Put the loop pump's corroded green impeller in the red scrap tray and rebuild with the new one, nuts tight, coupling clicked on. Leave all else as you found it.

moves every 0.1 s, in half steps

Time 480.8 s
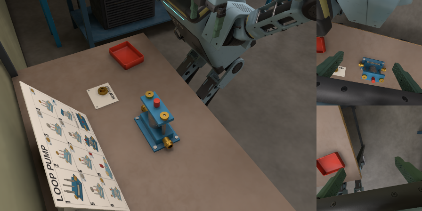C550 R417639544500600501450500586110e455591610 L537619432500600500550500413110e610583415

hold
R500494500 L500496500e495502488
R501482502e503482500 L501484502e490500472
R503466500498500501500e506466501 L503468500498500501500e488488466
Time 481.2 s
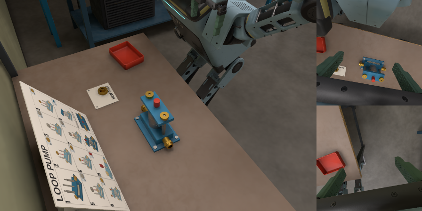C550 R417636544500600500450500586110e455590610 L537616433500600500550500413110e609583412

R502454499e507454499 L503454500e490474472
R500446500e509448495 L501446502e490466482
R501448502e509450495 L500448500500500500500e494464489
R501454502e507454499 L500458500e499464493
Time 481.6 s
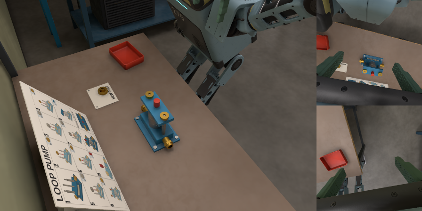C550 R418624544500600500450500586110e457579609 L538605433499600499550500413110e607576408

R500460500500500503500e507456499 L501462502e501462494
R500460500e507454499 L501460502e502460496
R500460500500500500500e507452496 L500460500e503458497
R500462500e507450496 L500462500e504458499
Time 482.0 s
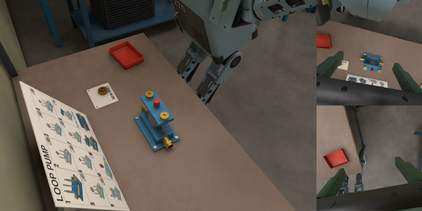C550 R418615544499600500450500586110e459568609 L538596433499600500550500413110e607567407

R499466498e506452495 L499464498e502458499
R499476498502500499500e505454493 L496472498e500458497
R496494498e499466493 L495488497502500499500e498470494
R496504498500500497500 L495500497e496488493
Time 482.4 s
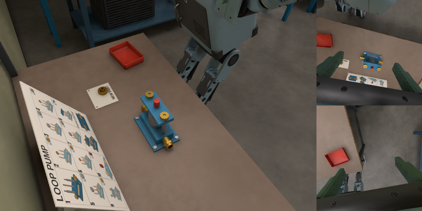C550 R417611544500600501450499586110e460559608 L537591433500600500550500413110e607558407

R497506500
L500500500
hold
hold
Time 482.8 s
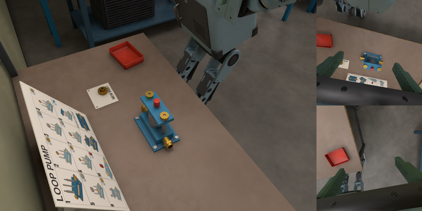C550 R417612544501600500450500586110e459559607 L537592432500600500550500413110e607558406

hold
L500498497
L501498494501496502500
L501500489503492503500
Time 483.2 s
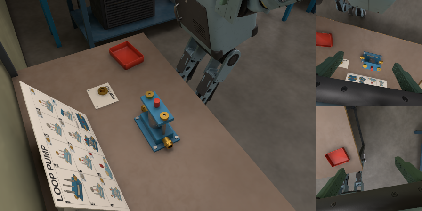C550 R417612544501600500450500586110e459559607 L537592431499600501551501414110e607559406

L504500483501492504500e516510500
L505500478501490504500e520512502
L505500475502486506500e520516499
L506500469505484506500e522520495
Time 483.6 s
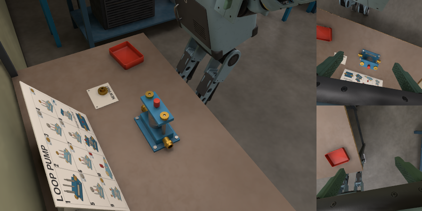C550 R417611544501600500450500586110e459559607 L538592426495600502559505419110e611562405

L508502465506482508500e525524495
L508506462506480508500e526528494
L508508460505480509500e525532492
L507510455508480509500e525536490
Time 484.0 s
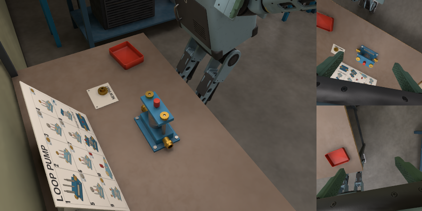C550 R417611544501600500450500586110e459559607 L540593417488599506570513430110e616568404

L509514454509478508500e527540488
L509518454509478508500e524542488
L507522452509478508500e521546488
L505528452511478507500e517550486
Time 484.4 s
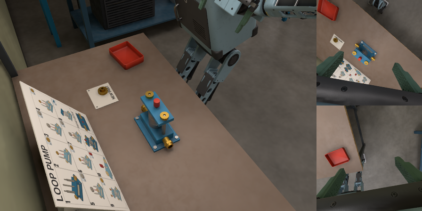C550 R417612544501600500450500586110e459559607 L542598407480597512580523444110e621578401

L503532453512478505500e513552484
L500534456512480505500e509552482
L497540458512482505500e503554482
L489544462513482503500e496554480
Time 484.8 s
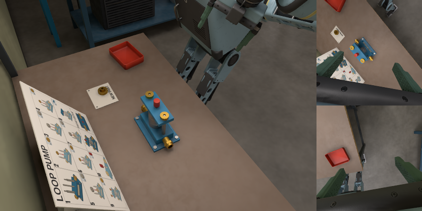C550 R417611544501600500450500586110e460559607 L541607397474595518586532459110e623590397

L485546466514484501500e488552479
L480548470513486500500e485552479
L474550475512488498500e479548478
L468550480510490497500e472546476
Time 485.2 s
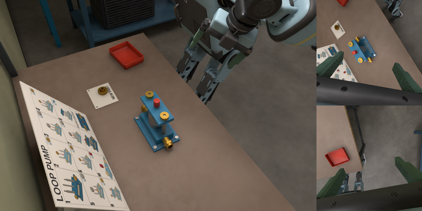C550 R417611544500600500450500586110e459559607 L536617391472593525589535472110e620601392

L465550485509492495500e467540475
L460548489506494495500e461536478
L458546493503496495500e457532476
L456544497501498492500e454526478
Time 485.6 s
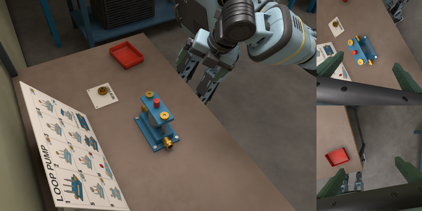C550 R417611544500600500450500586110e459559607 L527628389475593528592532477110e611610387

L453540500500498490500e452516480
L453536503498498491500e452510483
L454534504497498490500e450508484
L457528504494500489500e453500487
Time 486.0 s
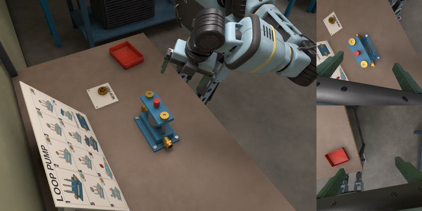C550 R417611544500600500450500586110e459559607 L517636390482595526595524478110e600613383

L460526505492500491500e454496488
L461524503490500490500e457492492
L466522502490500490500e455490493
L467514501488500492500e462484495
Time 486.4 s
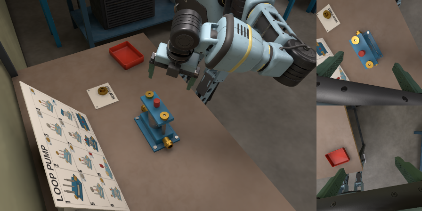C550 R417611544500600500450500586110e460559608 L509641390490598519596515476110e589611381

L472516500488500492500e462488495
L474508500486500493500e466484497
L479508499488498492500e470482499
L482506497489498493500e472480500
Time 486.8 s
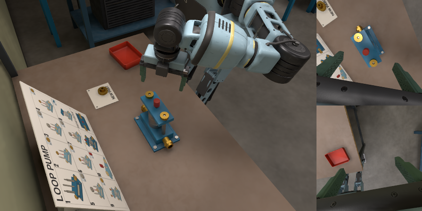C550 R417611544500600500450500586110e459559607 L503643390496599510597507476110e582607380

L483506496488500495500e477484501
L486504496489500496500e480486501
L489500496492500496500e487490500
L493502498495500497500e490490500
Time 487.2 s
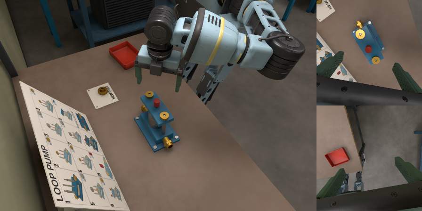C550 R417612544501600500450500586110e459559607 L501644389499600503597501475110e577604380

L493500498495498497500
hold
L499500498497500500500
hold
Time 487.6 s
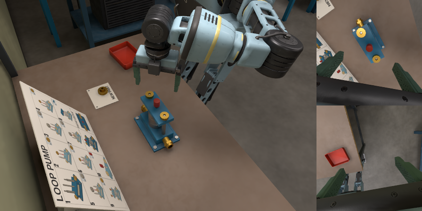C550 R417611544500600500450500586110e459559607 L500644389500600500597500476110e575603380

hold
L501520504500496500460
L501542507500492500460
L501558504500490500460
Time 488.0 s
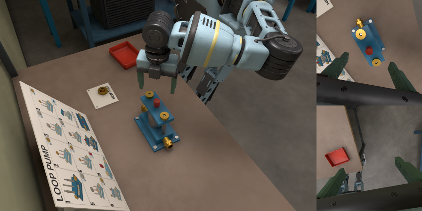C550 R417611544501600500450500586110e459559607 L500650390500600500598500480081e576605380

L500566500500488500460
L500568500500486500466
L500562500500488500500
L500548500500492500500e500508500
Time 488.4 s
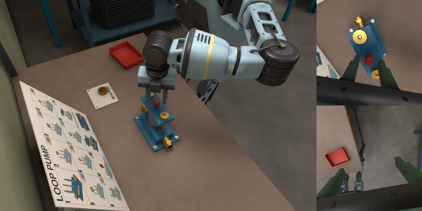C550 R417611544501600500450500586110e459559607 L500664390501600500599499489040e576610380

L500530500501494502500
L499514498
hold
hold
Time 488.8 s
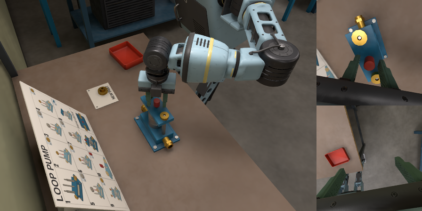C550 R417611544501600500450500586110e459559607 L500667390500600500600500491040e577610380

L500500500500500500470
hold
hold
hold
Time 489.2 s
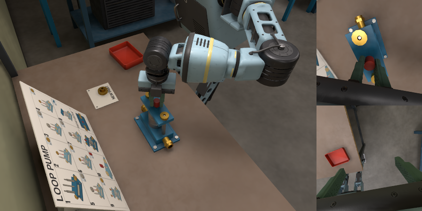C550 R417611544501600500450500586110e459559607 L500667390500600500600500491020e577610380

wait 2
L500490500
L498480501
L498464504500498500500
L493454511498494501500
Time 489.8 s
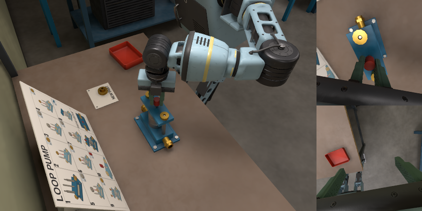C550 R417611543500600500450500586110e459559607 L500664390500600500600500491020e577609380

L476464537500486500500
L458480563499480498500
L447500577499478498500
L445522581500478500500e428500510
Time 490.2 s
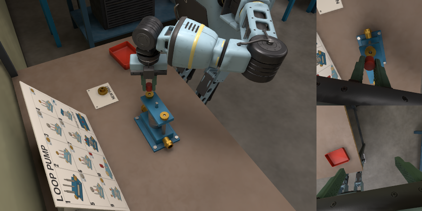C550 R417611544501600500450500586110e459559607 L492659402501600499600499505020e566607381

L447540580501476502500e426506514
L451550576501476502500
L455560571500478500500
L455566565500476500500
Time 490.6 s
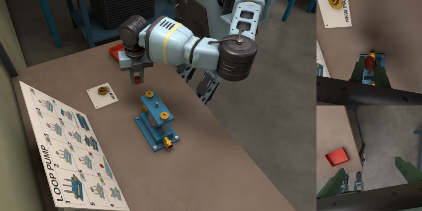C550 R417611544500600500450500586110e459559607 L481670419501600499597500523020e549611385

L460576559500476500500
L465584549501476502500
L474590537501478502500
L482592525498478501500
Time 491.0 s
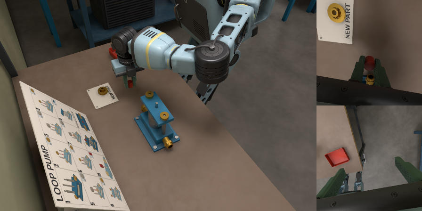C550 R417611544500600500450500586110e459559607 L473688430501600500592499540020e538620390

L492578512498484501500e483534514
L498556504501492502500
L500528500501496502500
L500508500
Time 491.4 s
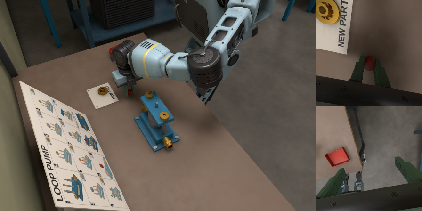C550 R417611544500600500450500586110e459559607 L472701432500600500588500548020e535626392

hold
hold
L500510500
L502518499
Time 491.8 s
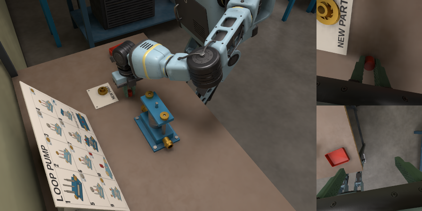C550 R417611544500600500450500586110e459559607 L472703432500600500588500548020e535627393

L502518499
L499510498500500500512
hold
hold
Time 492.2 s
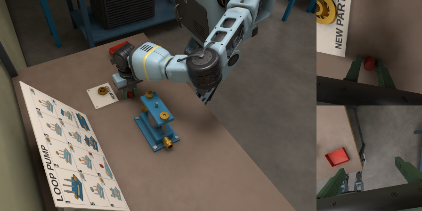C550 R417611544501600500450500586110e459559607 L472705432501600500588500548032e535628393

hold
L500500500
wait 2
L500468500500504500500
L502434499500516500500
L505416493498546501500
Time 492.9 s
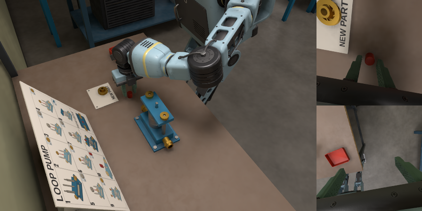C550 R417611544500600500450500586110e459559607 L472697432500600500590500543032e536624392

L510412490500576500500
L516410479502588499500
L525414467500590497500e535448479
L531420456499590498500e546452478
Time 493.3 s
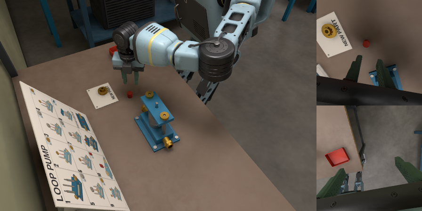C550 R417611544501600500450500586110e459559607 L476678427500600500598500482032e542614388

L536430450500590500509e555464478
L543440442502590499500
L548450435500592497500
L551464430500592500500
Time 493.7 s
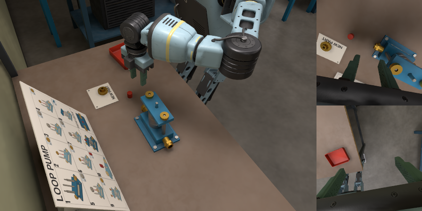C550 R417611544501600500450500586110e459559607 L485664414500600500564500423041e555607383

L551480430500588500500
L540510444499572498500
L523536465499552498500
L512542483500528500500e516510497
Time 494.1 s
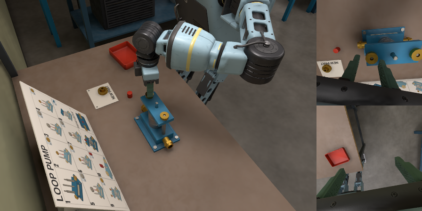C550 R417611544501600500450500586110e459559607 L494665402500600500514500401041e567609380

L503532495500508500475
L500516500
L498504501
hold
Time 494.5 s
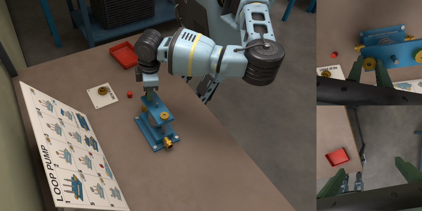C550 R417611544500600500450500586110e459559607 L494670401500600500511500401027e568610380

hold
hold
L500502500500454500500
L498500501500408500500
L498500501500394500500
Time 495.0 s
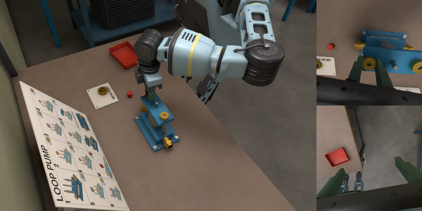C550 R417611544501600500450500586110e459559607 L494670402500600500544500410027e568611380

L498500501500394500500e500496500
R500500500 L498500501500394500500
L498500501500392500500
L498500501500392500500
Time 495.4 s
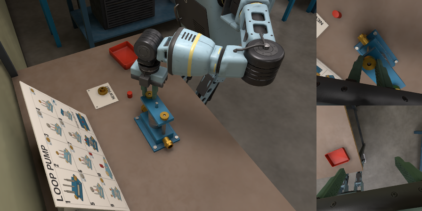C550 R417611544500600500450500586110e459559607 L494670402500600500596500471027e568611380

L500500500500394500500e498496501
L500500500500392500500
L500500500500392500500
L500500500500392500500
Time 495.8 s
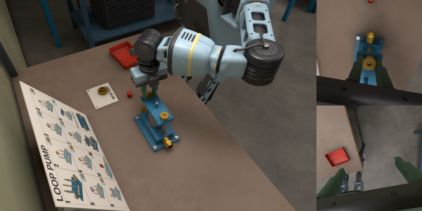C550 R417611544501600500450500586110e459559607 L494670402500600500587500550027e568610380

L500500500500394500500e497496500
L500500500500394500500
L500500500500392500500
L500500500500392500500
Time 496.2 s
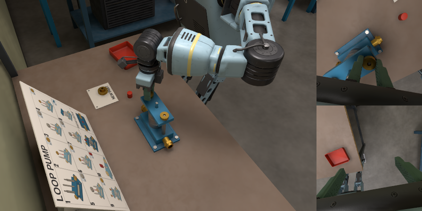C550 R417611544500600500450500586110e459559607 L494670401500600500523500597027e568610380

L500500500500392500500
L500500500500392500500e500496500
L500500500500392500500
L500500500500392500500
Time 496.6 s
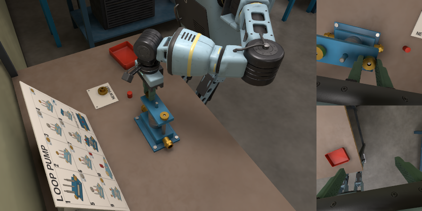C550 R417611544500600500450500586110e459559607 L494669401500600500443500582027e568610380

L500500500500394500500
L501500502500394500500e500496500
L501500502500392500500
L501500502500394500500
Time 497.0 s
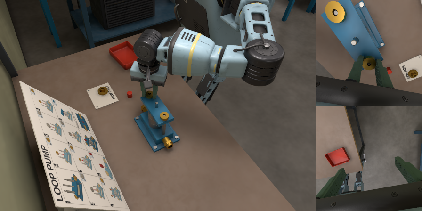C550 R417611544501600500450500586110e459559607 L494669401500600500401500515027e568610380

L501500502500394500500
L501500502500392500500e498496501
L501500502500398500500
L501500502500432500500
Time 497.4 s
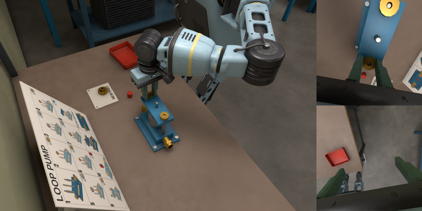C550 R417611544500600500450500586110e460559607 L494669401500600500420500440027e568610380

L500500500500468500510
L500500500500488500509
hold
hold
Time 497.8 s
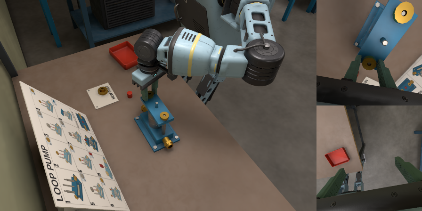C550 R417611544501600500450500586110e459559607 L494669401500600500430500428036e568610380

L500500500
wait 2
L500500500500546500500
L498500501500592500500
L498500501500608500500e500496500
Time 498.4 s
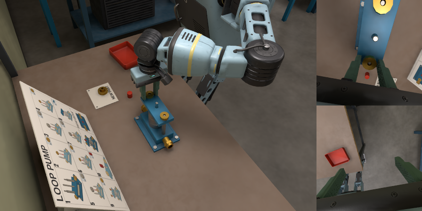C550 R417611544500600500450500586110e459559607 L494670402500600500406500466036e568611380

L500498500500608500500
L500498500500608500500
L500502500500610500500
L500500500500608500500e500496500
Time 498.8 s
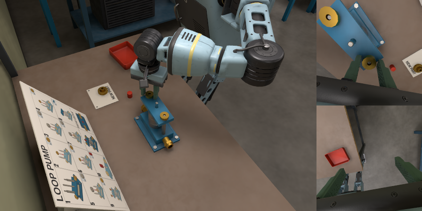C550 R417611544501600500450500586110e459559607 L494669402500600500412500547036e568611380

L500500500500608500500
L500500500500608500500
L500502500500608500500
L500500500500608500500e500496500
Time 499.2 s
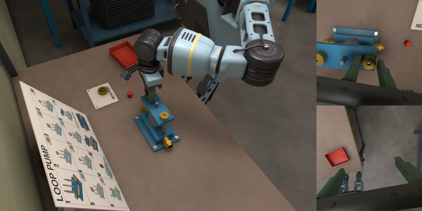C550 R417611544501600500450500586110e459559607 L494670402500600500475500597036e568611380

L500498500500608500500
L500498500500610500500
L500502500500610500500
L500500500500610500500e500496500
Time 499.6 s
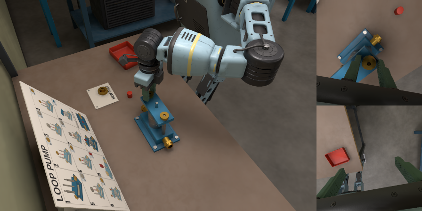C550 R417611544501600500450500586110e459559607 L494669402500600500556500583036e568611380

L500500500500608500500
L500500500500608500500
L500500500502610499500
L500500500500610500500e500496500
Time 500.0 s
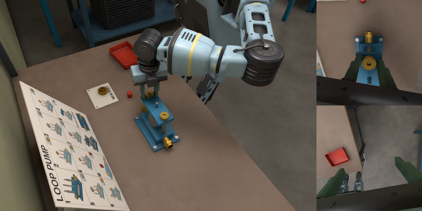C550 R417611544500600500450500586110e459559607 L494669402500600500599500515036e568611380

L500500500500608500500
L500500500500608500500
L500500500500610500500
L502500499500610500500e500496500
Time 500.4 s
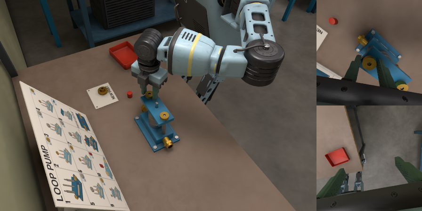C550 R417611544500600500450500586110e459559607 L494669402500600500577500436036e568611380

L500500500500608500500
L500500500500608500500
L500500500499604498500
L500500500499570498500
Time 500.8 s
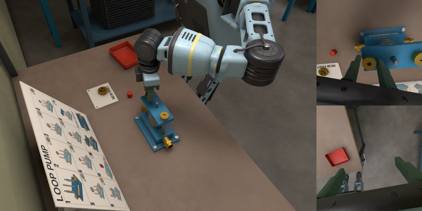C550 R417611544500600500450500586110e459559607 L494669402500600500510499401036e568611380

L500500500500538500481
L500500500500516500500
hold
hold
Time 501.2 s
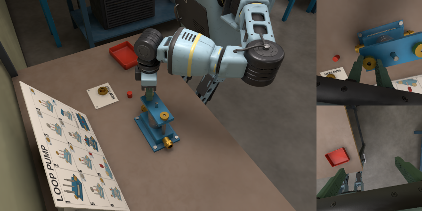C550 R417611544500600500450500586110e459559607 L494669401500600500499500400027e568611380

L500500500500454500500e500494500
L500500500500408500500
L500500500500392500500
L500500500500392500500
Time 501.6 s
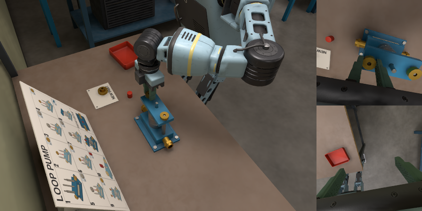C550 R417611544501600500450500586110e459559607 L494669401500600500560499420027e568610380

L500500500500390500500e500496500
L500500500500390500500
L500500500500392500500
L500500500500390500500
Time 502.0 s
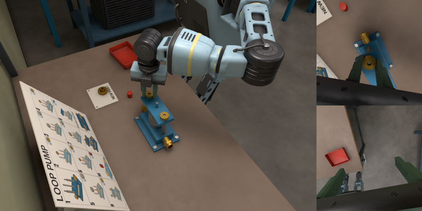C550 R417611544501600500450500586110e459559607 L494669401501600500600499492027e568610380

L500500500500390500500e500496500
L500500500500392500500
L500500500500392500500
L500500500500392500500
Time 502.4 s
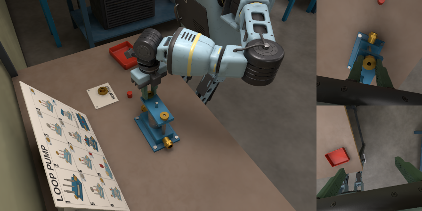C550 R417611544501600500450500586110e459559607 L494669401500600500573500568027e568610380

L500500500500390500500e500496500
L500500500500390500500
L500500500500390500500
L500500500500390500500
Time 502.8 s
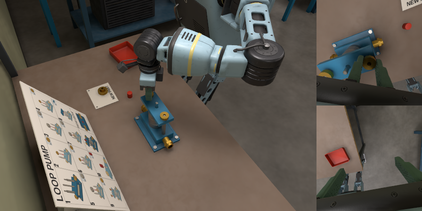C550 R417611544501600500450500586110e459559607 L494669401500600500498500600027e568610380

L500500500500392500500
L501500502500392500500e500494500
L501500502499390498500
L501500502499392498500
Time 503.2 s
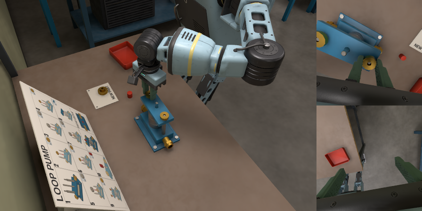C550 R417611543501600500450500586110e459559607 L494669401500600500424500566027e568610380

L501500502500392500500
L501500502500390500500
L501500502500392500500e498496501
L501500502500392500500
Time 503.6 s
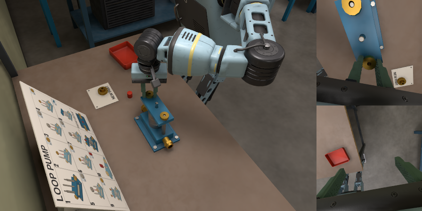C550 R417611544500600500450500586110e459559607 L494669401500600500401500489027e568610380

L501500502500392500500
L501500502500396500500
L501500502500428500500
L501500502500464500510e496494501
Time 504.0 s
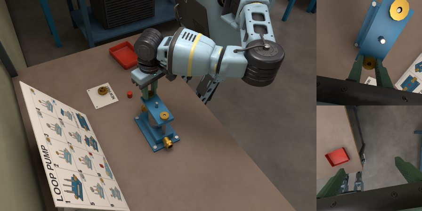C550 R417611544501600500450500586110e459559607 L494669401500600500427500432029e568611380

L501500502500484500509
L500500500500494500500
L499500498
hold
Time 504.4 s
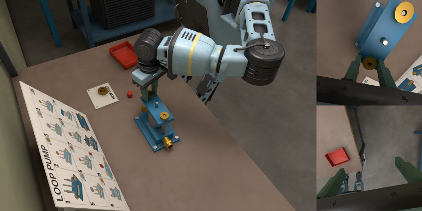C550 R417611544500600500450500586110e459559607 L494669401500600500431500428036e568610380

hold
hold
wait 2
L500500500500544500500
L500500500500586500500
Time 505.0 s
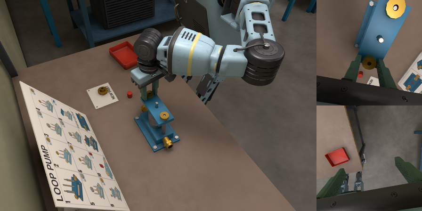C550 R417611544500600500450500586110e459559607 L494669401500600500416500446036e568610380

L500500500500600500500
L500500500500602500500e500496500
L500500500500602500500
L500500500500602500500
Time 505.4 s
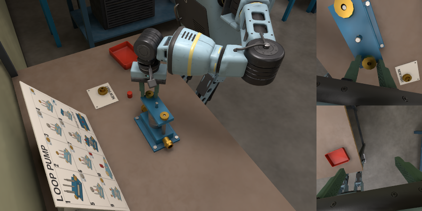C550 R417611544500600500450500586110e459559607 L494669401500600500402500521036e568610380

L500500500500602500500
L500500500500602500500e500496500
L500500500500602500500
L500500500500602500500
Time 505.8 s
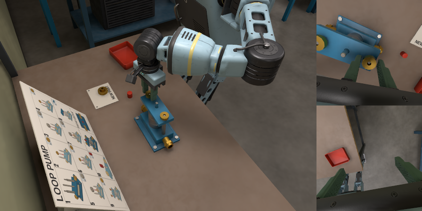C550 R417611544500600500450500586110e459559607 L494669401500600500446500584036e568610380

L500500500500602500500
L500500500500602500500
L500500500500604500500e500494500
L500500500500602500500
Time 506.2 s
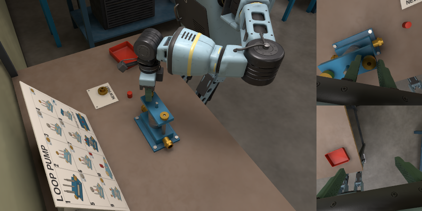C550 R417611544501600500450500586110e459559607 L494669401500600500521500598036e568610380

L500500500500602500500
L500500500500602500500
L500500500500604500500
L500500500500604500500e500496500
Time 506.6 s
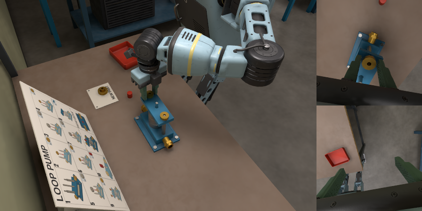C550 R417611544501600500450500586110e459559607 L494669402500600500584500554036e568611380

L500500500500602500500
L500500500500600500500
L502500499500602500500
L500500500500602500500e500496500
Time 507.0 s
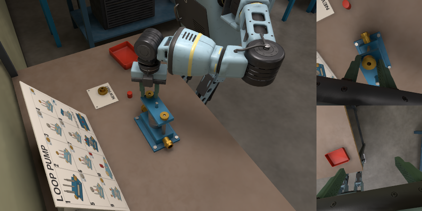C550 R417611544501600500450500586110e459559607 L494669401500600500598500479036e568611380

L500500500499602498500
L500500500499604498500
L500500500502604499500
L500500500502602499500e500496500
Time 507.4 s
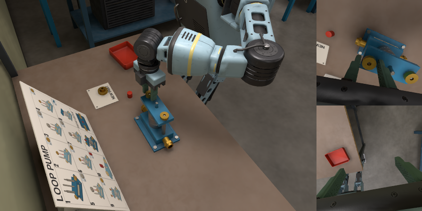C550 R417611544500600500450500586110e459559607 L494669401500600500554500416036e568611380

L500500500500602500500
L500500500500596500500
L500500500500564500500
L500500500500528500481
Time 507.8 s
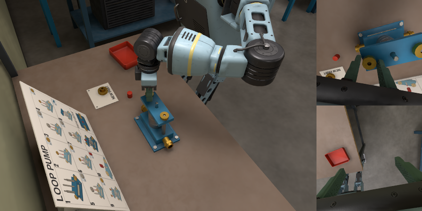C550 R417611544501600500450500586110e459559607 L494669401500600500499500400036e568610380

L500500500500510500500
L500500500500504500500
hold
hold
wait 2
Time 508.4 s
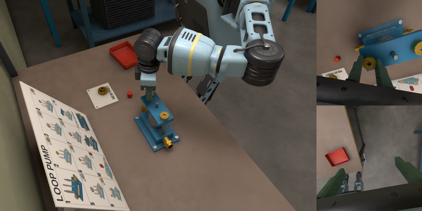C550 R417611544501600500450500586110e459559607 L494669401500600500496500400027e568610380

L500500500500456500500
L500500500500412500500e500496500
L500500500500400500500
L500500500500400500500
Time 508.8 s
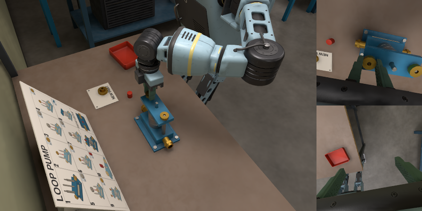C550 R417611544500600500450500586110e459559607 L494669401500600500554500416027e568610380

L500500500500396500500
L500500500500398500500e500496500
L500500500500398500500
L500500500500396500500
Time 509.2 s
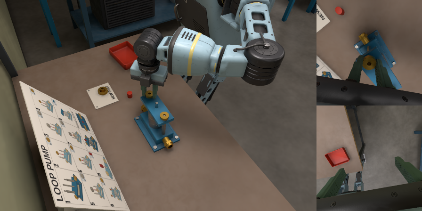C550 R417611544501600500450500586110e459559607 L494669401500600500598500479027e568610380

L500500500500396500500
L500500500500398500500
L500500500500398500500e500494500
L500500500500398500500
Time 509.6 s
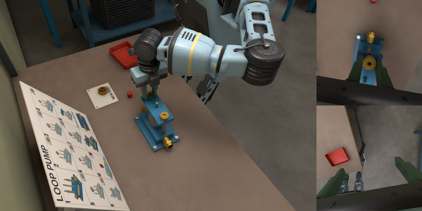C550 R417611544501600500450500586110e459559607 L494669401500600500584500555027e568610380

L500500500500398500500
L500500500500398500500
L500500500500398500500
L501500502500398500500e500494500
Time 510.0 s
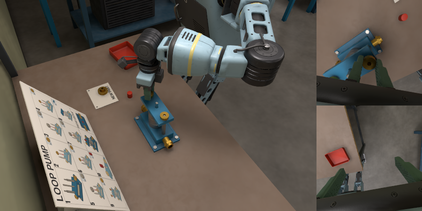C550 R417611544500600500450500586110e459559607 L494669401500600500521500598027e568611380

L501500502500396500500
L501500502500398500500
L501500502500400500500
L501500502500398500500
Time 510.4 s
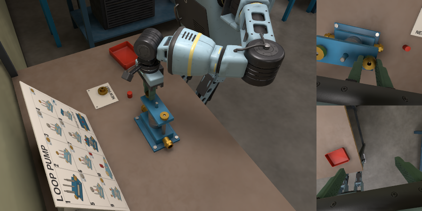C550 R417611543501600500450500586110e459559607 L494669401500600500445500584027e568610380

L501500502500396500500e500496500
L501500502500398500500
L501500502500398500500
L501500502500396500500
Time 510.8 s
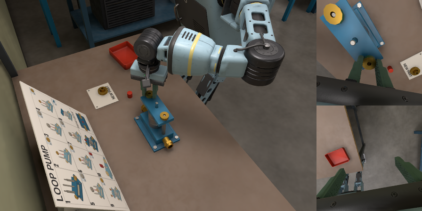C550 R417611544501600500450500586110e459559607 L494669401500600500402500521027e568610380

L501500502500396500500e500496500
L501500502500398500500
L501500502500398500500
L501500502500404500500
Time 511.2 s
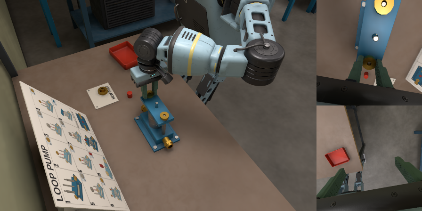C550 R417611544501600500450500586110e459559607 L494669401500600500416500446027e568610380

L501500502500436500500
L501500502500470500510
L500500500500488500509
hold
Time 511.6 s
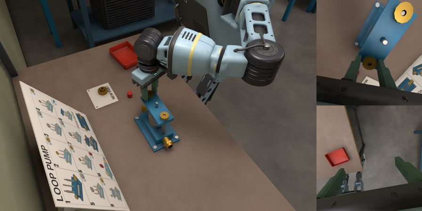C550 R417611544500600500450500586110e459559607 L494669401500600500431500428036e568611380

hold
L500500500
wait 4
L500500500500546500500e500494500
L500500500500592500500
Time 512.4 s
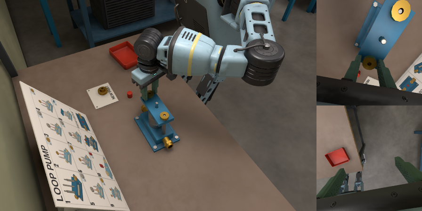C550 R417611544501600500450500586110e459559607 L494669401500600500421500439036e568610380

L500500500500608500500
L500500500500608500500
L500500500500608500500e500496500
L500500500500610500500
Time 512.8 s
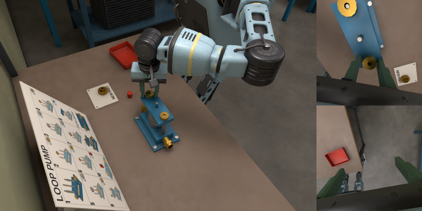C550 R417611544501600500450500586110e459559607 L494669401500600500401500517036e568610380

L500500500500608500500
L500500500500608500500
L500500500500608500500e500496500
L500500500500610500500
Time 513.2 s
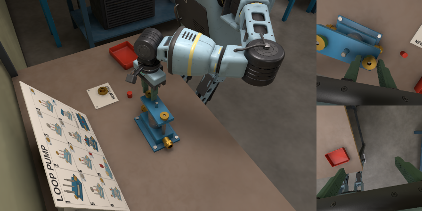C550 R417611544501600500450500586110e459559607 L494669401500600500446500584036e568610380

L500500500500610500500
L500500500500608500500
L500500500500610500500e500496500
L500500500500610500500
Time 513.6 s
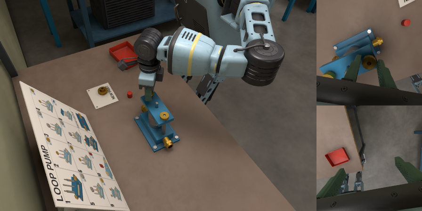C550 R417611544501600500450500586110e459559607 L494669401500600500527500596036e568610380

L500500500500608500500
L500500500500608500500
L500500500500610500500e500496500
L500500500500610500500
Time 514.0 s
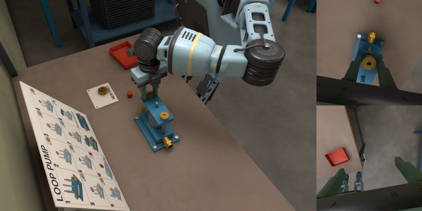C550 R417611544501600500450500586110e459559607 L494669401500600500589500545036e568610380

L500500500500608500500
L500500500500608500500
L500500500500610500500e498496501
L500500500500610500500
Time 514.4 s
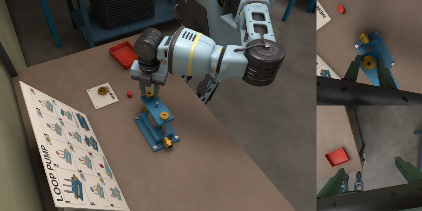C550 R417611544501600500450500586110e459559607 L494669402500600500593500464036e568610380

L500500500500608500500
L500502500499608498500
L499500498499610498500
L500500500500604500500e500494500
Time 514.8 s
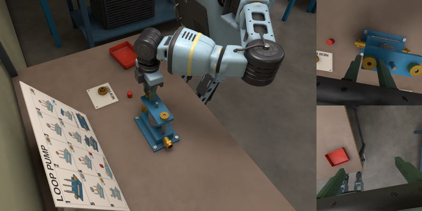C550 R417611544501600500450500586110e459559607 L494669401500600500535499406036e568611380

L500500500500574500500
L500498500500540500481
L500500500500518500500
hold
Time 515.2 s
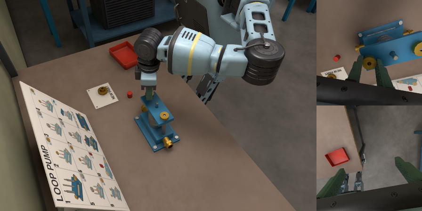C550 R417611544500600500450500586110e460559607 L494669401500600500498500400027e568610380

hold
L500500500500454500500
L500500500500408500500
L500500500500392500500
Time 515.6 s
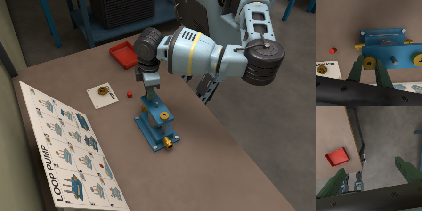C550 R417611544500600500450500586110e459559607 L494669401500600500531500405027e568610380

L500500500500390500500e500496500
L500500500500390500500
L500500500500390500500
L500500500500390500500
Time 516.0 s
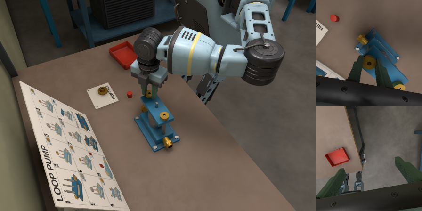C550 R417611544501600500450500586110e459559607 L494669401500600500592500460027e568610380

L500500500500392500500e500496500
L500500500500390500500
L500500500500392500500
L500500500500392500500
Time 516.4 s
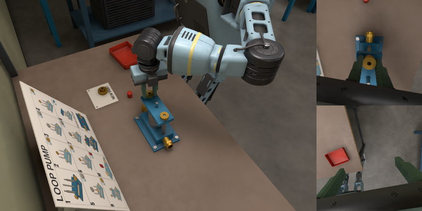C550 R417611544501600500450500586110e459559607 L494669401501600500591500541027e568610380

L500500500500390500500e502496499
L500500500500390500500
L500500500500392500500
L501500502498392501500
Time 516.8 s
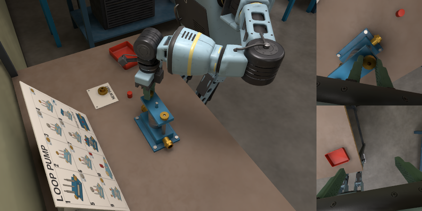C550 R417611544500600500450500586110e459559607 L494669401500600500531500595027e568610380

L501500502500390500500
L501500502500390500500e498494501
L500500500500392500500
L500500500500390500500
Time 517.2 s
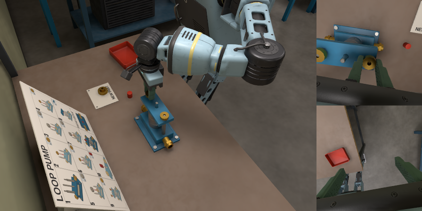C550 R417611544500600500450500586110e460559607 L494668401500600500450500587027e568610380

L501500502500390500500
L501500502500392500500
L501500502500392500500e500494500
L500500500500392500500
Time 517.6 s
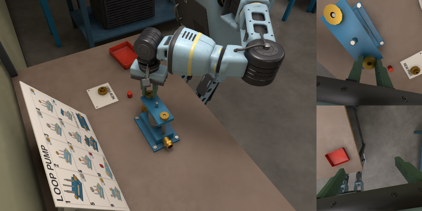C550 R417611543501600500450500586110e459559607 L494668401500600500402500521027e568610380

L500500500500392500500
L500500500500390500500
L500500500500396500500
L500500500500426500500e500494500
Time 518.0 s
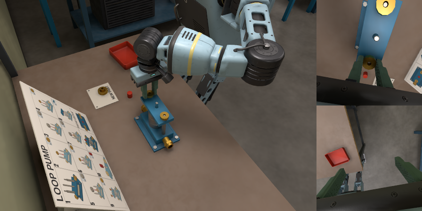C550 R417611544500600500450500586110e459559607 L494668401500600500418500443027e568610380

L500500500500458500510
L500500500500482500509
L500500500500494500500
hold
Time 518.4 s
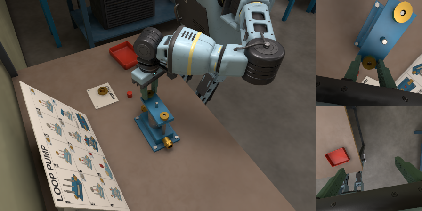C550 R417611544500600500450500586110e459559607 L494668401500600500431500428036e568610380

hold
hold
hold
L500500500500544500500
L500500500500588500500
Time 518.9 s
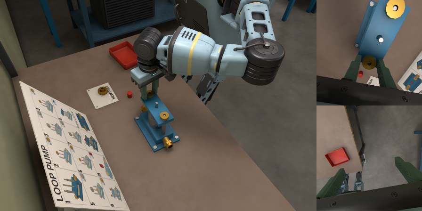C550 R417611544500600500450500586110e459559607 L494668401500600500416500446036e568610380

L500500500500600500500
L500500500500602500500e500496500
L500500500500602500500
L500500500500602500500
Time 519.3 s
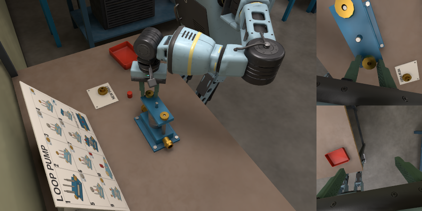C550 R417611544501600500450500586110e459559607 L494668401500600500402500521036e568610380

L500500500500602500500
L500500500500602500500
L500500500500604500500e500496500
L500500500500602500500
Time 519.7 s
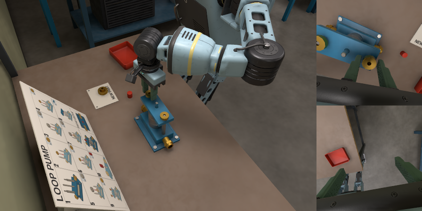C550 R417611544501600500450500586110e459559607 L494668401500600500446500584036e568610380

L500500500500600500500
L500502500500602500500
L500500500500602500500e500496500
L500500500500602500500
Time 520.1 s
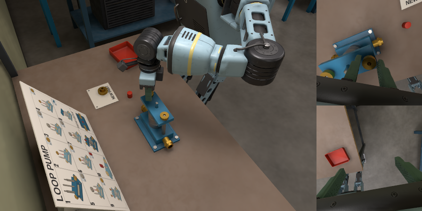C550 R417611544501600500450500586110e459559607 L494668401500600500521500598036e568610380

L500500500500602500500
L500500500500604500500
L500500500500602500500e500496500
L500500500500602500500
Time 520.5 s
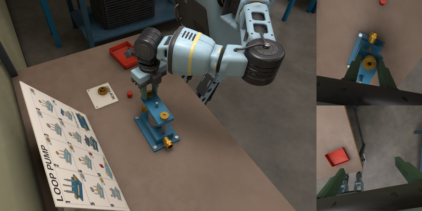C550 R417611544501600500450500586110e459559607 L494668401500600500584500555036e568610380

L500500500500604500500
L500500500500596500500
L500500500500564500500
L500500500500530500481
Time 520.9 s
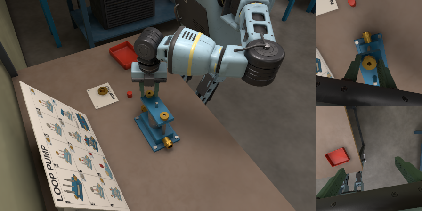C550 R417611544500600500450500586110e459559607 L494668401500600500600500499034e568611380

L500500500500510500500
L500500500500504500500
hold
hold
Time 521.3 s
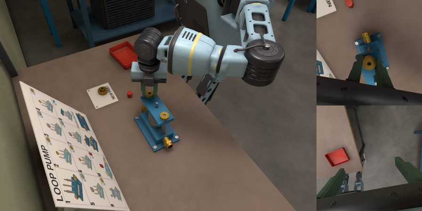C550 R417611544500600500450500586110e459559607 L494668402500600500600500496027e568611380

L500500500500456500500e498492501
L500498500500412500500
L500498500500398500500
L500498500500400500500
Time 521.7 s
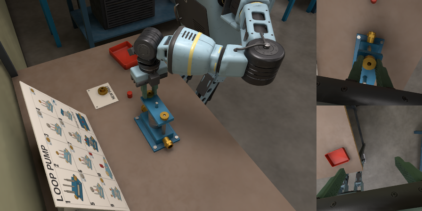C550 R417611544501600500450500586110e459559607 L494668401500600500584500555027e568610380

L500498500500398500500
L500498500500398500500e497494500
L500498500500400500500
L500498500500398500500
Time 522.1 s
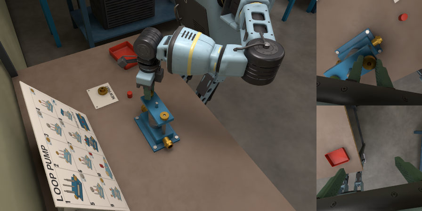C550 R417611544501600500450500586110e459559607 L494668401500600500521500598027e568610380

L500498500500398500500
L500496500500398500500
L500496500500398500500e500494500
L500496500500398500500
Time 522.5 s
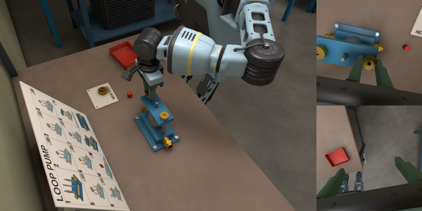C550 R417611544501600500450500586110e459559607 L494668401500600500446500584027e568610380

L500496500500398500500
L500496500500398500500
L500496500500400500500e498494501
L500496500498398501500
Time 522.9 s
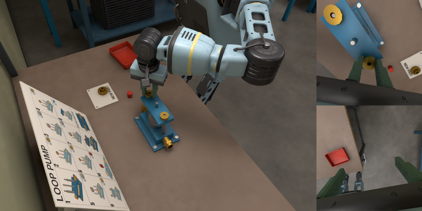C550 R417611544500600500450500586110e460559607 L494668401500600500403500522027e568610380

L500496500498398501500
L500496500500398500500
L500496500500398500500
L501500502500404500500e500494500
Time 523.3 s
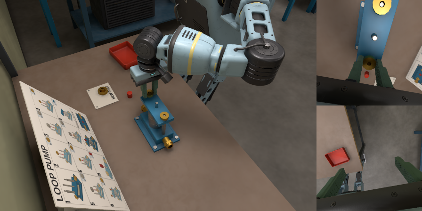C550 R417611544501600500450500586110e459559607 L494668401500600500415500447027e568610380

L501502502500436500500
L500500500500470500500
L500496500500488500500
L500494500
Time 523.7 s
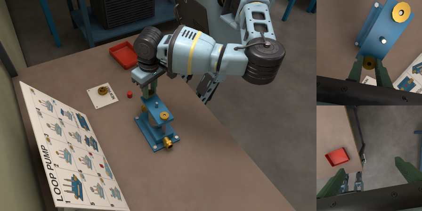C550 R417611544501600500450500586110e459559607 L494667401500600500430500429027e568609380

hold
hold
hold
L500480500500502500500
L497462503500510500500
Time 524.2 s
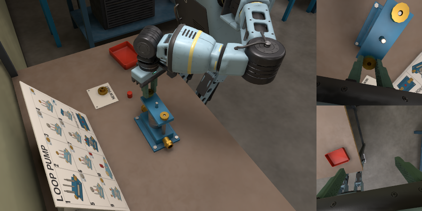C550 R417611544501600500450500586110e459559607 L494666401500600500429500430027e568608380

L478460505500542500500
L455468508500576500500
L438488510500590500500
L434512511500590500500e435500515
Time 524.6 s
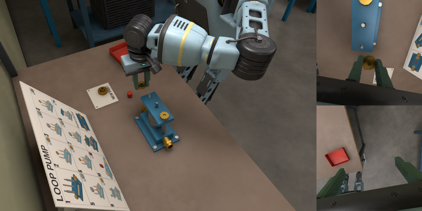C550 R417611544500600500450500586110e460559607 L485659403500600500404500471027e559607382

L439530511500590500500e440506515
L445540509498592501500e450514515
L452552508498594501500
L458556506500592500500
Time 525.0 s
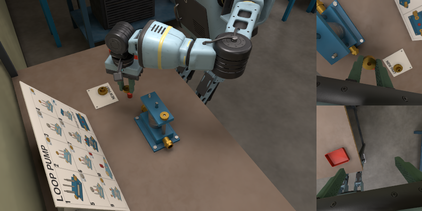C550 R417611544500600500450500586110e460559607 L473668405501600499408501540027e547610386

L465562505500592500500
L473564504501592502500
L478568505501594502500
L484570503501594502500e480526511
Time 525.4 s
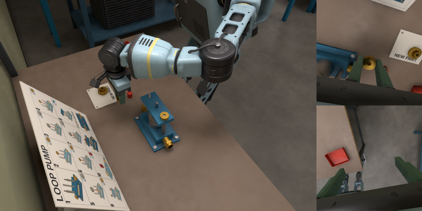C550 R417611544500600500450500586110e459559607 L466682406501600500457500590027e540617389

L487570500498592501500
L491568502498588501500
L497562503500568500500
L499550498501546502500
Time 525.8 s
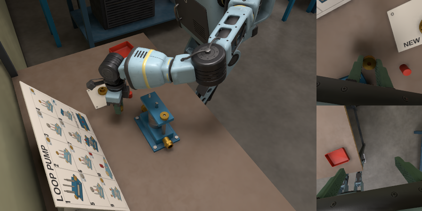C550 R417611544500600500450500586110e459559607 L464697407501600499518500598027e537623391

L500528500501522502500
L500508500500506500500
hold
hold
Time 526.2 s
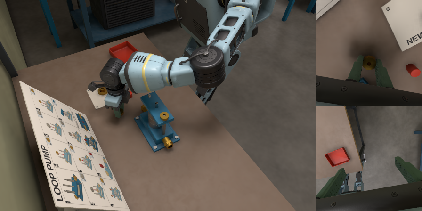C550 R417611544500600500450500586110e459559607 L464701407500600500528500596027e537625391

L500508500
L502516499
L502516499
L500510500500500500512
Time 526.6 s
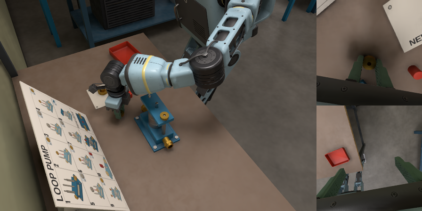C550 R417611544501600500450500586110e459559607 L465704406501600500528500596027e537626392

hold
hold
hold
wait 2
L500466500500512500500
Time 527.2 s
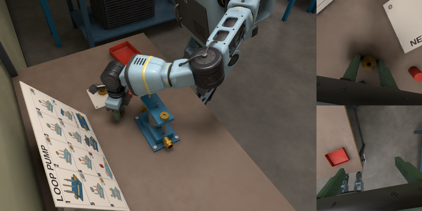C550 R417611544501600500450500586110e459559607 L465704407501600500528500596039e537626392

L502428499500528500500
L506406495500548500500
L515404493500566500500
L523400487500572500500
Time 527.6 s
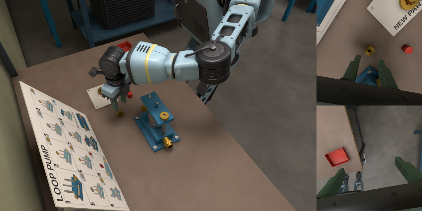C550 R417611544501600500450500586110e459559607 L466686405500600499560501580039e540617389

L529404481502572499503e534448482
L541410471502574499500
L552420465499572498500
L564434458499572498500
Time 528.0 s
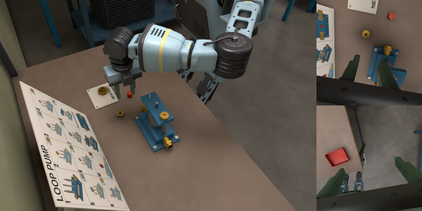C550 R417611544501600500450500586110e459559607 L475666400500600499593500537042e550608384

L573448453502572499500
L579466445502572499500
L584482441500574500500
L584502444500574500500
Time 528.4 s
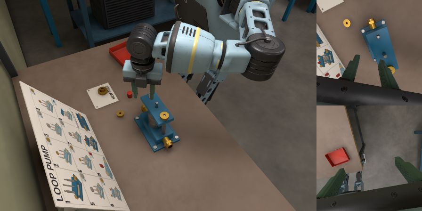C550 R417611544501600500450500586110e459559607 L492657388500600500598500482042e569606380

L580518447499570498500e580506496
L561538458499560498500
L540550473500546500500
L520548486502524499500
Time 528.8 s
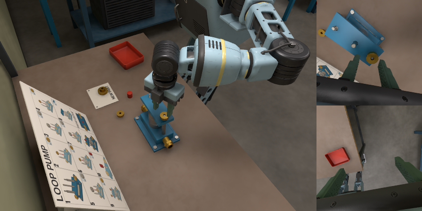C550 R417611544501600500450500586110e459559607 L506665379500600500580500440042e583609380

L505538496500508497475
L499520498
L500506500
hold
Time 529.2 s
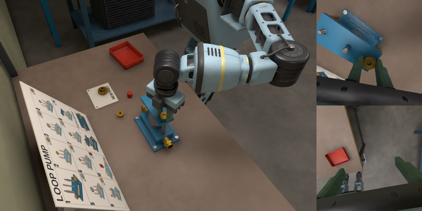C550 R417611544500600500450500586110e459559607 L507670378501600500578499437027e583611380

hold
hold
L500502500498454501500
L500500500498408501500
L500500500500394500500
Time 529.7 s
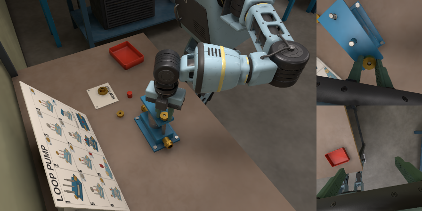C550 R417611544501600500450500586110e459559607 L507670378501600500597499476027e584611380

L500500500500394500500e503494500
L500500500500394500500
L500500500500394500500
L500500500500394500500
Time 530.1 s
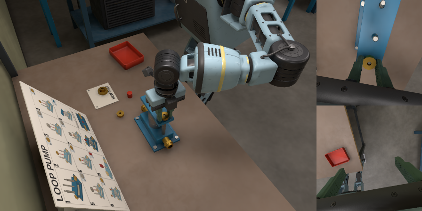C550 R417611544501600500450500586110e459559607 L507669378501600500584499554027e584611380

L500500500500394500500
L500500500498394501500e503496500
L500500500498394501500
L500500500500394500500
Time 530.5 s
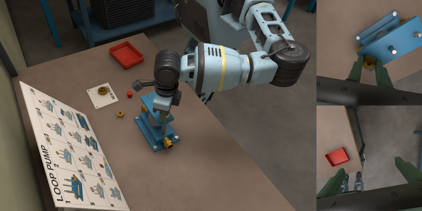C550 R417611544500600500450500586110e459559607 L507669378500600500519500598027e584610380

L500500500500394500500
L500500500500394500500
L500500500500396500500e500494500
L500500500500394500500
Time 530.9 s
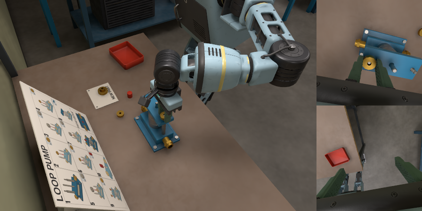C550 R417611544501600500450500586110e459559607 L507669378500600500442500582027e584611380

L500500500500392500500
L500500500500394500500
L500500500500396500500
L500500500500394500500
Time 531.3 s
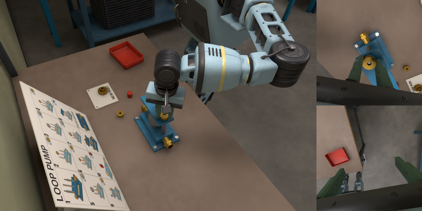C550 R417611544500600500450500586110e459559607 L507669378500600500401500514027e584611380

L500500500500394500500e500494500
L500500500500394500500
L500500500500394500500
L500500500500394500500
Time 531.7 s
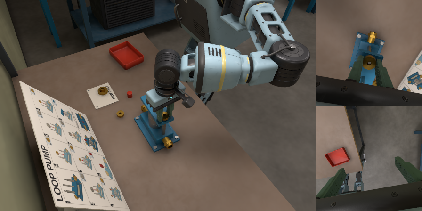C550 R417611544500600500450500586110e459559607 L507669378500600500422500438027e584611380

L500500500500400500500
L500500500500434500500
L500500500500470500510
L500500500500490500509
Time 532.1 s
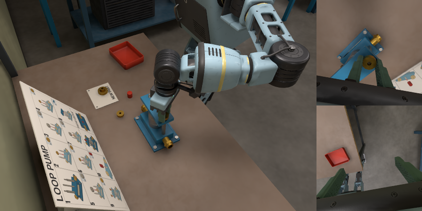C550 R417611544501600500450500586110e459559607 L507669378500600500454500411035e584611380

L500500500500496500500
hold
hold
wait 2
L500500500500546500500e500492500
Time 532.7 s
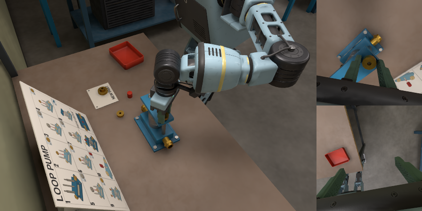C550 R417611544501600500450500586110e459559607 L507669378500600500455500411036e584611380

L500500500500594500500
L500500500500608500500
L502500499500608500500
L502500499500610500500
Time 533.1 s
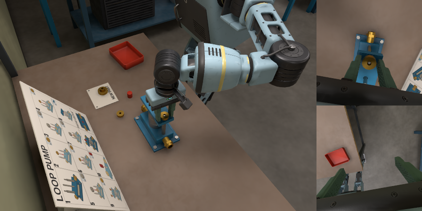C550 R417611544501600500450500586110e459559607 L507669378500600500406500466036e584611380

L500500500500610500500e500496500
L500500500500610500500
L500500500500610500500
L500500500500608500500
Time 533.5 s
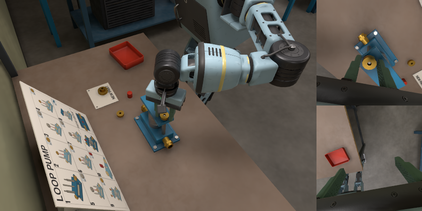C550 R417611544501600500450500586110e459559607 L507669378500600500412500548036e584611380

L500500500500608500500
L500502500500608500500e500494500
L500500500500608500500
L500498500498610501500
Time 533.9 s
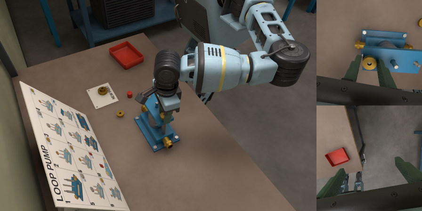C550 R417611544500600500450500586110e459559607 L507669378501600500476500597036e584610380

L500500500500608500500
L500500500500610500500
L500500500500610500500e500496500
L500502500500608500500
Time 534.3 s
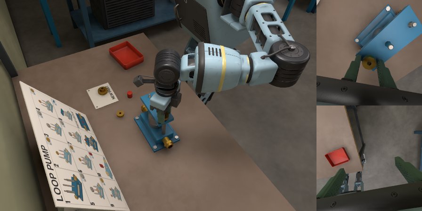C550 R417611544501600500450500586110e459559607 L507669378500600500557500582036e584611380

L500500500500608500500
L500500500500610500500
L500500500500608500500
L500500500500608500500e500494500
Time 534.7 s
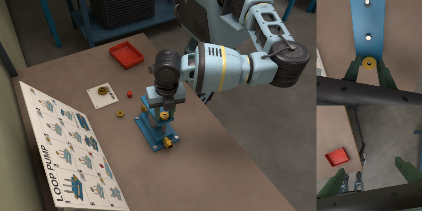C550 R417611544500600500450500586110e459559607 L507669378500600500599500514036e584611380

L500500500500608500500
L500500500500610500500
L501502502499610498500
L500498500500608500500
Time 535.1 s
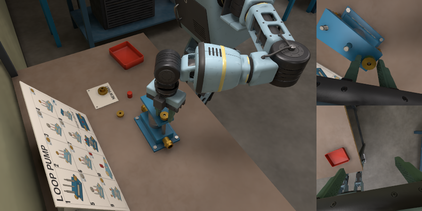C550 R417611544501600500450500586110e459559607 L507669378500600499576500435036e584611380

L500500500500602500500e500496500
L500500500500570500500
L500500500500534500481
L500500500500514500500
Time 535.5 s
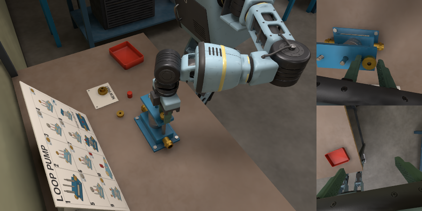C550 R417611544500600500450500586110e459559607 L507669378500600500532500405029e584610380

hold
hold
L500500500500454500500
L500500500500408500500
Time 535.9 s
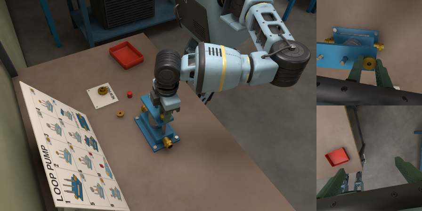C550 R417611544500600500450500586110e459559607 L507669378500600500543500410027e584611380

L500500500500392500500
L500500500500392500500e500496500
L500500500500390500500
L500500500500392500500
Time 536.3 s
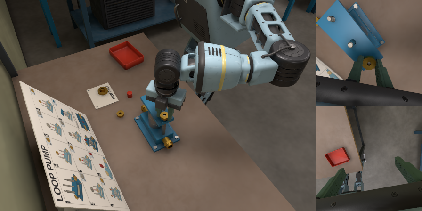C550 R417611544501600500450500586110e459559607 L507669378500600500596500471027e584610380

L500500500500392500500
L500500500500390500500
L500500500500390500500e503494500
L500500500500390500500
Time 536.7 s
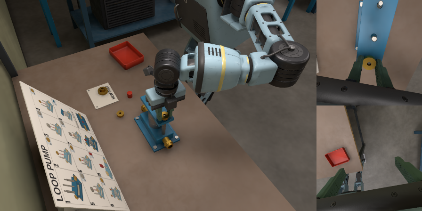C550 R417611544500600500450500586110e459559607 L507669378500600499586500551027e584611380

L500500500500390500500
L500500500500392500500
L500500500500392500500
L502500499500390500500e503496500
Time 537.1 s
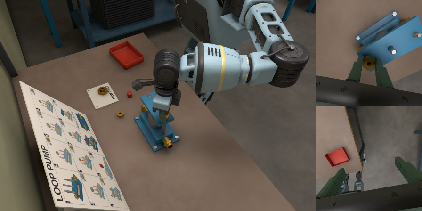C550 R417611544501600500450500586110e459559607 L507669378501600500519500598027e583611380

L502500499500392500500
L500500500500390500500
L500500500500390500500
L501500502500392500500
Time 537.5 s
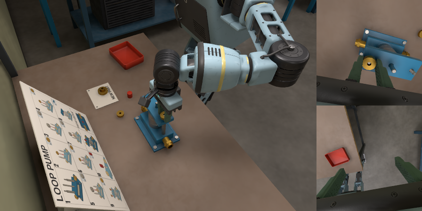C550 R417611544501600500450500586110e459559607 L507669378501600500440500580027e583611380

L501500502498390501500e503494500
L501500502500390500500
L501500502500392500500
L501500502500392500500
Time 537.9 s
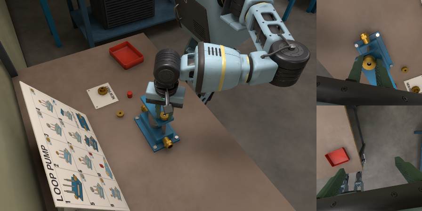C550 R417611544501600500450500586110e459559607 L507669378500600500400500510027e584610380

L501500502500390500500
L501500502500390500500e503496500
L501500502500390500500
L501500502500398500500
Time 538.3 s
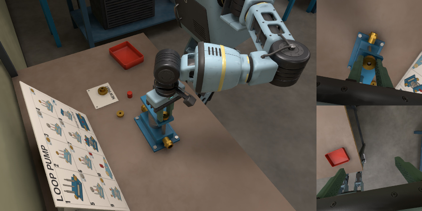C550 R417611544500600500450500586110e459559607 L507669378501600500427500432027e584610380

L500500500500430500500
L500500500500466500510
L500500500500486500509
hold
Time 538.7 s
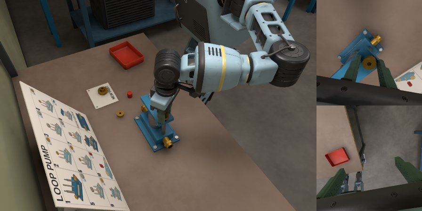C550 R417611544501600500450500586110e459559607 L507669378501600500455500411036e584611380

hold
hold
hold
L500500500500546500500
L500500500500592500500
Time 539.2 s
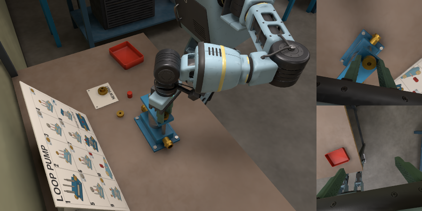C550 R417611544500600500450500586110e459559607 L507669378501600500435500424036e584611380

L500500500500608500500e500494500
L500500500500608500500
L500498500500608500500
L500500500500610500500
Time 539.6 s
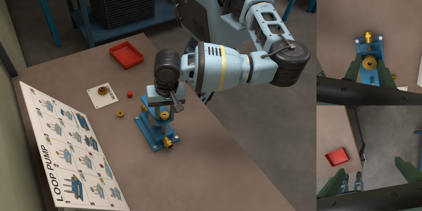C550 R417611544501600500450500586110e459559607 L507669378501600500400501497036e584611380

L500500500500610500500
L500500500500608500500e500496500
L500500500500610500500
L500500500500610500500
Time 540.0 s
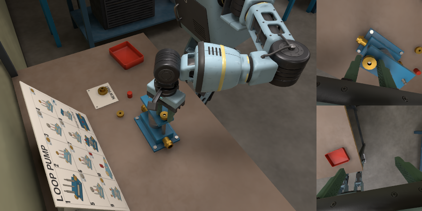C550 R417611544500600500450500586110e460559607 L507669378501600500431501573036e584610380

L500500500500608500500
L500500500500608500500
L500500500500608500500e500494500
L500500500500608500500
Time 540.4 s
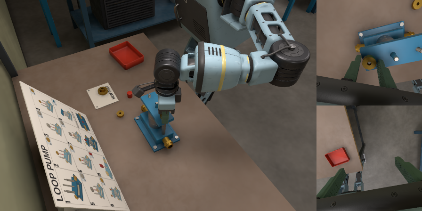C550 R417611544501600500450500586110e459559607 L507669378500600499508501600036e584610380

L500500500500608500500
L500500500500608500500
L500500500500608500500
L500500500502610499500e500496500
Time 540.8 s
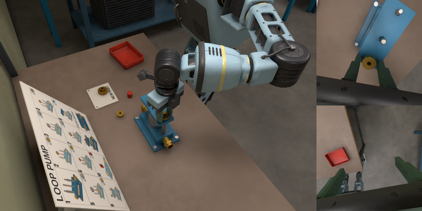C550 R417611544500600500450500586110e459559607 L507669378500600500579500561036e584611380

L500500500500610500500
L500500500500608500500
L500500500500608500500
L500500500500608500500
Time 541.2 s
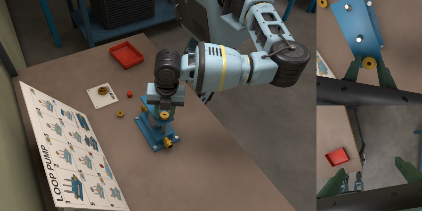C550 R417611544501600500450500586110e459559607 L507669378500600500598500482036e584611380

L500500500500610500500e500494500
L500500500500608500500
L500500500500610500500
L500500500499604498500
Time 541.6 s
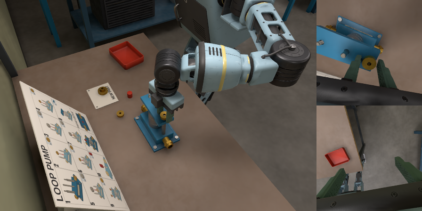C550 R417611544501600500450500586110e459559607 L507669378500600500553500415036e584611380

L500500500499574498500
L500500500500540500481
L500500500500518500500
L500500500500506500500
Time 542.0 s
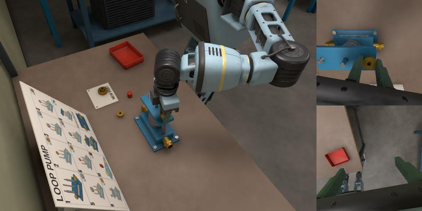C550 R417611544501600500450500586110e459559607 L507669378500600500527500404027e584611380

hold
hold
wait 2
L500500500500454500500
L500500500500408500500e500494500
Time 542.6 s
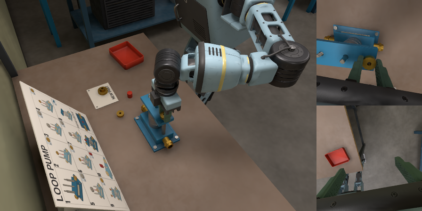C550 R417611544501600500450500586110e459559607 L507669378500600500550499413027e584611380

L500500500500392500500
L500500500500390500500
L500500500500390500500
L500500500500392500500
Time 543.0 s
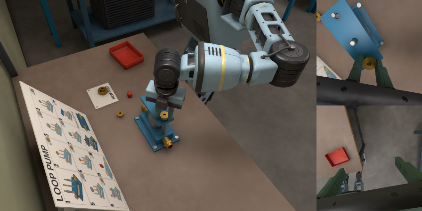C550 R417611544500600500450500586110e459559607 L507669378500600500598499479027e584611380

L500500500500392500500e500494500
L500500500500392500500
L500500500500392500500
L500500500500390500500
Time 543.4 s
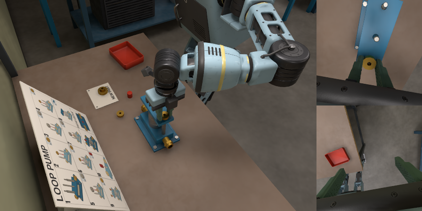C550 R417611544501600500450500586110e459559607 L507669378501600500581500558027e584610380

L500500500500390500500
L500500500500392500500e503496500
L500500500500392500500
L500500500500392500500
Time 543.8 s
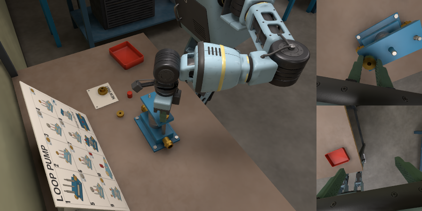C550 R417611544500600500450500586110e460559607 L507669378500600500512500599027e583610380

L500500500500390500500
L500500500500390500500
L500500500500392500500e503494500
L501500502500392500500
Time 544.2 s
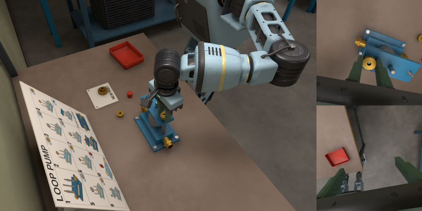C550 R417611544500600500450500586110e459559607 L507669378500600500434500575027e584610380

L501500502500390500500
L501500502500392500500
L501500502500392500500
L501500502500392500500
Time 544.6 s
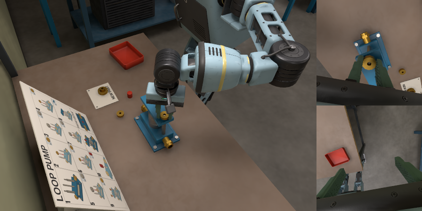C550 R417611544501600500450500586110e459559607 L507669378500600500400500502027e584611380

L501500502500390500500e500494500
L501500502500390500500
L501500502500392500500
L501500502500398500500
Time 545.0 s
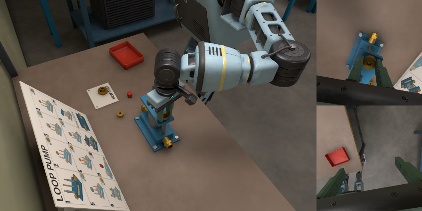C550 R417611544501600500450500586110e459559607 L507669378500600500431500428027e584610380

L500500500500426500500
L500500500500458500510
L500500500500482500509
L500500500500494500500
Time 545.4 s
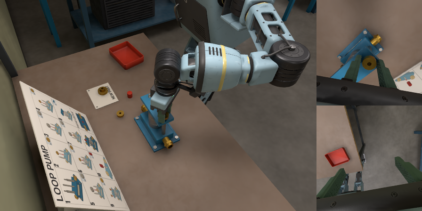C550 R417611544500600500450500586110e459559607 L507669378500600500455500411036e584611380

hold
hold
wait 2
L500500500500546500500
L500500500500592500500e500494500
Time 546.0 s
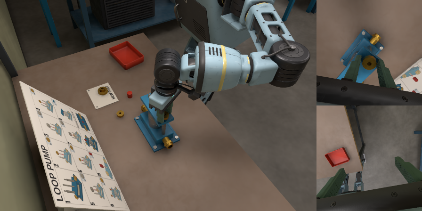C550 R417611544500600500450500586110e459559607 L507669378500600500435500424036e584611380

L500500500500608500500
L500500500500608500500
L500500500500610500500
L500500500500610500500
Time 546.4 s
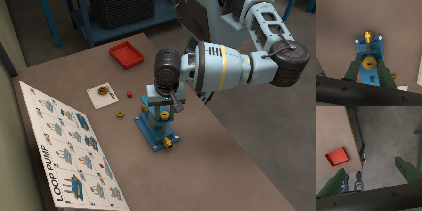C550 R417611544501600500450500586110e459559607 L507669378500600500400500498036e584611380

L500500500500608500500e500496500
L500500500500608500500
L500500500500608500500
L500500500500608500500
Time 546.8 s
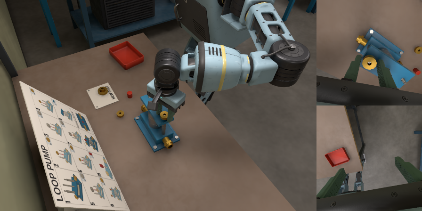C550 R417611544501600500450500586110e459559607 L507669378501600500431500572036e584611380

L500500500500610500500e500496500
L500500500500610500500
L500500500500608500500
L500500500500608500500
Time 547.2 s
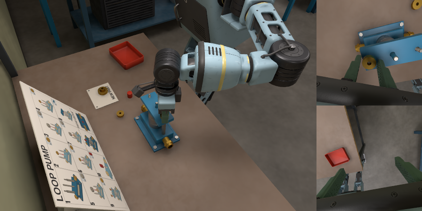C550 R417611544501600500450500586110e460559607 L507669378501600500508500600036e584610380

L500500500500608500500
L500500500500610500500e500496500
L500500500500610500500
L500500500500610500500
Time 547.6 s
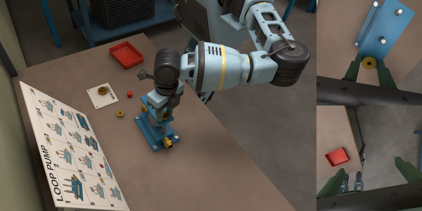C550 R417611544501600500450500586110e459559607 L507669378500600499579500561036e584610380

L500500500500608500500
L500500500500608500500e500496500
L500500500500610500500
L500500500500608500500
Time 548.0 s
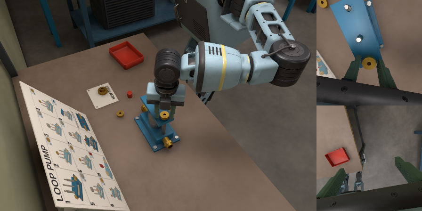C550 R417611544501600500450500586110e459559607 L507669378500600499598500482036e584610380

L500500500500608500500
L500500500500610500500
L500500500500610500500e497496500
L500500500499602498500
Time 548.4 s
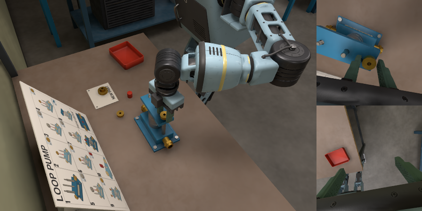C550 R417611544501600500450500586110e459559607 L507669378500600500553500415036e584611380

L500500500499574498500
L500500500500542500481
L500500500500518500500
L500500500500506500500
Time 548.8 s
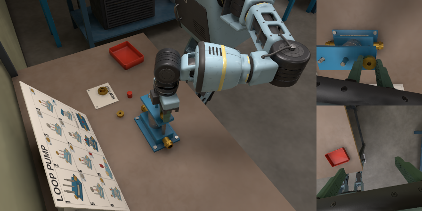C550 R417611544500600500450500586110e459559607 L507669378500600499527499404027e584611380

hold
hold
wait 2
L500500500500454500500
L500500500500408500500
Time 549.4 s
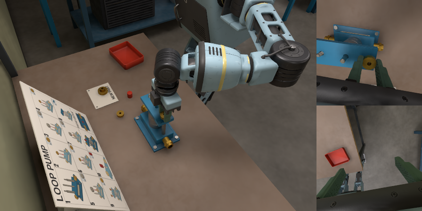C550 R417611544501600500450500586110e459559607 L507669378500600499549499413027e584611380

L500500500500392500500e500496500
L500500500500390500500
L500500500500392500500
L500500500500392500500
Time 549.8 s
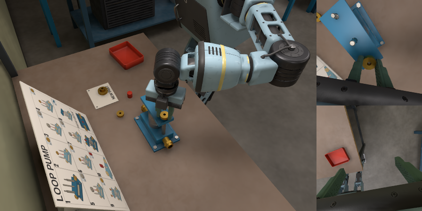C550 R417611544501600500450500586110e459559607 L507669378500600499597499478027e584611380

L500500500501392502500e500496500
L500500500501390502500
L500500500500390500500
L500500500500390500500
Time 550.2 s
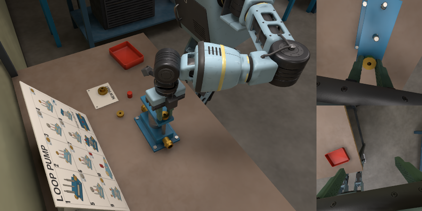C550 R417611544500600500450500586110e459559607 L507669378501600500582500557027e584610380

L500500500500390500500
L500500500500390500500e503496500
L500500500500390500500
L500500500500392500500
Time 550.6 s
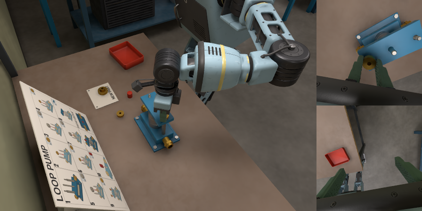C550 R417611544500600500450500586110e459559607 L507669378501600500512500599027e584610380

L500500500500392500500
L500500500500392500500
L500500500500390500500e503494500
L500500500500390500500
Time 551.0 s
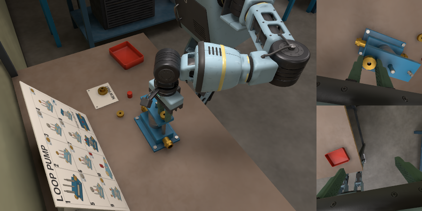C550 R417611544500600500450500586110e459559607 L507668378500600500434500575027e584610380

L501500502500392500500
L501500502500392500500
L501500502500392500500
L500500500500390500500e500496500
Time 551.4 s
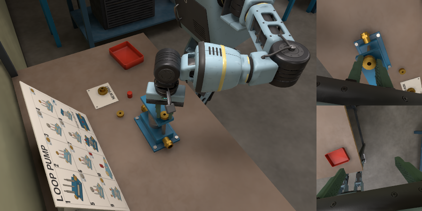C550 R417611544501600500450500586110e459559607 L507668378500600500400500503027e584611380

L500500500500392500500
L500500500500390500500
L500500500500390500500
L500500500500396500500
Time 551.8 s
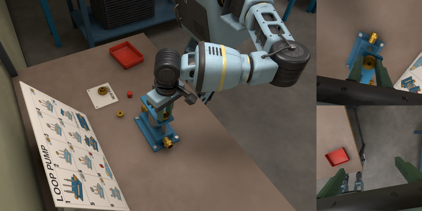C550 R417611544501600500450500586110e459559607 L507668378500600500431500428027e584611380

L500500500500426500500e500494500
L500500500500458500510
L500500500500480500509
hold
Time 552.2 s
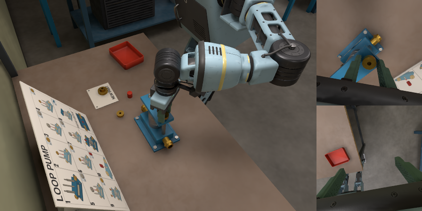C550 R417611544501600500450500586110e459559607 L507668378500600500455500411036e584610380

hold
L500500500500500500500
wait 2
L500500500500544500500
L500500500500588500500
L500500500500602500500
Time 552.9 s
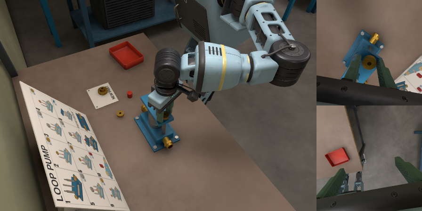C550 R417611544500600500450500586110e459559607 L507668378500600500428500430036e584610380

L500500500500602500500
L500500500500602500500e500496500
L500500500500602500500
L500500500500604500500
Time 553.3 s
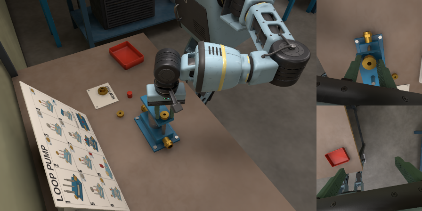C550 R417611544501600500450500586110e459559607 L507668378500600500400500501036e584610380

L500500500500602500500
L500500500498602501500
L500500500498602501500e503494500
L500500500500602500500
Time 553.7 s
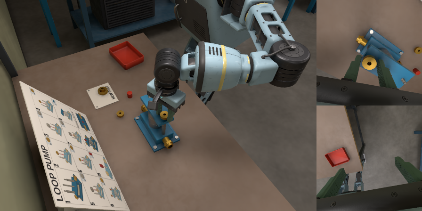C550 R417611544501600500450500586110e459559607 L507669378500600499430500572036e584610380

L500500500500602500500
L500502500500604500500
L500500500500604500500
L500500500500602500500e500496500
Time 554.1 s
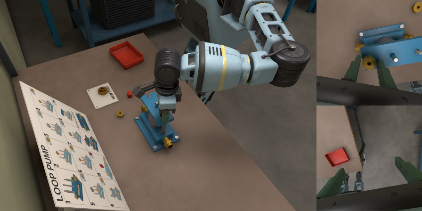C550 R417611544500600500450500586110e459559607 L507668378500600500502500600036e584611380

L500500500500602500500
L500498500500604500500
L500500500500602500500
L500500500500602500500
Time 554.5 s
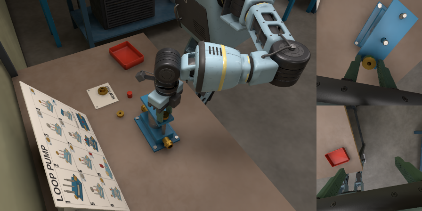C550 R417611544501600500450500586110e459559607 L507668378500600500572500569036e584611380

L500500500499602498500e500496500
L500500500500604500500
L500500500500602500500
L502500499500602500500
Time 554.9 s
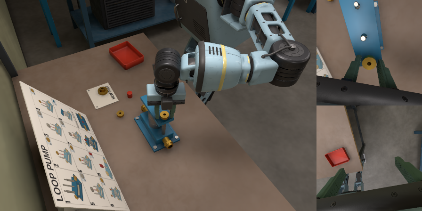C550 R417611544501600500450500586110e459559607 L507668378500600500600500497036e584611380

L500500500500596500500e500496500
L500500500500564500500
L500500500500530500481
L500500500500510500500
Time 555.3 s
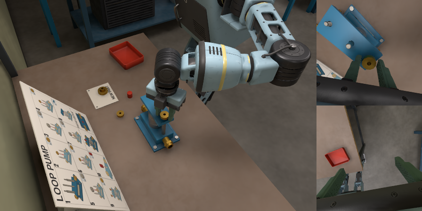C550 R417611544501600500450500586110e459559607 L507668378500600500586500449029e584610380

hold
L500500500
L500500500500500500500
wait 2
L500500500500456500500
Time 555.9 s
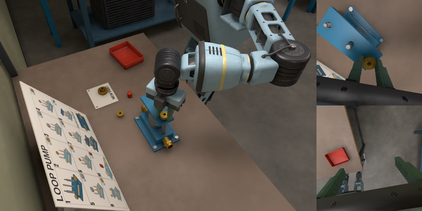C550 R417611544501600500450500586110e459559607 L507668378500600500588500452027e584610380

L500498500500412500500
L500498500500396500500
L500498500500396500500
L500498500500396500500e500494500
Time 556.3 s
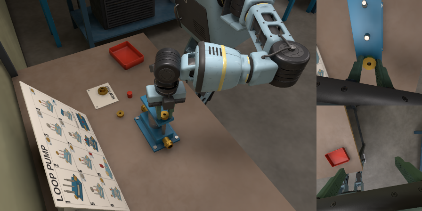C550 R417611544500600500450500586110e459559607 L507668378500600500596500529027e584611380

L500498500500396500500
L500498500500396500500
L500498500500396500500
L500496500500396500500
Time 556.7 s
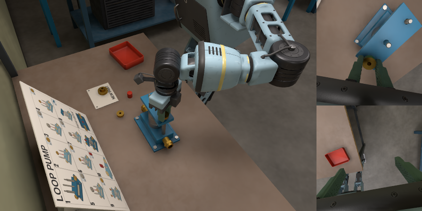C550 R417611544500600500450500586110e459559607 L507668378500600500546500589027e584611380

L500496500500396500500e500494500
L500496500500396500500
L500496500500396500500
L500496500500396500500
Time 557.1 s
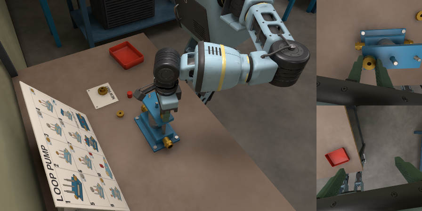C550 R417611543500600500450500586110e459559607 L507668378501600500469501595027e584610380

L500496500500396500500
L500496500500394500500e503494500
L500496500500396500500
L500496500500396500500
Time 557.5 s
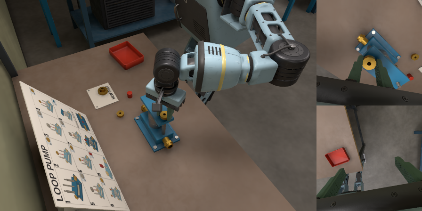C550 R417611544500600500450500586110e460559607 L507668378501600500410501544027e584610380

L500496500498396501500
L500496500500396500500
L500496500500396500500e500494500
L500496500498396501500
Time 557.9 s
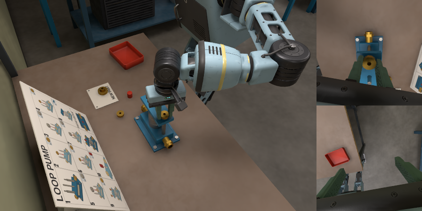C550 R417611544500600500450500586110e459559607 L507668378500600500406500466027e584610380

L501498502500402500500
L501502502502434499500
L500500500500468500500
L500498500500488500500
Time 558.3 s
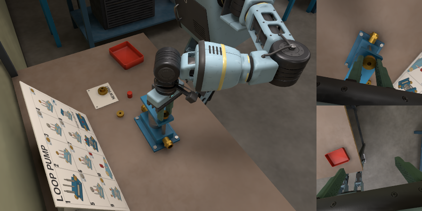C550 R417611544501600500450500586110e459559607 L507668378500600500429500430027e584610380

L500494500
hold
hold
hold
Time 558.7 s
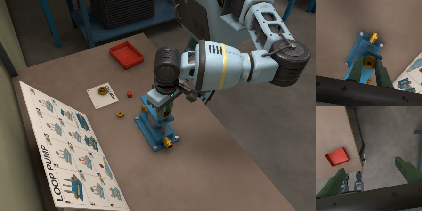C550 R417611544501600500450500586110e459559607 L507667378500600500429500430027e584610380

L500480500500504500500
L503462495500512500500
L517468468500540500500
L530490439500568500500
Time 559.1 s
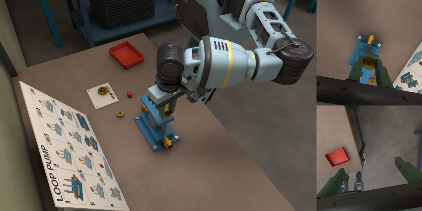C550 R417611544501600500450500586110e459559607 L509661373500600500415500447027e585609380

L537520425500582500500e525502502
L537546425500586500500e527506504
L534558428498586501500
L534564431498586501500
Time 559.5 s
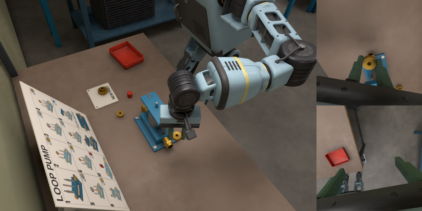C550 R417611544500600500450500586110e460559607 L517672357500600500400500509027e590611381

L532572435498586501500
L529574437498586501500
L527580444498588501500
L522584451498588501500
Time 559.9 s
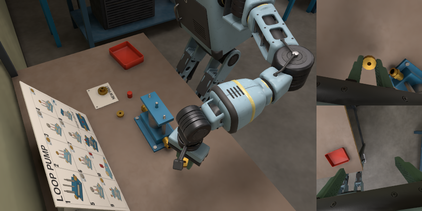C550 R417611544500600500450500586110e459559607 L524689344500600500427500568027e590615381

L516580466497572500500
L507566484497546500500e480514498
L501542494500526500500
L499514498
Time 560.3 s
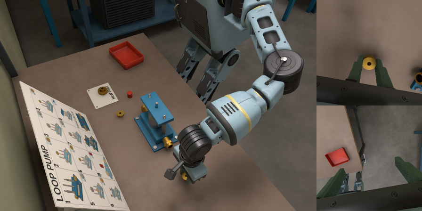C550 R417611544500600500450500586110e460559607 L526701340501600500452500588027e586619381

L501504502500502500500
hold
hold
L498504501
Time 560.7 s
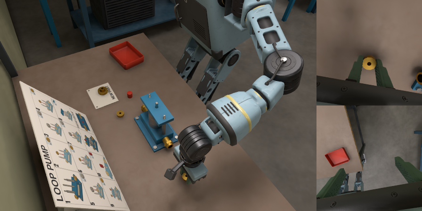C550 R417611544501600500450500586110e459559607 L526701340500600500452500588027e586619381

L497512500
L499516498
L500512500500500500512
L500506500
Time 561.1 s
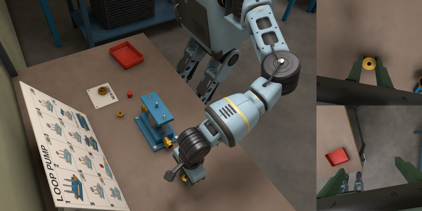C550 R417611544501600500450500586110e459559607 L525704340500600500452500588035e585620381

L500504500
hold
hold
hold
L500464503500512500500
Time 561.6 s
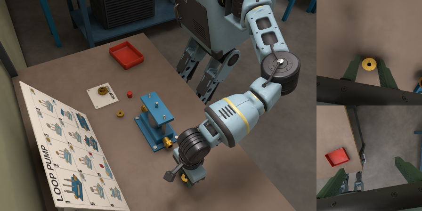C550 R417611544501600500450500586110e459559607 L526704340501600500453500588039e584620381

L499426506500524500500
L496406511498540501500
L491402523500554500500
L481406536500560500500
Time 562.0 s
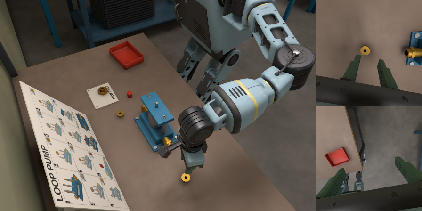C550 R417611544501600500450500586110e460559607 L524683344500600499486501599039e590615381

L475412549500560500537
L468424562502560499500
L465434570502560499500
L460446580502560499500e482482497
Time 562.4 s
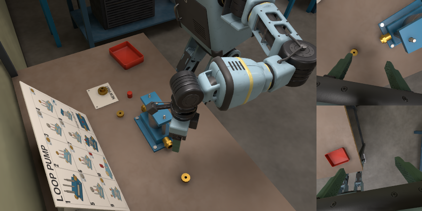C550 R417611544501600500450500586110e459559607 L516666358500600500532501595076e591611381

L456458585502558499500e473482496
L454470589500558500500e472488497
L454480592500560500500
L453496593500560500500
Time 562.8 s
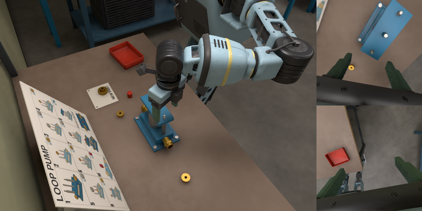C550 R417611544500600500450500586110e460559607 L506660378500600499571501571076e585608380

L456516588502556499500
L469538559502542499500
L483558530500526500500
L493552511501512502500
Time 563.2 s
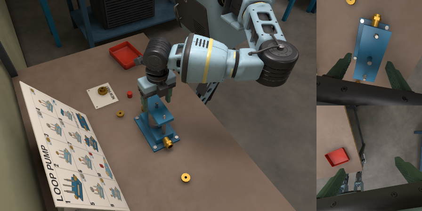C550 R417611544501600500450500586110e459559607 L500670390501600499588500548076e577611380

L500536503501502502471
L502518499
L500506500500500500500
hold
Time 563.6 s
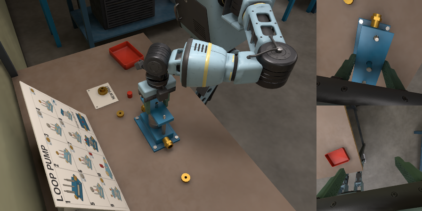C550 R417611544500600500450500586110e460559607 L500673390500600500588500548058e577612380

hold
hold
L500484500e497488500
L500464500
L499434498
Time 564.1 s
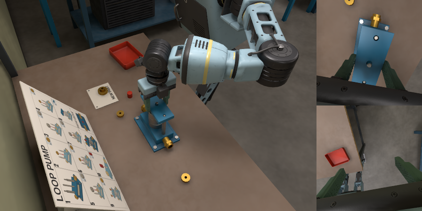C550 R417611543501600500450500586110e459559607 L500668390500600500588500548058e577610380

L507418502
L542444507
L578484513
L592522515
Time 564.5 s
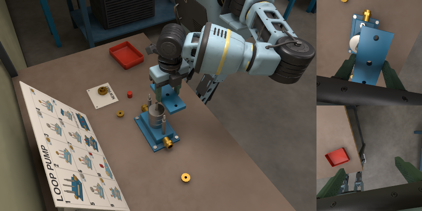C550 R417611544501600500450500586110e459559607 L511659392500600499588501548058e586608380

L591546516
L584564517
L572572516
L564582512
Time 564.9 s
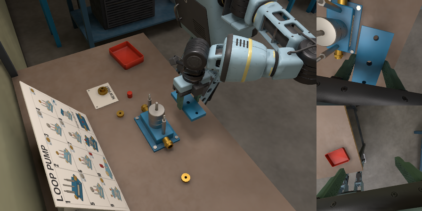C550 R417611544501600500450500586110e459559607 L529674395500600500588500548058e604612384

L554588510
L539594507
L525594505
L513578503
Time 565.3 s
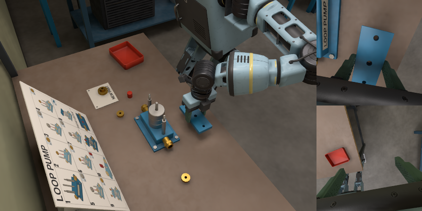C550 R417611544501600500450500586110e460559607 L537695396500600500588500548058e610615386

L506556501
L501530502
hold
L500498500
hold
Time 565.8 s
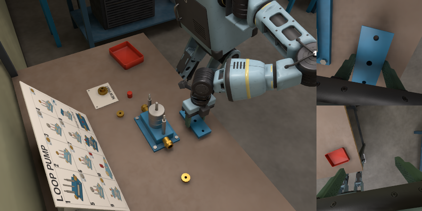C550 R417611544500600500450500586110e460559607 L538701397500600500588500548058e608616386

L500500500
L500506500
L500514500
L500514500
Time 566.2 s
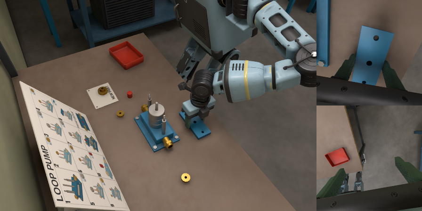C550 R417611544501600500450500586110e460559607 L538703397500600500588500548058e608617386

L500510500500500500512
hold
L500504500
hold
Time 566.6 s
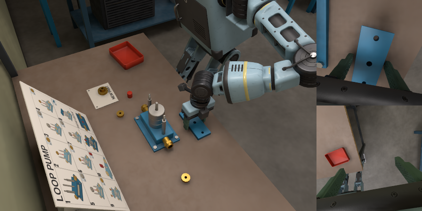C550 R417611544501600500450500586110e459559607 L538704396500600500588500548070e607617385

hold
L500500500
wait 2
L500466500
L497428500
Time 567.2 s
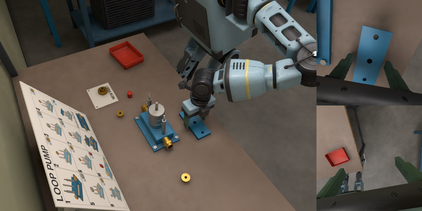C550 R417611543501600500450500586110e459559607 L537699396500600500588500548070e608616386

L492408499
L486404499
L475404495
L464408494500500500506
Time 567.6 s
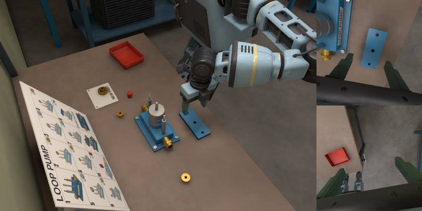C550 R417611544500600500450500586110e460559607 L533678396500600500588500548070e610613386

L450414492e454484481
L440420490
L427430487
L418446485
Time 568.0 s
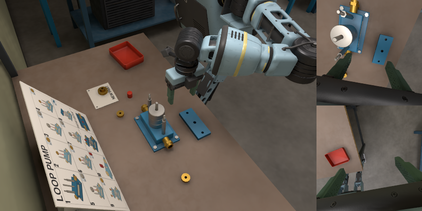C550 R417611544500600500450500586110e459559607 L519661393500600500588500548076e597610382

L409468484
L408492482e411486490
L430532488
L457564492
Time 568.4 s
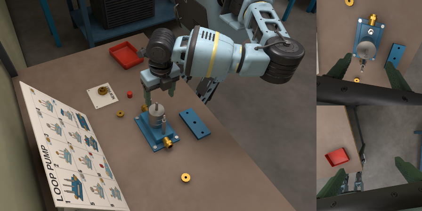C550 R417611544501600500450500586110e459559607 L501663390500600500588500548076e579608380

L481578495500500500500
L496572498
L502556499
L502536499
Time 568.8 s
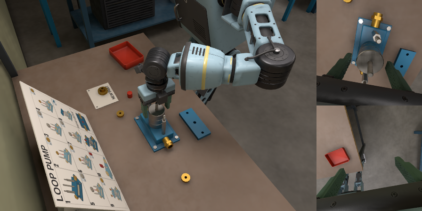C550 R417611544500600500450500586110e460559607 L500677390501600500588499548076e576613380

L501516502
hold
L500500500
L500500500500500500471
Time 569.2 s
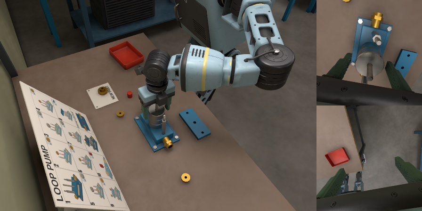C550 R417611544500600500450500586110e459559607 L500678390500600500588500548076e576614380

hold
L500500500
hold
hold
hold
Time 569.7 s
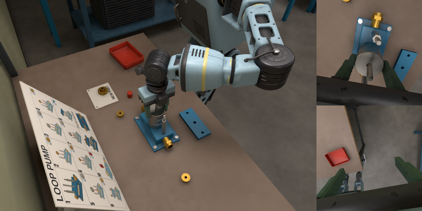C550 R417611544501600500450500586110e459559607 L500679390500600500588500548057e576614380

L500484500
L500466500
L500442500
L500422500
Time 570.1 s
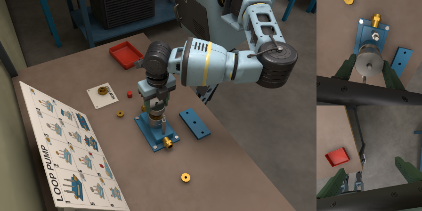C550 R417611544501600500450500586110e459559607 L500669390500600500588500548057e577612380

L500410497e503466500
L501412492
L502432462
L504460429
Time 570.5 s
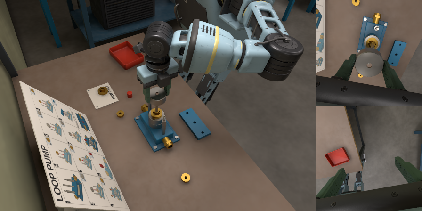C550 R417611544500600500450500586110e459559607 L500653384500600500588500548057e577606380

L506498412
L506528410
L505550415
L505564421
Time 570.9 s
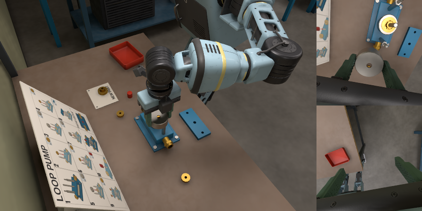C550 R417611544500600500450500586110e459559607 L502660364501600500588499548057e577608380

L504576432
L501584442498500501500e490520500
L502590452e484522500
L502594462e483528501
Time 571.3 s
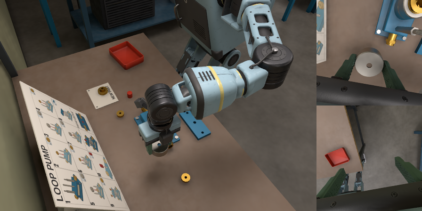C550 R417611544500600500450500586110e459559607 L503679352501600500588499548057e574613380

L500598474
L500596484
L499580493
L499558498
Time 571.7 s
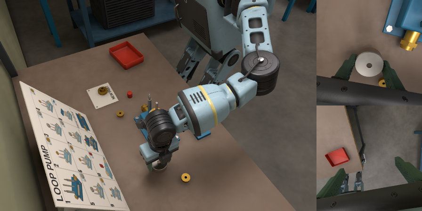C550 R417611543501600500450500586110e459559607 L503697349501600500588499548057e570620380

L498530501
hold
hold
L501508502
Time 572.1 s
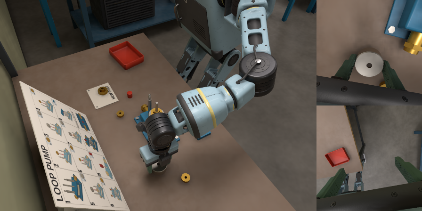C550 R417611544500600500450500586110e460559607 L503700349500600500588500548057e569622381

L501518502
L500516500
L500510500500500500512
hold
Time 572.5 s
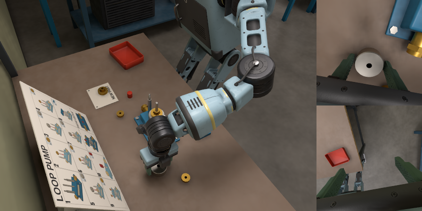C550 R417611544501600500450500586110e459559607 L503703349500600500588500548069e569623381

hold
L500500500
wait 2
L500466500
L500430503
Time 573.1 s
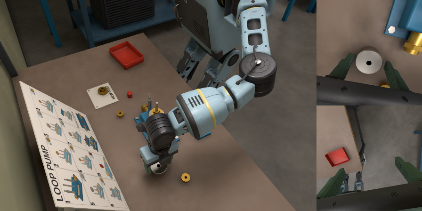C550 R417611543501600500450500586110e459559607 L503698349500600500588500548069e569622381

L501408507
L500402516
L500402526
L498406538500500500464e519462498
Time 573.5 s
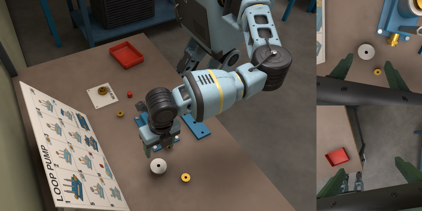C550 R417611544501600500450500586110e459559607 L503677354500600499588500548069e574615380

L498412551
L497420565
L497434578
L494450588
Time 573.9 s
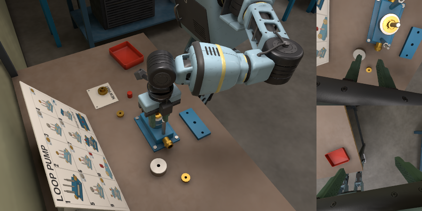C550 R417611544500600500450500586110e459559607 L502660369500600499588501548033e578608380

L493472596502500499500
L493496599
L494532578
L496562555e494512499
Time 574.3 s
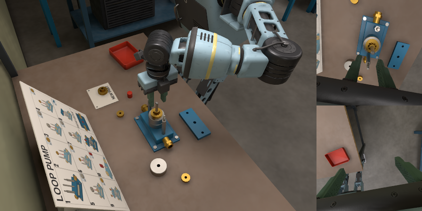C550 R417611544501600500450500586110e459559607 L500662388500600499588500548033e577608380

L497576528
L499574508
L500556500
L499534498
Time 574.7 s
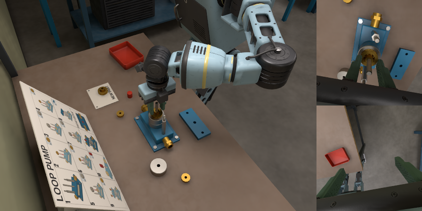C550 R417611543501600500450500586110e459559607 L500676390500600500588500548033e576612380

L500518500
hold
hold
L500500500500500500475
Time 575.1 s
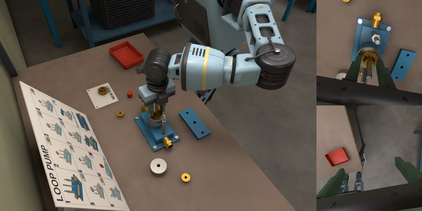C550 R417611544500600500450500586110e459559607 L500678390500600500588500548033e576613380

hold
hold
hold
hold
hold
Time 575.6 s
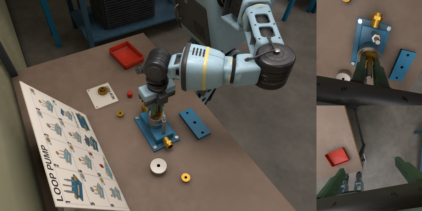C550 R417611544501600500450500586110e459559607 L500678390500600500588500548017e576613380

L500484500
L500466500
L500442500
L500424500
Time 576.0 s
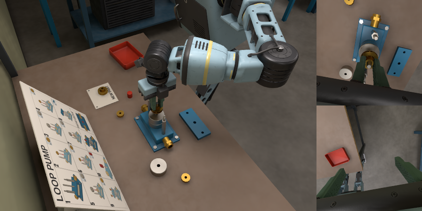C550 R417611544501600500450500586110e459559607 L500668390500600500588500548017e577611380

L500412500
L499412506e494466502
L492436535
L487466565
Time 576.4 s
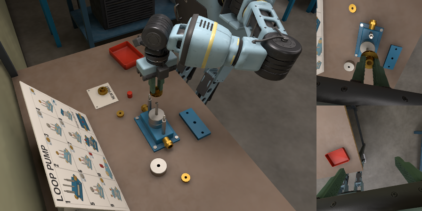C550 R417611544500600500450500586110e460559607 L499652395500600500588500548017e575605380

L483504584
L480530586
L481550583
L483562576500500500500e453514505
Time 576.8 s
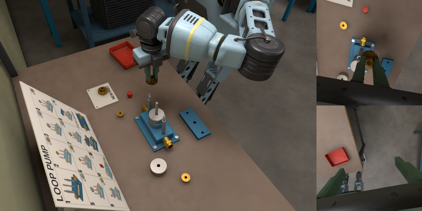C550 R417611544501600500450500586110e459559607 L495660414500600500588500548017e566606381

L485574567e455520506
L487580557e459530507
L488586546e465536508
L491590536
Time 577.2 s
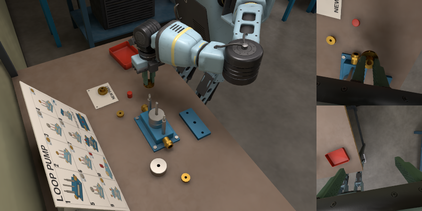C550 R417611544500600500450500586110e460559607 L492678426501600499588500548017e556612383

L495596525
L496592514
L498576507
L500554503
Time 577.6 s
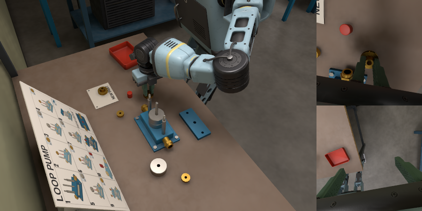C550 R417611544500600500450500586110e459559607 L492697429501600500588500548017e552622384

L500528500
L500508500
hold
hold
L500508500
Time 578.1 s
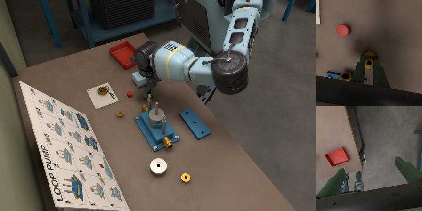C550 R417611544500600500450500586110e460559607 L492699429500600500588500548017e552624385

L500516500
L500516500
L499510498500500500512
hold
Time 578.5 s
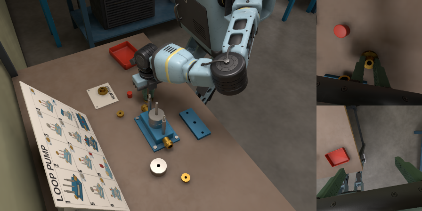C550 R417611544500600500450500586110e460559607 L492702428500600499588500548026e552626385

hold
L500502500
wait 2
L502464499e503476495
L502424496e510456490
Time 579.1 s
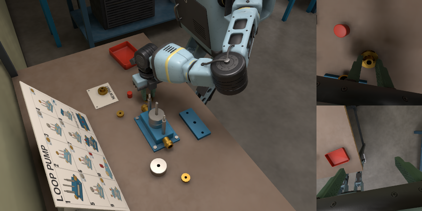C550 R417611544501600500450500586110e459559607 L492699428501600500588500548029e552624385

L504400489
L508396481
L508398465
L510402453500500500540
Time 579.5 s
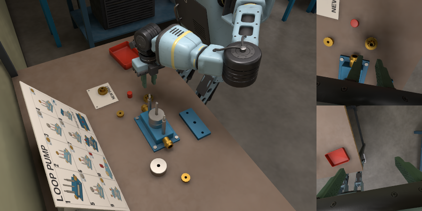C550 R417611544501600500450500586110e459559607 L493677424500600499588500548029e557613382

L514414439500500500540
L517424426502500499537
L520442414e550472495
L521464405e553484495
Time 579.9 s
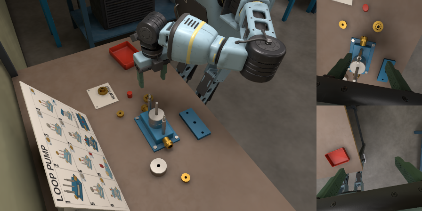C550 R417611544501600500450500586110e459559607 L496660408500600500588500548075e569606380

L521498405
L520534414
L511564444
L502582480
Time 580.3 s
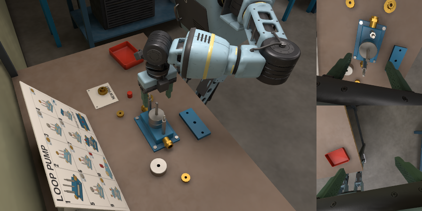C550 R417611543500600500450500586110e459559607 L500666390500600500588499548075e577609380

L499586498
L498580501
L498560501
L500538500e496506501
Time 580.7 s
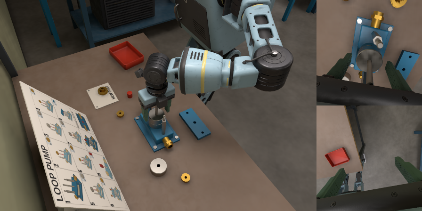C550 R417611544501600500450500586110e459559607 L500683390501600500588499548075e576615380

L500518500
hold
hold
L500498500500500500471
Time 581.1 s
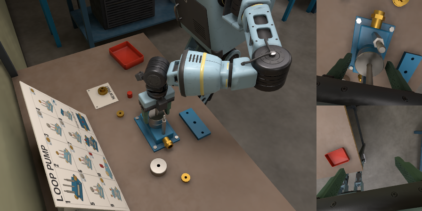C550 R417611544501600500450500586110e459559607 L500685390501600500588500548075e575615380

hold
hold
hold
hold
hold
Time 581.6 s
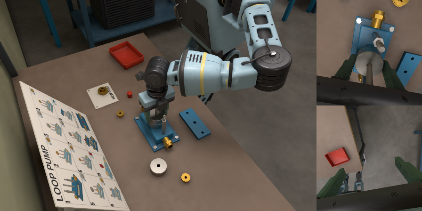C550 R417611544501600500450500586110e460559607 L500685390501600500588500548057e575615380

L500484500
L500466500
L500442500
L501424502
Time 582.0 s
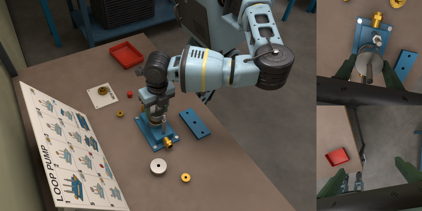C550 R417611544501600500450500586110e460559607 L500678390501600500588500548057e576613380

L500416500
L500416500
L496414498
L485420494e483468501
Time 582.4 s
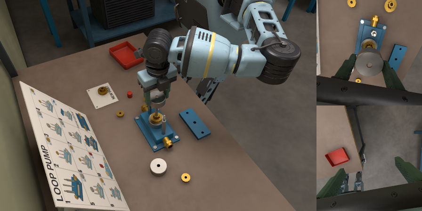C550 R417611544501600500450500586110e460559607 L500659390500600500588500548057e576608380

L455462483e456480503
L427512472e434498505
L422548468
L426566470498500501500
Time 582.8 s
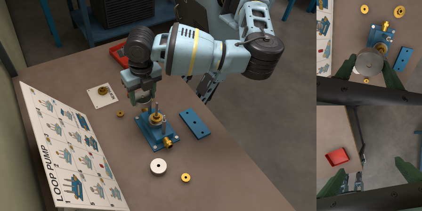C550 R417611544501600500450500586110e459559607 L487659384501600500588499548057e564606381

L437574474
L445580478
L454588481
L460594483
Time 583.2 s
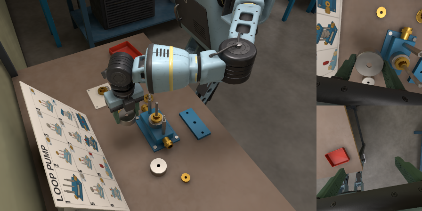C550 R417611544500600500450500586110e460559607 L475676379501600500588499548057e551613384

L471596487
L480594491
L489578496
L497558500
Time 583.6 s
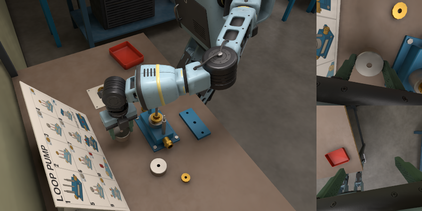C550 R417611544500600500450500586110e459559607 L470696377501600500588499548057e544623387

L500532500
hold
hold
hold
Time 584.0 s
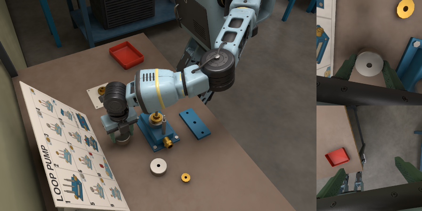C550 R417611544500600500450500586110e459559607 L470700377500600499588500548057e544625388

L500508500
L500518500
L500516500
L500510500500500500512
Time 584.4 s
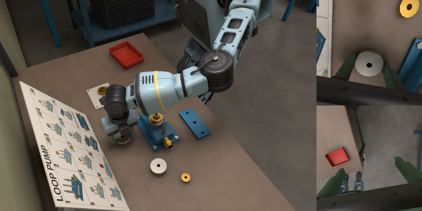C550 R417611544501600500450500586110e459559607 L470703377500600499588500548060e543626388

L500504500
hold
hold
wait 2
L500466500e503476495
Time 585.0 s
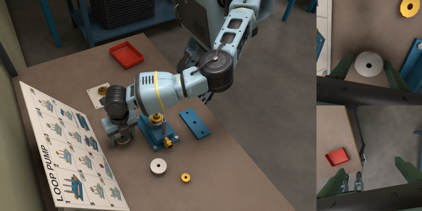C550 R417611544501600500450500586110e459559607 L470702377501600500588500548069e543626388

L501432502
L507410502
L515406506
L520400509
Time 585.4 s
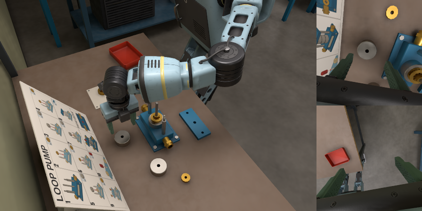C550 R417611544501600500450500586110e459559607 L472682378500600499588500548069e547617386

L531406513502500499464
L546414519
L559424524
L573440528
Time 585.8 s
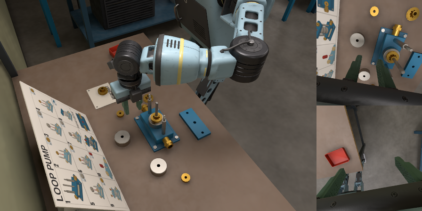C550 R417611544501600500450500586110e459559607 L483664383500600500588500548033e558609382

L582460534
L585494534e580494491
L577526530
L546556519
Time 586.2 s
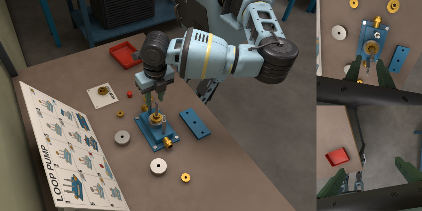C550 R417611544501600500450500586110e460559607 L500664389500600500588500548033e575608380

L516578507
L500582500
L497572500500500500500
L500552500
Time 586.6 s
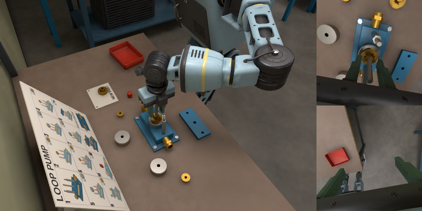C550 R417611544501600500450500586110e459559607 L500681390501600500588500548033e576614380

L502534499
L500518500
hold
hold
L500500500500500500475
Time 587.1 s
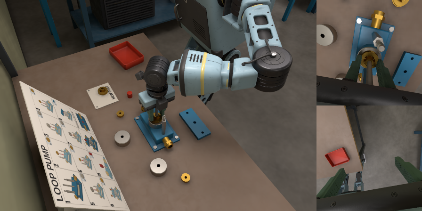C550 R417611544500600500450500586110e459559607 L500684390500600500588500548033e576616380

hold
hold
hold
hold
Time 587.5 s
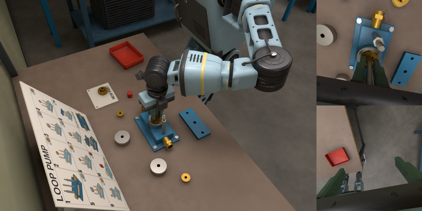C550 R417611544501600500450500586110e460559607 L500684390500600500588500548017e576616380

hold
L500482500
L500464500
L500442500e504474499
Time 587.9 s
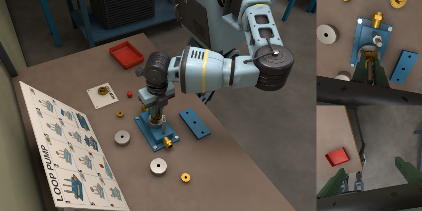C550 R417611544501600500450500586110e459559607 L500679390500600500588500548017e576614380

L501424502
L500414500
L500414500
L497412497
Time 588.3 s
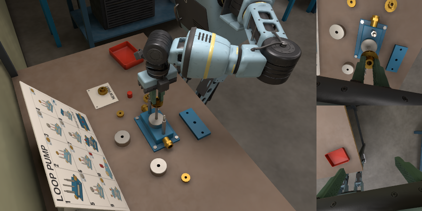C550 R417611544500600500450500586110e460559607 L500660390500600500588500548017e577608380

L491418489
L474468465
L456524440
L451560434e456512503
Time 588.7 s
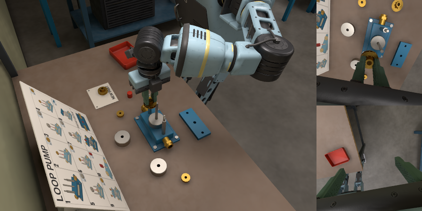C550 R417611544501600500450500586110e459559607 L493657381501600501588499548017e571606380

L454570437
L456574443
L460580448
L462586451
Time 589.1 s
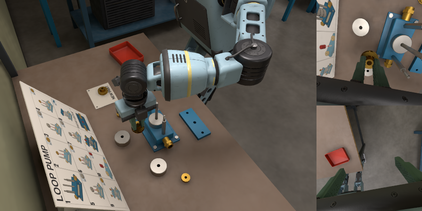C550 R417611544500600500450500586110e460559607 L484673368501600500588499548017e561611381

L468592454
L472594463
L478592474
L489578486
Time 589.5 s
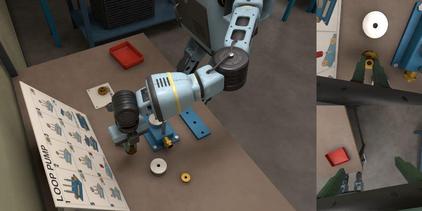C550 R417611544500600500450500586110e460559607 L479693361501600500588499548017e551620385

L498558494
L500532497
hold
hold
hold
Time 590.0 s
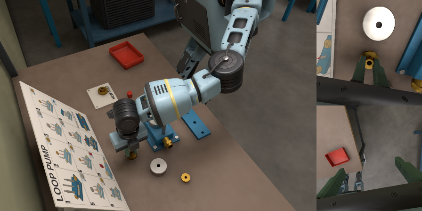C550 R417611544500600500450500586110e460559607 L479699361501600500588500548017e549624386

L500508500
L498518501
L498518501
L500510500500500500512
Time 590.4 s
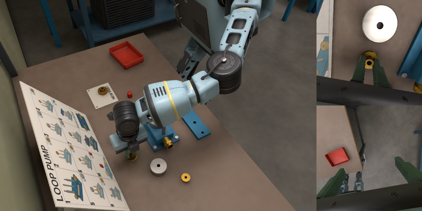C550 R417611544501600500450500586110e459559607 L479702361501600500588500548017e548626386

L500504500
hold
hold
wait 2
L501460502505482503500
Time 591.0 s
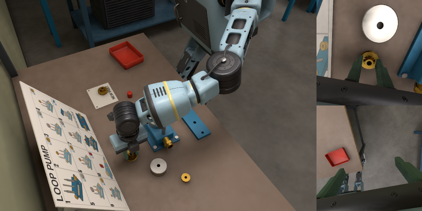C550 R417611544501600500450500586110e460559607 L479702361501600500587499549029e548626387

L503420503512462508500e532460482
L509396508517442517500
L517394520521428522500
L525392531519420526500
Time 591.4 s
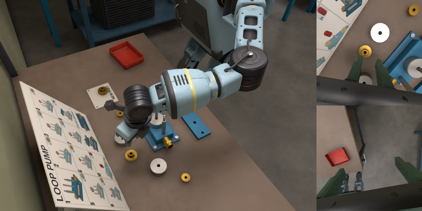C550 R417611544500600500450500586110e459559607 L481679364483598509554501584029e561617382

L533402543514420527536
L539420551512426527500
L544434557507432528500
L548454562503436526500
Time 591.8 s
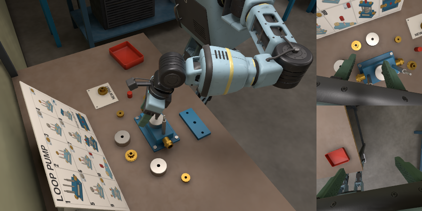C550 R417611544501600500450500586110e459559607 L490662376460592499501502600065e586612380

L548474564499438524500
L548488564498440523500
L540506555497446521500
L530524540496454517500
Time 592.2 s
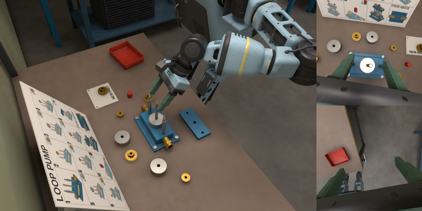C550 R417611544501600500450500586110e459559607 L500661388450584477459501591065e602613383

L516522523498472510500
hold
L500502500
hold
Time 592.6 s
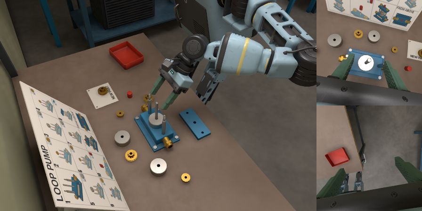C550 R417611544501600500450500586110e459559607 L501663390450582472452501588065e602613384

L500504500
L500522500
L497544500
L497566500
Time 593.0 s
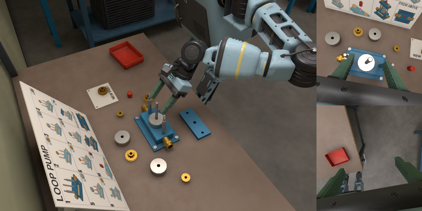C550 R417611544500600500450500586110e459559607 L501670390450582472452501588065e602615383

L500578500
L500584500e485516497
L500580500e482514497
L500560500
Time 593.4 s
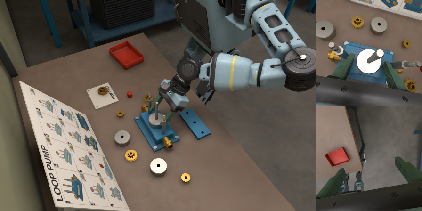C550 R417611544500600500450500586110e460559607 L501687390450582472452501588065e599618383

L500542500
L500520500
L500506500
hold
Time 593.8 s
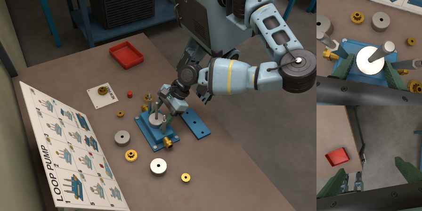C550 R417611544501600500450500586110e460559607 L501691390450582472452501588065e597620383

L500500500500500500482
hold
hold
hold
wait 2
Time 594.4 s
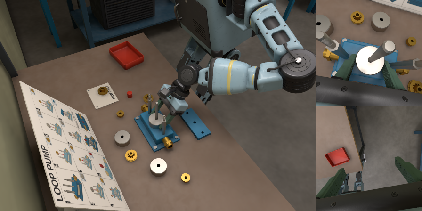C550 R417611544501600500450500586110e460559607 L501691390450582472452501588057e597620383

L500484500
L500466500
L500442500
L501422502
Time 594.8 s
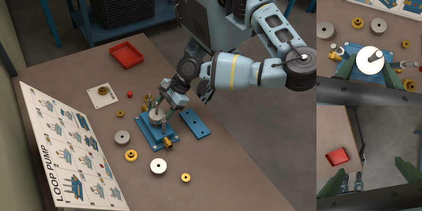C550 R417611544501600500450500586110e460559607 L501682390450582472452501588057e599618383

L501414502
L500414500
L500414500
L506416495
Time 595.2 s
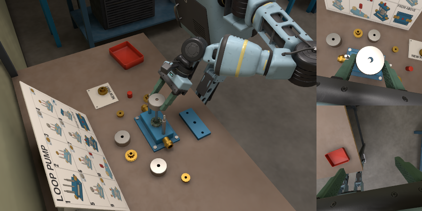C550 R417611544501600500450500586110e460559607 L501663390450582472452501588057e602614384

L530436473
L552462450
L566492435
L572516433e581498539
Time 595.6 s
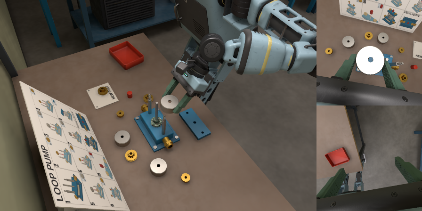C550 R417611544500600500450500586110e459559607 L513657379450582472452501588057e615611389

L570536434e569502539
L563550438e555504535
L555560444
L552576452
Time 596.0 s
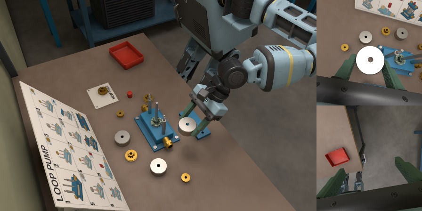C550 R417611544501600500450500586110e460559607 L526669366450582472452501588057e627611396

L542582460
L535590466
L523594478
L514594486
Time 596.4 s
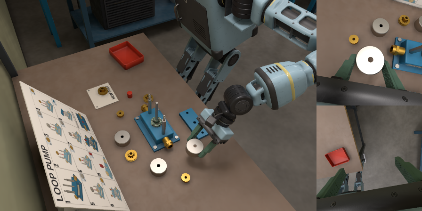C550 R417611544500600500450500586110e459559607 L533690359450582472452501588057e627611396

L508576494
L503556500
L501530502
hold
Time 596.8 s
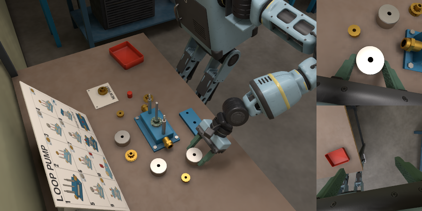C550 R417611544500600500450500586110e459559607 L534700359450582472452501588057e623613393

hold
hold
hold
L497506500
L497514500
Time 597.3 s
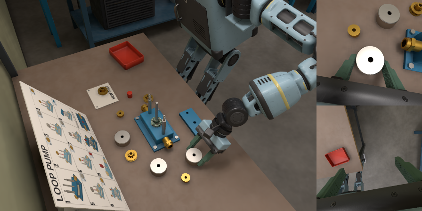C550 R417611544500600500450500586110e460559607 L533701359450582472453501588057e622613393

L500516500
L502510499500498500512
hold
L501504502500500500500
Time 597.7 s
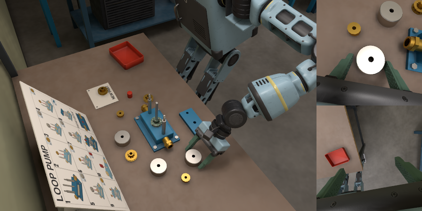C550 R417611544500600500450500586110e459559607 L533703359450582472452501588069e621613392

hold
hold
hold
L500468500
L500434503
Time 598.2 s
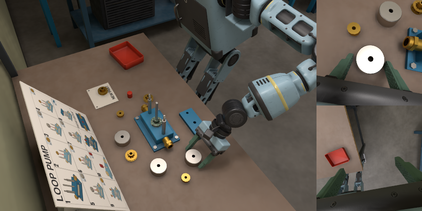C550 R417611543501600500450500586110e459559607 L533701359450582472452501588069e623613393

L495412507e535492523
L487404513e528498521
L475404520
L467412529
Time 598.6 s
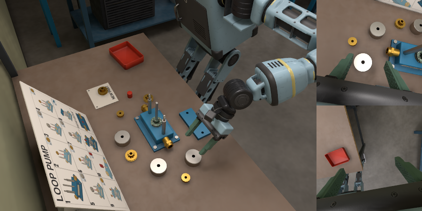C550 R417611544501600500450500586110e459559607 L531680362450582472452501588069e629611397

L456416538
L447424546500502500465
L441434551
L436442555
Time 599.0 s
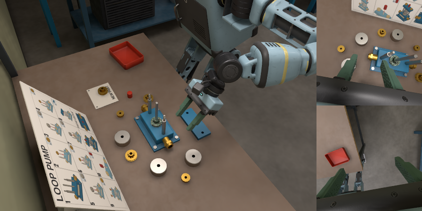C550 R417611544500600500450500586110e459559607 L520663371450582472452501588045e624611394

L432452559
L430466563
L430494563
L436524555
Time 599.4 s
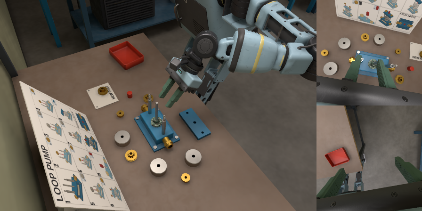C550 R417611544500600500450500586110e459559607 L504656385450582472452501588034e608612385

L460556533
L486578511e476510493
L498586501
L500582497
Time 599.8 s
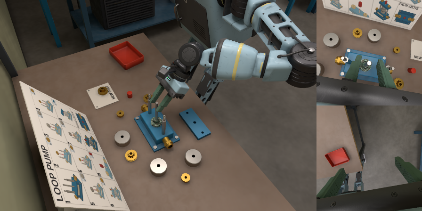C550 R417611544500600500450500586110e459559607 L499672389450582472452501588034e599615383

L502580499
L500572500
L500552500
L502536499
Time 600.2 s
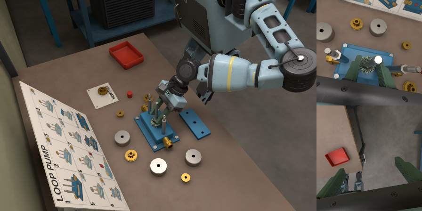C550 R417611544501600500450500586110e459559607 L499687389450582472453501588034e597619382

L500518500
hold
hold
L500498500500500500474
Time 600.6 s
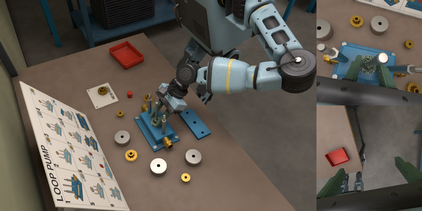C550 R417611544500600500450500586110e459559607 L499689389450582472453501588034e596620382

hold
hold
hold
hold
hold
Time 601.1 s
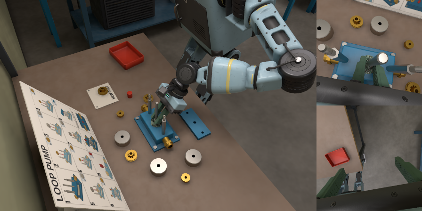C550 R417611544501600500450500586110e459559607 L499689389450582472453501588017e596620382

L500484500
L500466500
L501442502
L500422500
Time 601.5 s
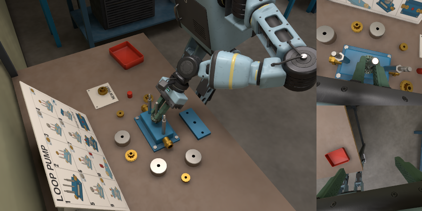C550 R417611544501600500450500586110e459559607 L499679389450582472452501588017e598618383

L500414500
L500414500
L501412502
L499416506
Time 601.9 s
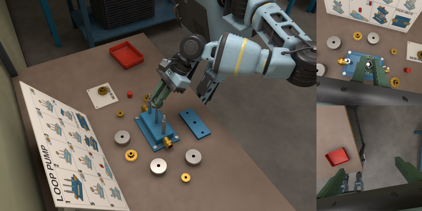C550 R417611543501600500450500586110e459559607 L499660389450582472452501588017e601613383

L491436530e475480495
L479458559
L470486579
L466510590
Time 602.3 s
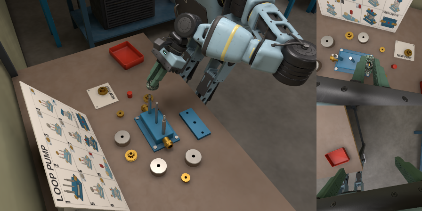C550 R417611544500600500450500586110e459559607 L494653403450582472452501588017e591611381

L464522595
L464524597e387504497
L467526595
L467528595
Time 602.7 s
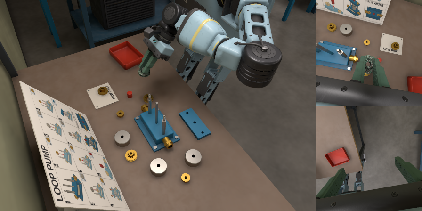C550 R417611544500600500450500586110e459559607 L486659425450582472452501588017e567612380

L467530595
L465530596e377518539
L465530593e384518551
L465532593e391524559
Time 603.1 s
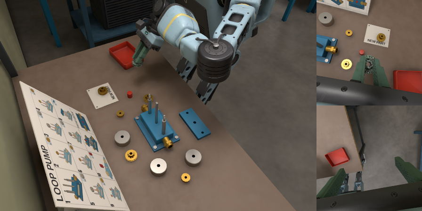C550 R417611544500600500450500586110e459559607 L478665446450582472452501588017e540617389

L467532595
L468534594
L467534592e417524579
L467536592e421502583
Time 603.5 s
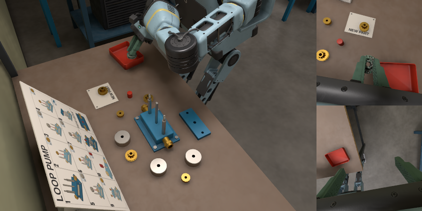C550 R417611544500600500450500586110e459559607 L471673467450582472452501588017e519623405

L467538592e431502586
L467540592e440520588
L469544588e453532585
L472546580
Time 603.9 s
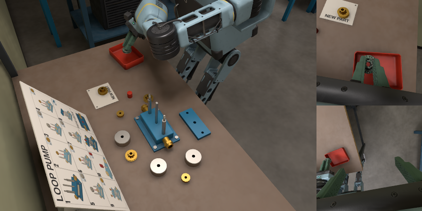C550 R417611544501600500450500586110e459559607 L464683487450582472452501588017e505627424

L480546555
L492544528
L496526508
hold
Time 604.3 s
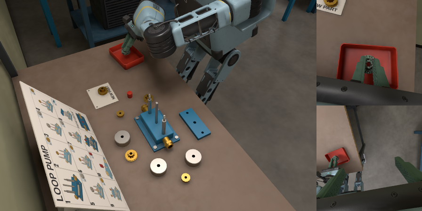C550 R417611544501600500450500586110e459559607 L462690493450582472452500588017e503632433

hold
L500500500
L500502500
L499518506
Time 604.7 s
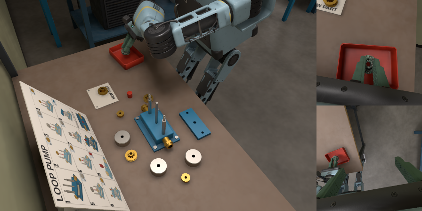C550 R417611544500600500450500586110e460559607 L462691493449582473453500588017e503632433

L500534510
L501540507
L500534503500500500500
L500524500
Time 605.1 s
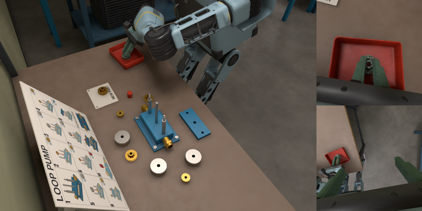C550 R417611544501600500450500586110e459559607 L462699494450582472452501588017e503637435

L500514500500500500512
hold
hold
hold
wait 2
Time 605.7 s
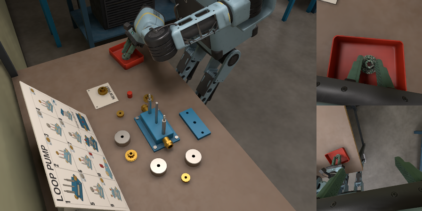C550 R417611544501600500450500586110e459559607 L462700494449582472452500588029e503638435

L499470496
L494440484e495460481
L483440454
L473460424
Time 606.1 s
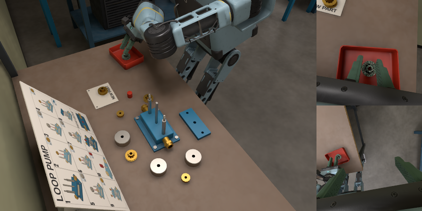C550 R417611544500600500450500586110e460559607 L460690489450582472452501588029e503631430

L468476407
L467486403500500500521
L467492403
L465494404
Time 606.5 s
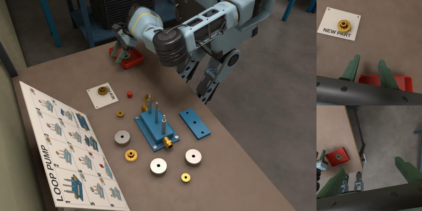C550 R417611544501600500450500586110e459559607 L453687468450582472453501588048e511626414

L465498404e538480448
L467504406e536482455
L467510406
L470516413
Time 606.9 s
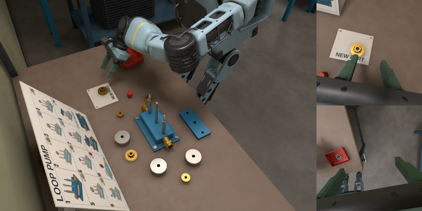C550 R417611544500600500450500586110e459559607 L445687447450582472452501588050e520623404

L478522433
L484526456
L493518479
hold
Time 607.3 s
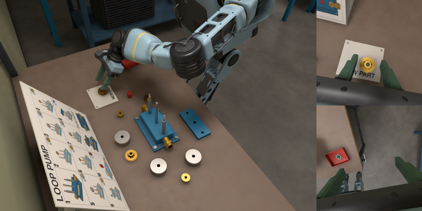C550 R417611544501600500450500586110e459559607 L442692436450582472452501588050e523625401

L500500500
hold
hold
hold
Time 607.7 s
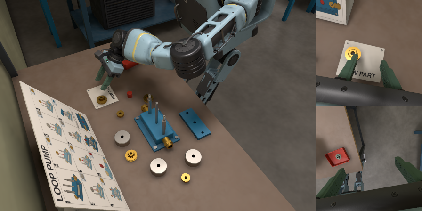C550 R417611544500600500450500586110e459559607 L442692436450582472453501588050e523625401

L501488473
L502480446
L503494443e528486477
L503514456e517496486
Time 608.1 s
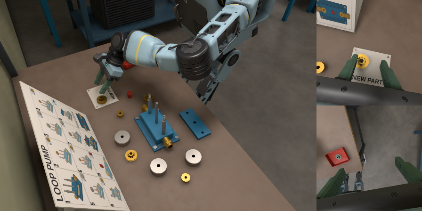C550 R417611544500600500450500586110e459559607 L442690427450582472452501588050e528623397

L502514477
L502506493
hold
hold
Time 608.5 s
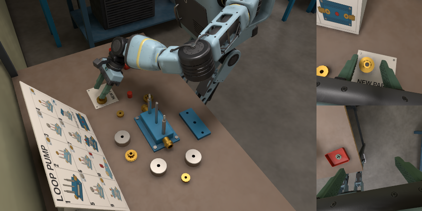C550 R417611544500600500450500586110e460559607 L442692424450582472453501588050e529623396

L500518500502500499484
L500536500
L500538500
L500528500
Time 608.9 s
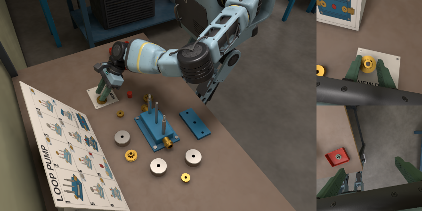C550 R417611544501600500450500586110e459559607 L442698424450582473453501588034e529626397

L500514500
L500504500
hold
L500500500500500500474
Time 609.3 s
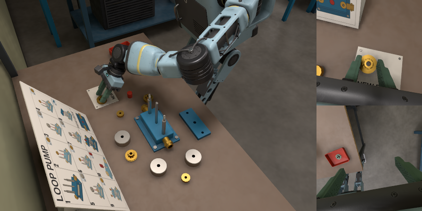C550 R417611544500600500450500586110e459559607 L442700424450582473453501588034e529627397

hold
hold
hold
hold
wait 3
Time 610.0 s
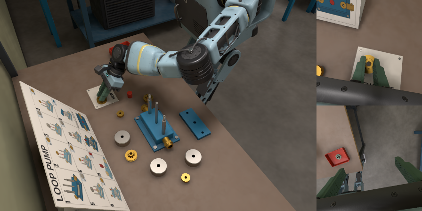C550 R417611544501600500450500586110e459559607 L442700424450582473453501588017e529627397

L505476496
L512450493
L529432481e530456473
L548426471e548450463
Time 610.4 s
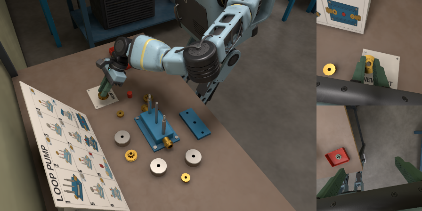C550 R417611544501600500450500586110e459559607 L447688421450582472453501588017e532622394

L559426465e564454461
L566432461e572460462
L567436458e577464465
L568442457e583468468
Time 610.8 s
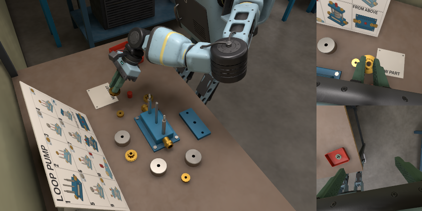C550 R417611544501600500450500586110e459559607 L461673413450582473452500588017e548613385

L569442458e588470474
L573446456e594476479
L576448453e601480484
L576452453
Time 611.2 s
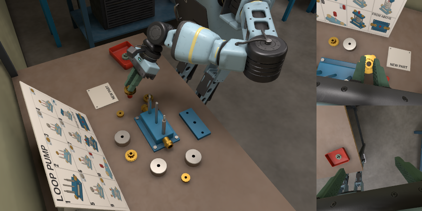C550 R417611544501600500450500586110e460559607 L478661403450582473453500588017e569607380

L576456453
L577460452
L579474451
L573492456
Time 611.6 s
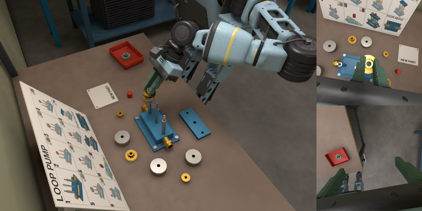C550 R417611544501600500450500586110e459559607 L495654392450582472452501588017e592607381

L546516470
L518530488
L503524497
hold
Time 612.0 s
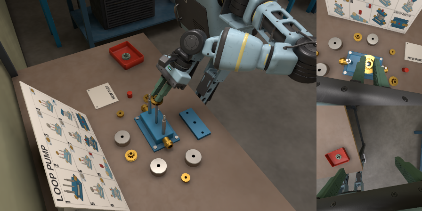C550 R417611544501600500450500586110e459559607 L499658389450582472452501588017e600610383

L500500500
hold
hold
L500508500
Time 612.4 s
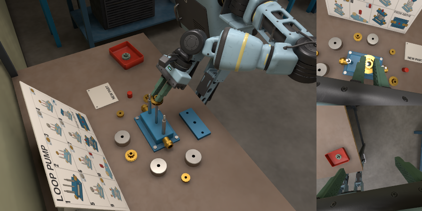C550 R417611544500600500450500586110e460559607 L499658389450582472452501588017e600610383

L500516500
L500516500
L500514500
L500510500
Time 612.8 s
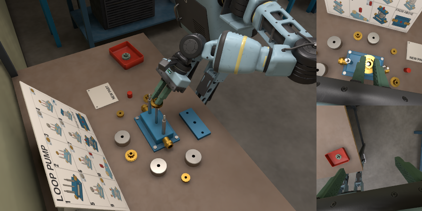C550 R417611544500600500450500586110e460559607 L499662389450582472452501588017e600611383

hold
hold
L500524500
L500548500
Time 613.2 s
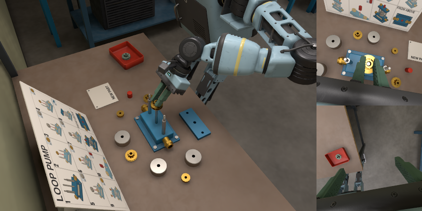C550 R417611544500600500450500586110e460559607 L499666389450582472452501588017e600611383

L500556500
L500556500
L500556500e487506497
L500556500
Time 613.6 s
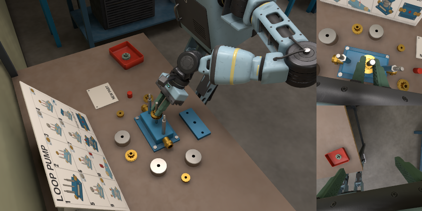C550 R417611544500600500450500586110e459559607 L499679389450582472452501588017e598613382

L500554500
L500554500
L500540500
L500524500500500500512
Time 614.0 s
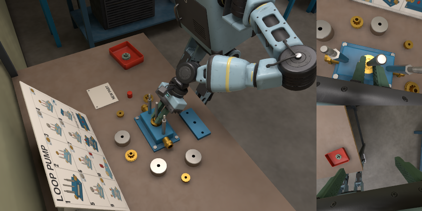C550 R417611544500600500450500586110e460559607 L499689389450582473452501588016e595616382

L500510500
hold
hold
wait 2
L500464500
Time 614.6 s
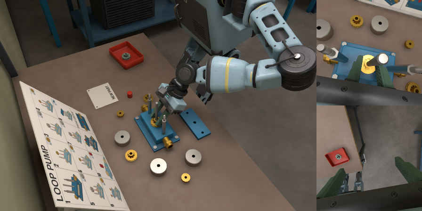C550 R417611544501600500450500586110e459559607 L499689389450582472453501588029e595617382

L501428502
L501410502
L501408502
L502404499
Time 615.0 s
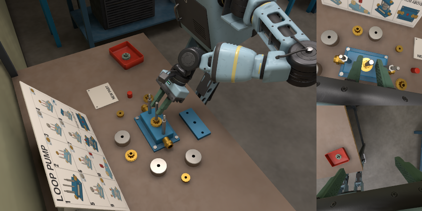C550 R417611544501600500450500586110e459559607 L499671389450582472452501588028e599613383

L508408494
L534440469
L564476445
L578506434
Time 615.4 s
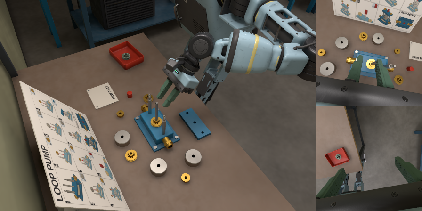C550 R417611544501600500450500586110e459559607 L506658383450582472452501588028e610611387

L576528432500500503540e585516544
L572544436498500501540e573518541
L569554438500500500540e557516538
L559562446500500500531e545512530
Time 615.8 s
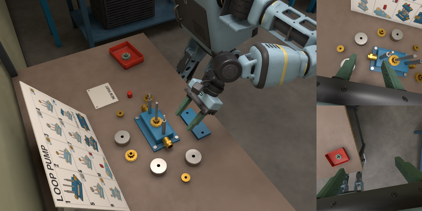C550 R417611544500600500450500586110e459560608 L523666369450582472452501588063e626615396

L554576453
L542588460
L533594471
L517576483
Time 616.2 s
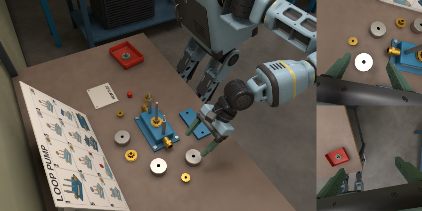C550 R417611544501600500450500586110e459559607 L533685360450582472453501588079e629615398

L508556494
L504532499
hold
L500500500
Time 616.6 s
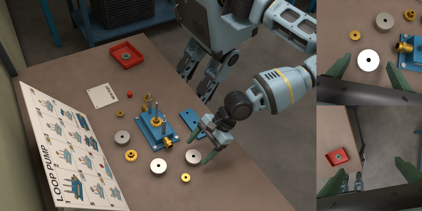C550 R417611544500600500450500586110e460559607 L534693359450582472452501588079e628615397

hold
hold
hold
L497522500500498500496
L496542498
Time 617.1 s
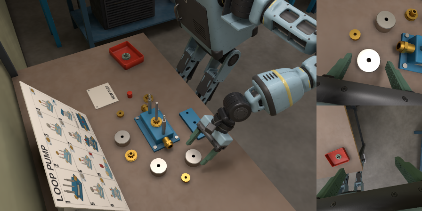C550 R417611544500600500450500586110e460559607 L534696359450582472452501588075e627615396

L497544497
L500534497
L501520502
hold
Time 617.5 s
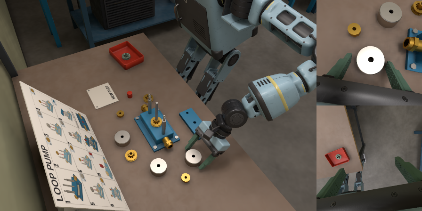C550 R417611544501600500450500586110e459559607 L534703359450582472452501588075e623615393

hold
L500500500500500500471
hold
hold
hold
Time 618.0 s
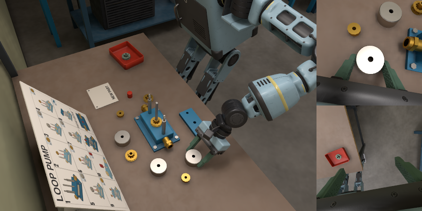C550 R417611544501600500450500586110e460559607 L534703359450582472452501588057e623615393

hold
hold
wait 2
L500474500
L497444503
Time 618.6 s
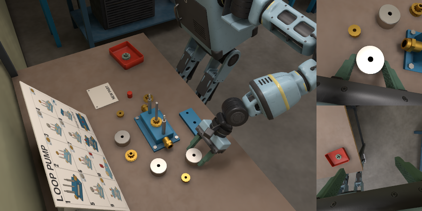C550 R417611543501600500450500586110e459559607 L533699359450582472452501588057e624615394

L492418509e533502522
L489402515e530504524
L478398521e517502514
L470402530500502500500
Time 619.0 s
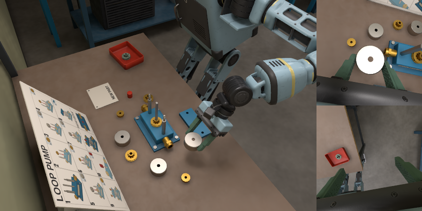C550 R417611544501600500450500586110e459559607 L530678362450582472452501588057e630615398

L461410537
L453414544
L445424550
L442434555
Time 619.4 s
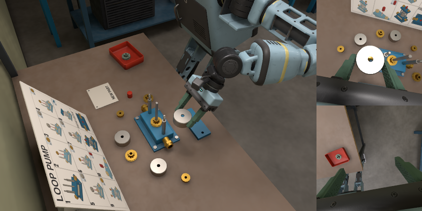C550 R417611544500600500450500586110e459559607 L519660373450582472452501588057e625614395

L434446562
L430462566
L431488564
L439514558
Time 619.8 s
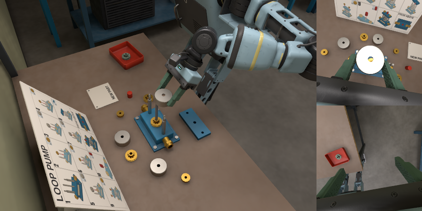C550 R417611544500600500450500586110e459559607 L504654387450582472452501588057e609611386

L462532536e446492482
L486538514
L497524503
hold
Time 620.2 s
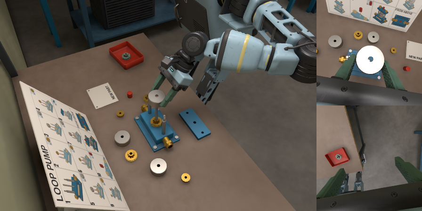C550 R417611544500600500450500586110e459559607 L501661390450582472452501588057e602610383

hold
hold
L500510500
L503522500
L502532499
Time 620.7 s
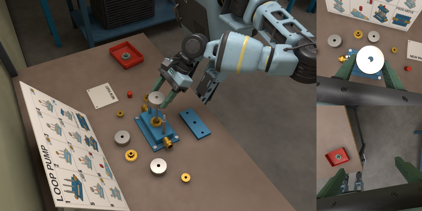C550 R417611544501600500450500586110e459559607 L501663390450582472452501588057e602611383

L500534500
L498528501
L501518502
L501508502
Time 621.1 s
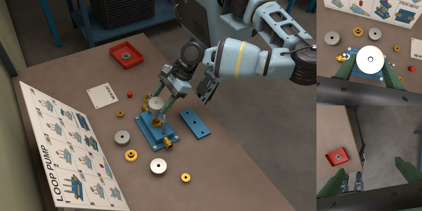C550 R417611544501600500450500586110e459559607 L501669390450582472452501588057e601612383

hold
L500500500
hold
L500504500
L500524500
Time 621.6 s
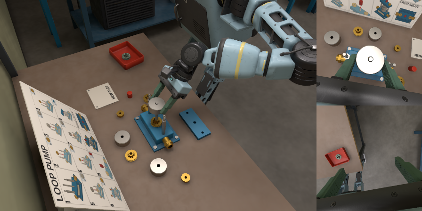C550 R417611544500600500450500586110e459559607 L501670390450582472452501588057e601612383

L500546500
L500558500
L500560500
L500558500
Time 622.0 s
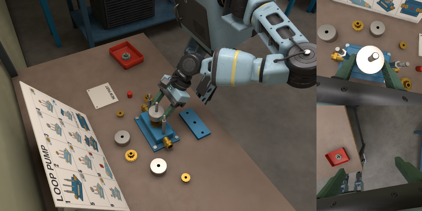C550 R417611544501600500450500586110e459559607 L501682390450582472452501588057e599615383

L500554500e482508497
L500538500
L500522500500500500510
L500512500500500500508
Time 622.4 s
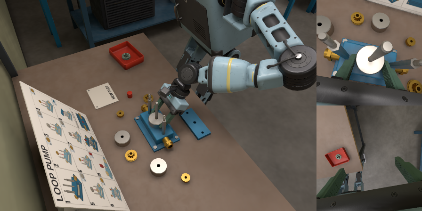C550 R417611544501600500450500586110e460559607 L501691390450582472452501588061e596617382

hold
hold
hold
hold
L500466500
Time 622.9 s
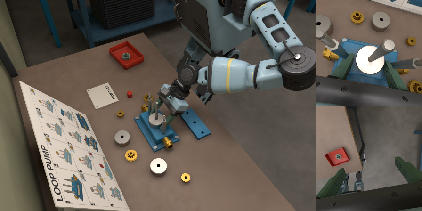C550 R417611544501600500450500586110e460559607 L501691390450582472452501588065e596617382

L501430502
L501414502
L503410500
L500408500
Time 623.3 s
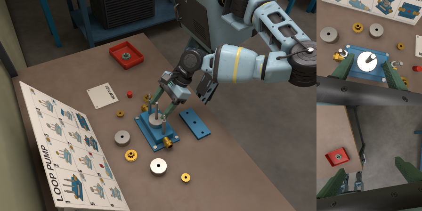C550 R417611544501600500450500586110e460559607 L501674390450582472452501588065e601613383

L496412495500506497500
L485434479504526489500
L471456462508546481500
L461478452506556479500e460480489
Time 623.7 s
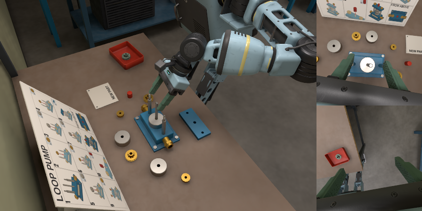C550 R417611544500600500450500586110e460559607 L498659386452586484469501595065e600610383

L456506446505560478500e439482486
L453530440502562477500e418492485
L455548442498566476500e402500488
L456560443494570474485e387502495
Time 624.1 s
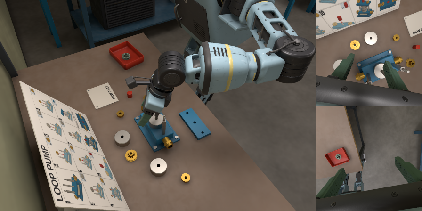C550 R417611544500600500450500586110e459559607 L488664373466594505517500599065e583607380

L460576448491572474500
L465584454487572475500
L475594463481572477500
L481596471479570481500
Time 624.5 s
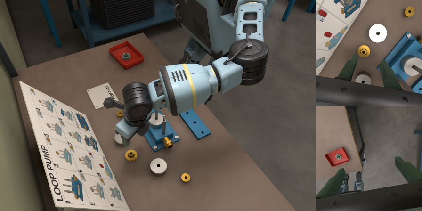C550 R417611544501600500450500586110e459559607 L480682363490599509566500575050e557612382

L490582482480558485500
L495562491484544490500
L499534496491524495500
L502514499496510498500
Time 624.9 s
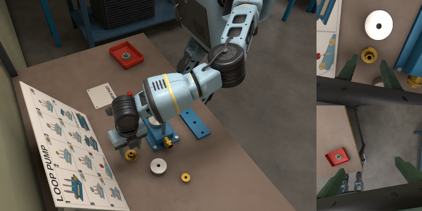C550 R417611544500600500450500586110e460559607 L478696361500600501587499549050e548618385

L502502499497502500500
hold
L500500500500498500484
L500512500
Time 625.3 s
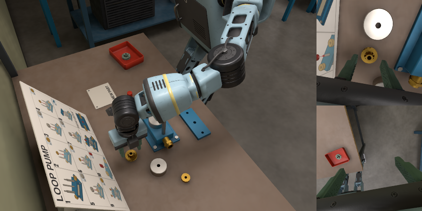C550 R417611544500600500450500586110e460559607 L479696361501600500588500548048e548618385

L502526499500500500500
L502528499
L500522500
L498512501
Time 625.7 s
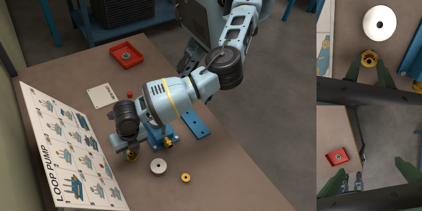C550 R417611544501600500450500586110e459559607 L479701361501600500588500548034e547621386

hold
hold
L500500500500500500474
hold
hold
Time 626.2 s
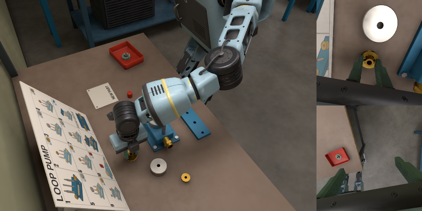C550 R417611544500600500450500586110e460559607 L479702361500600500588500548019e547621386

hold
hold
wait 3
L500476500
L503446503
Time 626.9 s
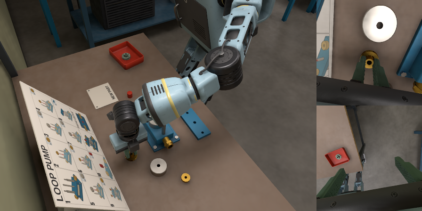C550 R417611544501600500450500586110e459559607 L479700361501600500588500548017e547620386

L508420509e525452487
L515408519
L523404528
L529408536
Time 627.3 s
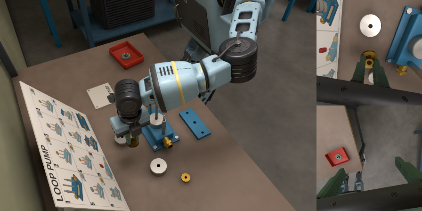C550 R417611544501600500450500586110e459559607 L482681365500600499588500548017e555610383

L534416545
L538420552
L544428560
L549438563
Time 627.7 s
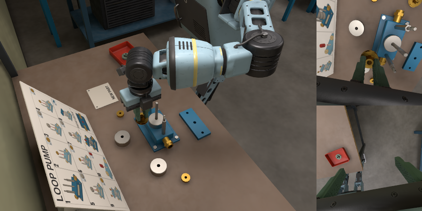C550 R417611544501600500450500586110e459559607 L490663376500600499588501548017e567603381

L552452566e553480498
L549470566e541486500
L534500547
L518526524
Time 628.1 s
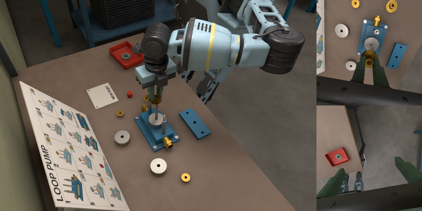C550 R417611544501600500450500586110e459559607 L500657389500600499588500548017e576600381

L506524508
hold
hold
hold
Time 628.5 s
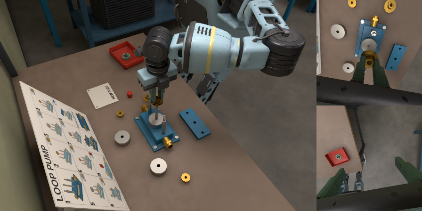C550 R417611544501600500450500586110e459559607 L500660390500600500588500548017e577602380

L500506500
L499514498
L500518500
L498516501500502500500
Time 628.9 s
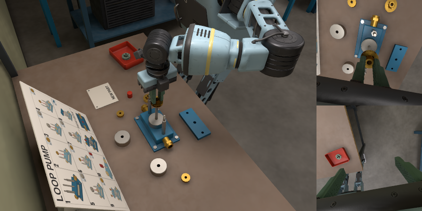C550 R417611544501600500450500586110e460559607 L500662390500600500588500548017e577602380

hold
hold
hold
L500524500
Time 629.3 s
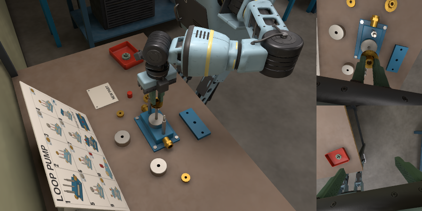C550 R417611544500600500450500586110e460559607 L500663390500600500588500547017e576603380

L500548500
L500558500
L500556500
L500554500e492512499
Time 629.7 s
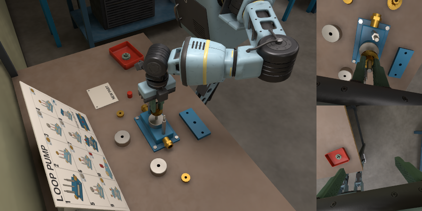C550 R417611544501600500450500586110e459559607 L500675390500600500588500547017e576607380

L500552500e494510499
L500538500
L500522500498500501512
L500512500
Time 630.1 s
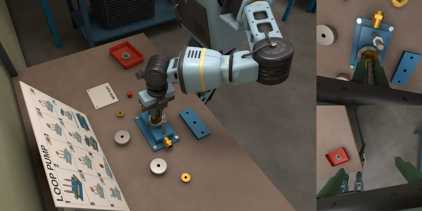C550 R417611544501600500450500586110e459559607 L500684390500600499588500547022e574609380

hold
hold
hold
hold
L500464500
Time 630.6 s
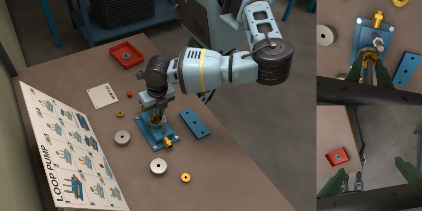C550 R417611544501600500450500586110e459559607 L500683390500600499588500547029e574609380

L500426500
L500408500
L500406500
L484410493e485464504
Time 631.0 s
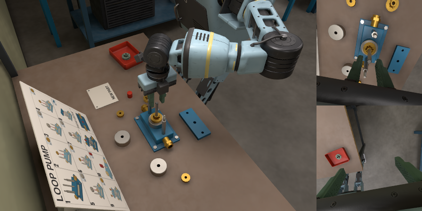C550 R417611544500600500450500586110e460559607 L500663389500600499588501548029e577604380

L462426485
L433464475
L415510466
L414544465
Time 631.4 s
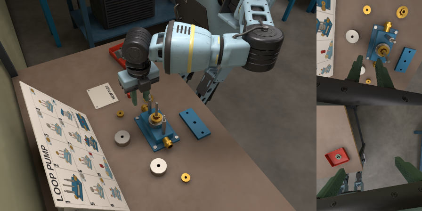C550 R417611544501600500450500586110e459559607 L485659383500600500588500548029e564600382

L422566468500500500540
L437584474500498500540
L452594480498498501540e445536514
L466602487498500501533e455540514
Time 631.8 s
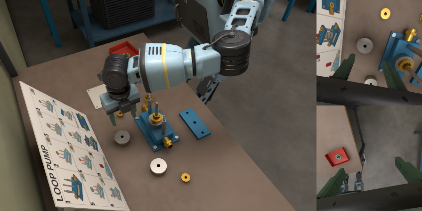C550 R417611544500600500450500586110e459559607 L472677378501600500588499548069e548607385

L478602492
L489586493
L496568495
L499536498
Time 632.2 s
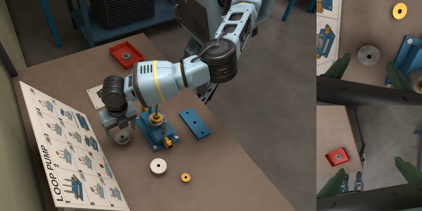C550 R417611544500600500450500586110e460559607 L470694377501600500588499548080e542616388

hold
hold
L500518500500500500496
L499538498
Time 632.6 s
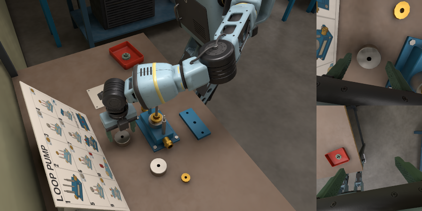C550 R417611544500600500450500586110e460559607 L470697377501600500588499548076e542617388

L499540498
L500530500
L502516499
hold
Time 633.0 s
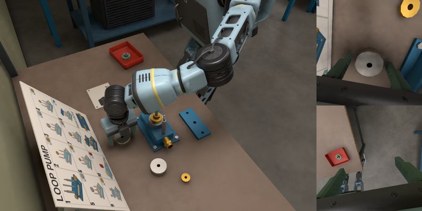C550 R417611544500600500450500586110e459559607 L470703377501600500588499548076e541621389

L500500500
L500500500500500500471
hold
hold
hold
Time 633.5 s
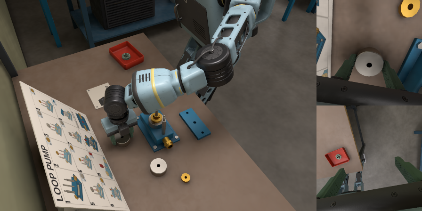C550 R417611544501600500450500586110e460559607 L470703377501600500588499548057e541621389

hold
hold
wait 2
L500474500
L501444502
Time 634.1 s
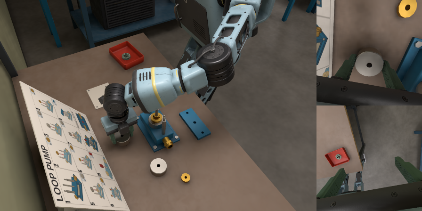C550 R417611543501600500450500586110e459559607 L470699377501600499588500548057e541620388

L505418503
L515404509500500500500
L523398509e539444484
L533400512e543446486
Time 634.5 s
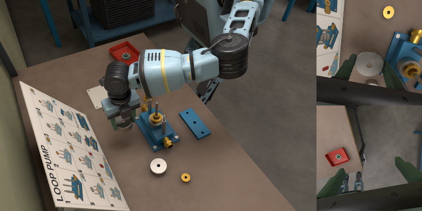C550 R417611544501600500450500586110e459559607 L473678379500600499588500548057e548609385

L544408518
L552412522
L566426526
L574436530
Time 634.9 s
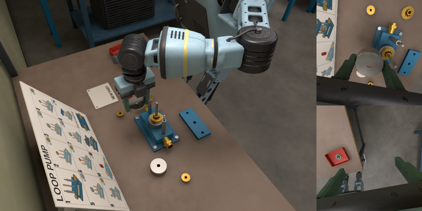C550 R417611544501600500450500586110e459559607 L486660384500600499588500548057e561601382

L579460533
L579482533
L555510522
L525528511e520504499
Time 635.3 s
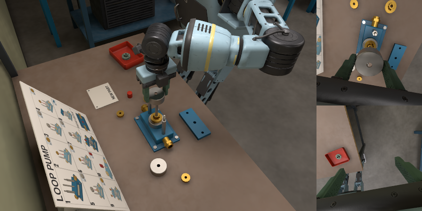C550 R417611544500600500450500586110e459559607 L500658390500600499588500548057e576601380

L508526504
hold
L500500500
hold
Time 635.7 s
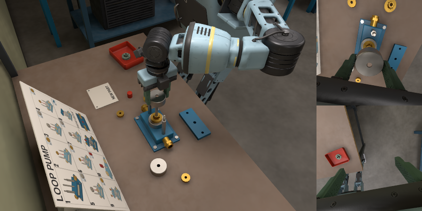C550 R417611544501600500450500586110e459559607 L500660390501600500588500548057e577601380

L500500500
L500512500
L498522501
L500530500
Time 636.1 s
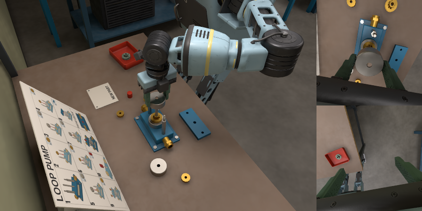C550 R417611544501600500450500586110e460559607 L500664390501600500588500548057e576602380

L500534500
L500528500
L500520500
hold
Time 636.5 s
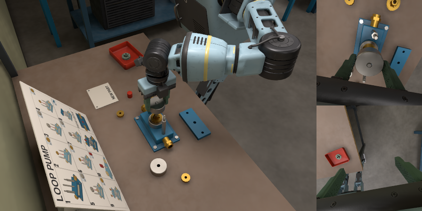C550 R417611544501600500450500586110e460559607 L500670390501600500588500548057e576604380

hold
hold
L500524500
L500550500
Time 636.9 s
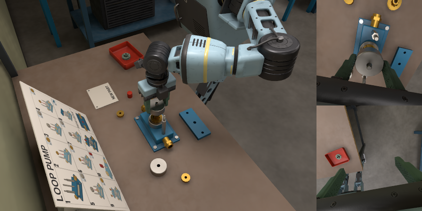C550 R417611544500600500450500586110e460559607 L500673390501600500588500548057e576605380

L500560500
L499554498
L500540500
L500526500498500501512
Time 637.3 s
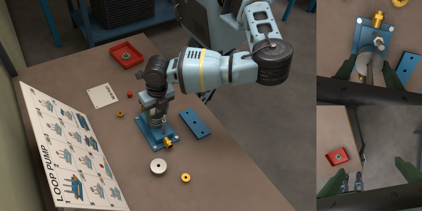C550 R417611544500600500450500586110e460559607 L500684390501600500588500548059e574609380

L500512500
hold
hold
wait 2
L501464502e503480500
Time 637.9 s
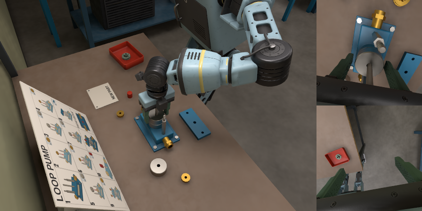C550 R417611544501600500450500586110e460559607 L500685390500600499588500548069e574610380

L501426502
L500408500500502500500
L499408506
L494424534
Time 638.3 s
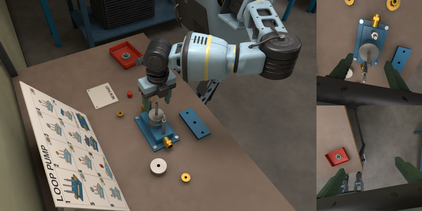C550 R417611544500600500450500586110e459559607 L500667390500600499588500547069e576604380

L487446565
L480480589e455480506
L478510599e444486507
L478536593
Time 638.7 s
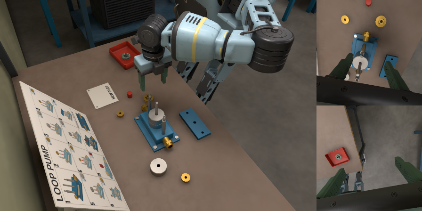C550 R417611544500600500450500586110e460559607 L496661408500600499588500547069e568599381

L480558586502498499481
L484574572
L487586557
L490596542e458538509
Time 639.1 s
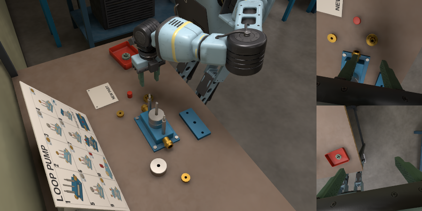C550 R417611544501600500450500586110e459559607 L493677424501600499588499548050e555605383

L493598526e464540509
L496582514e477536506
L499560506
L498530501
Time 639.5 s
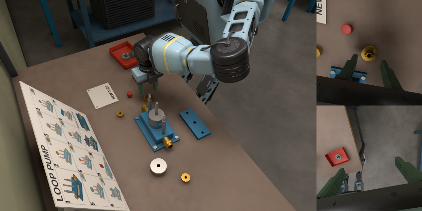C550 R417611544500600500450500586110e460559607 L492695429501600500588499548050e549613385

hold
hold
L500500500
L500502500500500500483
L500514500
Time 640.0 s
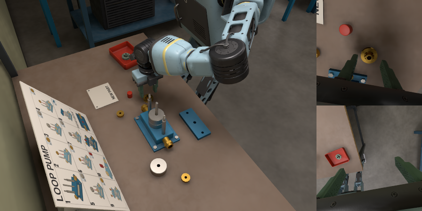C550 R417611544501600500450500586110e460559607 L492696429501600500588499548050e549614385

L499526498
L500528500
L500520500
L500510500
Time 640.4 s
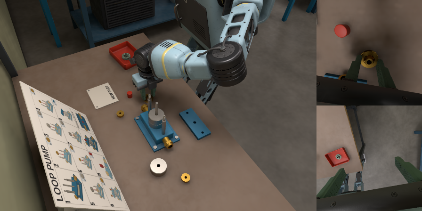C550 R417611544501600500450500586110e459559607 L492702429501600500588499548033e548617385

hold
hold
L500500500498500501475
hold
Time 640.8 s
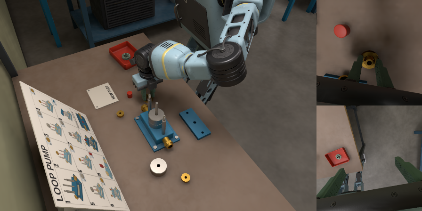C550 R417611544500600500450500586110e460559607 L492702429500600499588500548021e548617385

hold
hold
hold
hold
L500474500
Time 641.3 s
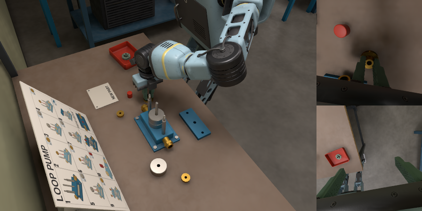C550 R417611544501600500450500586110e460559607 L492701429501600499588500548017e548617385

L500446497
L502422496
L504408492e522450492
L504402483e528446493
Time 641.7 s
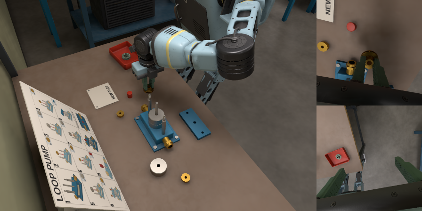C550 R417611544501600500450500586110e460559607 L492683427500600499588501548017e552609384

L505402475e533454493
L509404467502502499500e539460494
L512412454e542468494
L514422442e549474493
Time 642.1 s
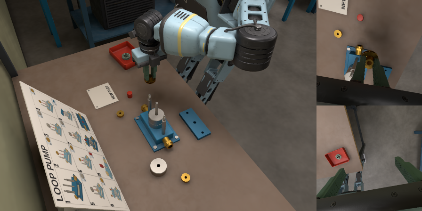C550 R417612544501600500450500586110e459559607 L494663418500600500588500547017e560600382

L515432430
L518446418
L520470411
L519494409
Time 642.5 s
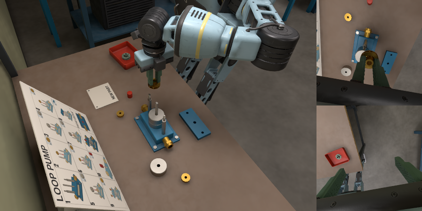C550 R417611544501600500450500586110e459559607 L498653400500600500588500548017e572598381

L517516416
L511532447
L504536476
L501524494e504504499
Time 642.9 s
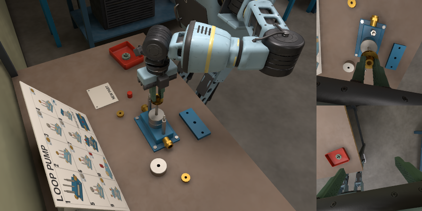C550 R417611544500600500450500586110e459559607 L500660390501600499588499548017e576602380

Le503494500
hold
hold
L498508501
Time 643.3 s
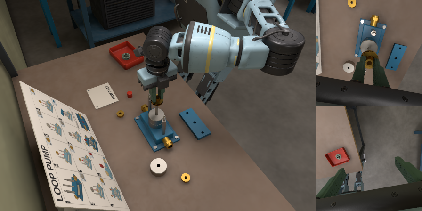C550 R417611544500600500450500586110e459559607 L500660390501600499588500548017e577601380

L498516501
L500518500
L500516500
hold
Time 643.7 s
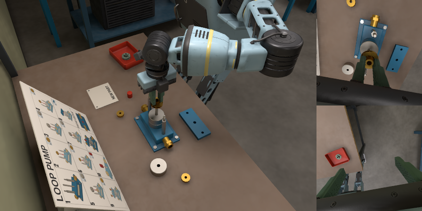C550 R417611544500600500450500586110e459559607 L500664390501600499588500548017e576602380

hold
hold
L500524500
L500548500
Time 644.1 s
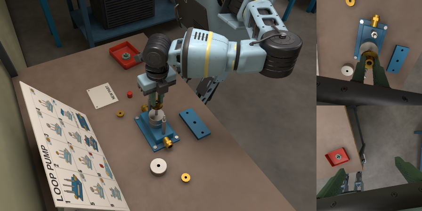C550 R417611544500600500450500586110e460559607 L500667390501600499588500548017e576603380

L500558500
L500552500
L500538500
L500522500500500500512
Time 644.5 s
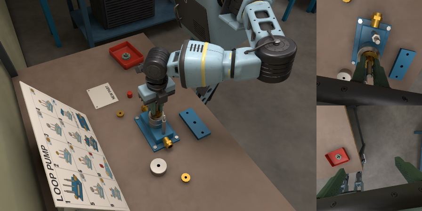C550 R417611544500600500450500586110e459559607 L500677390501600499588500547017e575607380

L500510500
hold
hold
hold
hold
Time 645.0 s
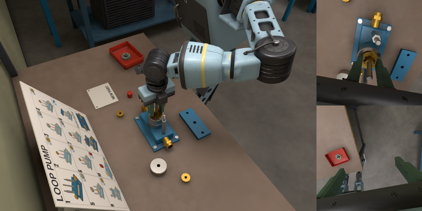C550 R417611544500600500450500586110e459559607 L500678390501600499588500547029e575607380

L500466500
L502432499e507474502
L500412497e513464503
L502412490
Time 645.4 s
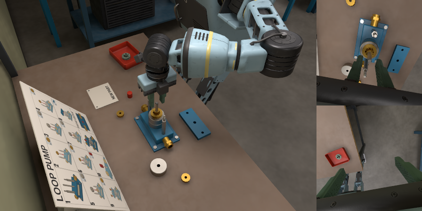C550 R417611544501600500450500586110e460559607 L500663389500600499588500547029e576603380

L504438455500500500500
L505472421
L506508407
L506534407500500500540
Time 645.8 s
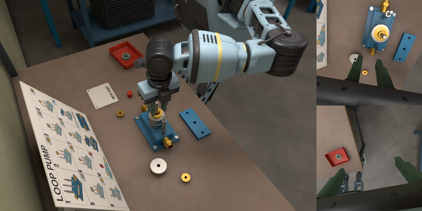C550 R417611544500600500450500586110e459559607 L502659372501600500588500548029e578602380

L503554412500500500540
L504566419500500500540
L503576431498500501530
L502584439e479522499
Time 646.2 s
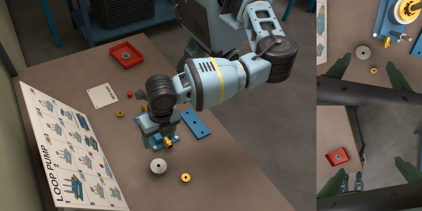C550 R417611544500600500450500586110e459559607 L503674356501600500588500548080e575607380

L502590455
L500590469
L500578482
L499558493
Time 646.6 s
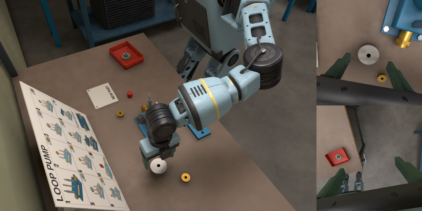C550 R417611544501600500450500586110e459559607 L503692349501600500588500548080e570613380

L499532498
hold
hold
hold
L502520499500498500496
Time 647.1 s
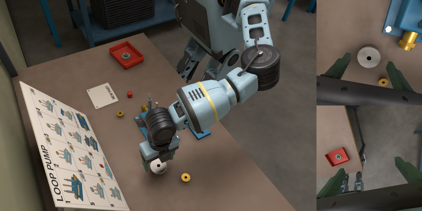C550 R417611544500600500450500586110e460559607 L503695349500600499588500547080e569615380

L500536497
L499538498
L499528498
L498516501
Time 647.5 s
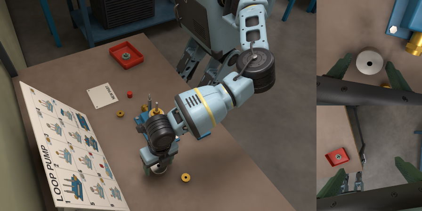C550 R417611544501600500450500586110e459559607 L503702349500600499588500548076e567618381

L501506502
hold
L500500500500500500471
hold
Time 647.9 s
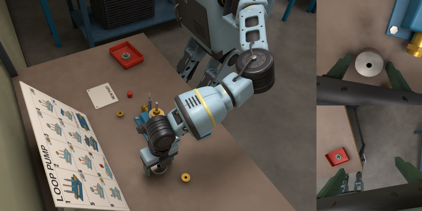C550 R417611544500600500450500586110e460559607 L503703349500600499588500548073e567619381

hold
hold
hold
hold
L500474500
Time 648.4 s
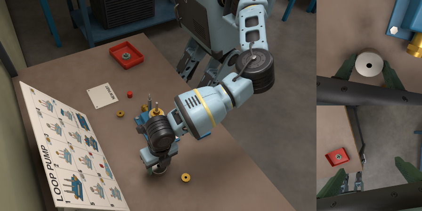C550 R417611544500600500450500586110e460559607 L503703349500600499588500548057e567619381

L501446502
L501418507
L502404512e520456496
L500398518
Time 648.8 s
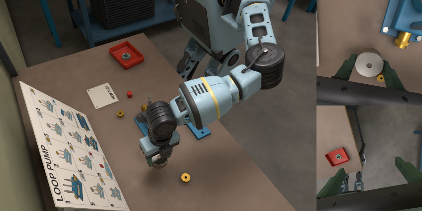C550 R417611544500600500450500586110e460559607 L503687350500600499588500548057e572612380

L499400527
L498404538
L498410548
L495420563
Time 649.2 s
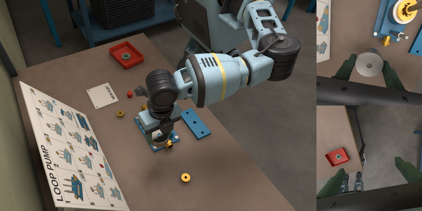C550 R417611544501600500450500586110e459559607 L502665358500600499588501548057e577604380

L495432576
L494448588502502499500
L495468595e501484502
L494494593e494484502
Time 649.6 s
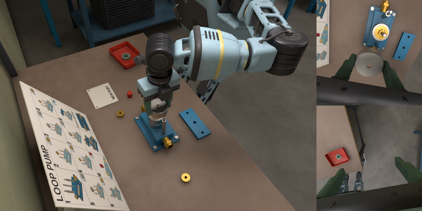C550 R417611544501600500450500586110e459559607 L501654377500600499588500548057e578601380

L493516586e490496500
L496530558
L500538526
L498522507
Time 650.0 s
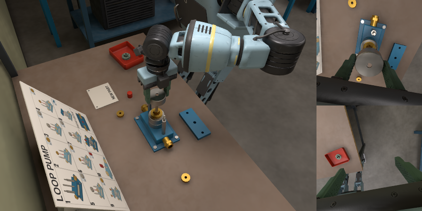C550 R417611544501600500450500586110e459559607 L500659390500600500588500547057e577601380

hold
L500500500
hold
L500502500
L500506500
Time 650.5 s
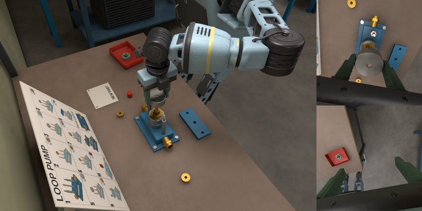C550 R417611544500600500450500586110e459559607 L500661390500600500588500548057e577602380

L500512500
L500524500
L500532500
L500528500
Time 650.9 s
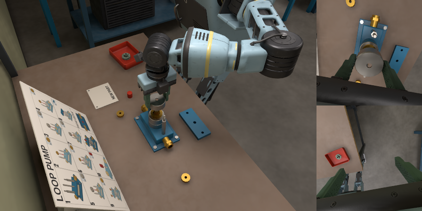C550 R417611544501600500450500586110e459559607 L500666390500600500588500548057e576603380

L500520500
L500514500
L500512500
hold
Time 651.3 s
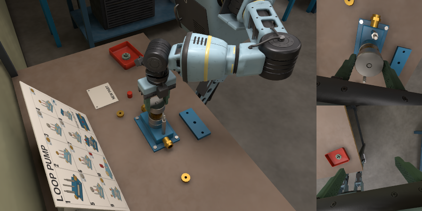C550 R417611544500600500450500586110e459559607 L500670390500600500588500548057e576605380

hold
hold
L500524500
L500546500
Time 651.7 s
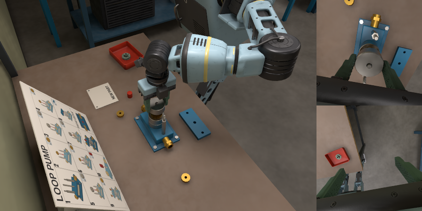C550 R417611544500600500450500586110e459559607 L500672390500600500588500547057e576606380

L500542500
L500526500500498500512
L500512500
hold
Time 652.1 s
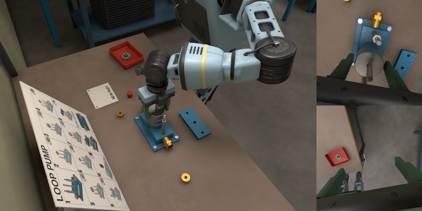C550 R417611544500600500450500586110e459559607 L500679390501600500588500548069e575608380

hold
hold
hold
L501468502e501482502
L501436502
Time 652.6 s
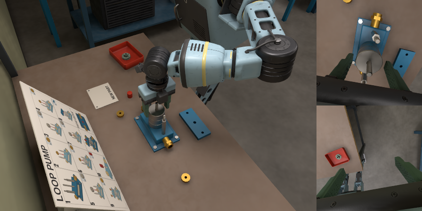C550 R417611543500600500450500586110e459559607 L500674390500600500588500548069e575606380

L510420502498502501500
L525424505
L554448510
L581482514
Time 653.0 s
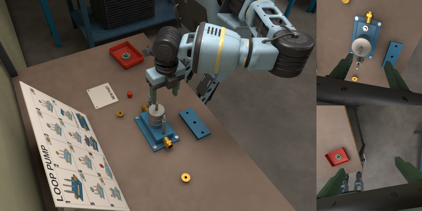C550 R417611544501600500450500586110e459559607 L509660391500600499588501547069e583603380

L591512516
L588534516502500499510
L581552514
L570566512
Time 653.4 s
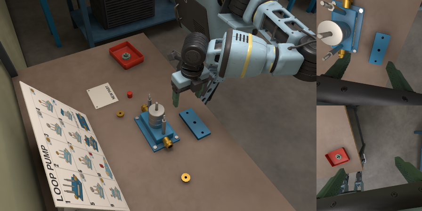C550 R417611544501600500450500586110e459559607 L528669395500600500588500547079e602609384

L556578511
L543586508
L531590506
L520590502
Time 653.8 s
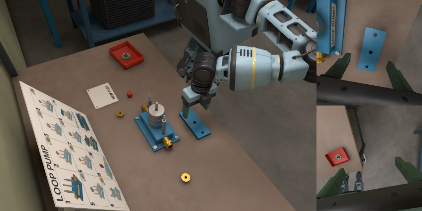C550 R417611544500600500450500586110e459559607 L537688397500600500588500547079e610613387

L510574500
L503552500
L501528502
hold
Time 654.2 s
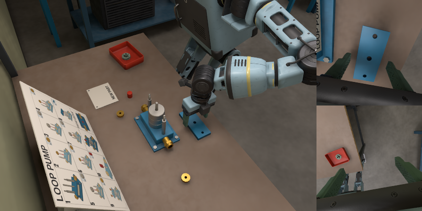C550 R417611544500600500450500586110e459559607 L538698397500600500588500547079e609615386

hold
hold
L499514498500500500496
L500526497
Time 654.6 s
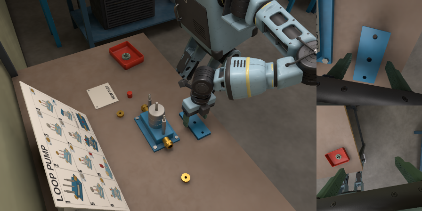C550 R417611544500600500450500586110e460559607 L538700397500600500588500547075e608615386

L500526497
L499520498
hold
L500502500
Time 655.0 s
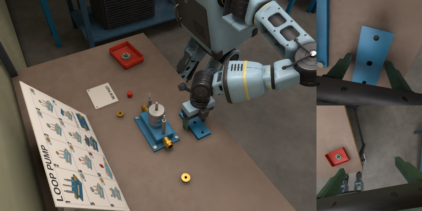C550 R417611544501600500450500586110e459559607 L538704396500600500588500547075e606616385

L500500500
L500500500500500500472
hold
hold
hold
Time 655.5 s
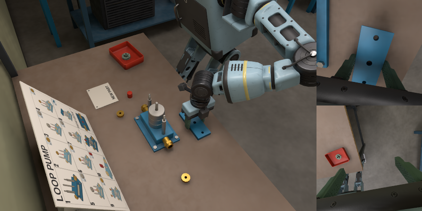C550 R417611544500600500450500586110e459559607 L538704396500600500588500547057e606616385

hold
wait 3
L500472500
L497442500
L492416499
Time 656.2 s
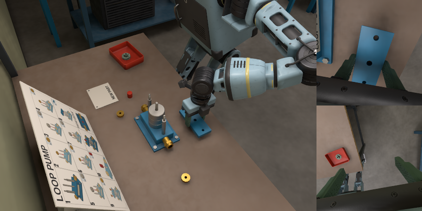C550 R417611543501600500450500586110e459559607 L537697396500600500588500547058e609615386

L483398498
L471394496
L461400493e470476486
L446408490
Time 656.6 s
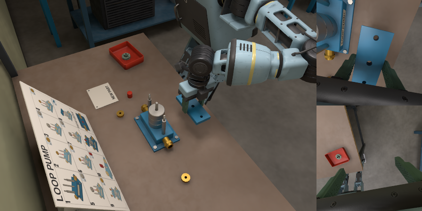C550 R417611544501600500450500586110e460559607 L531675395500600500588500547058e607611385

L433414488
L423428488
L412438484e416462483
L406460484e406464489
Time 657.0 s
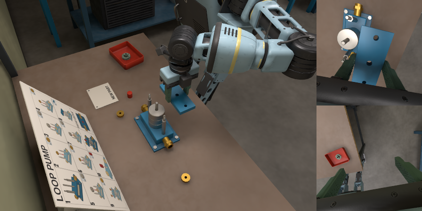C550 R417611544500600500450500586110e459559607 L514659392501600500588499547058e591604381

L409484484e412476494
L437510490498500501500e439490498
L472530494
L493524498
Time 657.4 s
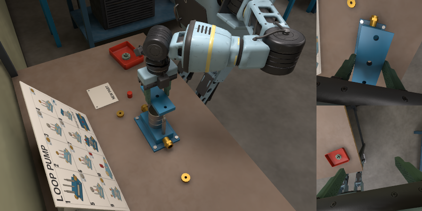C550 R417611544501600500450500586110e459559607 L500660390501600500588500548058e577601380

hold
hold
L500498500
hold
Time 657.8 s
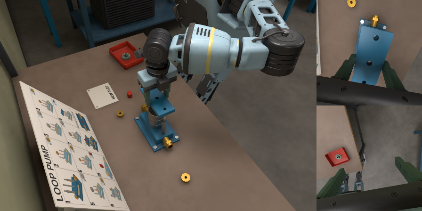C550 R417611544501600500450500586110e460559607 L500661390500600499588500548058e577602380

L500504500
L500510500
L500514500
L500512500
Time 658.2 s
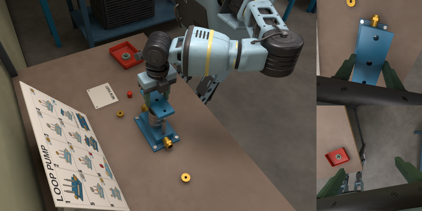C550 R417611544501600500450500586110e459559607 L500664390500600500588500548058e577602380

L498510501
L500510500
L500512500
L500510500
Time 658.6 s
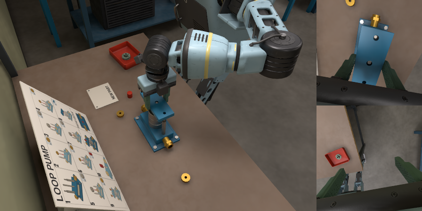C550 R417611544501600500450500586110e459559607 L500667390500600500588500548058e576603380

L500504500
hold
hold
L501514502
L500530500
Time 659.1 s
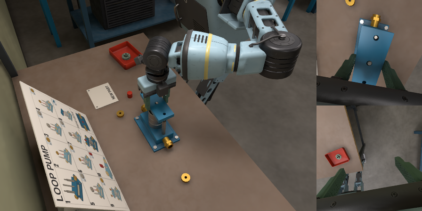C550 R417611544500600500450500586110e460559607 L500669390500600499588500548058e576604380

L500528500
L500516500500500500512
L500506500
hold
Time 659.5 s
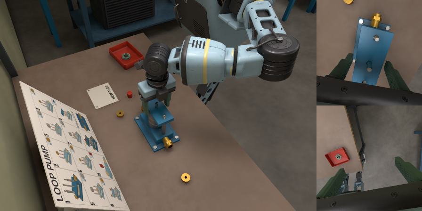C550 R417611544500600500450500586110e460559607 L500673390500600500588500548070e576606380

hold
hold
hold
L501462502500498500500
L495426504500494500500
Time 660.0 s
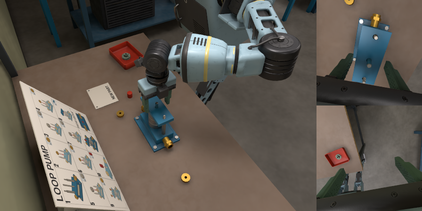C550 R417611543501600500450500586110e459559607 L500667390500600500587500549070e576605380

L467422517500484500500e468464505
L437442531500470500500
L415478539499464498500
L408516542500464500476
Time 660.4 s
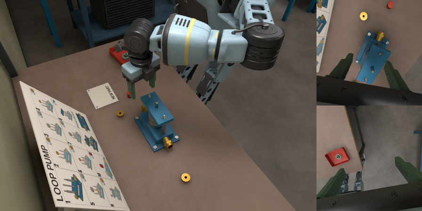C550 R417611544501600500450500586110e460559607 L485659397501600499574500567068e564598382

L412548541500464500500
L423566535500464500500
L435582531498464501500e427528524
L447594523500466503500e442532521
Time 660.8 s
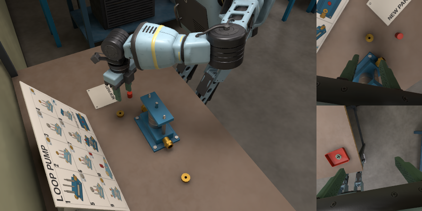C550 R417611544500600500450500586110e460559607 L469674404501600499553500585046e544603387

L461602516500466503500e453544518
L476604509498466501500
L488588505498472501500
L494566502501480502500
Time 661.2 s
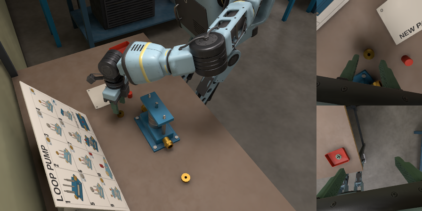C550 R417611544500600500450500586110e460559607 L464694407501600499532500595046e536613391

L499536498501488502500
hold
hold
hold
L500516500500500500496
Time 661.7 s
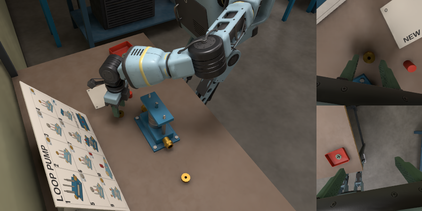C550 R417611544500600500450500586110e459559607 L464697406500600500529500596046e535615391

L500530500
L500532500
L499522498
L502512499
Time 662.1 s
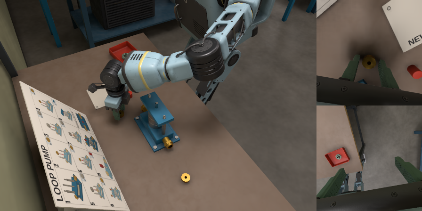C550 R417611544501600500450500586110e459559607 L464703406500600500529500596042e534618392

hold
hold
L500500500500502500475
hold
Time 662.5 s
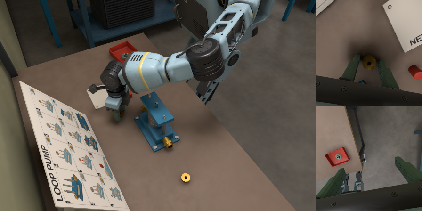C550 R417611544500600500450500586110e459559607 L465704406500600500530500596039e534619392

hold
hold
hold
hold
L500474500500480500500
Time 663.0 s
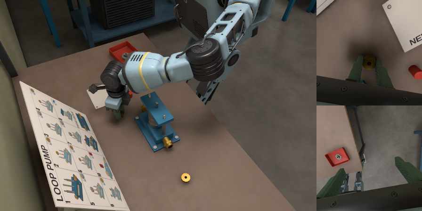C550 R417611544501600500450500586110e459559607 L465704406500600500530500595027e534619392

L502446499500458500500
L507420499498434501500
L513410500500416500500e521448488
L519404498500406500500e528444487
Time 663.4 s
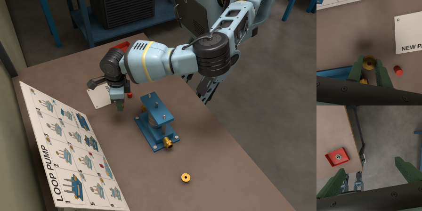C550 R417611544501600500450500586110e459559607 L466688406500600499483501598027e538610390

L527410496500404500500e533450486
L537416495502404499500e540456485
L549418493502404499500e550458485
L559424490500404500500
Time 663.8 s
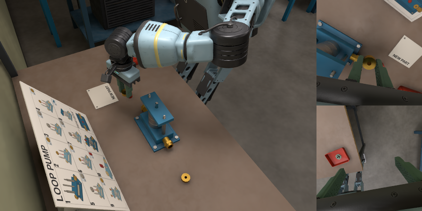C550 R417611544501600500450500586110e460559607 L474668405500600499421500561027e548600386

L571440488499404498500
L579464486500406497500
L579486486502410499500
L556514490500434500500
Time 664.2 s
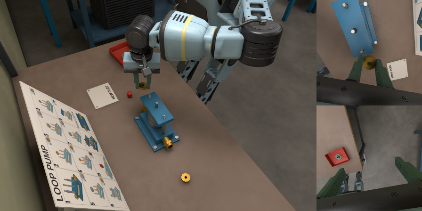C550 R417611544501600500450500586110e459559607 L490660402500600499400500494027e565597382

L526530494500462500500e520506496
L507526499502482499500
hold
hold
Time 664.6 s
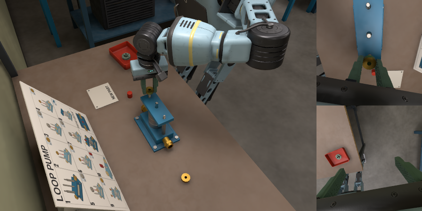C550 R417611544501600500450500586110e459559607 L494664402500600500403500476027e567598382

hold
L500506500
L499512498
L499514498
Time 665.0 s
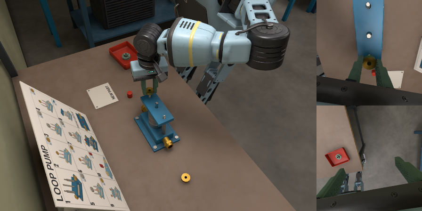C550 R417611544500600500450500586110e460559607 L494665401500600500403500476027e567598381

L500512500
L500510500
L500510500
hold
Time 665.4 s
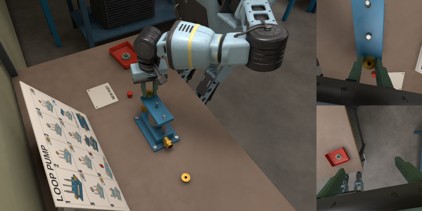C550 R417611544500600500450500586110e460559607 L494668401500600500403500476027e567599381

L500502500
hold
hold
L500502500500546500500
L500502500500590500500
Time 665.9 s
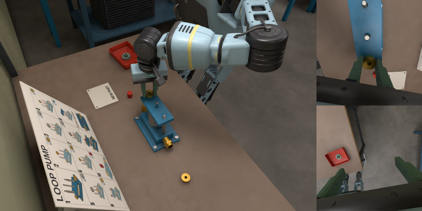C550 R417611544500600500450500586110e460559607 L494668401500600500400500490027e567600381

L500504500500604500500e500500500
L500504500500606500500
L500504500500606500500
L500504500500606500500
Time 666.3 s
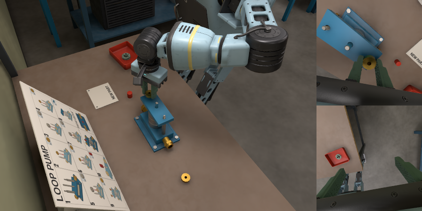C550 R417611544501600500450500586110e459559607 L494668401500600500424500565027e567600381

L500504500500606500500e500498500
L500504500500606500500
L500504500499606498500
L500504500500606500500
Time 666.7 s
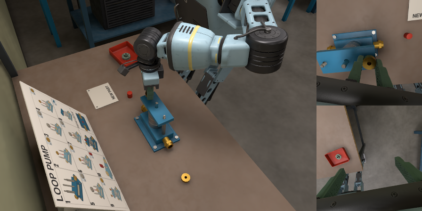C550 R417611544501600500450500586110e459559607 L494668401500600500495500600027e567601381

L500504500500606500500
L500504500499608498500e497500500
L500504500500606500500
L500502500500606500500
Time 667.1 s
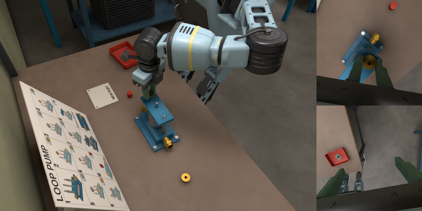C550 R417611544501600500450500586110e459559607 L494668401500600500568500573027e567601381

L500502500499608498500e500500500
L500502500499608498500
L500502500500606500500
L500502500500606500500e500500500
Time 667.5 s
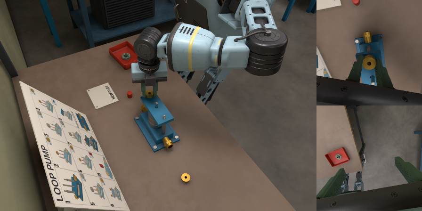C550 R417611544500600500450500586110e459559607 L494668401500600500600500500027e568602381

L500502500499606498500
L500502500499604498500
L500502500499604498500
L500502500499606498500e500500500
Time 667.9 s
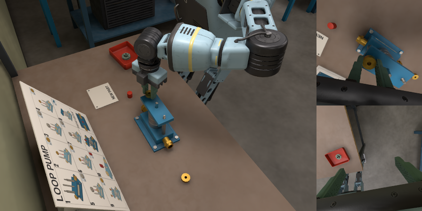C550 R417611544500600500450500586110e459559607 L494668401500600500569500428027e568603381

L500502500499606498500
L500502500499600498500
L500502500499568498500e496496501
L500502500499532498510
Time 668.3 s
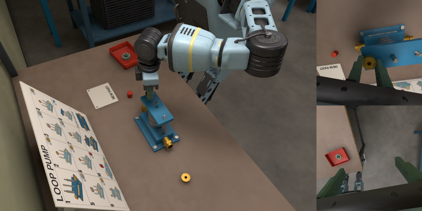C550 R417611544501600500450500586110e459559607 L494668401500600500508500400027e568603381

L500502500499512498509
hold
hold
hold
hold
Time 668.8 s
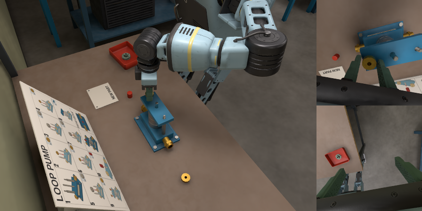C550 R417611544500600500450500586110e460559607 L494669401501600499502499400036e567602381

L500500500500454500500
L500500500500408500500
L500500500500392500500
L500500500500390500500e503492500
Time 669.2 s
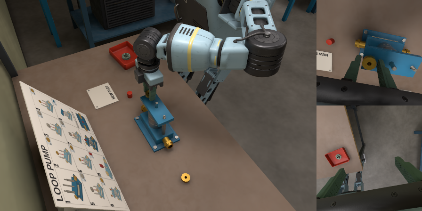C550 R417611544500600500450500586110e460559607 L494669401501600500555499416036e567603381

L500500500498390501500
L500500500498390501500
L500502500501392502500
L500500500501392502500e498494501
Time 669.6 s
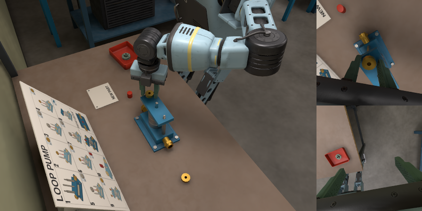C550 R417611544501600500450500586110e459559607 L494669401500600499599500485036e567602381

L500500500500392500500
L500498500500392500500
L500500500500390500500
L500500500498390501500e500496500
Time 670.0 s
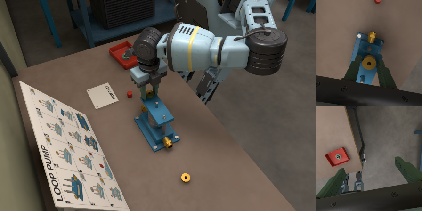C550 R417611544500600500450500586110e460559607 L494668401501600500577500563036e567602381

L500500500498392501500
L500500500500392500500
L500500500500392500500e498494501
L500500500500390500500
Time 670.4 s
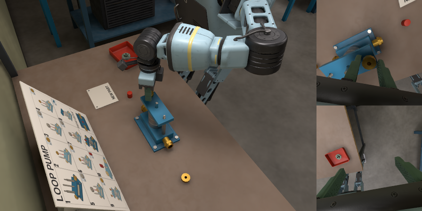C550 R417611544500600500450500586110e460559607 L494669401501600500506500600036e567601381

L500500500500390500500
L500502500500392500500
L500500500498392501500e498492501
L500500500498392501500
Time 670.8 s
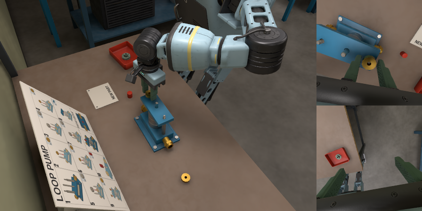C550 R417611544501600500450500586110e459559607 L494669401500600499430501571036e567600381

L500500500500390500500
L500500500500390500500
L500500500500392500500e498492501
L500500500500392500500
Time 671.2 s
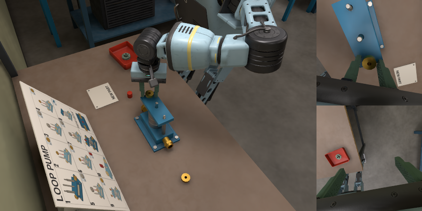C550 R417611544500600500450500586110e460559607 L494669401501600499400501496036e567600381

L500498500500390500500
L500500500500396500500
L500500500500428500500
L500502500500462500481
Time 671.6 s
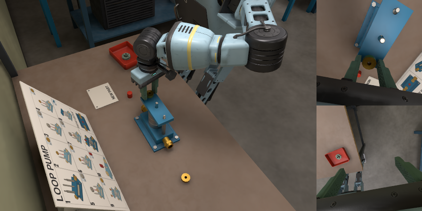C550 R417611544500600500450500586110e460559607 L494668401501600500427500431036e567600381

L500500500500484500500
Le498492501
L500500500
hold
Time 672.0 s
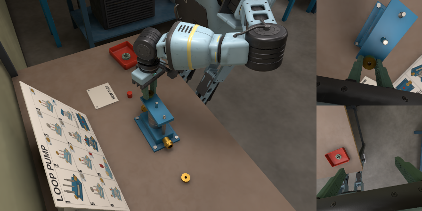C550 R417611544501600500450500586110e459559607 L494669401501600500433500426027e567599381

hold
hold
hold
L500500500500546500500
L500500500500592500500
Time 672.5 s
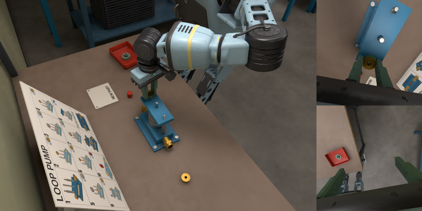C550 R417611544500600500450500586110e459559607 L494669401501600500417500445027e567599381

L500500500500608500500e504502499
L500500500500608500500
L500500500500608500500
L500500500500610500500e500500500
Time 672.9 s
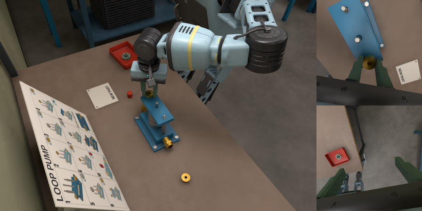C550 R417611544501600500450500586110e459559607 L494669401500600499403500524027e567600381

L500500500500610500500
L500500500500610500500
L500500500500608500500
L500500500502608499500e500498500
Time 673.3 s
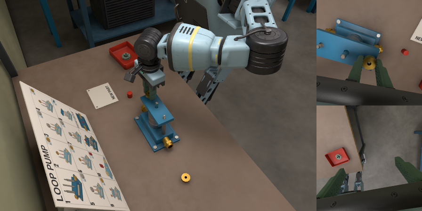C550 R417611544500600500450500586110e459559607 L494669401500600500453500588027e567601381

L500500500499608498500
L500500500499610498500
L500500500500610500500
L500500500500610500500e500500500
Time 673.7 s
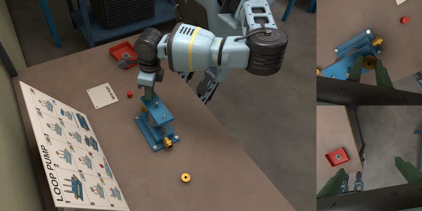C550 R417611544500600500450500586110e460559607 L494669401500600500534500594027e567602381

L500500500499610498500
L500500500499610498500
L500500500499608498500e500500500
L500500500500610500500
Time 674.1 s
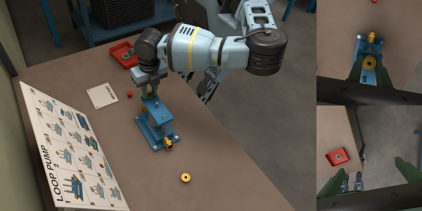C550 R417611544500600500450500586110e460559607 L494669401500600499593500538027e567602381

L500500500500610500500
L500500500499608498500e496496501
L500500500499610498500
L500500500499608498500
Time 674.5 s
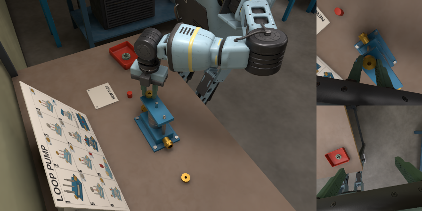C550 R417611544501600500450500586110e459559607 L494669401500600500590500456027e567602381

L500500500499608498500
L500500500499608498500e496500501
L500500500499610498500
L500500500499602498500
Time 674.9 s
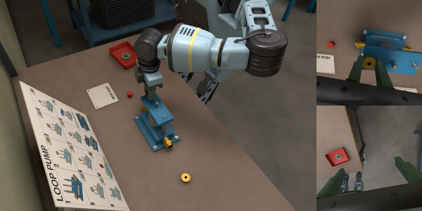C550 R417611544500600500450500586110e460559607 L494669401500600500529500404027e568603381

L500500500499572498500
L500500500499538498510
L500500500499516498509
hold
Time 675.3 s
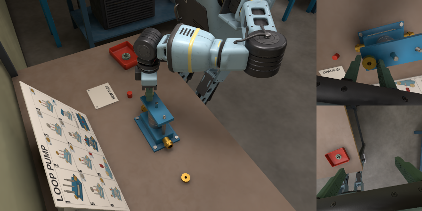C550 R417611544501600500450500586110e460559607 L494669401500600500502500400036e567604381

hold
L500500500500500500500
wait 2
L500500500500454500500e498490501
L502500499500408500500
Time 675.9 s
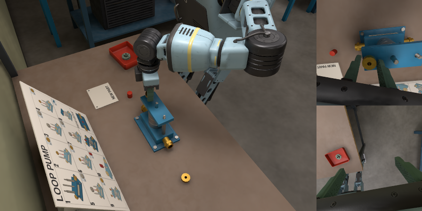C550 R417611544500600500450500586110e460559607 L494669401501600499526499403036e567603381

L500498500500392500500
L500500500500390500500
L500500500498390501500e500496500
L500500500498390501500
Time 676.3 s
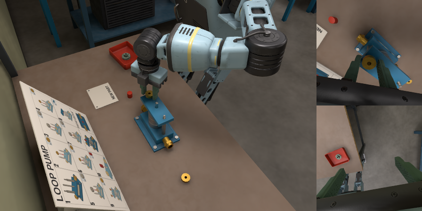C550 R417611544501600500450500586110e459559607 L494669401500600499589499455036e567602381

L501500502501392502500
L500500500501392502500e503496500
L500500500500392500500
L500500500500390500500
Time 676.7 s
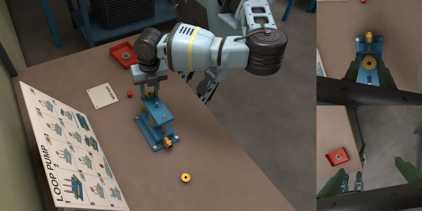C550 R417611544500600500450500586110e460559607 L494669401500600500593500536036e567602381

L500502500500390500500e500496500
L500500500500392500500
L500498500500390500500
L500498500498392501500e498496501
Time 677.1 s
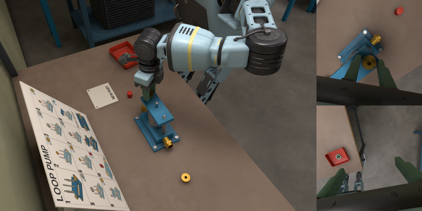C550 R417611544500600500450500586110e460559607 L494669401500600500536500593036e567602381

L500500500498390501500
L500500500500390500500
L502502499500392500500e498494501
L500500500500392500500
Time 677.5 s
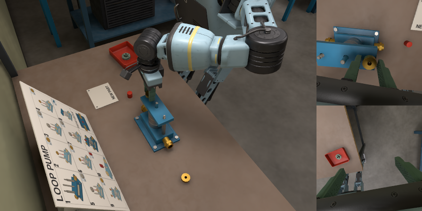C550 R417611544500600500450500586110e459559607 L494669401500600499455501589036e567601381

L500500500500392500500
L500500500500390500500
L500500500498390501500e498492501
L500500500500390500500
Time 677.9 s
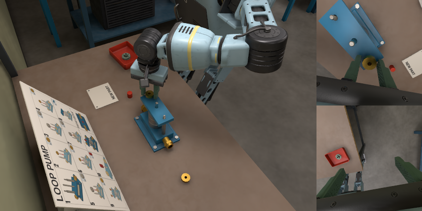C550 R417611544501600500450500586110e459559607 L494669401500600499403501526036e567600381

L498498501500392500500
L500500500500392500500
L500502500500392500500e498492501
L500500500500396500500
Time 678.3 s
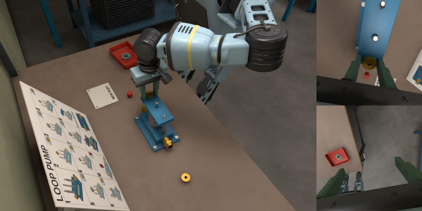C550 R417611544501600500450500586110e459559607 L494669401501600500415500447036e567599381

L500498500500426500500
L500500500500460500481
L500500500500482500500
L500500500
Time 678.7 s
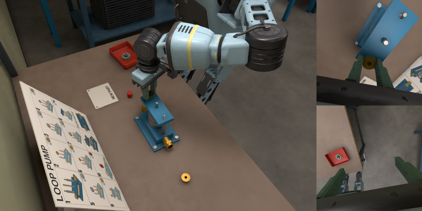C550 R417611544500600500450500586110e460559607 L494669401501600500434500425027e567599381

hold
hold
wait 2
L500500500500546500500
L500500500500592500500
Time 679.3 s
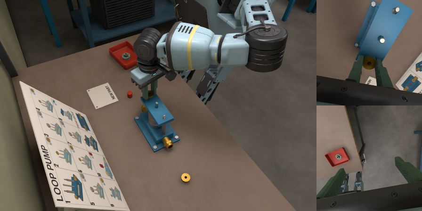C550 R417611544501600500450500586110e460559607 L494669401501600500418500443027e567599381

L500500500500608500500e500500500
L501500502500608500500
L501500502500608500500
L501500502500610500500
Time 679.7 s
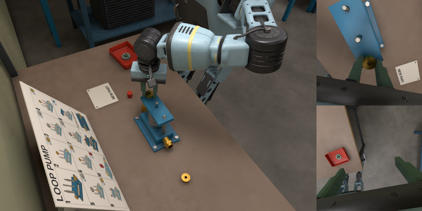C550 R417611544501600500450500586110e460559607 L494669401500600499403500522027e567600381

L500500500500610500500e500498500
L500500500500608500500
L500500500500608500500
L500500500500610500500
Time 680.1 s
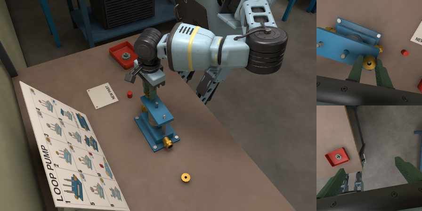C550 R417611544500600500450500586110e460559607 L494669401500600500451500587027e567601381

L500500500500610500500e498496501
L502500499499610498500
L502500499499608498500
L502500499499608498500
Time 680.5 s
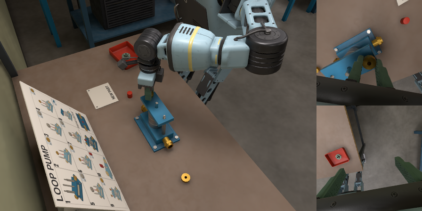C550 R417611544501600500450500586110e459559607 L494669401500600500532500595027e567601381

L500500500499610498500
L500500500499610498500e500496500
L500500500500608500500
L500500500500608500500
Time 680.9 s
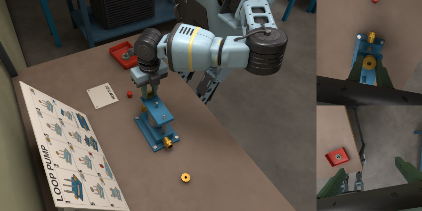C550 R417611544501600500450500586110e460559607 L494669401500600500592500540027e567602381

L500500500499608498500
L500500500499610498500e500496500
L500500500500610500500
L500500500499610498500
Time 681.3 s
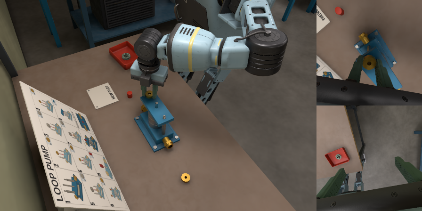C550 R417611544501600500450500586110e460559607 L494669401500600500591500458027e567602381

L500500500499608498500
L500500500500608497500e500496500
L500500500499608498500
L500500500499602498500
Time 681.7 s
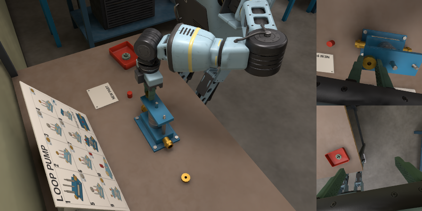C550 R417611544501600500450500586110e460559607 L494669401500600500531500405027e567603381

L500500500499574498500
L500500500499542498510
L500500500499520498509
hold
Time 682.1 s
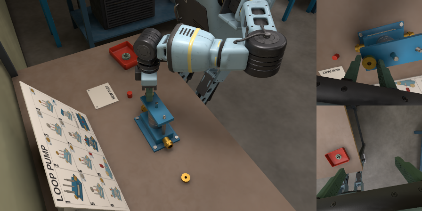C550 R417611544501600500450500586110e460559607 L494669401500600499502499400036e567603381

hold
hold
hold
L500500500500456500500e500494500
L500500500500412500500
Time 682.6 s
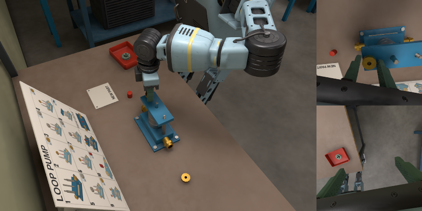C550 R417611544501600500450500586110e459559607 L494669401501600499525499403036e567603381

L501500502501400502500
L500498500500398503500e503496500
L502500499500398500500
L500500500500398500500
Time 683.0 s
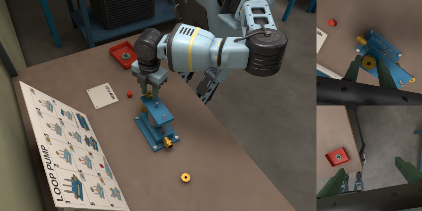C550 R417611544500600500450500586110e460559607 L494669401500600500586499449036e567602381

L500500500500398500500
L500500500500396500500e498492501
L500500500500396500500
L500500500498400501500
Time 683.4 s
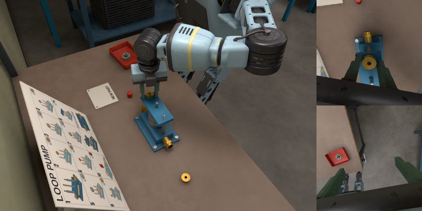C550 R417611544501600500450500586110e460559607 L494669401501600500597500525036e567602381

L500500500500400500500
L500500500500398500500e500496500
L500500500500396500500
L500500500498396501500
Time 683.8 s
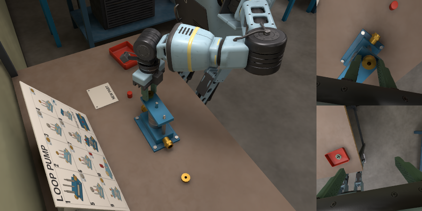C550 R417611544501600500450500586110e459559607 L494669401501600500551500586036e567602381

L500500500498398501500e503496500
L500500500500400500500
L500498500500396500500
L500502500500396500500e500496500
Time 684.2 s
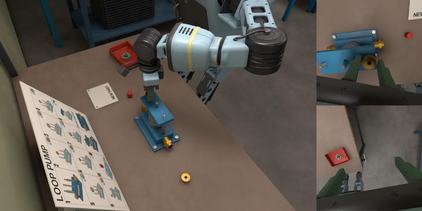C550 R417611544501600500450500586110e460559607 L494669401501600500475501597036e567601381

L500500500498398501500
L500500500500398500500
L500498500500396500500
L500500500500398500500e498494501
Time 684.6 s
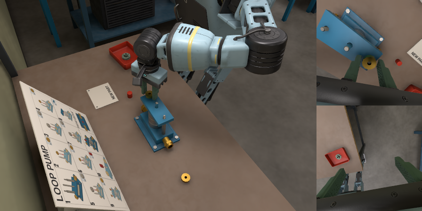C550 R417611544500600500450500586110e460559607 L494669401501600500414501550036e567601381

L500502500500400500500
L500500500498400501500
L500500500498398501500e498494501
L500500500500398500500
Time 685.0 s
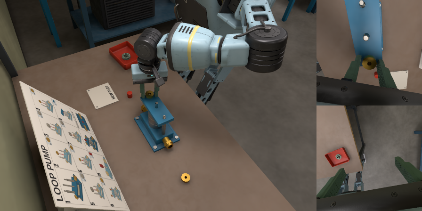C550 R417611544501600500450500586110e459559607 L494669401500600499403500476036e567600381

L500500500500398500500
L500500500500404500500
L500500500500434500500
L500500500500470500481
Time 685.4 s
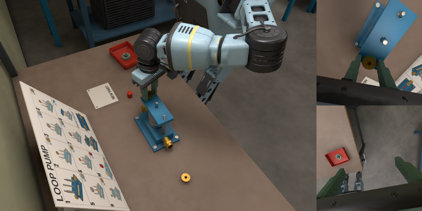C550 R417611544501600500450500586110e459559607 L494669401501600499433500426036e567600381

L500500500500490500500e503492500
L500500500500496500500
hold
hold
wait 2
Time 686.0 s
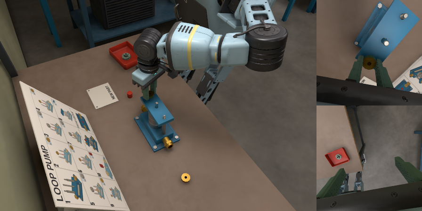C550 R417611544501600500450500586110e459559607 L494669401500600499435500424027e567599381

L500500500500544500500
L500500500500588500500
L500500500500600500500
L500500500502602499500e500498500
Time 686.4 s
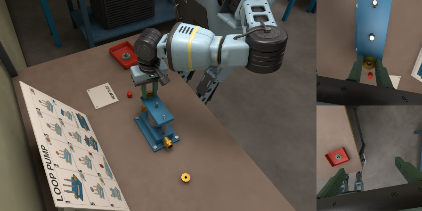C550 R417611544501600500450500586110e460559607 L494669401500600499403500476027e567600381

L500500500502604499500
L500500500500602500500
L501500502500602500500
L501500502499602498500e500498500
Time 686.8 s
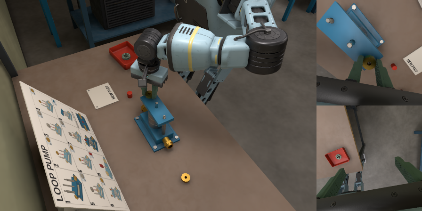C550 R417611543501600500450500586110e460559607 L494669401500600500414500551027e567601381

L501500502499602498500
L500500500499602498500
L502500499499604498500e500500500
L502500499499602498500
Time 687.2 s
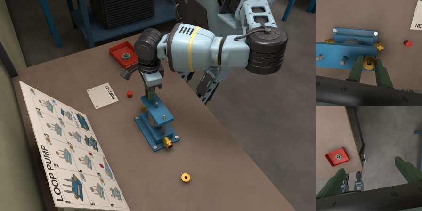C550 R417611544500600500450500586110e460559607 L494669401500600500476500597027e567601381

L502500499499602498500
L502500499499602498500
L502500499499604498500e496498501
L502500499499604498500
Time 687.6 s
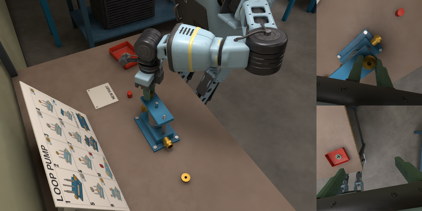C550 R417611544501600500450500586110e459559607 L494669401500600500552500586027e567602381

L502500499499602498500
L502500499499600498500e500498500
L502500499499602498500
L502500499499604498500
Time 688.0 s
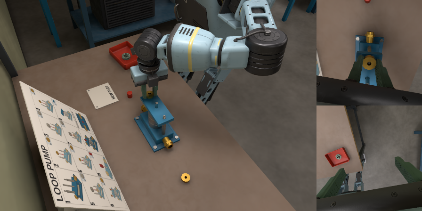C550 R417611544501600500450500586110e460559607 L494669401500600500597500524027e567602381

L502500499499602498500
L502500499499602498500e500498500
L502500499500602500500
L502500499500602500500
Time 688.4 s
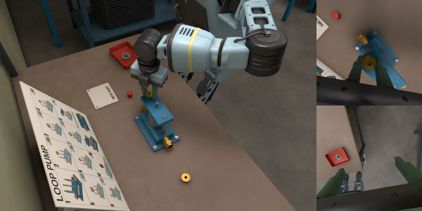C550 R417611544501600500450500586110e460559607 L494669401500600500586500449027e567603381

L502500499500602500500e500500500
L500500500500604500500
L500500500500604500500
L500500500500596500500e500498500
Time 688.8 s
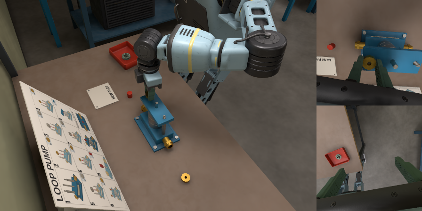C550 R417611544501600500450500586110e459559607 L494669401500600500525500403027e567603381

L502500499500564500500
L502500499500530500510
L500500500500510500509
L500500500500504500500
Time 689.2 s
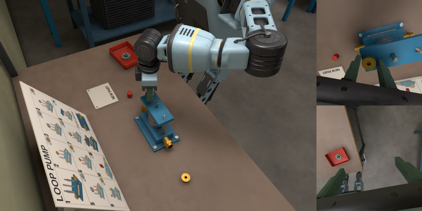C550 R417611544500600500450500586110e459559607 L494669401500600500502500400036e568603381

hold
hold
hold
hold
L500500500500456500500
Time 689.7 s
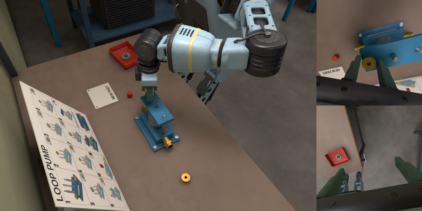C550 R417611544500600500450500586110e460559607 L494669401500600500507500400036e567603381

L500500500500412500500
L500500500500400500500e498496501
L500500500500398500500
L498500501498398501500
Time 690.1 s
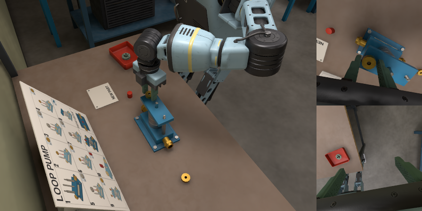C550 R417611544501600500450500586110e460559607 L494669401500600500574500433036e567603381

L500502500500400500500e496496501
L500498500500398500500
L500498500500398500500
L501500502500398500500
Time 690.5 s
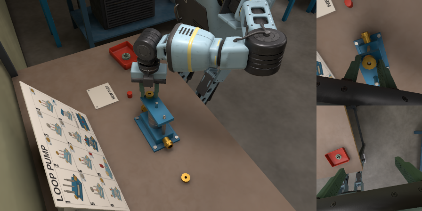C550 R417611544500600500450500586110e460559607 L494669401501600500600499505036e567602381

L500502500498398501500e500498500
L500500500498398501500
L500500500500398500500
L500500500500398500500e498492501
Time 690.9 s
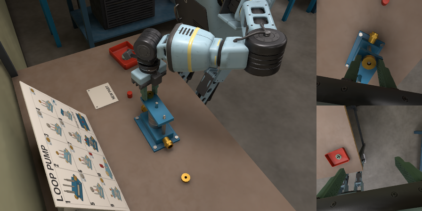C550 R417611544500600500450500586110e460559607 L494669401501600499568500574036e567602381

L500500500500398500500
L500498500498400501500
L500502500500398500500
L500500500501398502500e498496501
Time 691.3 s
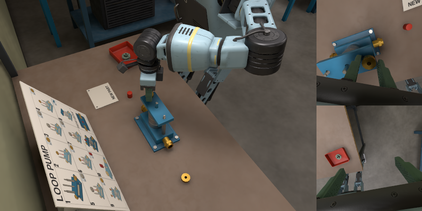C550 R417611544501600500450500586110e459559607 L494669401501600500496500600036e567602381

L500500500498398501500
L500498500498400501500
L500500500500398500500
L500500500500398500500e498492501
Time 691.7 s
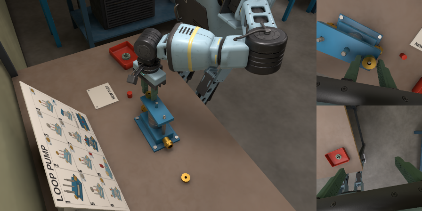C550 R417611544501600500450500586110e460559607 L494669401500600499427501568036e567601381

L500502500500398500500
L500500500500400500500
L500500500500406500500
L500498500500434500500
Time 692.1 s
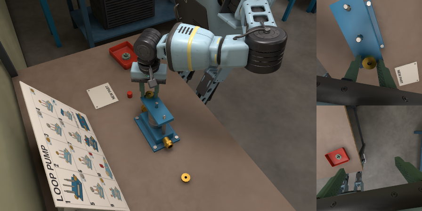C550 R417611544501600500450500586110e459559607 L494669401501600499400501503036e567600381

L500500500500470500481
L500500500500490500500
L500500500500496500500
hold
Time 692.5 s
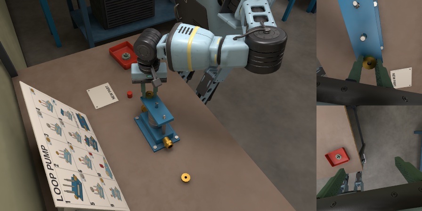C550 R417611544501600500450500586110e460559607 L494669401500600500400500494027e567601381

hold
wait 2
L500500500500546500500e498492501
L500500500500594500500
L500500500500608500500
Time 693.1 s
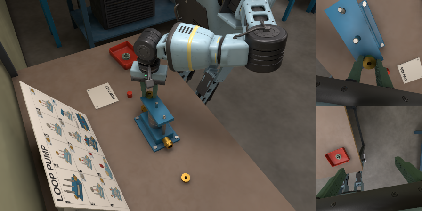C550 R417611544501600500450500586110e459559607 L494669401500600499404501529027e567600381

L502500499500608500500
L502500499500608500500e500502500
L500500500500610500500
L500500500500610500500
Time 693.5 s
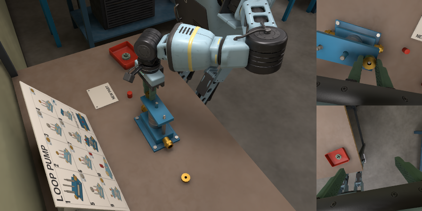C550 R417611544501600500450500586110e459559607 L494669401500600499457500590027e567601381

L500500500500608500500e500498500
L500500500499608498500
L500500500499610498500
L502500499500610500500
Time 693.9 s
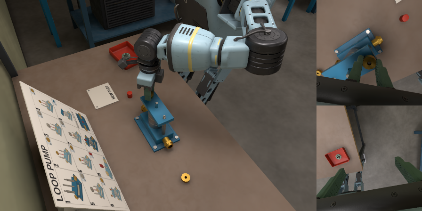C550 R417611544500600500450500586110e459559607 L494669401500600499538500592027e567602381

L500500500500608500500e498496501
L500500500499610498500
L500500500499610498500
L500500500499608498500
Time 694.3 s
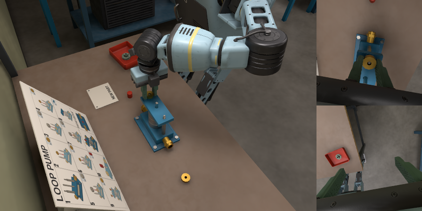C550 R417611544501600500450500586110e459559607 L494669401500600499594500534027e567602381

L500500500499610498500
L500500500500610497500e500496500
L500500500500608497500
L500500500499608498500
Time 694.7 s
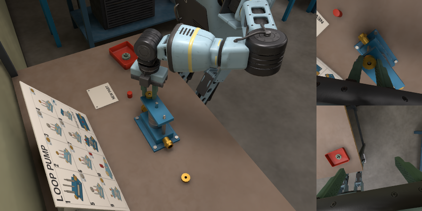C550 R417611544500600500450500586110e460559607 L494669401500600500588500453027e567602381

L500500500499606498500
L500500500499584498500e496496501
L500498500499556498500
L500498500499530498500
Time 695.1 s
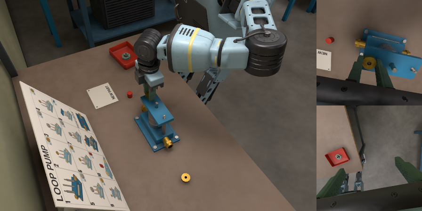C550 R417611544501600500450500586110e459559607 L494669401500600500545500411027e567603381

L500498500500514500500
hold
L500500500500504500500
L500500500500504500513
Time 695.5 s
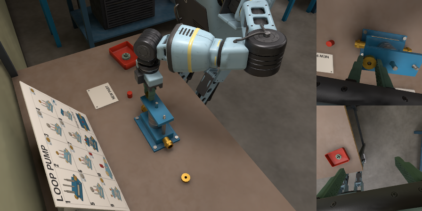C550 R417611544500600500450500586110e460559607 L494669401500600499541499409027e567603381

hold
hold
hold
hold
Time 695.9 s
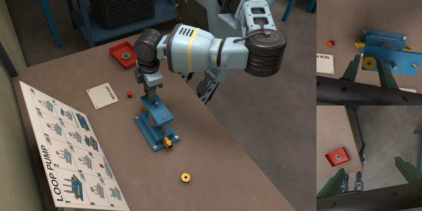C550 R417611544501600500450500586110e460559607 L494669401500600499540499408040e567603381

hold
L502466499500492500500
L506436492500478500500
L519440466500448500500
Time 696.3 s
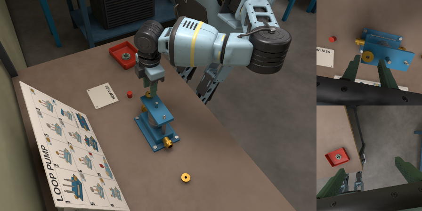C550 R417611544501600500450500586110e460559607 L495660400500600499551499414040e569600381

L533462439500420500500
L539486424500408500500e550500498
L542504419500404500506e548504499
L540514420500406500500e544508500
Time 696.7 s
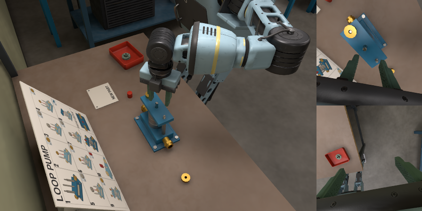C550 R417611543501600500450500586110e459559607 L503658383500600500595500468046e579600381

L542520422500406500500
L540526423500406500500
L539534424500406500500
L537536425500404500500
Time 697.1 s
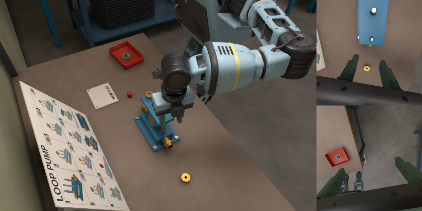C550 R417611544501600500450500586110e459559607 L512665366500600500592500540046e587604381

L537540428500404500500
L535546430498406501500
L533552434497406500500e508508501
L532560438500406500500
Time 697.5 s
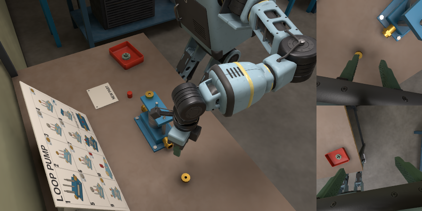C550 R417611544501600500450500586110e460559607 L520676351500600500541500591046e590607381

L527564444500406500500
L523572453500406500500
L516576463498408501500
L511570478498422501500
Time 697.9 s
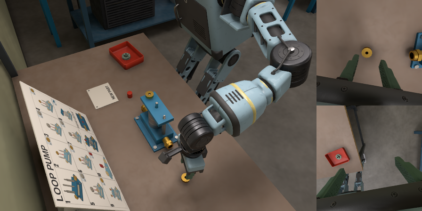C550 R417611544500600500450500586110e460559607 L525692341500600500472500596046e587612380

L504554489500440500500
L502530496500466500500
hold
hold
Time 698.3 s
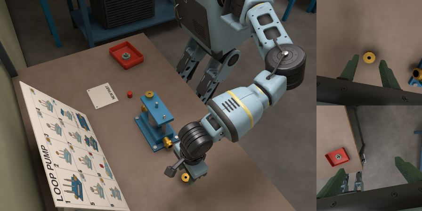C550 R417611544500600500450500586110e460559607 L526697340500600500453500588046e585614380

hold
L500516500499500498496e492498499
L499530498
L497530497
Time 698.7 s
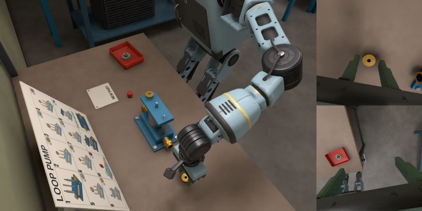C550 R417611544501600500450500586110e459559607 L526701340501600499453501588042e584614380

L502522499
L500512500
hold
hold
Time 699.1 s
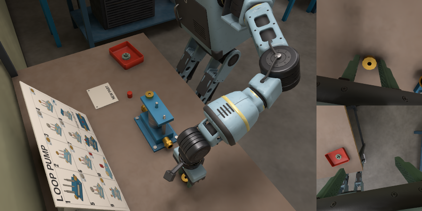C550 R417611544500600500450500586110e460559607 L526704340501600499453501588042e583616380

L500500500500500500474
hold
hold
hold
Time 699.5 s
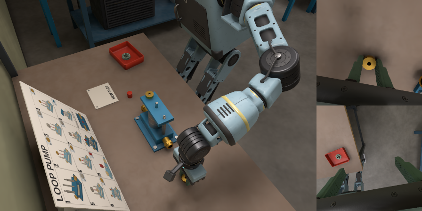C550 R417611544500600500450500586110e459559607 L526704340501600499453501588027e583616380

hold
hold
L498474504500488500500
L496444511500470500500
L488422526500450500500
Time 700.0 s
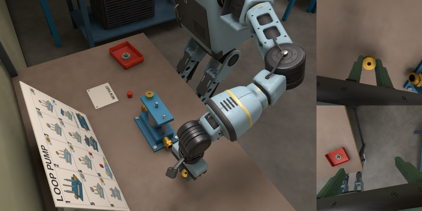C550 R417611543500600500450500586110e459559607 L525696342501600499439501579027e585613380

L482416541500434500500
L475414552500426500500
L473418558502426499500e510474502
L470422564503426500500e504472502
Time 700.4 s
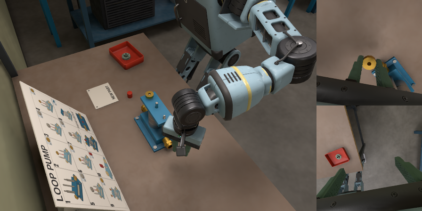C550 R417611544500600500450500586110e460559607 L519677353500600499406501535027e590608381

L468424568501426502500
L466430572502424499500
L464434573502424499500
L463452577502426499500
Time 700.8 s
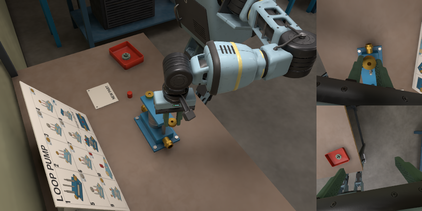C550 R417611544500600500450500586110e460559607 L511662369500600499402500478027e588603381

L463472575500434500500
L474504550500452500500
L488528520503472500500
L498526504503486500500
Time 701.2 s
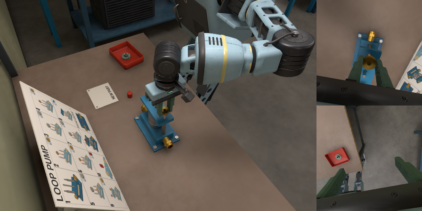C550 R417611544501600500450500586110e459559607 L507664378501600500414501449027e583602381

hold
L500502500
hold
L500500500
hold
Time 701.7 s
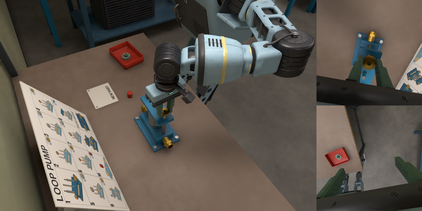C550 R417611544500600500450500586110e459559607 L507664378501600500414500449027e583603380

L500504500
L500512500
L500516500e500500500
L502516499e500498500
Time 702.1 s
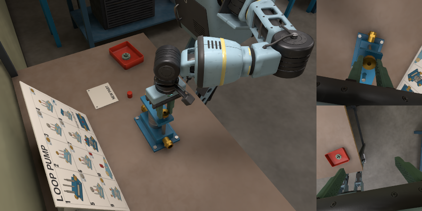C550 R417611544501600500450500586110e459559607 L507666378501600500414500449027e583603380

L500512500
L500508500
hold
hold
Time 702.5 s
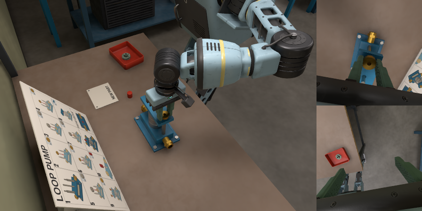C550 R417611544500600500450500586110e460559607 L507668378500600500414500449027e583603380

hold
L500500500500546500500
L500500500500590500500
L500502500500606500500e500500500
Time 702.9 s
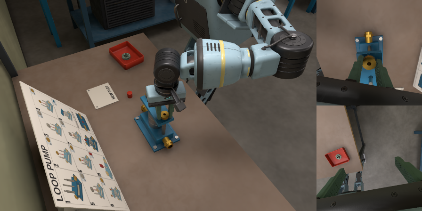C550 R417611544501600500450500586110e459559607 L507668378500600500401500490027e583604380

L500502500500606500500
L500502500500606500500
L500504500500606500500
L500504500500606500500e500498500
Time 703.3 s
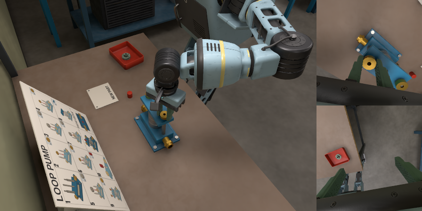C550 R417611544501600500450500586110e459559607 L507668378500600500425501566027e583604380

L500504500500606500500
L500504500500604500500
L500502500500604500500
L500502500500606500500e500498500
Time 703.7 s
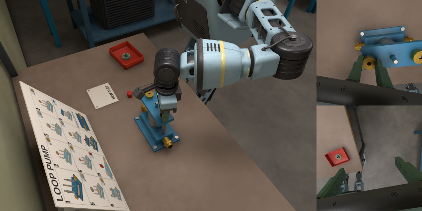C550 R417611544501600500450500586110e459559607 L507668378500600500495500600027e583604380

L500502500500606500500
L500502500500606500500
L500502500500608500500
L500502500500606500500e500498500
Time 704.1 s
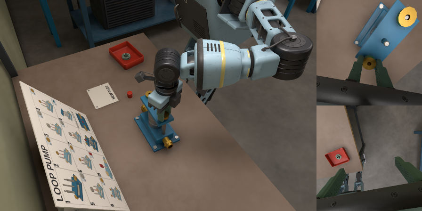C550 R417611544500600500450500586110e460559607 L507668378500600500569500572027e583605380

L500502500500604500500
L500502500499606498500
L500502500500606500500e500500500
L500502500500606500500
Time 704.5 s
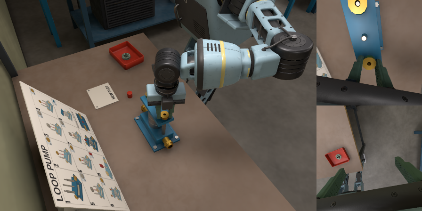C550 R417611544500600500450500586110e459559607 L507668378500600500600500500027e583604380

L500502500499606498500
L500502500500606500500
L500500500500606500500e500498500
L500500500500606500500
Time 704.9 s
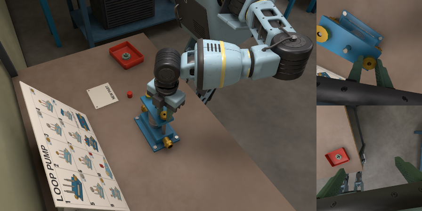C550 R417611544501600500450500586110e459559607 L507668378500600500568500427027e583605380

L500500500500598500500
L500500500500566500500
L500500500500532500510
L500500500499512498509
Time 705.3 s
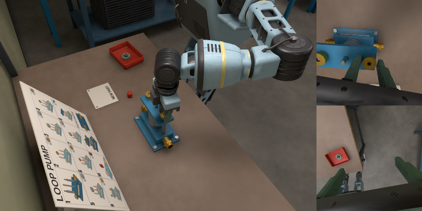C550 R417611544500600500450500586110e460559607 L507668378500600500532500405037e584605380

hold
L500500500500500500500
hold
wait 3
L500502500500454500500e496492501
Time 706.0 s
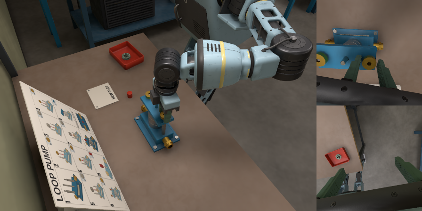C550 R417611544501600500450500586110e459559607 L507668378501600499536499407036e583605380

L500502500500408500500
L499500498500392500500
L500502500500392500500
L498498501498392501500e500496500
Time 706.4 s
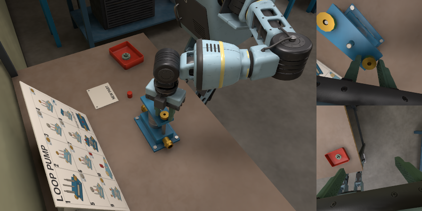C550 R417611544501600500450500586110e459559607 L507669378501600499593499463036e583605380

L500500500498392501500
L500500500501392502500
L500500500501390502500
L500500500500390500500e500496500
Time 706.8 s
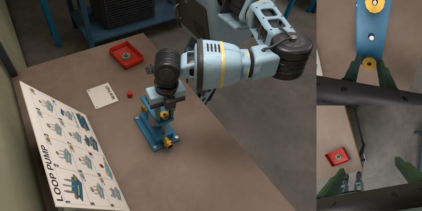C550 R417611544500600500450500586110e460559607 L507669378500600500590500544036e583605380

L500500500500392500500
L500500500500392500500
L500500500500390500500e500498500
L500500500498392501500
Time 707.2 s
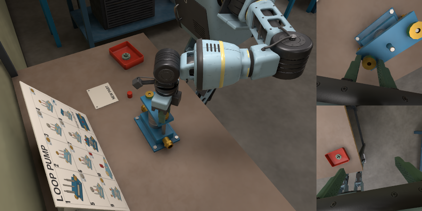C550 R417611544500600500450500586110e459559607 L507669378501600500528500596036e583604380

L500498500498392501500
L500500500500390500500e498496501
L500502500500392500500
L500500500500392500500
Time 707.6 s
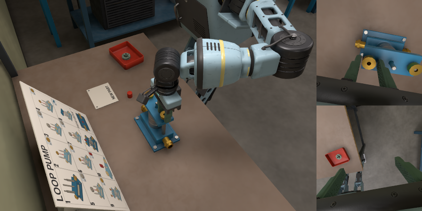C550 R417611544500600500450500586110e460558607 L507668378500600499448501585036e583603380

L502504499500392500500
L500498500500390500500e500494500
L500498500500392500500
L500500500500390500500
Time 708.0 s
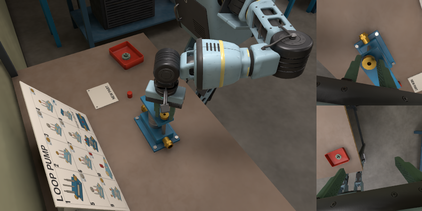C550 R417611544501600500450500586110e459559607 L507668378501600500402501518036e583603380

L500500500500390500500
L500500500500390500500e500496500
L500500500498392501500
L500500500500392500500
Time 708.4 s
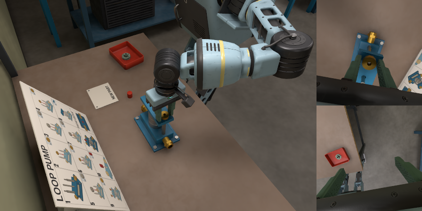C550 R417611544501600500450500586110e459559607 L507669378500600499420500439036e583603380

L500498500500398500500e496494501
L500500500500426500500
L500500500500460500481
L500504500500484500500
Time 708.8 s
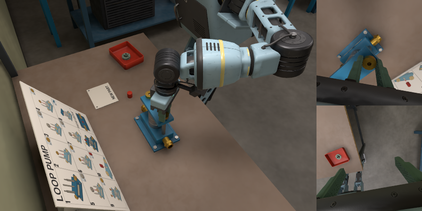C550 R417611544501600500450500586110e459559607 L507669378501600499457500410027e583603380

L500500500500494500500
hold
hold
L500500500500548500500
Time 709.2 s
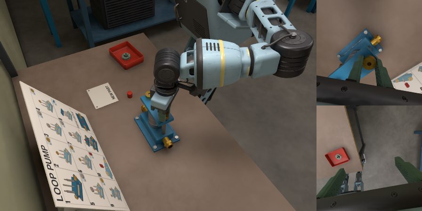C550 R417611544501600500450500586110e460559607 L507669378501600499454500411027e583603380

L500500500500594500500
L500500500500606500500
L500500500500608500500e500496500
L500500500500610500500
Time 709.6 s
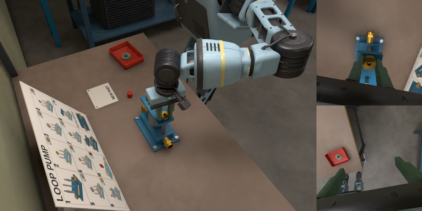C550 R417611544501600500450500586110e460559607 L507669378500600499404500473027e583603380

L500500500500610500500
L500500500500608500500
L500500500500608500500e500500500
L500500500500610500500
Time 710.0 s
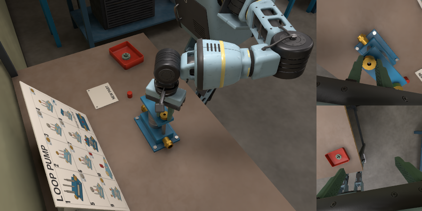C550 R417611544500600500450500586110e460559607 L507669378500600500416500554027e583604380

L500500500499608498500
L500500500499608498500e497500500
L500500500500610500500
L500500500499608498500
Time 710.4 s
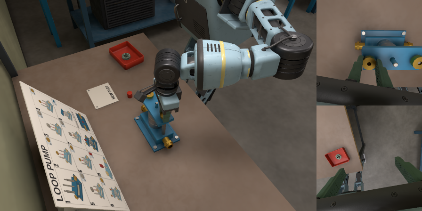C550 R417611544501600500450500586110e459559607 L507669378500600500483500599027e583604380

L500500500499608498500e497498500
L500500500500610500500
L500500500500608500500
L500500500499610498500e500498500
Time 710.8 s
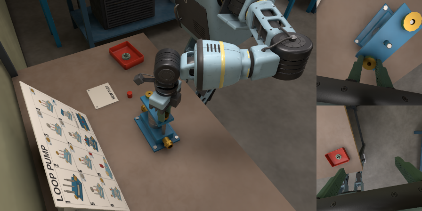C550 R417611544500600500450500586110e459559607 L507669378500600500562500579027e583605380

L500500500500608500500
L500500500500610500500
L500500500499610498500e500500500
L500500500500608500500
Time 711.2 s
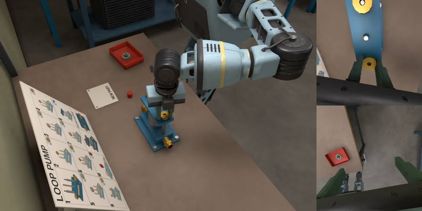C550 R417611544500600500450500586110e460559607 L507669378500600500600500507027e583605380

L500500500500608500500
L500500500499610498500e500498500
L500500500500610500500
L500500500500608500500
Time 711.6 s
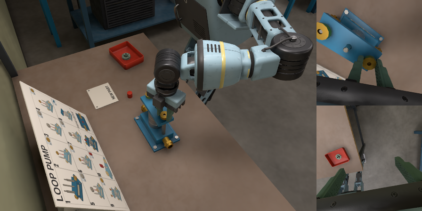C550 R417611544501600500450500586110e459559607 L507669378500600500572500430027e584605380

L500500500499602498500e500498500
L500500500499572498500
L500500500500540500510
L500500500500518500509
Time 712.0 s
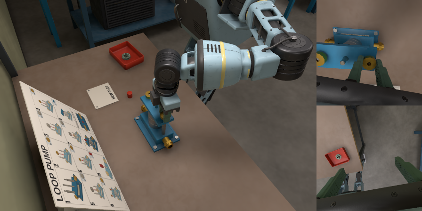C550 R417611544501600500450500586110e459559607 L507669378500600500532500405034e584605380

hold
hold
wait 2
L500500500500454500500
L500500500500408500500
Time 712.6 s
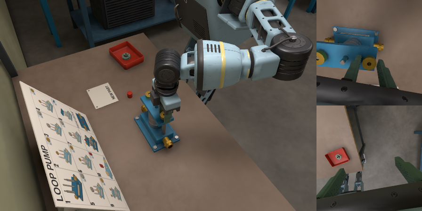C550 R417611544500600500450500586110e459559607 L507669378500600500545500411036e583605380

L500500500500392500500e498492501
L500500500500390500500
L499498498500392500500
L502504499500392500500
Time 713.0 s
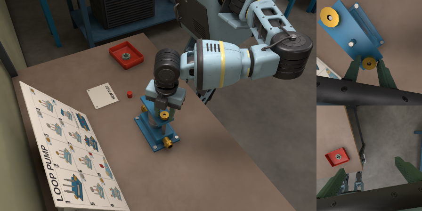C550 R417611544501600500450500586110e459559607 L507669378501600500596499473036e583604380

L500498500498392501500
L501500502500390500500e500494500
L500500500500390500500
L499498498500392500500
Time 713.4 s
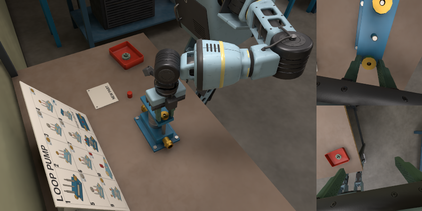C550 R417612544501600500450500586110e459559607 L507669378501600499585500553036e583604380

L500498500500392500500
L500502500500390500500e500496500
L500502500498392501500
L500498500498392501500
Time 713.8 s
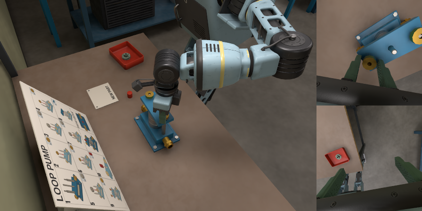C550 R417611544501600500450500586110e459559607 L507669378500600499517501598036e583604380

L500498500500392500500
L500500500500392500500e500498500
L500502500500390500500
L500500500500392500500e498494501
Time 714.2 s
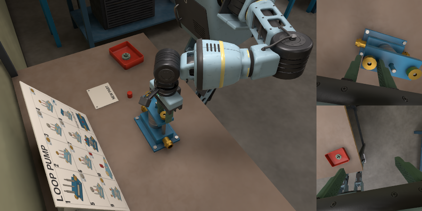C550 R417611544501600500450500586110e459559607 L507669378501600499439501579036e583604380

L500500500500390500500
L500500500498390501500
L501504502500392500500
L500498500500392500500e500494500
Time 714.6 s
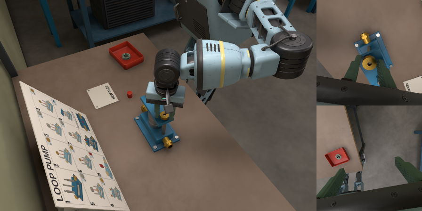C550 R417611544501600500450500586110e460559607 L507669378500600499400500508036e583604380

L500500500500392500500
L500498500500390500500
L500498500500392500500
L500502500500398500500
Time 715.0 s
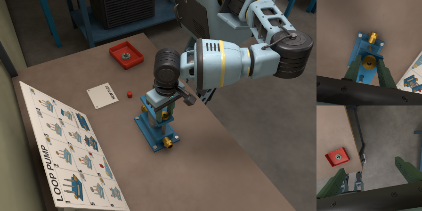C550 R417611544500600500450500586110e460559607 L507669378501600500427500431036e583603380

L500502500500428500500e500496500
L500500500500462500481
L500498500500484500500
hold
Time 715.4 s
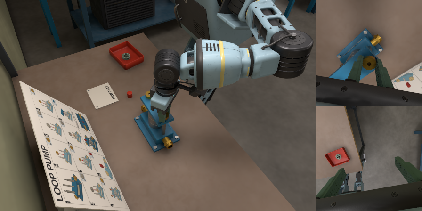C550 R417611544500600500450500586110e459559607 L507669378501600500457500410027e583603380

hold
hold
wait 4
L500498500500546500500
L500498500500592500500
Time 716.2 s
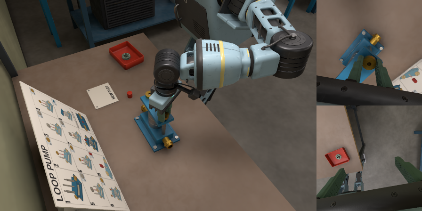C550 R417611544501600500450500586110e459559607 L507669378501600500437500423027e583603380

L500498500500608500500e503500500
L500500500500608500500
L500500500500610500500
L500500500500610500500e500498500
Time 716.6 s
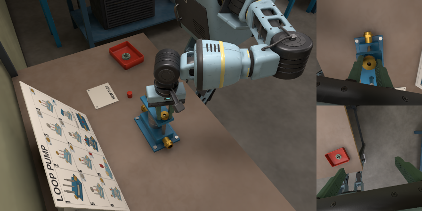C550 R417611544501600500450500586110e459559607 L507669378500600500400500495027e583604380

L500500500500610500500
L500500500500608500500
L502500499500608500500
L502500499500610500500e500498500
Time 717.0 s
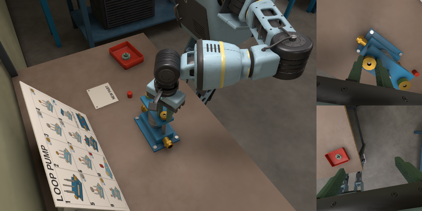C550 R417611544501600500450500586110e460559607 L507669378500600500429500571027e583604380

L500500500499610498500
L500500500499608498500
L502500499500608500500e500500500
L502500499500610500500
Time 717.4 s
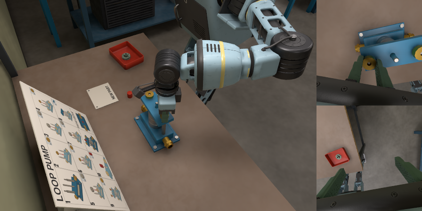C550 R417611544501600500450500586110e460559607 L507669378500600500505500600027e583604380

L502500499499610498500
L502500499499608498500e500500500
L502500499500608500500
L502500499500610500500
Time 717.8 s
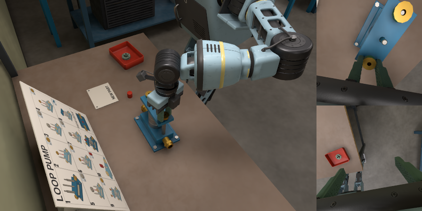C550 R417611544501600500450500586110e460559607 L507669378500600500577500563027e583605380

L502500499499610498500e498496501
L502500499499608498500
L502500499499608498500
L502500499499610498500
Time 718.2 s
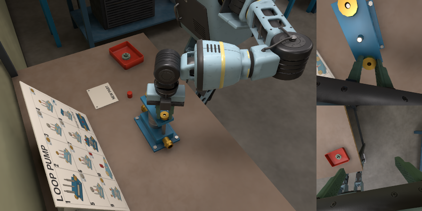C550 R417612544501600500450500586110e460559607 L507669378500600500599500485027e583605380

L502500499499608498500e500494500
L502500499499610498500
L502500499499610498500
L502500499499604498500
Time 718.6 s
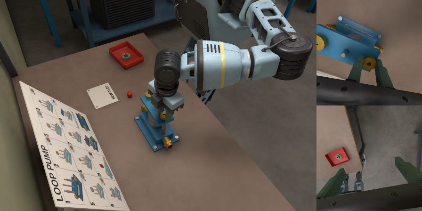C550 R417611544501600500450500586110e460559607 L507669378500600500556500417027e583605380

L502500499499572498500
L502500499499538498510
L500500500499516498509
hold
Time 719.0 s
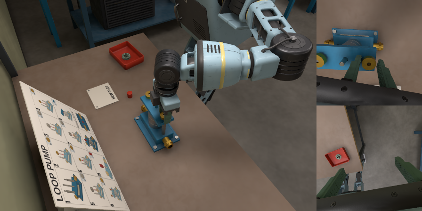C550 R417611544500600500450500586110e460559607 L507669378501600500531499405036e583605380

hold
L500500500
hold
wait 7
L500500500500454500500
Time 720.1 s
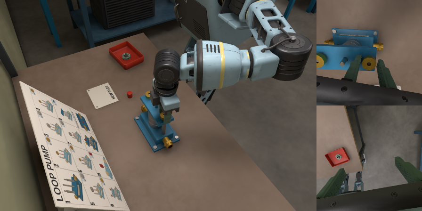C550 R417611544501600500450500586110e460559607 L507669378501600499536499407036e583605380

L500500500500408500500e500494500
L500500500498392501500
L498498501500392503500
L500498500501392502500
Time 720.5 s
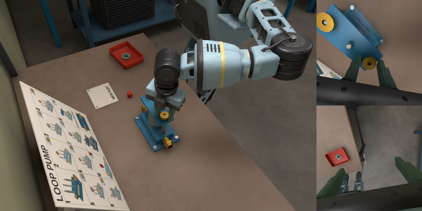C550 R417611544500600500450500586110e460559607 L507669378500600499593500463036e583605380

L500500500500390500500e500496500
L500500500500392500500
L500500500500392500500
L500500500500390500500e498496501
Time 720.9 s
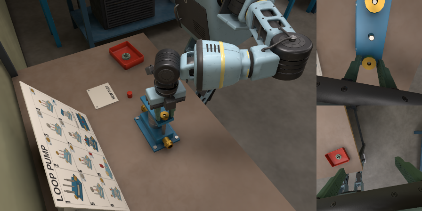C550 R417611544501600500450500586110e459559607 L507669378501600499590500543036e583605380

L500500500500392500500
L500500500500390500500
L500504500500390500500
L499498498498392501500e503494500
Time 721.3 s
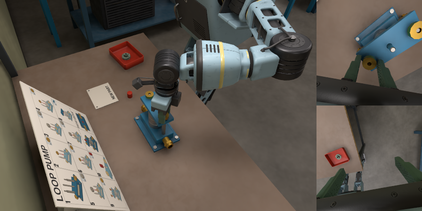C550 R417611544501600500450500586110e459559607 L507669378501600500528500596036e583605380

L500498500498390501500
L500498500500390500500
L500500500500390500500
L500502500500392500500e500496500
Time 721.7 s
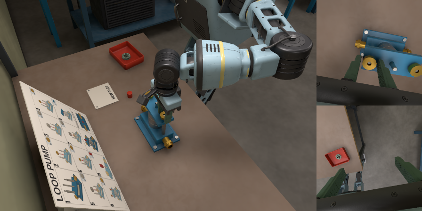C550 R417611544500600500450500586110e460559607 L507669378501600500447501585036e583604380

L500502500500392500500
L500498500498392501500
L500498500498392501500
L501500502500390500500e500496500
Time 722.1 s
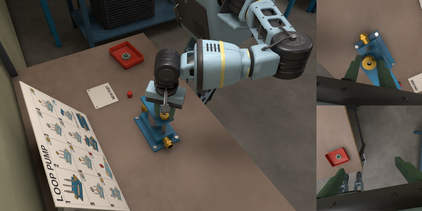C550 R417611544500600500450500586110e460559607 L507669378500600499402500518036e583604380

L500500500500390500500
L500500500500392500500
L500500500500392500500e498496501
L500500500500390500500
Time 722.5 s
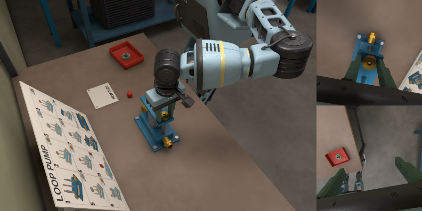C550 R417611544500600500450500586110e460559607 L507669378500600499421500439036e583603380

L500500500500396500500
L500504500500428500500
L499500498500462500481
L500500500500482500500
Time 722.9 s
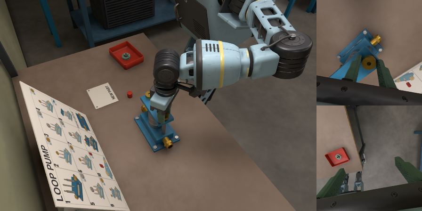C550 R417611544501600500450500586110e460559607 L507669378501600500457500410028e583604380

hold
hold
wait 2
L500500500500546500500e503494500
L500500500500592500500
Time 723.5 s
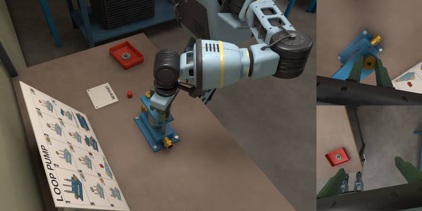C550 R417611544500600500450500586110e460559607 L507669378501600499446500416027e583603380

L500500500500608500500
L500500500500608500500
L500500500500610500500e500498500
L500500500500610500500
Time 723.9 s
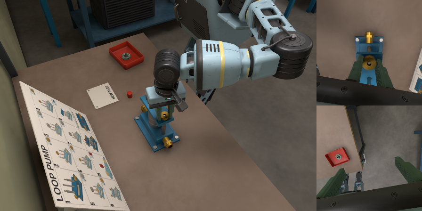C550 R417611544500600500450500586110e460559607 L507669378500600499401500483027e583603380

L500500500500610500500
L500500500502610499500
L500500500502610499500e500498500
L500500500500608500500
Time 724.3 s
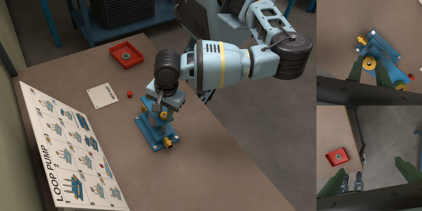C550 R417611544500600500450500586110e460559607 L507669378500600499422500562027e583604380

L500500500500608500500
L500500500500610500500e500500500
L500500500499610498500
L500500500499610498500
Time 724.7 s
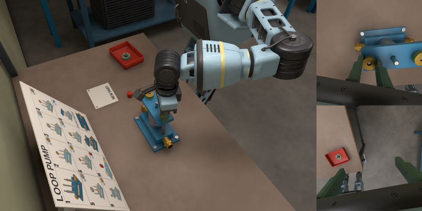C550 R417611544500600500450500586110e460559607 L507669378500600500493500600027e583604380

L500500500500608500500e500498500
L500500500500608500500
L500500500499610498500
L500500500499610498500
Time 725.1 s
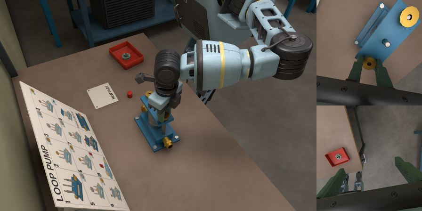C550 R417611544501600500450500586110e459559607 L507669378500600500569500572027e583605380

L500500500500610500500e500496500
L500500500500610500500
L500500500500608500500
L500500500500610500500
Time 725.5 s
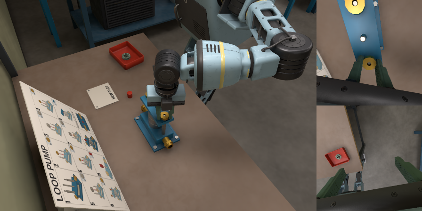C550 R417611544500600500450500586110e459559607 L507669378500600500600500496027e583605380

L500500500500608500500e500500500
L500500500499610498500
L500500500499608498500
L500500500500602500500e500498500
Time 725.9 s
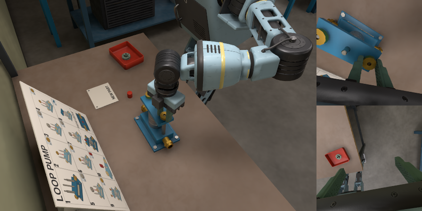C550 R417611544500600500450500586110e459559607 L507670378500600500564500424027e583605380

L500500500500574500500
L500500500499540498510
L500500500499516498509
L500500500500506500500
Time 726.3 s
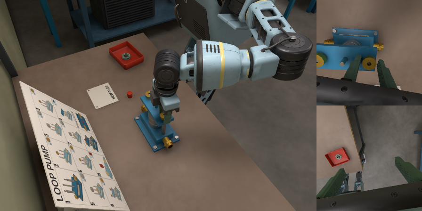C550 R417611544501600500450500586110e459559607 L507669378501600499532499405036e583605380

hold
hold
hold
hold
L500500500500456500500
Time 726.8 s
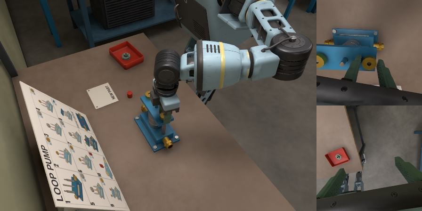C550 R417611544501600500450500586110e459559607 L507669378500600500535499406036e583605380

L500500500500412500500
L500500500500398500500e500496500
L499498498500400500500
L500498500500398500500
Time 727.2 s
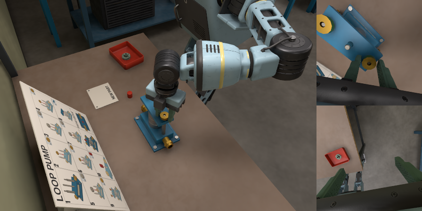C550 R417611544500600500450500586110e459559607 L507669378501600500590499457036e583605380

L500500500500398500500
L500502500500396500500e501492502
L500500500498398501500
L500498500498400501500
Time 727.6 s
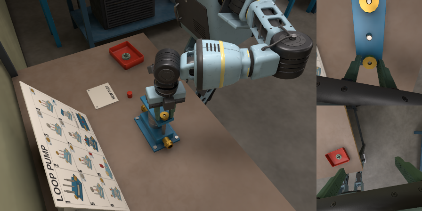C550 R417611544501600500450500586110e460558607 L507669378500600499594500534036e583604380

L501504502500400500500
L500500500500398500500
L500498500500398500500e500496500
L499498498500396500500
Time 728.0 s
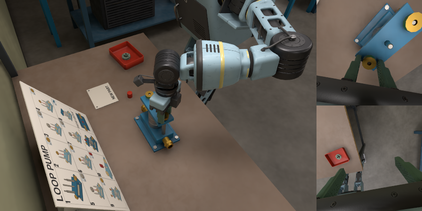C550 R417611544501600500450500586110e460559607 L507669378501600499542500591036e583604380

L500500500498398501500
L500500500498398501500
L500500500501398502500e500496500
L500500500501398502500
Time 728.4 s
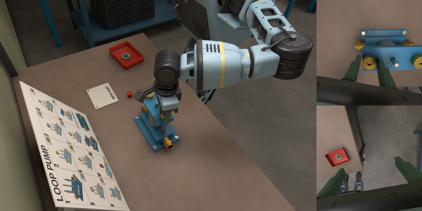C550 R417611544501600500450500586110e460559607 L507669378500600500466500594036e583604380

L500500500500396500500
L500500500500398500500e500498500
L500500500500398500500
L500500500500398500500
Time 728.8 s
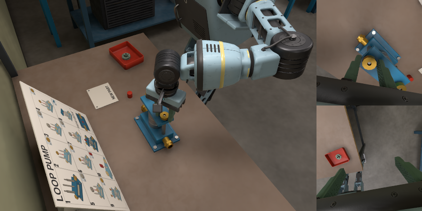C550 R417611544500600500450500586110e459559607 L507669378500600500409500542036e583604380

L500500500500398500500e496494501
L500500500500398500500
L500500500500404500500
L500504500500436500500
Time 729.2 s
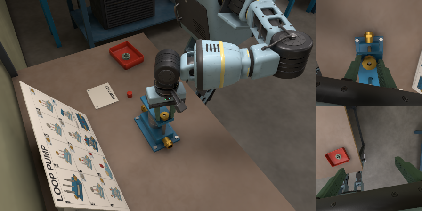C550 R417612544501600500450500586110e459559607 L507670378500600500404500472036e583603380

L500500500500470500481
L500498500500490500500
L500498500500496500500
hold
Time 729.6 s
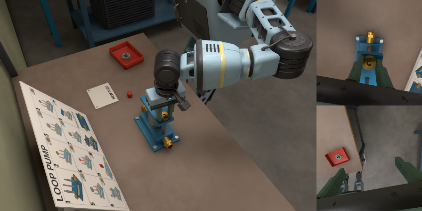C550 R417611544501600500450500586110e460559607 L507669378500600500407500463027e583604380

hold
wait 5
L500498500500546500500
L500498500500594500500e500496500
L500498500500608500500
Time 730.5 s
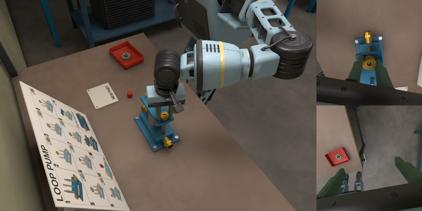C550 R417611544501600500450500586110e460559607 L507670378500600500400500498027e583603380

L500498500500608500500
L500498500500608500500
L500498500500610500500e500498500
L500498500500610500500
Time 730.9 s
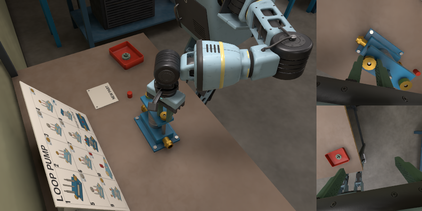C550 R417611544500600500450500586110e460559607 L507670378500600500431500572027e583604380

L500498500500610500500
L500498500500610500500
L500498500499610498500e500498500
L502498499499608498500
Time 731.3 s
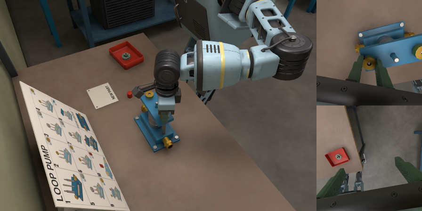C550 R417611544501600500450500586110e460559607 L507670378500600500508500600027e583604380

L502498499500608500500
L502498499500608500500e500498500
L502498499500608500500
L500498500500610500500
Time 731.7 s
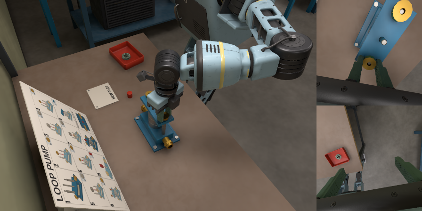C550 R417611544501600500450500586110e459559607 L507670378500600500579500562027e583605380

L500498500499610498500e500498500
L502498499500608500500
L502498499500608500500
L502498499499610498500e500498500
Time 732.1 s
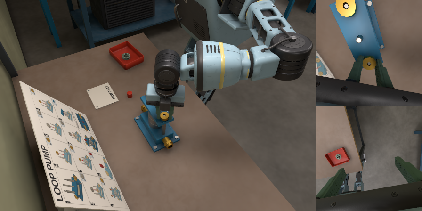C550 R417611544501600500450500586110e460559607 L507670378500600500599500483027e583605380

L502498499500606500500
L502498499500586500500
L502498499500562500500
L500498500500536500500
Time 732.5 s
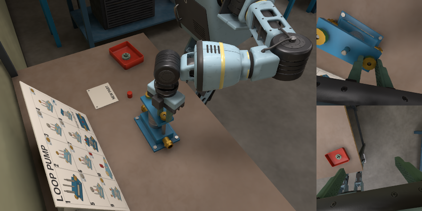C550 R417611544501600500450500586110e459559607 L507670378500600500569500428027e583605380

hold
hold
L502498499500506500513
hold
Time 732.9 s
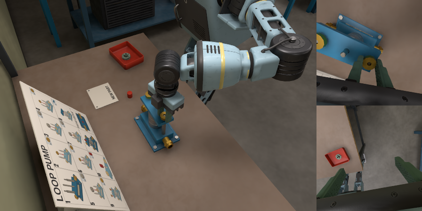C550 R417611544501600500450500586110e459559607 L507670378500600500565500424029e583605380

hold
hold
hold
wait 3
L498502501
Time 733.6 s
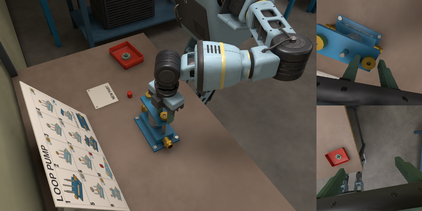C550 R417611544501600500450500586110e459559607 L507669378500600500564500423040e584605380

hold
L500502500
hold
hold
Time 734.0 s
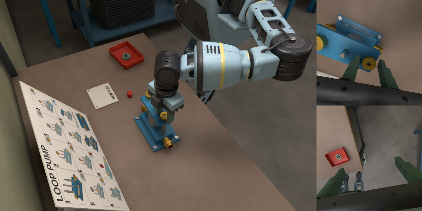C550 R417611544501600500450500586110e459559607 L507670378500600500564500423040e583605380

L500468503500496500500e501484502
L493438511500490500500
L475442539499476498500
L458466568499462498500
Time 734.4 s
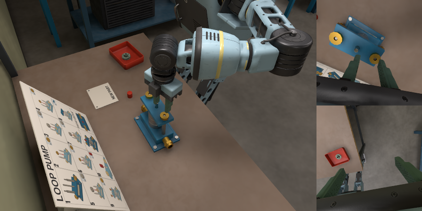C550 R417611544501600500450500586110e459559607 L503660384501600499574499432040e581601380

L448484582500454500500
L445496584500452500504e433478506
L446508583500454500500
L446514583500454500500
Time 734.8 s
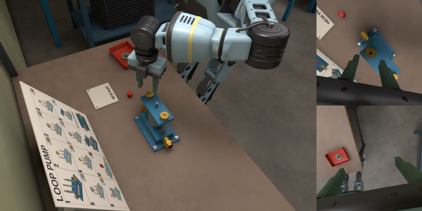C550 R417611544500600500450500586110e460559607 L491659402501600499593499462044e567597382

L448526582501452502500
L447534580500452503500
L452544573500454500500e427502521
L455552571500454500500
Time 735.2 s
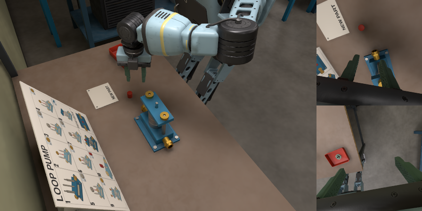C550 R417611544500600500450500586110e460559607 L480668420501600499600499497044e550598386

L458566563501452502500
L465576552501452502500
L474584537500454500500
L482586525498456501500
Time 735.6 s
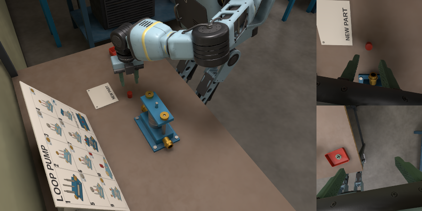C550 R417611544500600500450500586110e460559607 L473685430501600499594499533044e536605391

L490574516500464503500
L495554507500474503500e488524507
L498528501500486500500e493508504
L500508500500496500500
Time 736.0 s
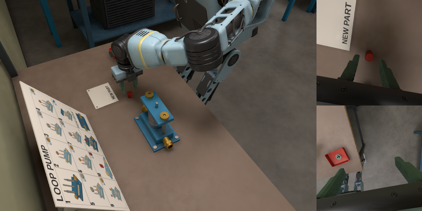C550 R417611544501600500450500586110e460559607 L472695432501600499588499548044e532611393

hold
hold
hold
hold
L500520500500500500496
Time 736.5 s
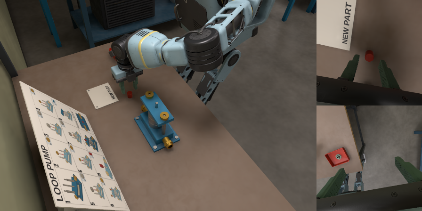C550 R417611544500600500450500586110e460559607 L472695432501600499588500548044e532611393

L500540500
L500544500
L500534500
L500518500
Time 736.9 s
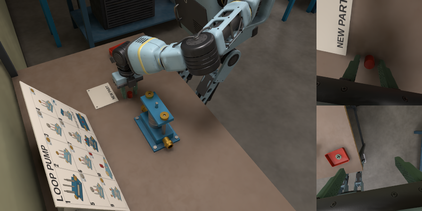C550 R417611544501600500450500586110e459559607 L472703432501600499588500548040e531615394

hold
hold
L500500500500500500470
hold
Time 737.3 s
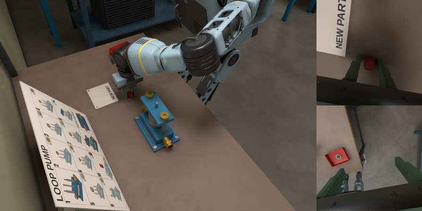C550 R417611544500600500450500586110e460559607 L472704432501600499588500548027e530616394

hold
hold
hold
hold
L500474500
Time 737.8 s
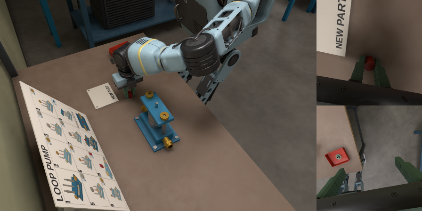C550 R417611544501600500450500586110e459559607 L472704432501600499588500548020e530616394

L502444499
L507418489
L516406482e534446482
L521400472e543444480
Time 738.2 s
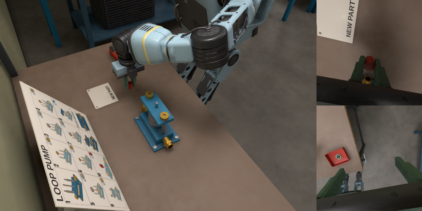C550 R417611544500600500450500586110e460559607 L474685429500600499588501548020e535607391

L528408462e552452478
L533418449e562462475
L539422440e571464476
L546434433
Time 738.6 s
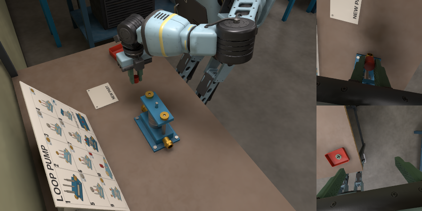C550 R417611544501600500450500586110e459559607 L482666417500600499588500548020e549598386

L548444427
L552456421
L555466419500500500500
L556482417
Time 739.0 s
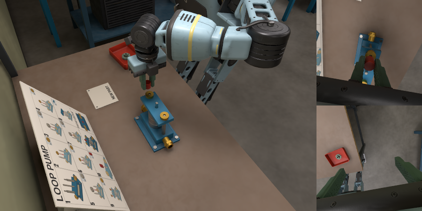C550 R417611544501600500450500586110e460559607 L494657399500600500588500548020e567597382

L550500422
L532520448e539508497
L515532474
L504522492
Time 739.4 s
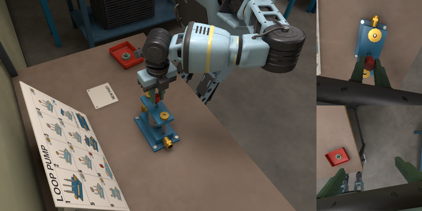C550 R417611544501600500450500586110e460559607 L500662390501600499588500548020e576599381

hold
hold
L500506500
L500512500
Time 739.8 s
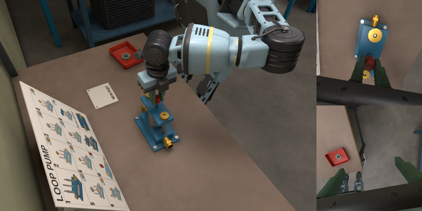C550 R417611544500600500450500586110e460559607 L500663390500600499588500548020e576600381

L500514500
L500512500
L500512500
L500512500
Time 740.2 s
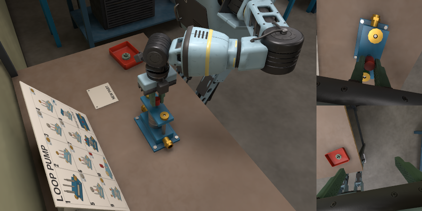C550 R417611544500600500450500586110e460559607 L500665390500600499588500548020e576600381

hold
L500508500
hold
hold
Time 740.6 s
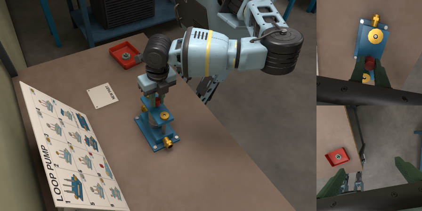C550 R417611544501600500450500586110e459559607 L500666390500600499588500548020e576601380

L500514500
L500524500
L500528500
L500528500
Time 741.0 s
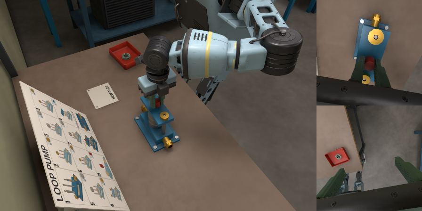C550 R417611544500600500450500586110e459559607 L500667390500600499588501548020e576601380

L500522500
hold
L500514500
L500504500
L500498500
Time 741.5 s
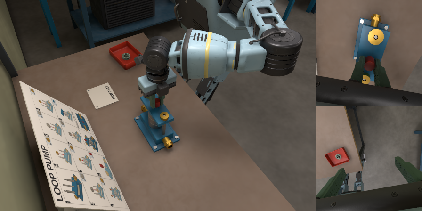C550 R417612544501600500450500586110e459559607 L500667390501600499588500548020e576602380

L500494500
hold
hold
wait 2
L500496500
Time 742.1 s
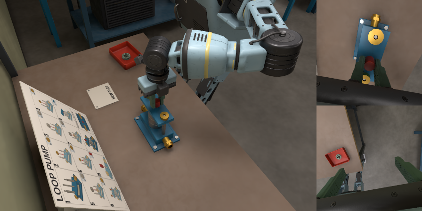C550 R417611544500600500450500586110e460559607 L500667390500600499588500548020e576602380

L500500500500500500520
hold
hold
hold
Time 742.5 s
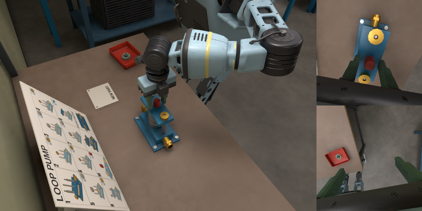C550 R417611544501600500450500586110e460559607 L500667390500600499588500548040e576602380

hold
hold
L506462498500500500519
L512422493
L526406484
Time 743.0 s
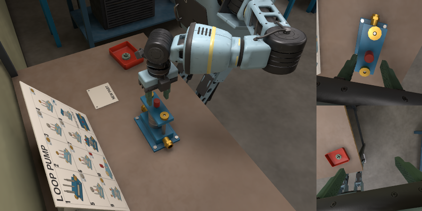C550 R417611544500600500450500586110e460559607 L501659389500600499588500548059e578599381

L541412471e542480504
L558426457e556488505
L570446450
L564466452
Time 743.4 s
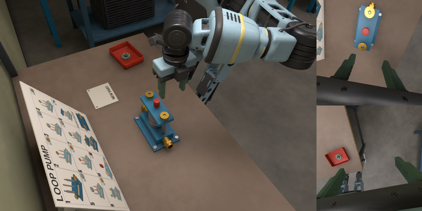C550 R417611544500600500450500586110e460559607 L513642380500600499588500548059e590598382

L550484464
L528496480
hold
hold
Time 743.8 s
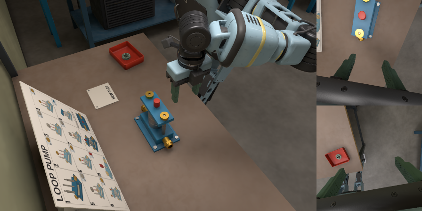C550 R417611544501600500450500586110e460559607 L520640375500600500588500548059e596600383

hold
L500500500
hold
hold
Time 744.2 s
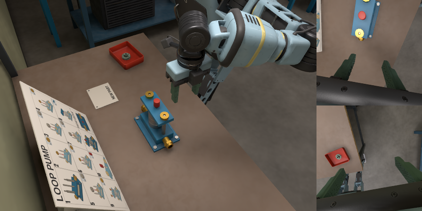C550 R417611544500600500450500586110e460559607 L520640375500600499588500548059e596600383

hold
hold
hold
hold
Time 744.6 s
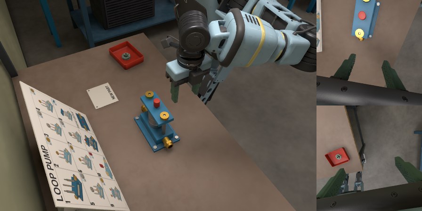C550 R417611544500600500450500586110e460559607 L520640375500600499588500548059e596600383

done
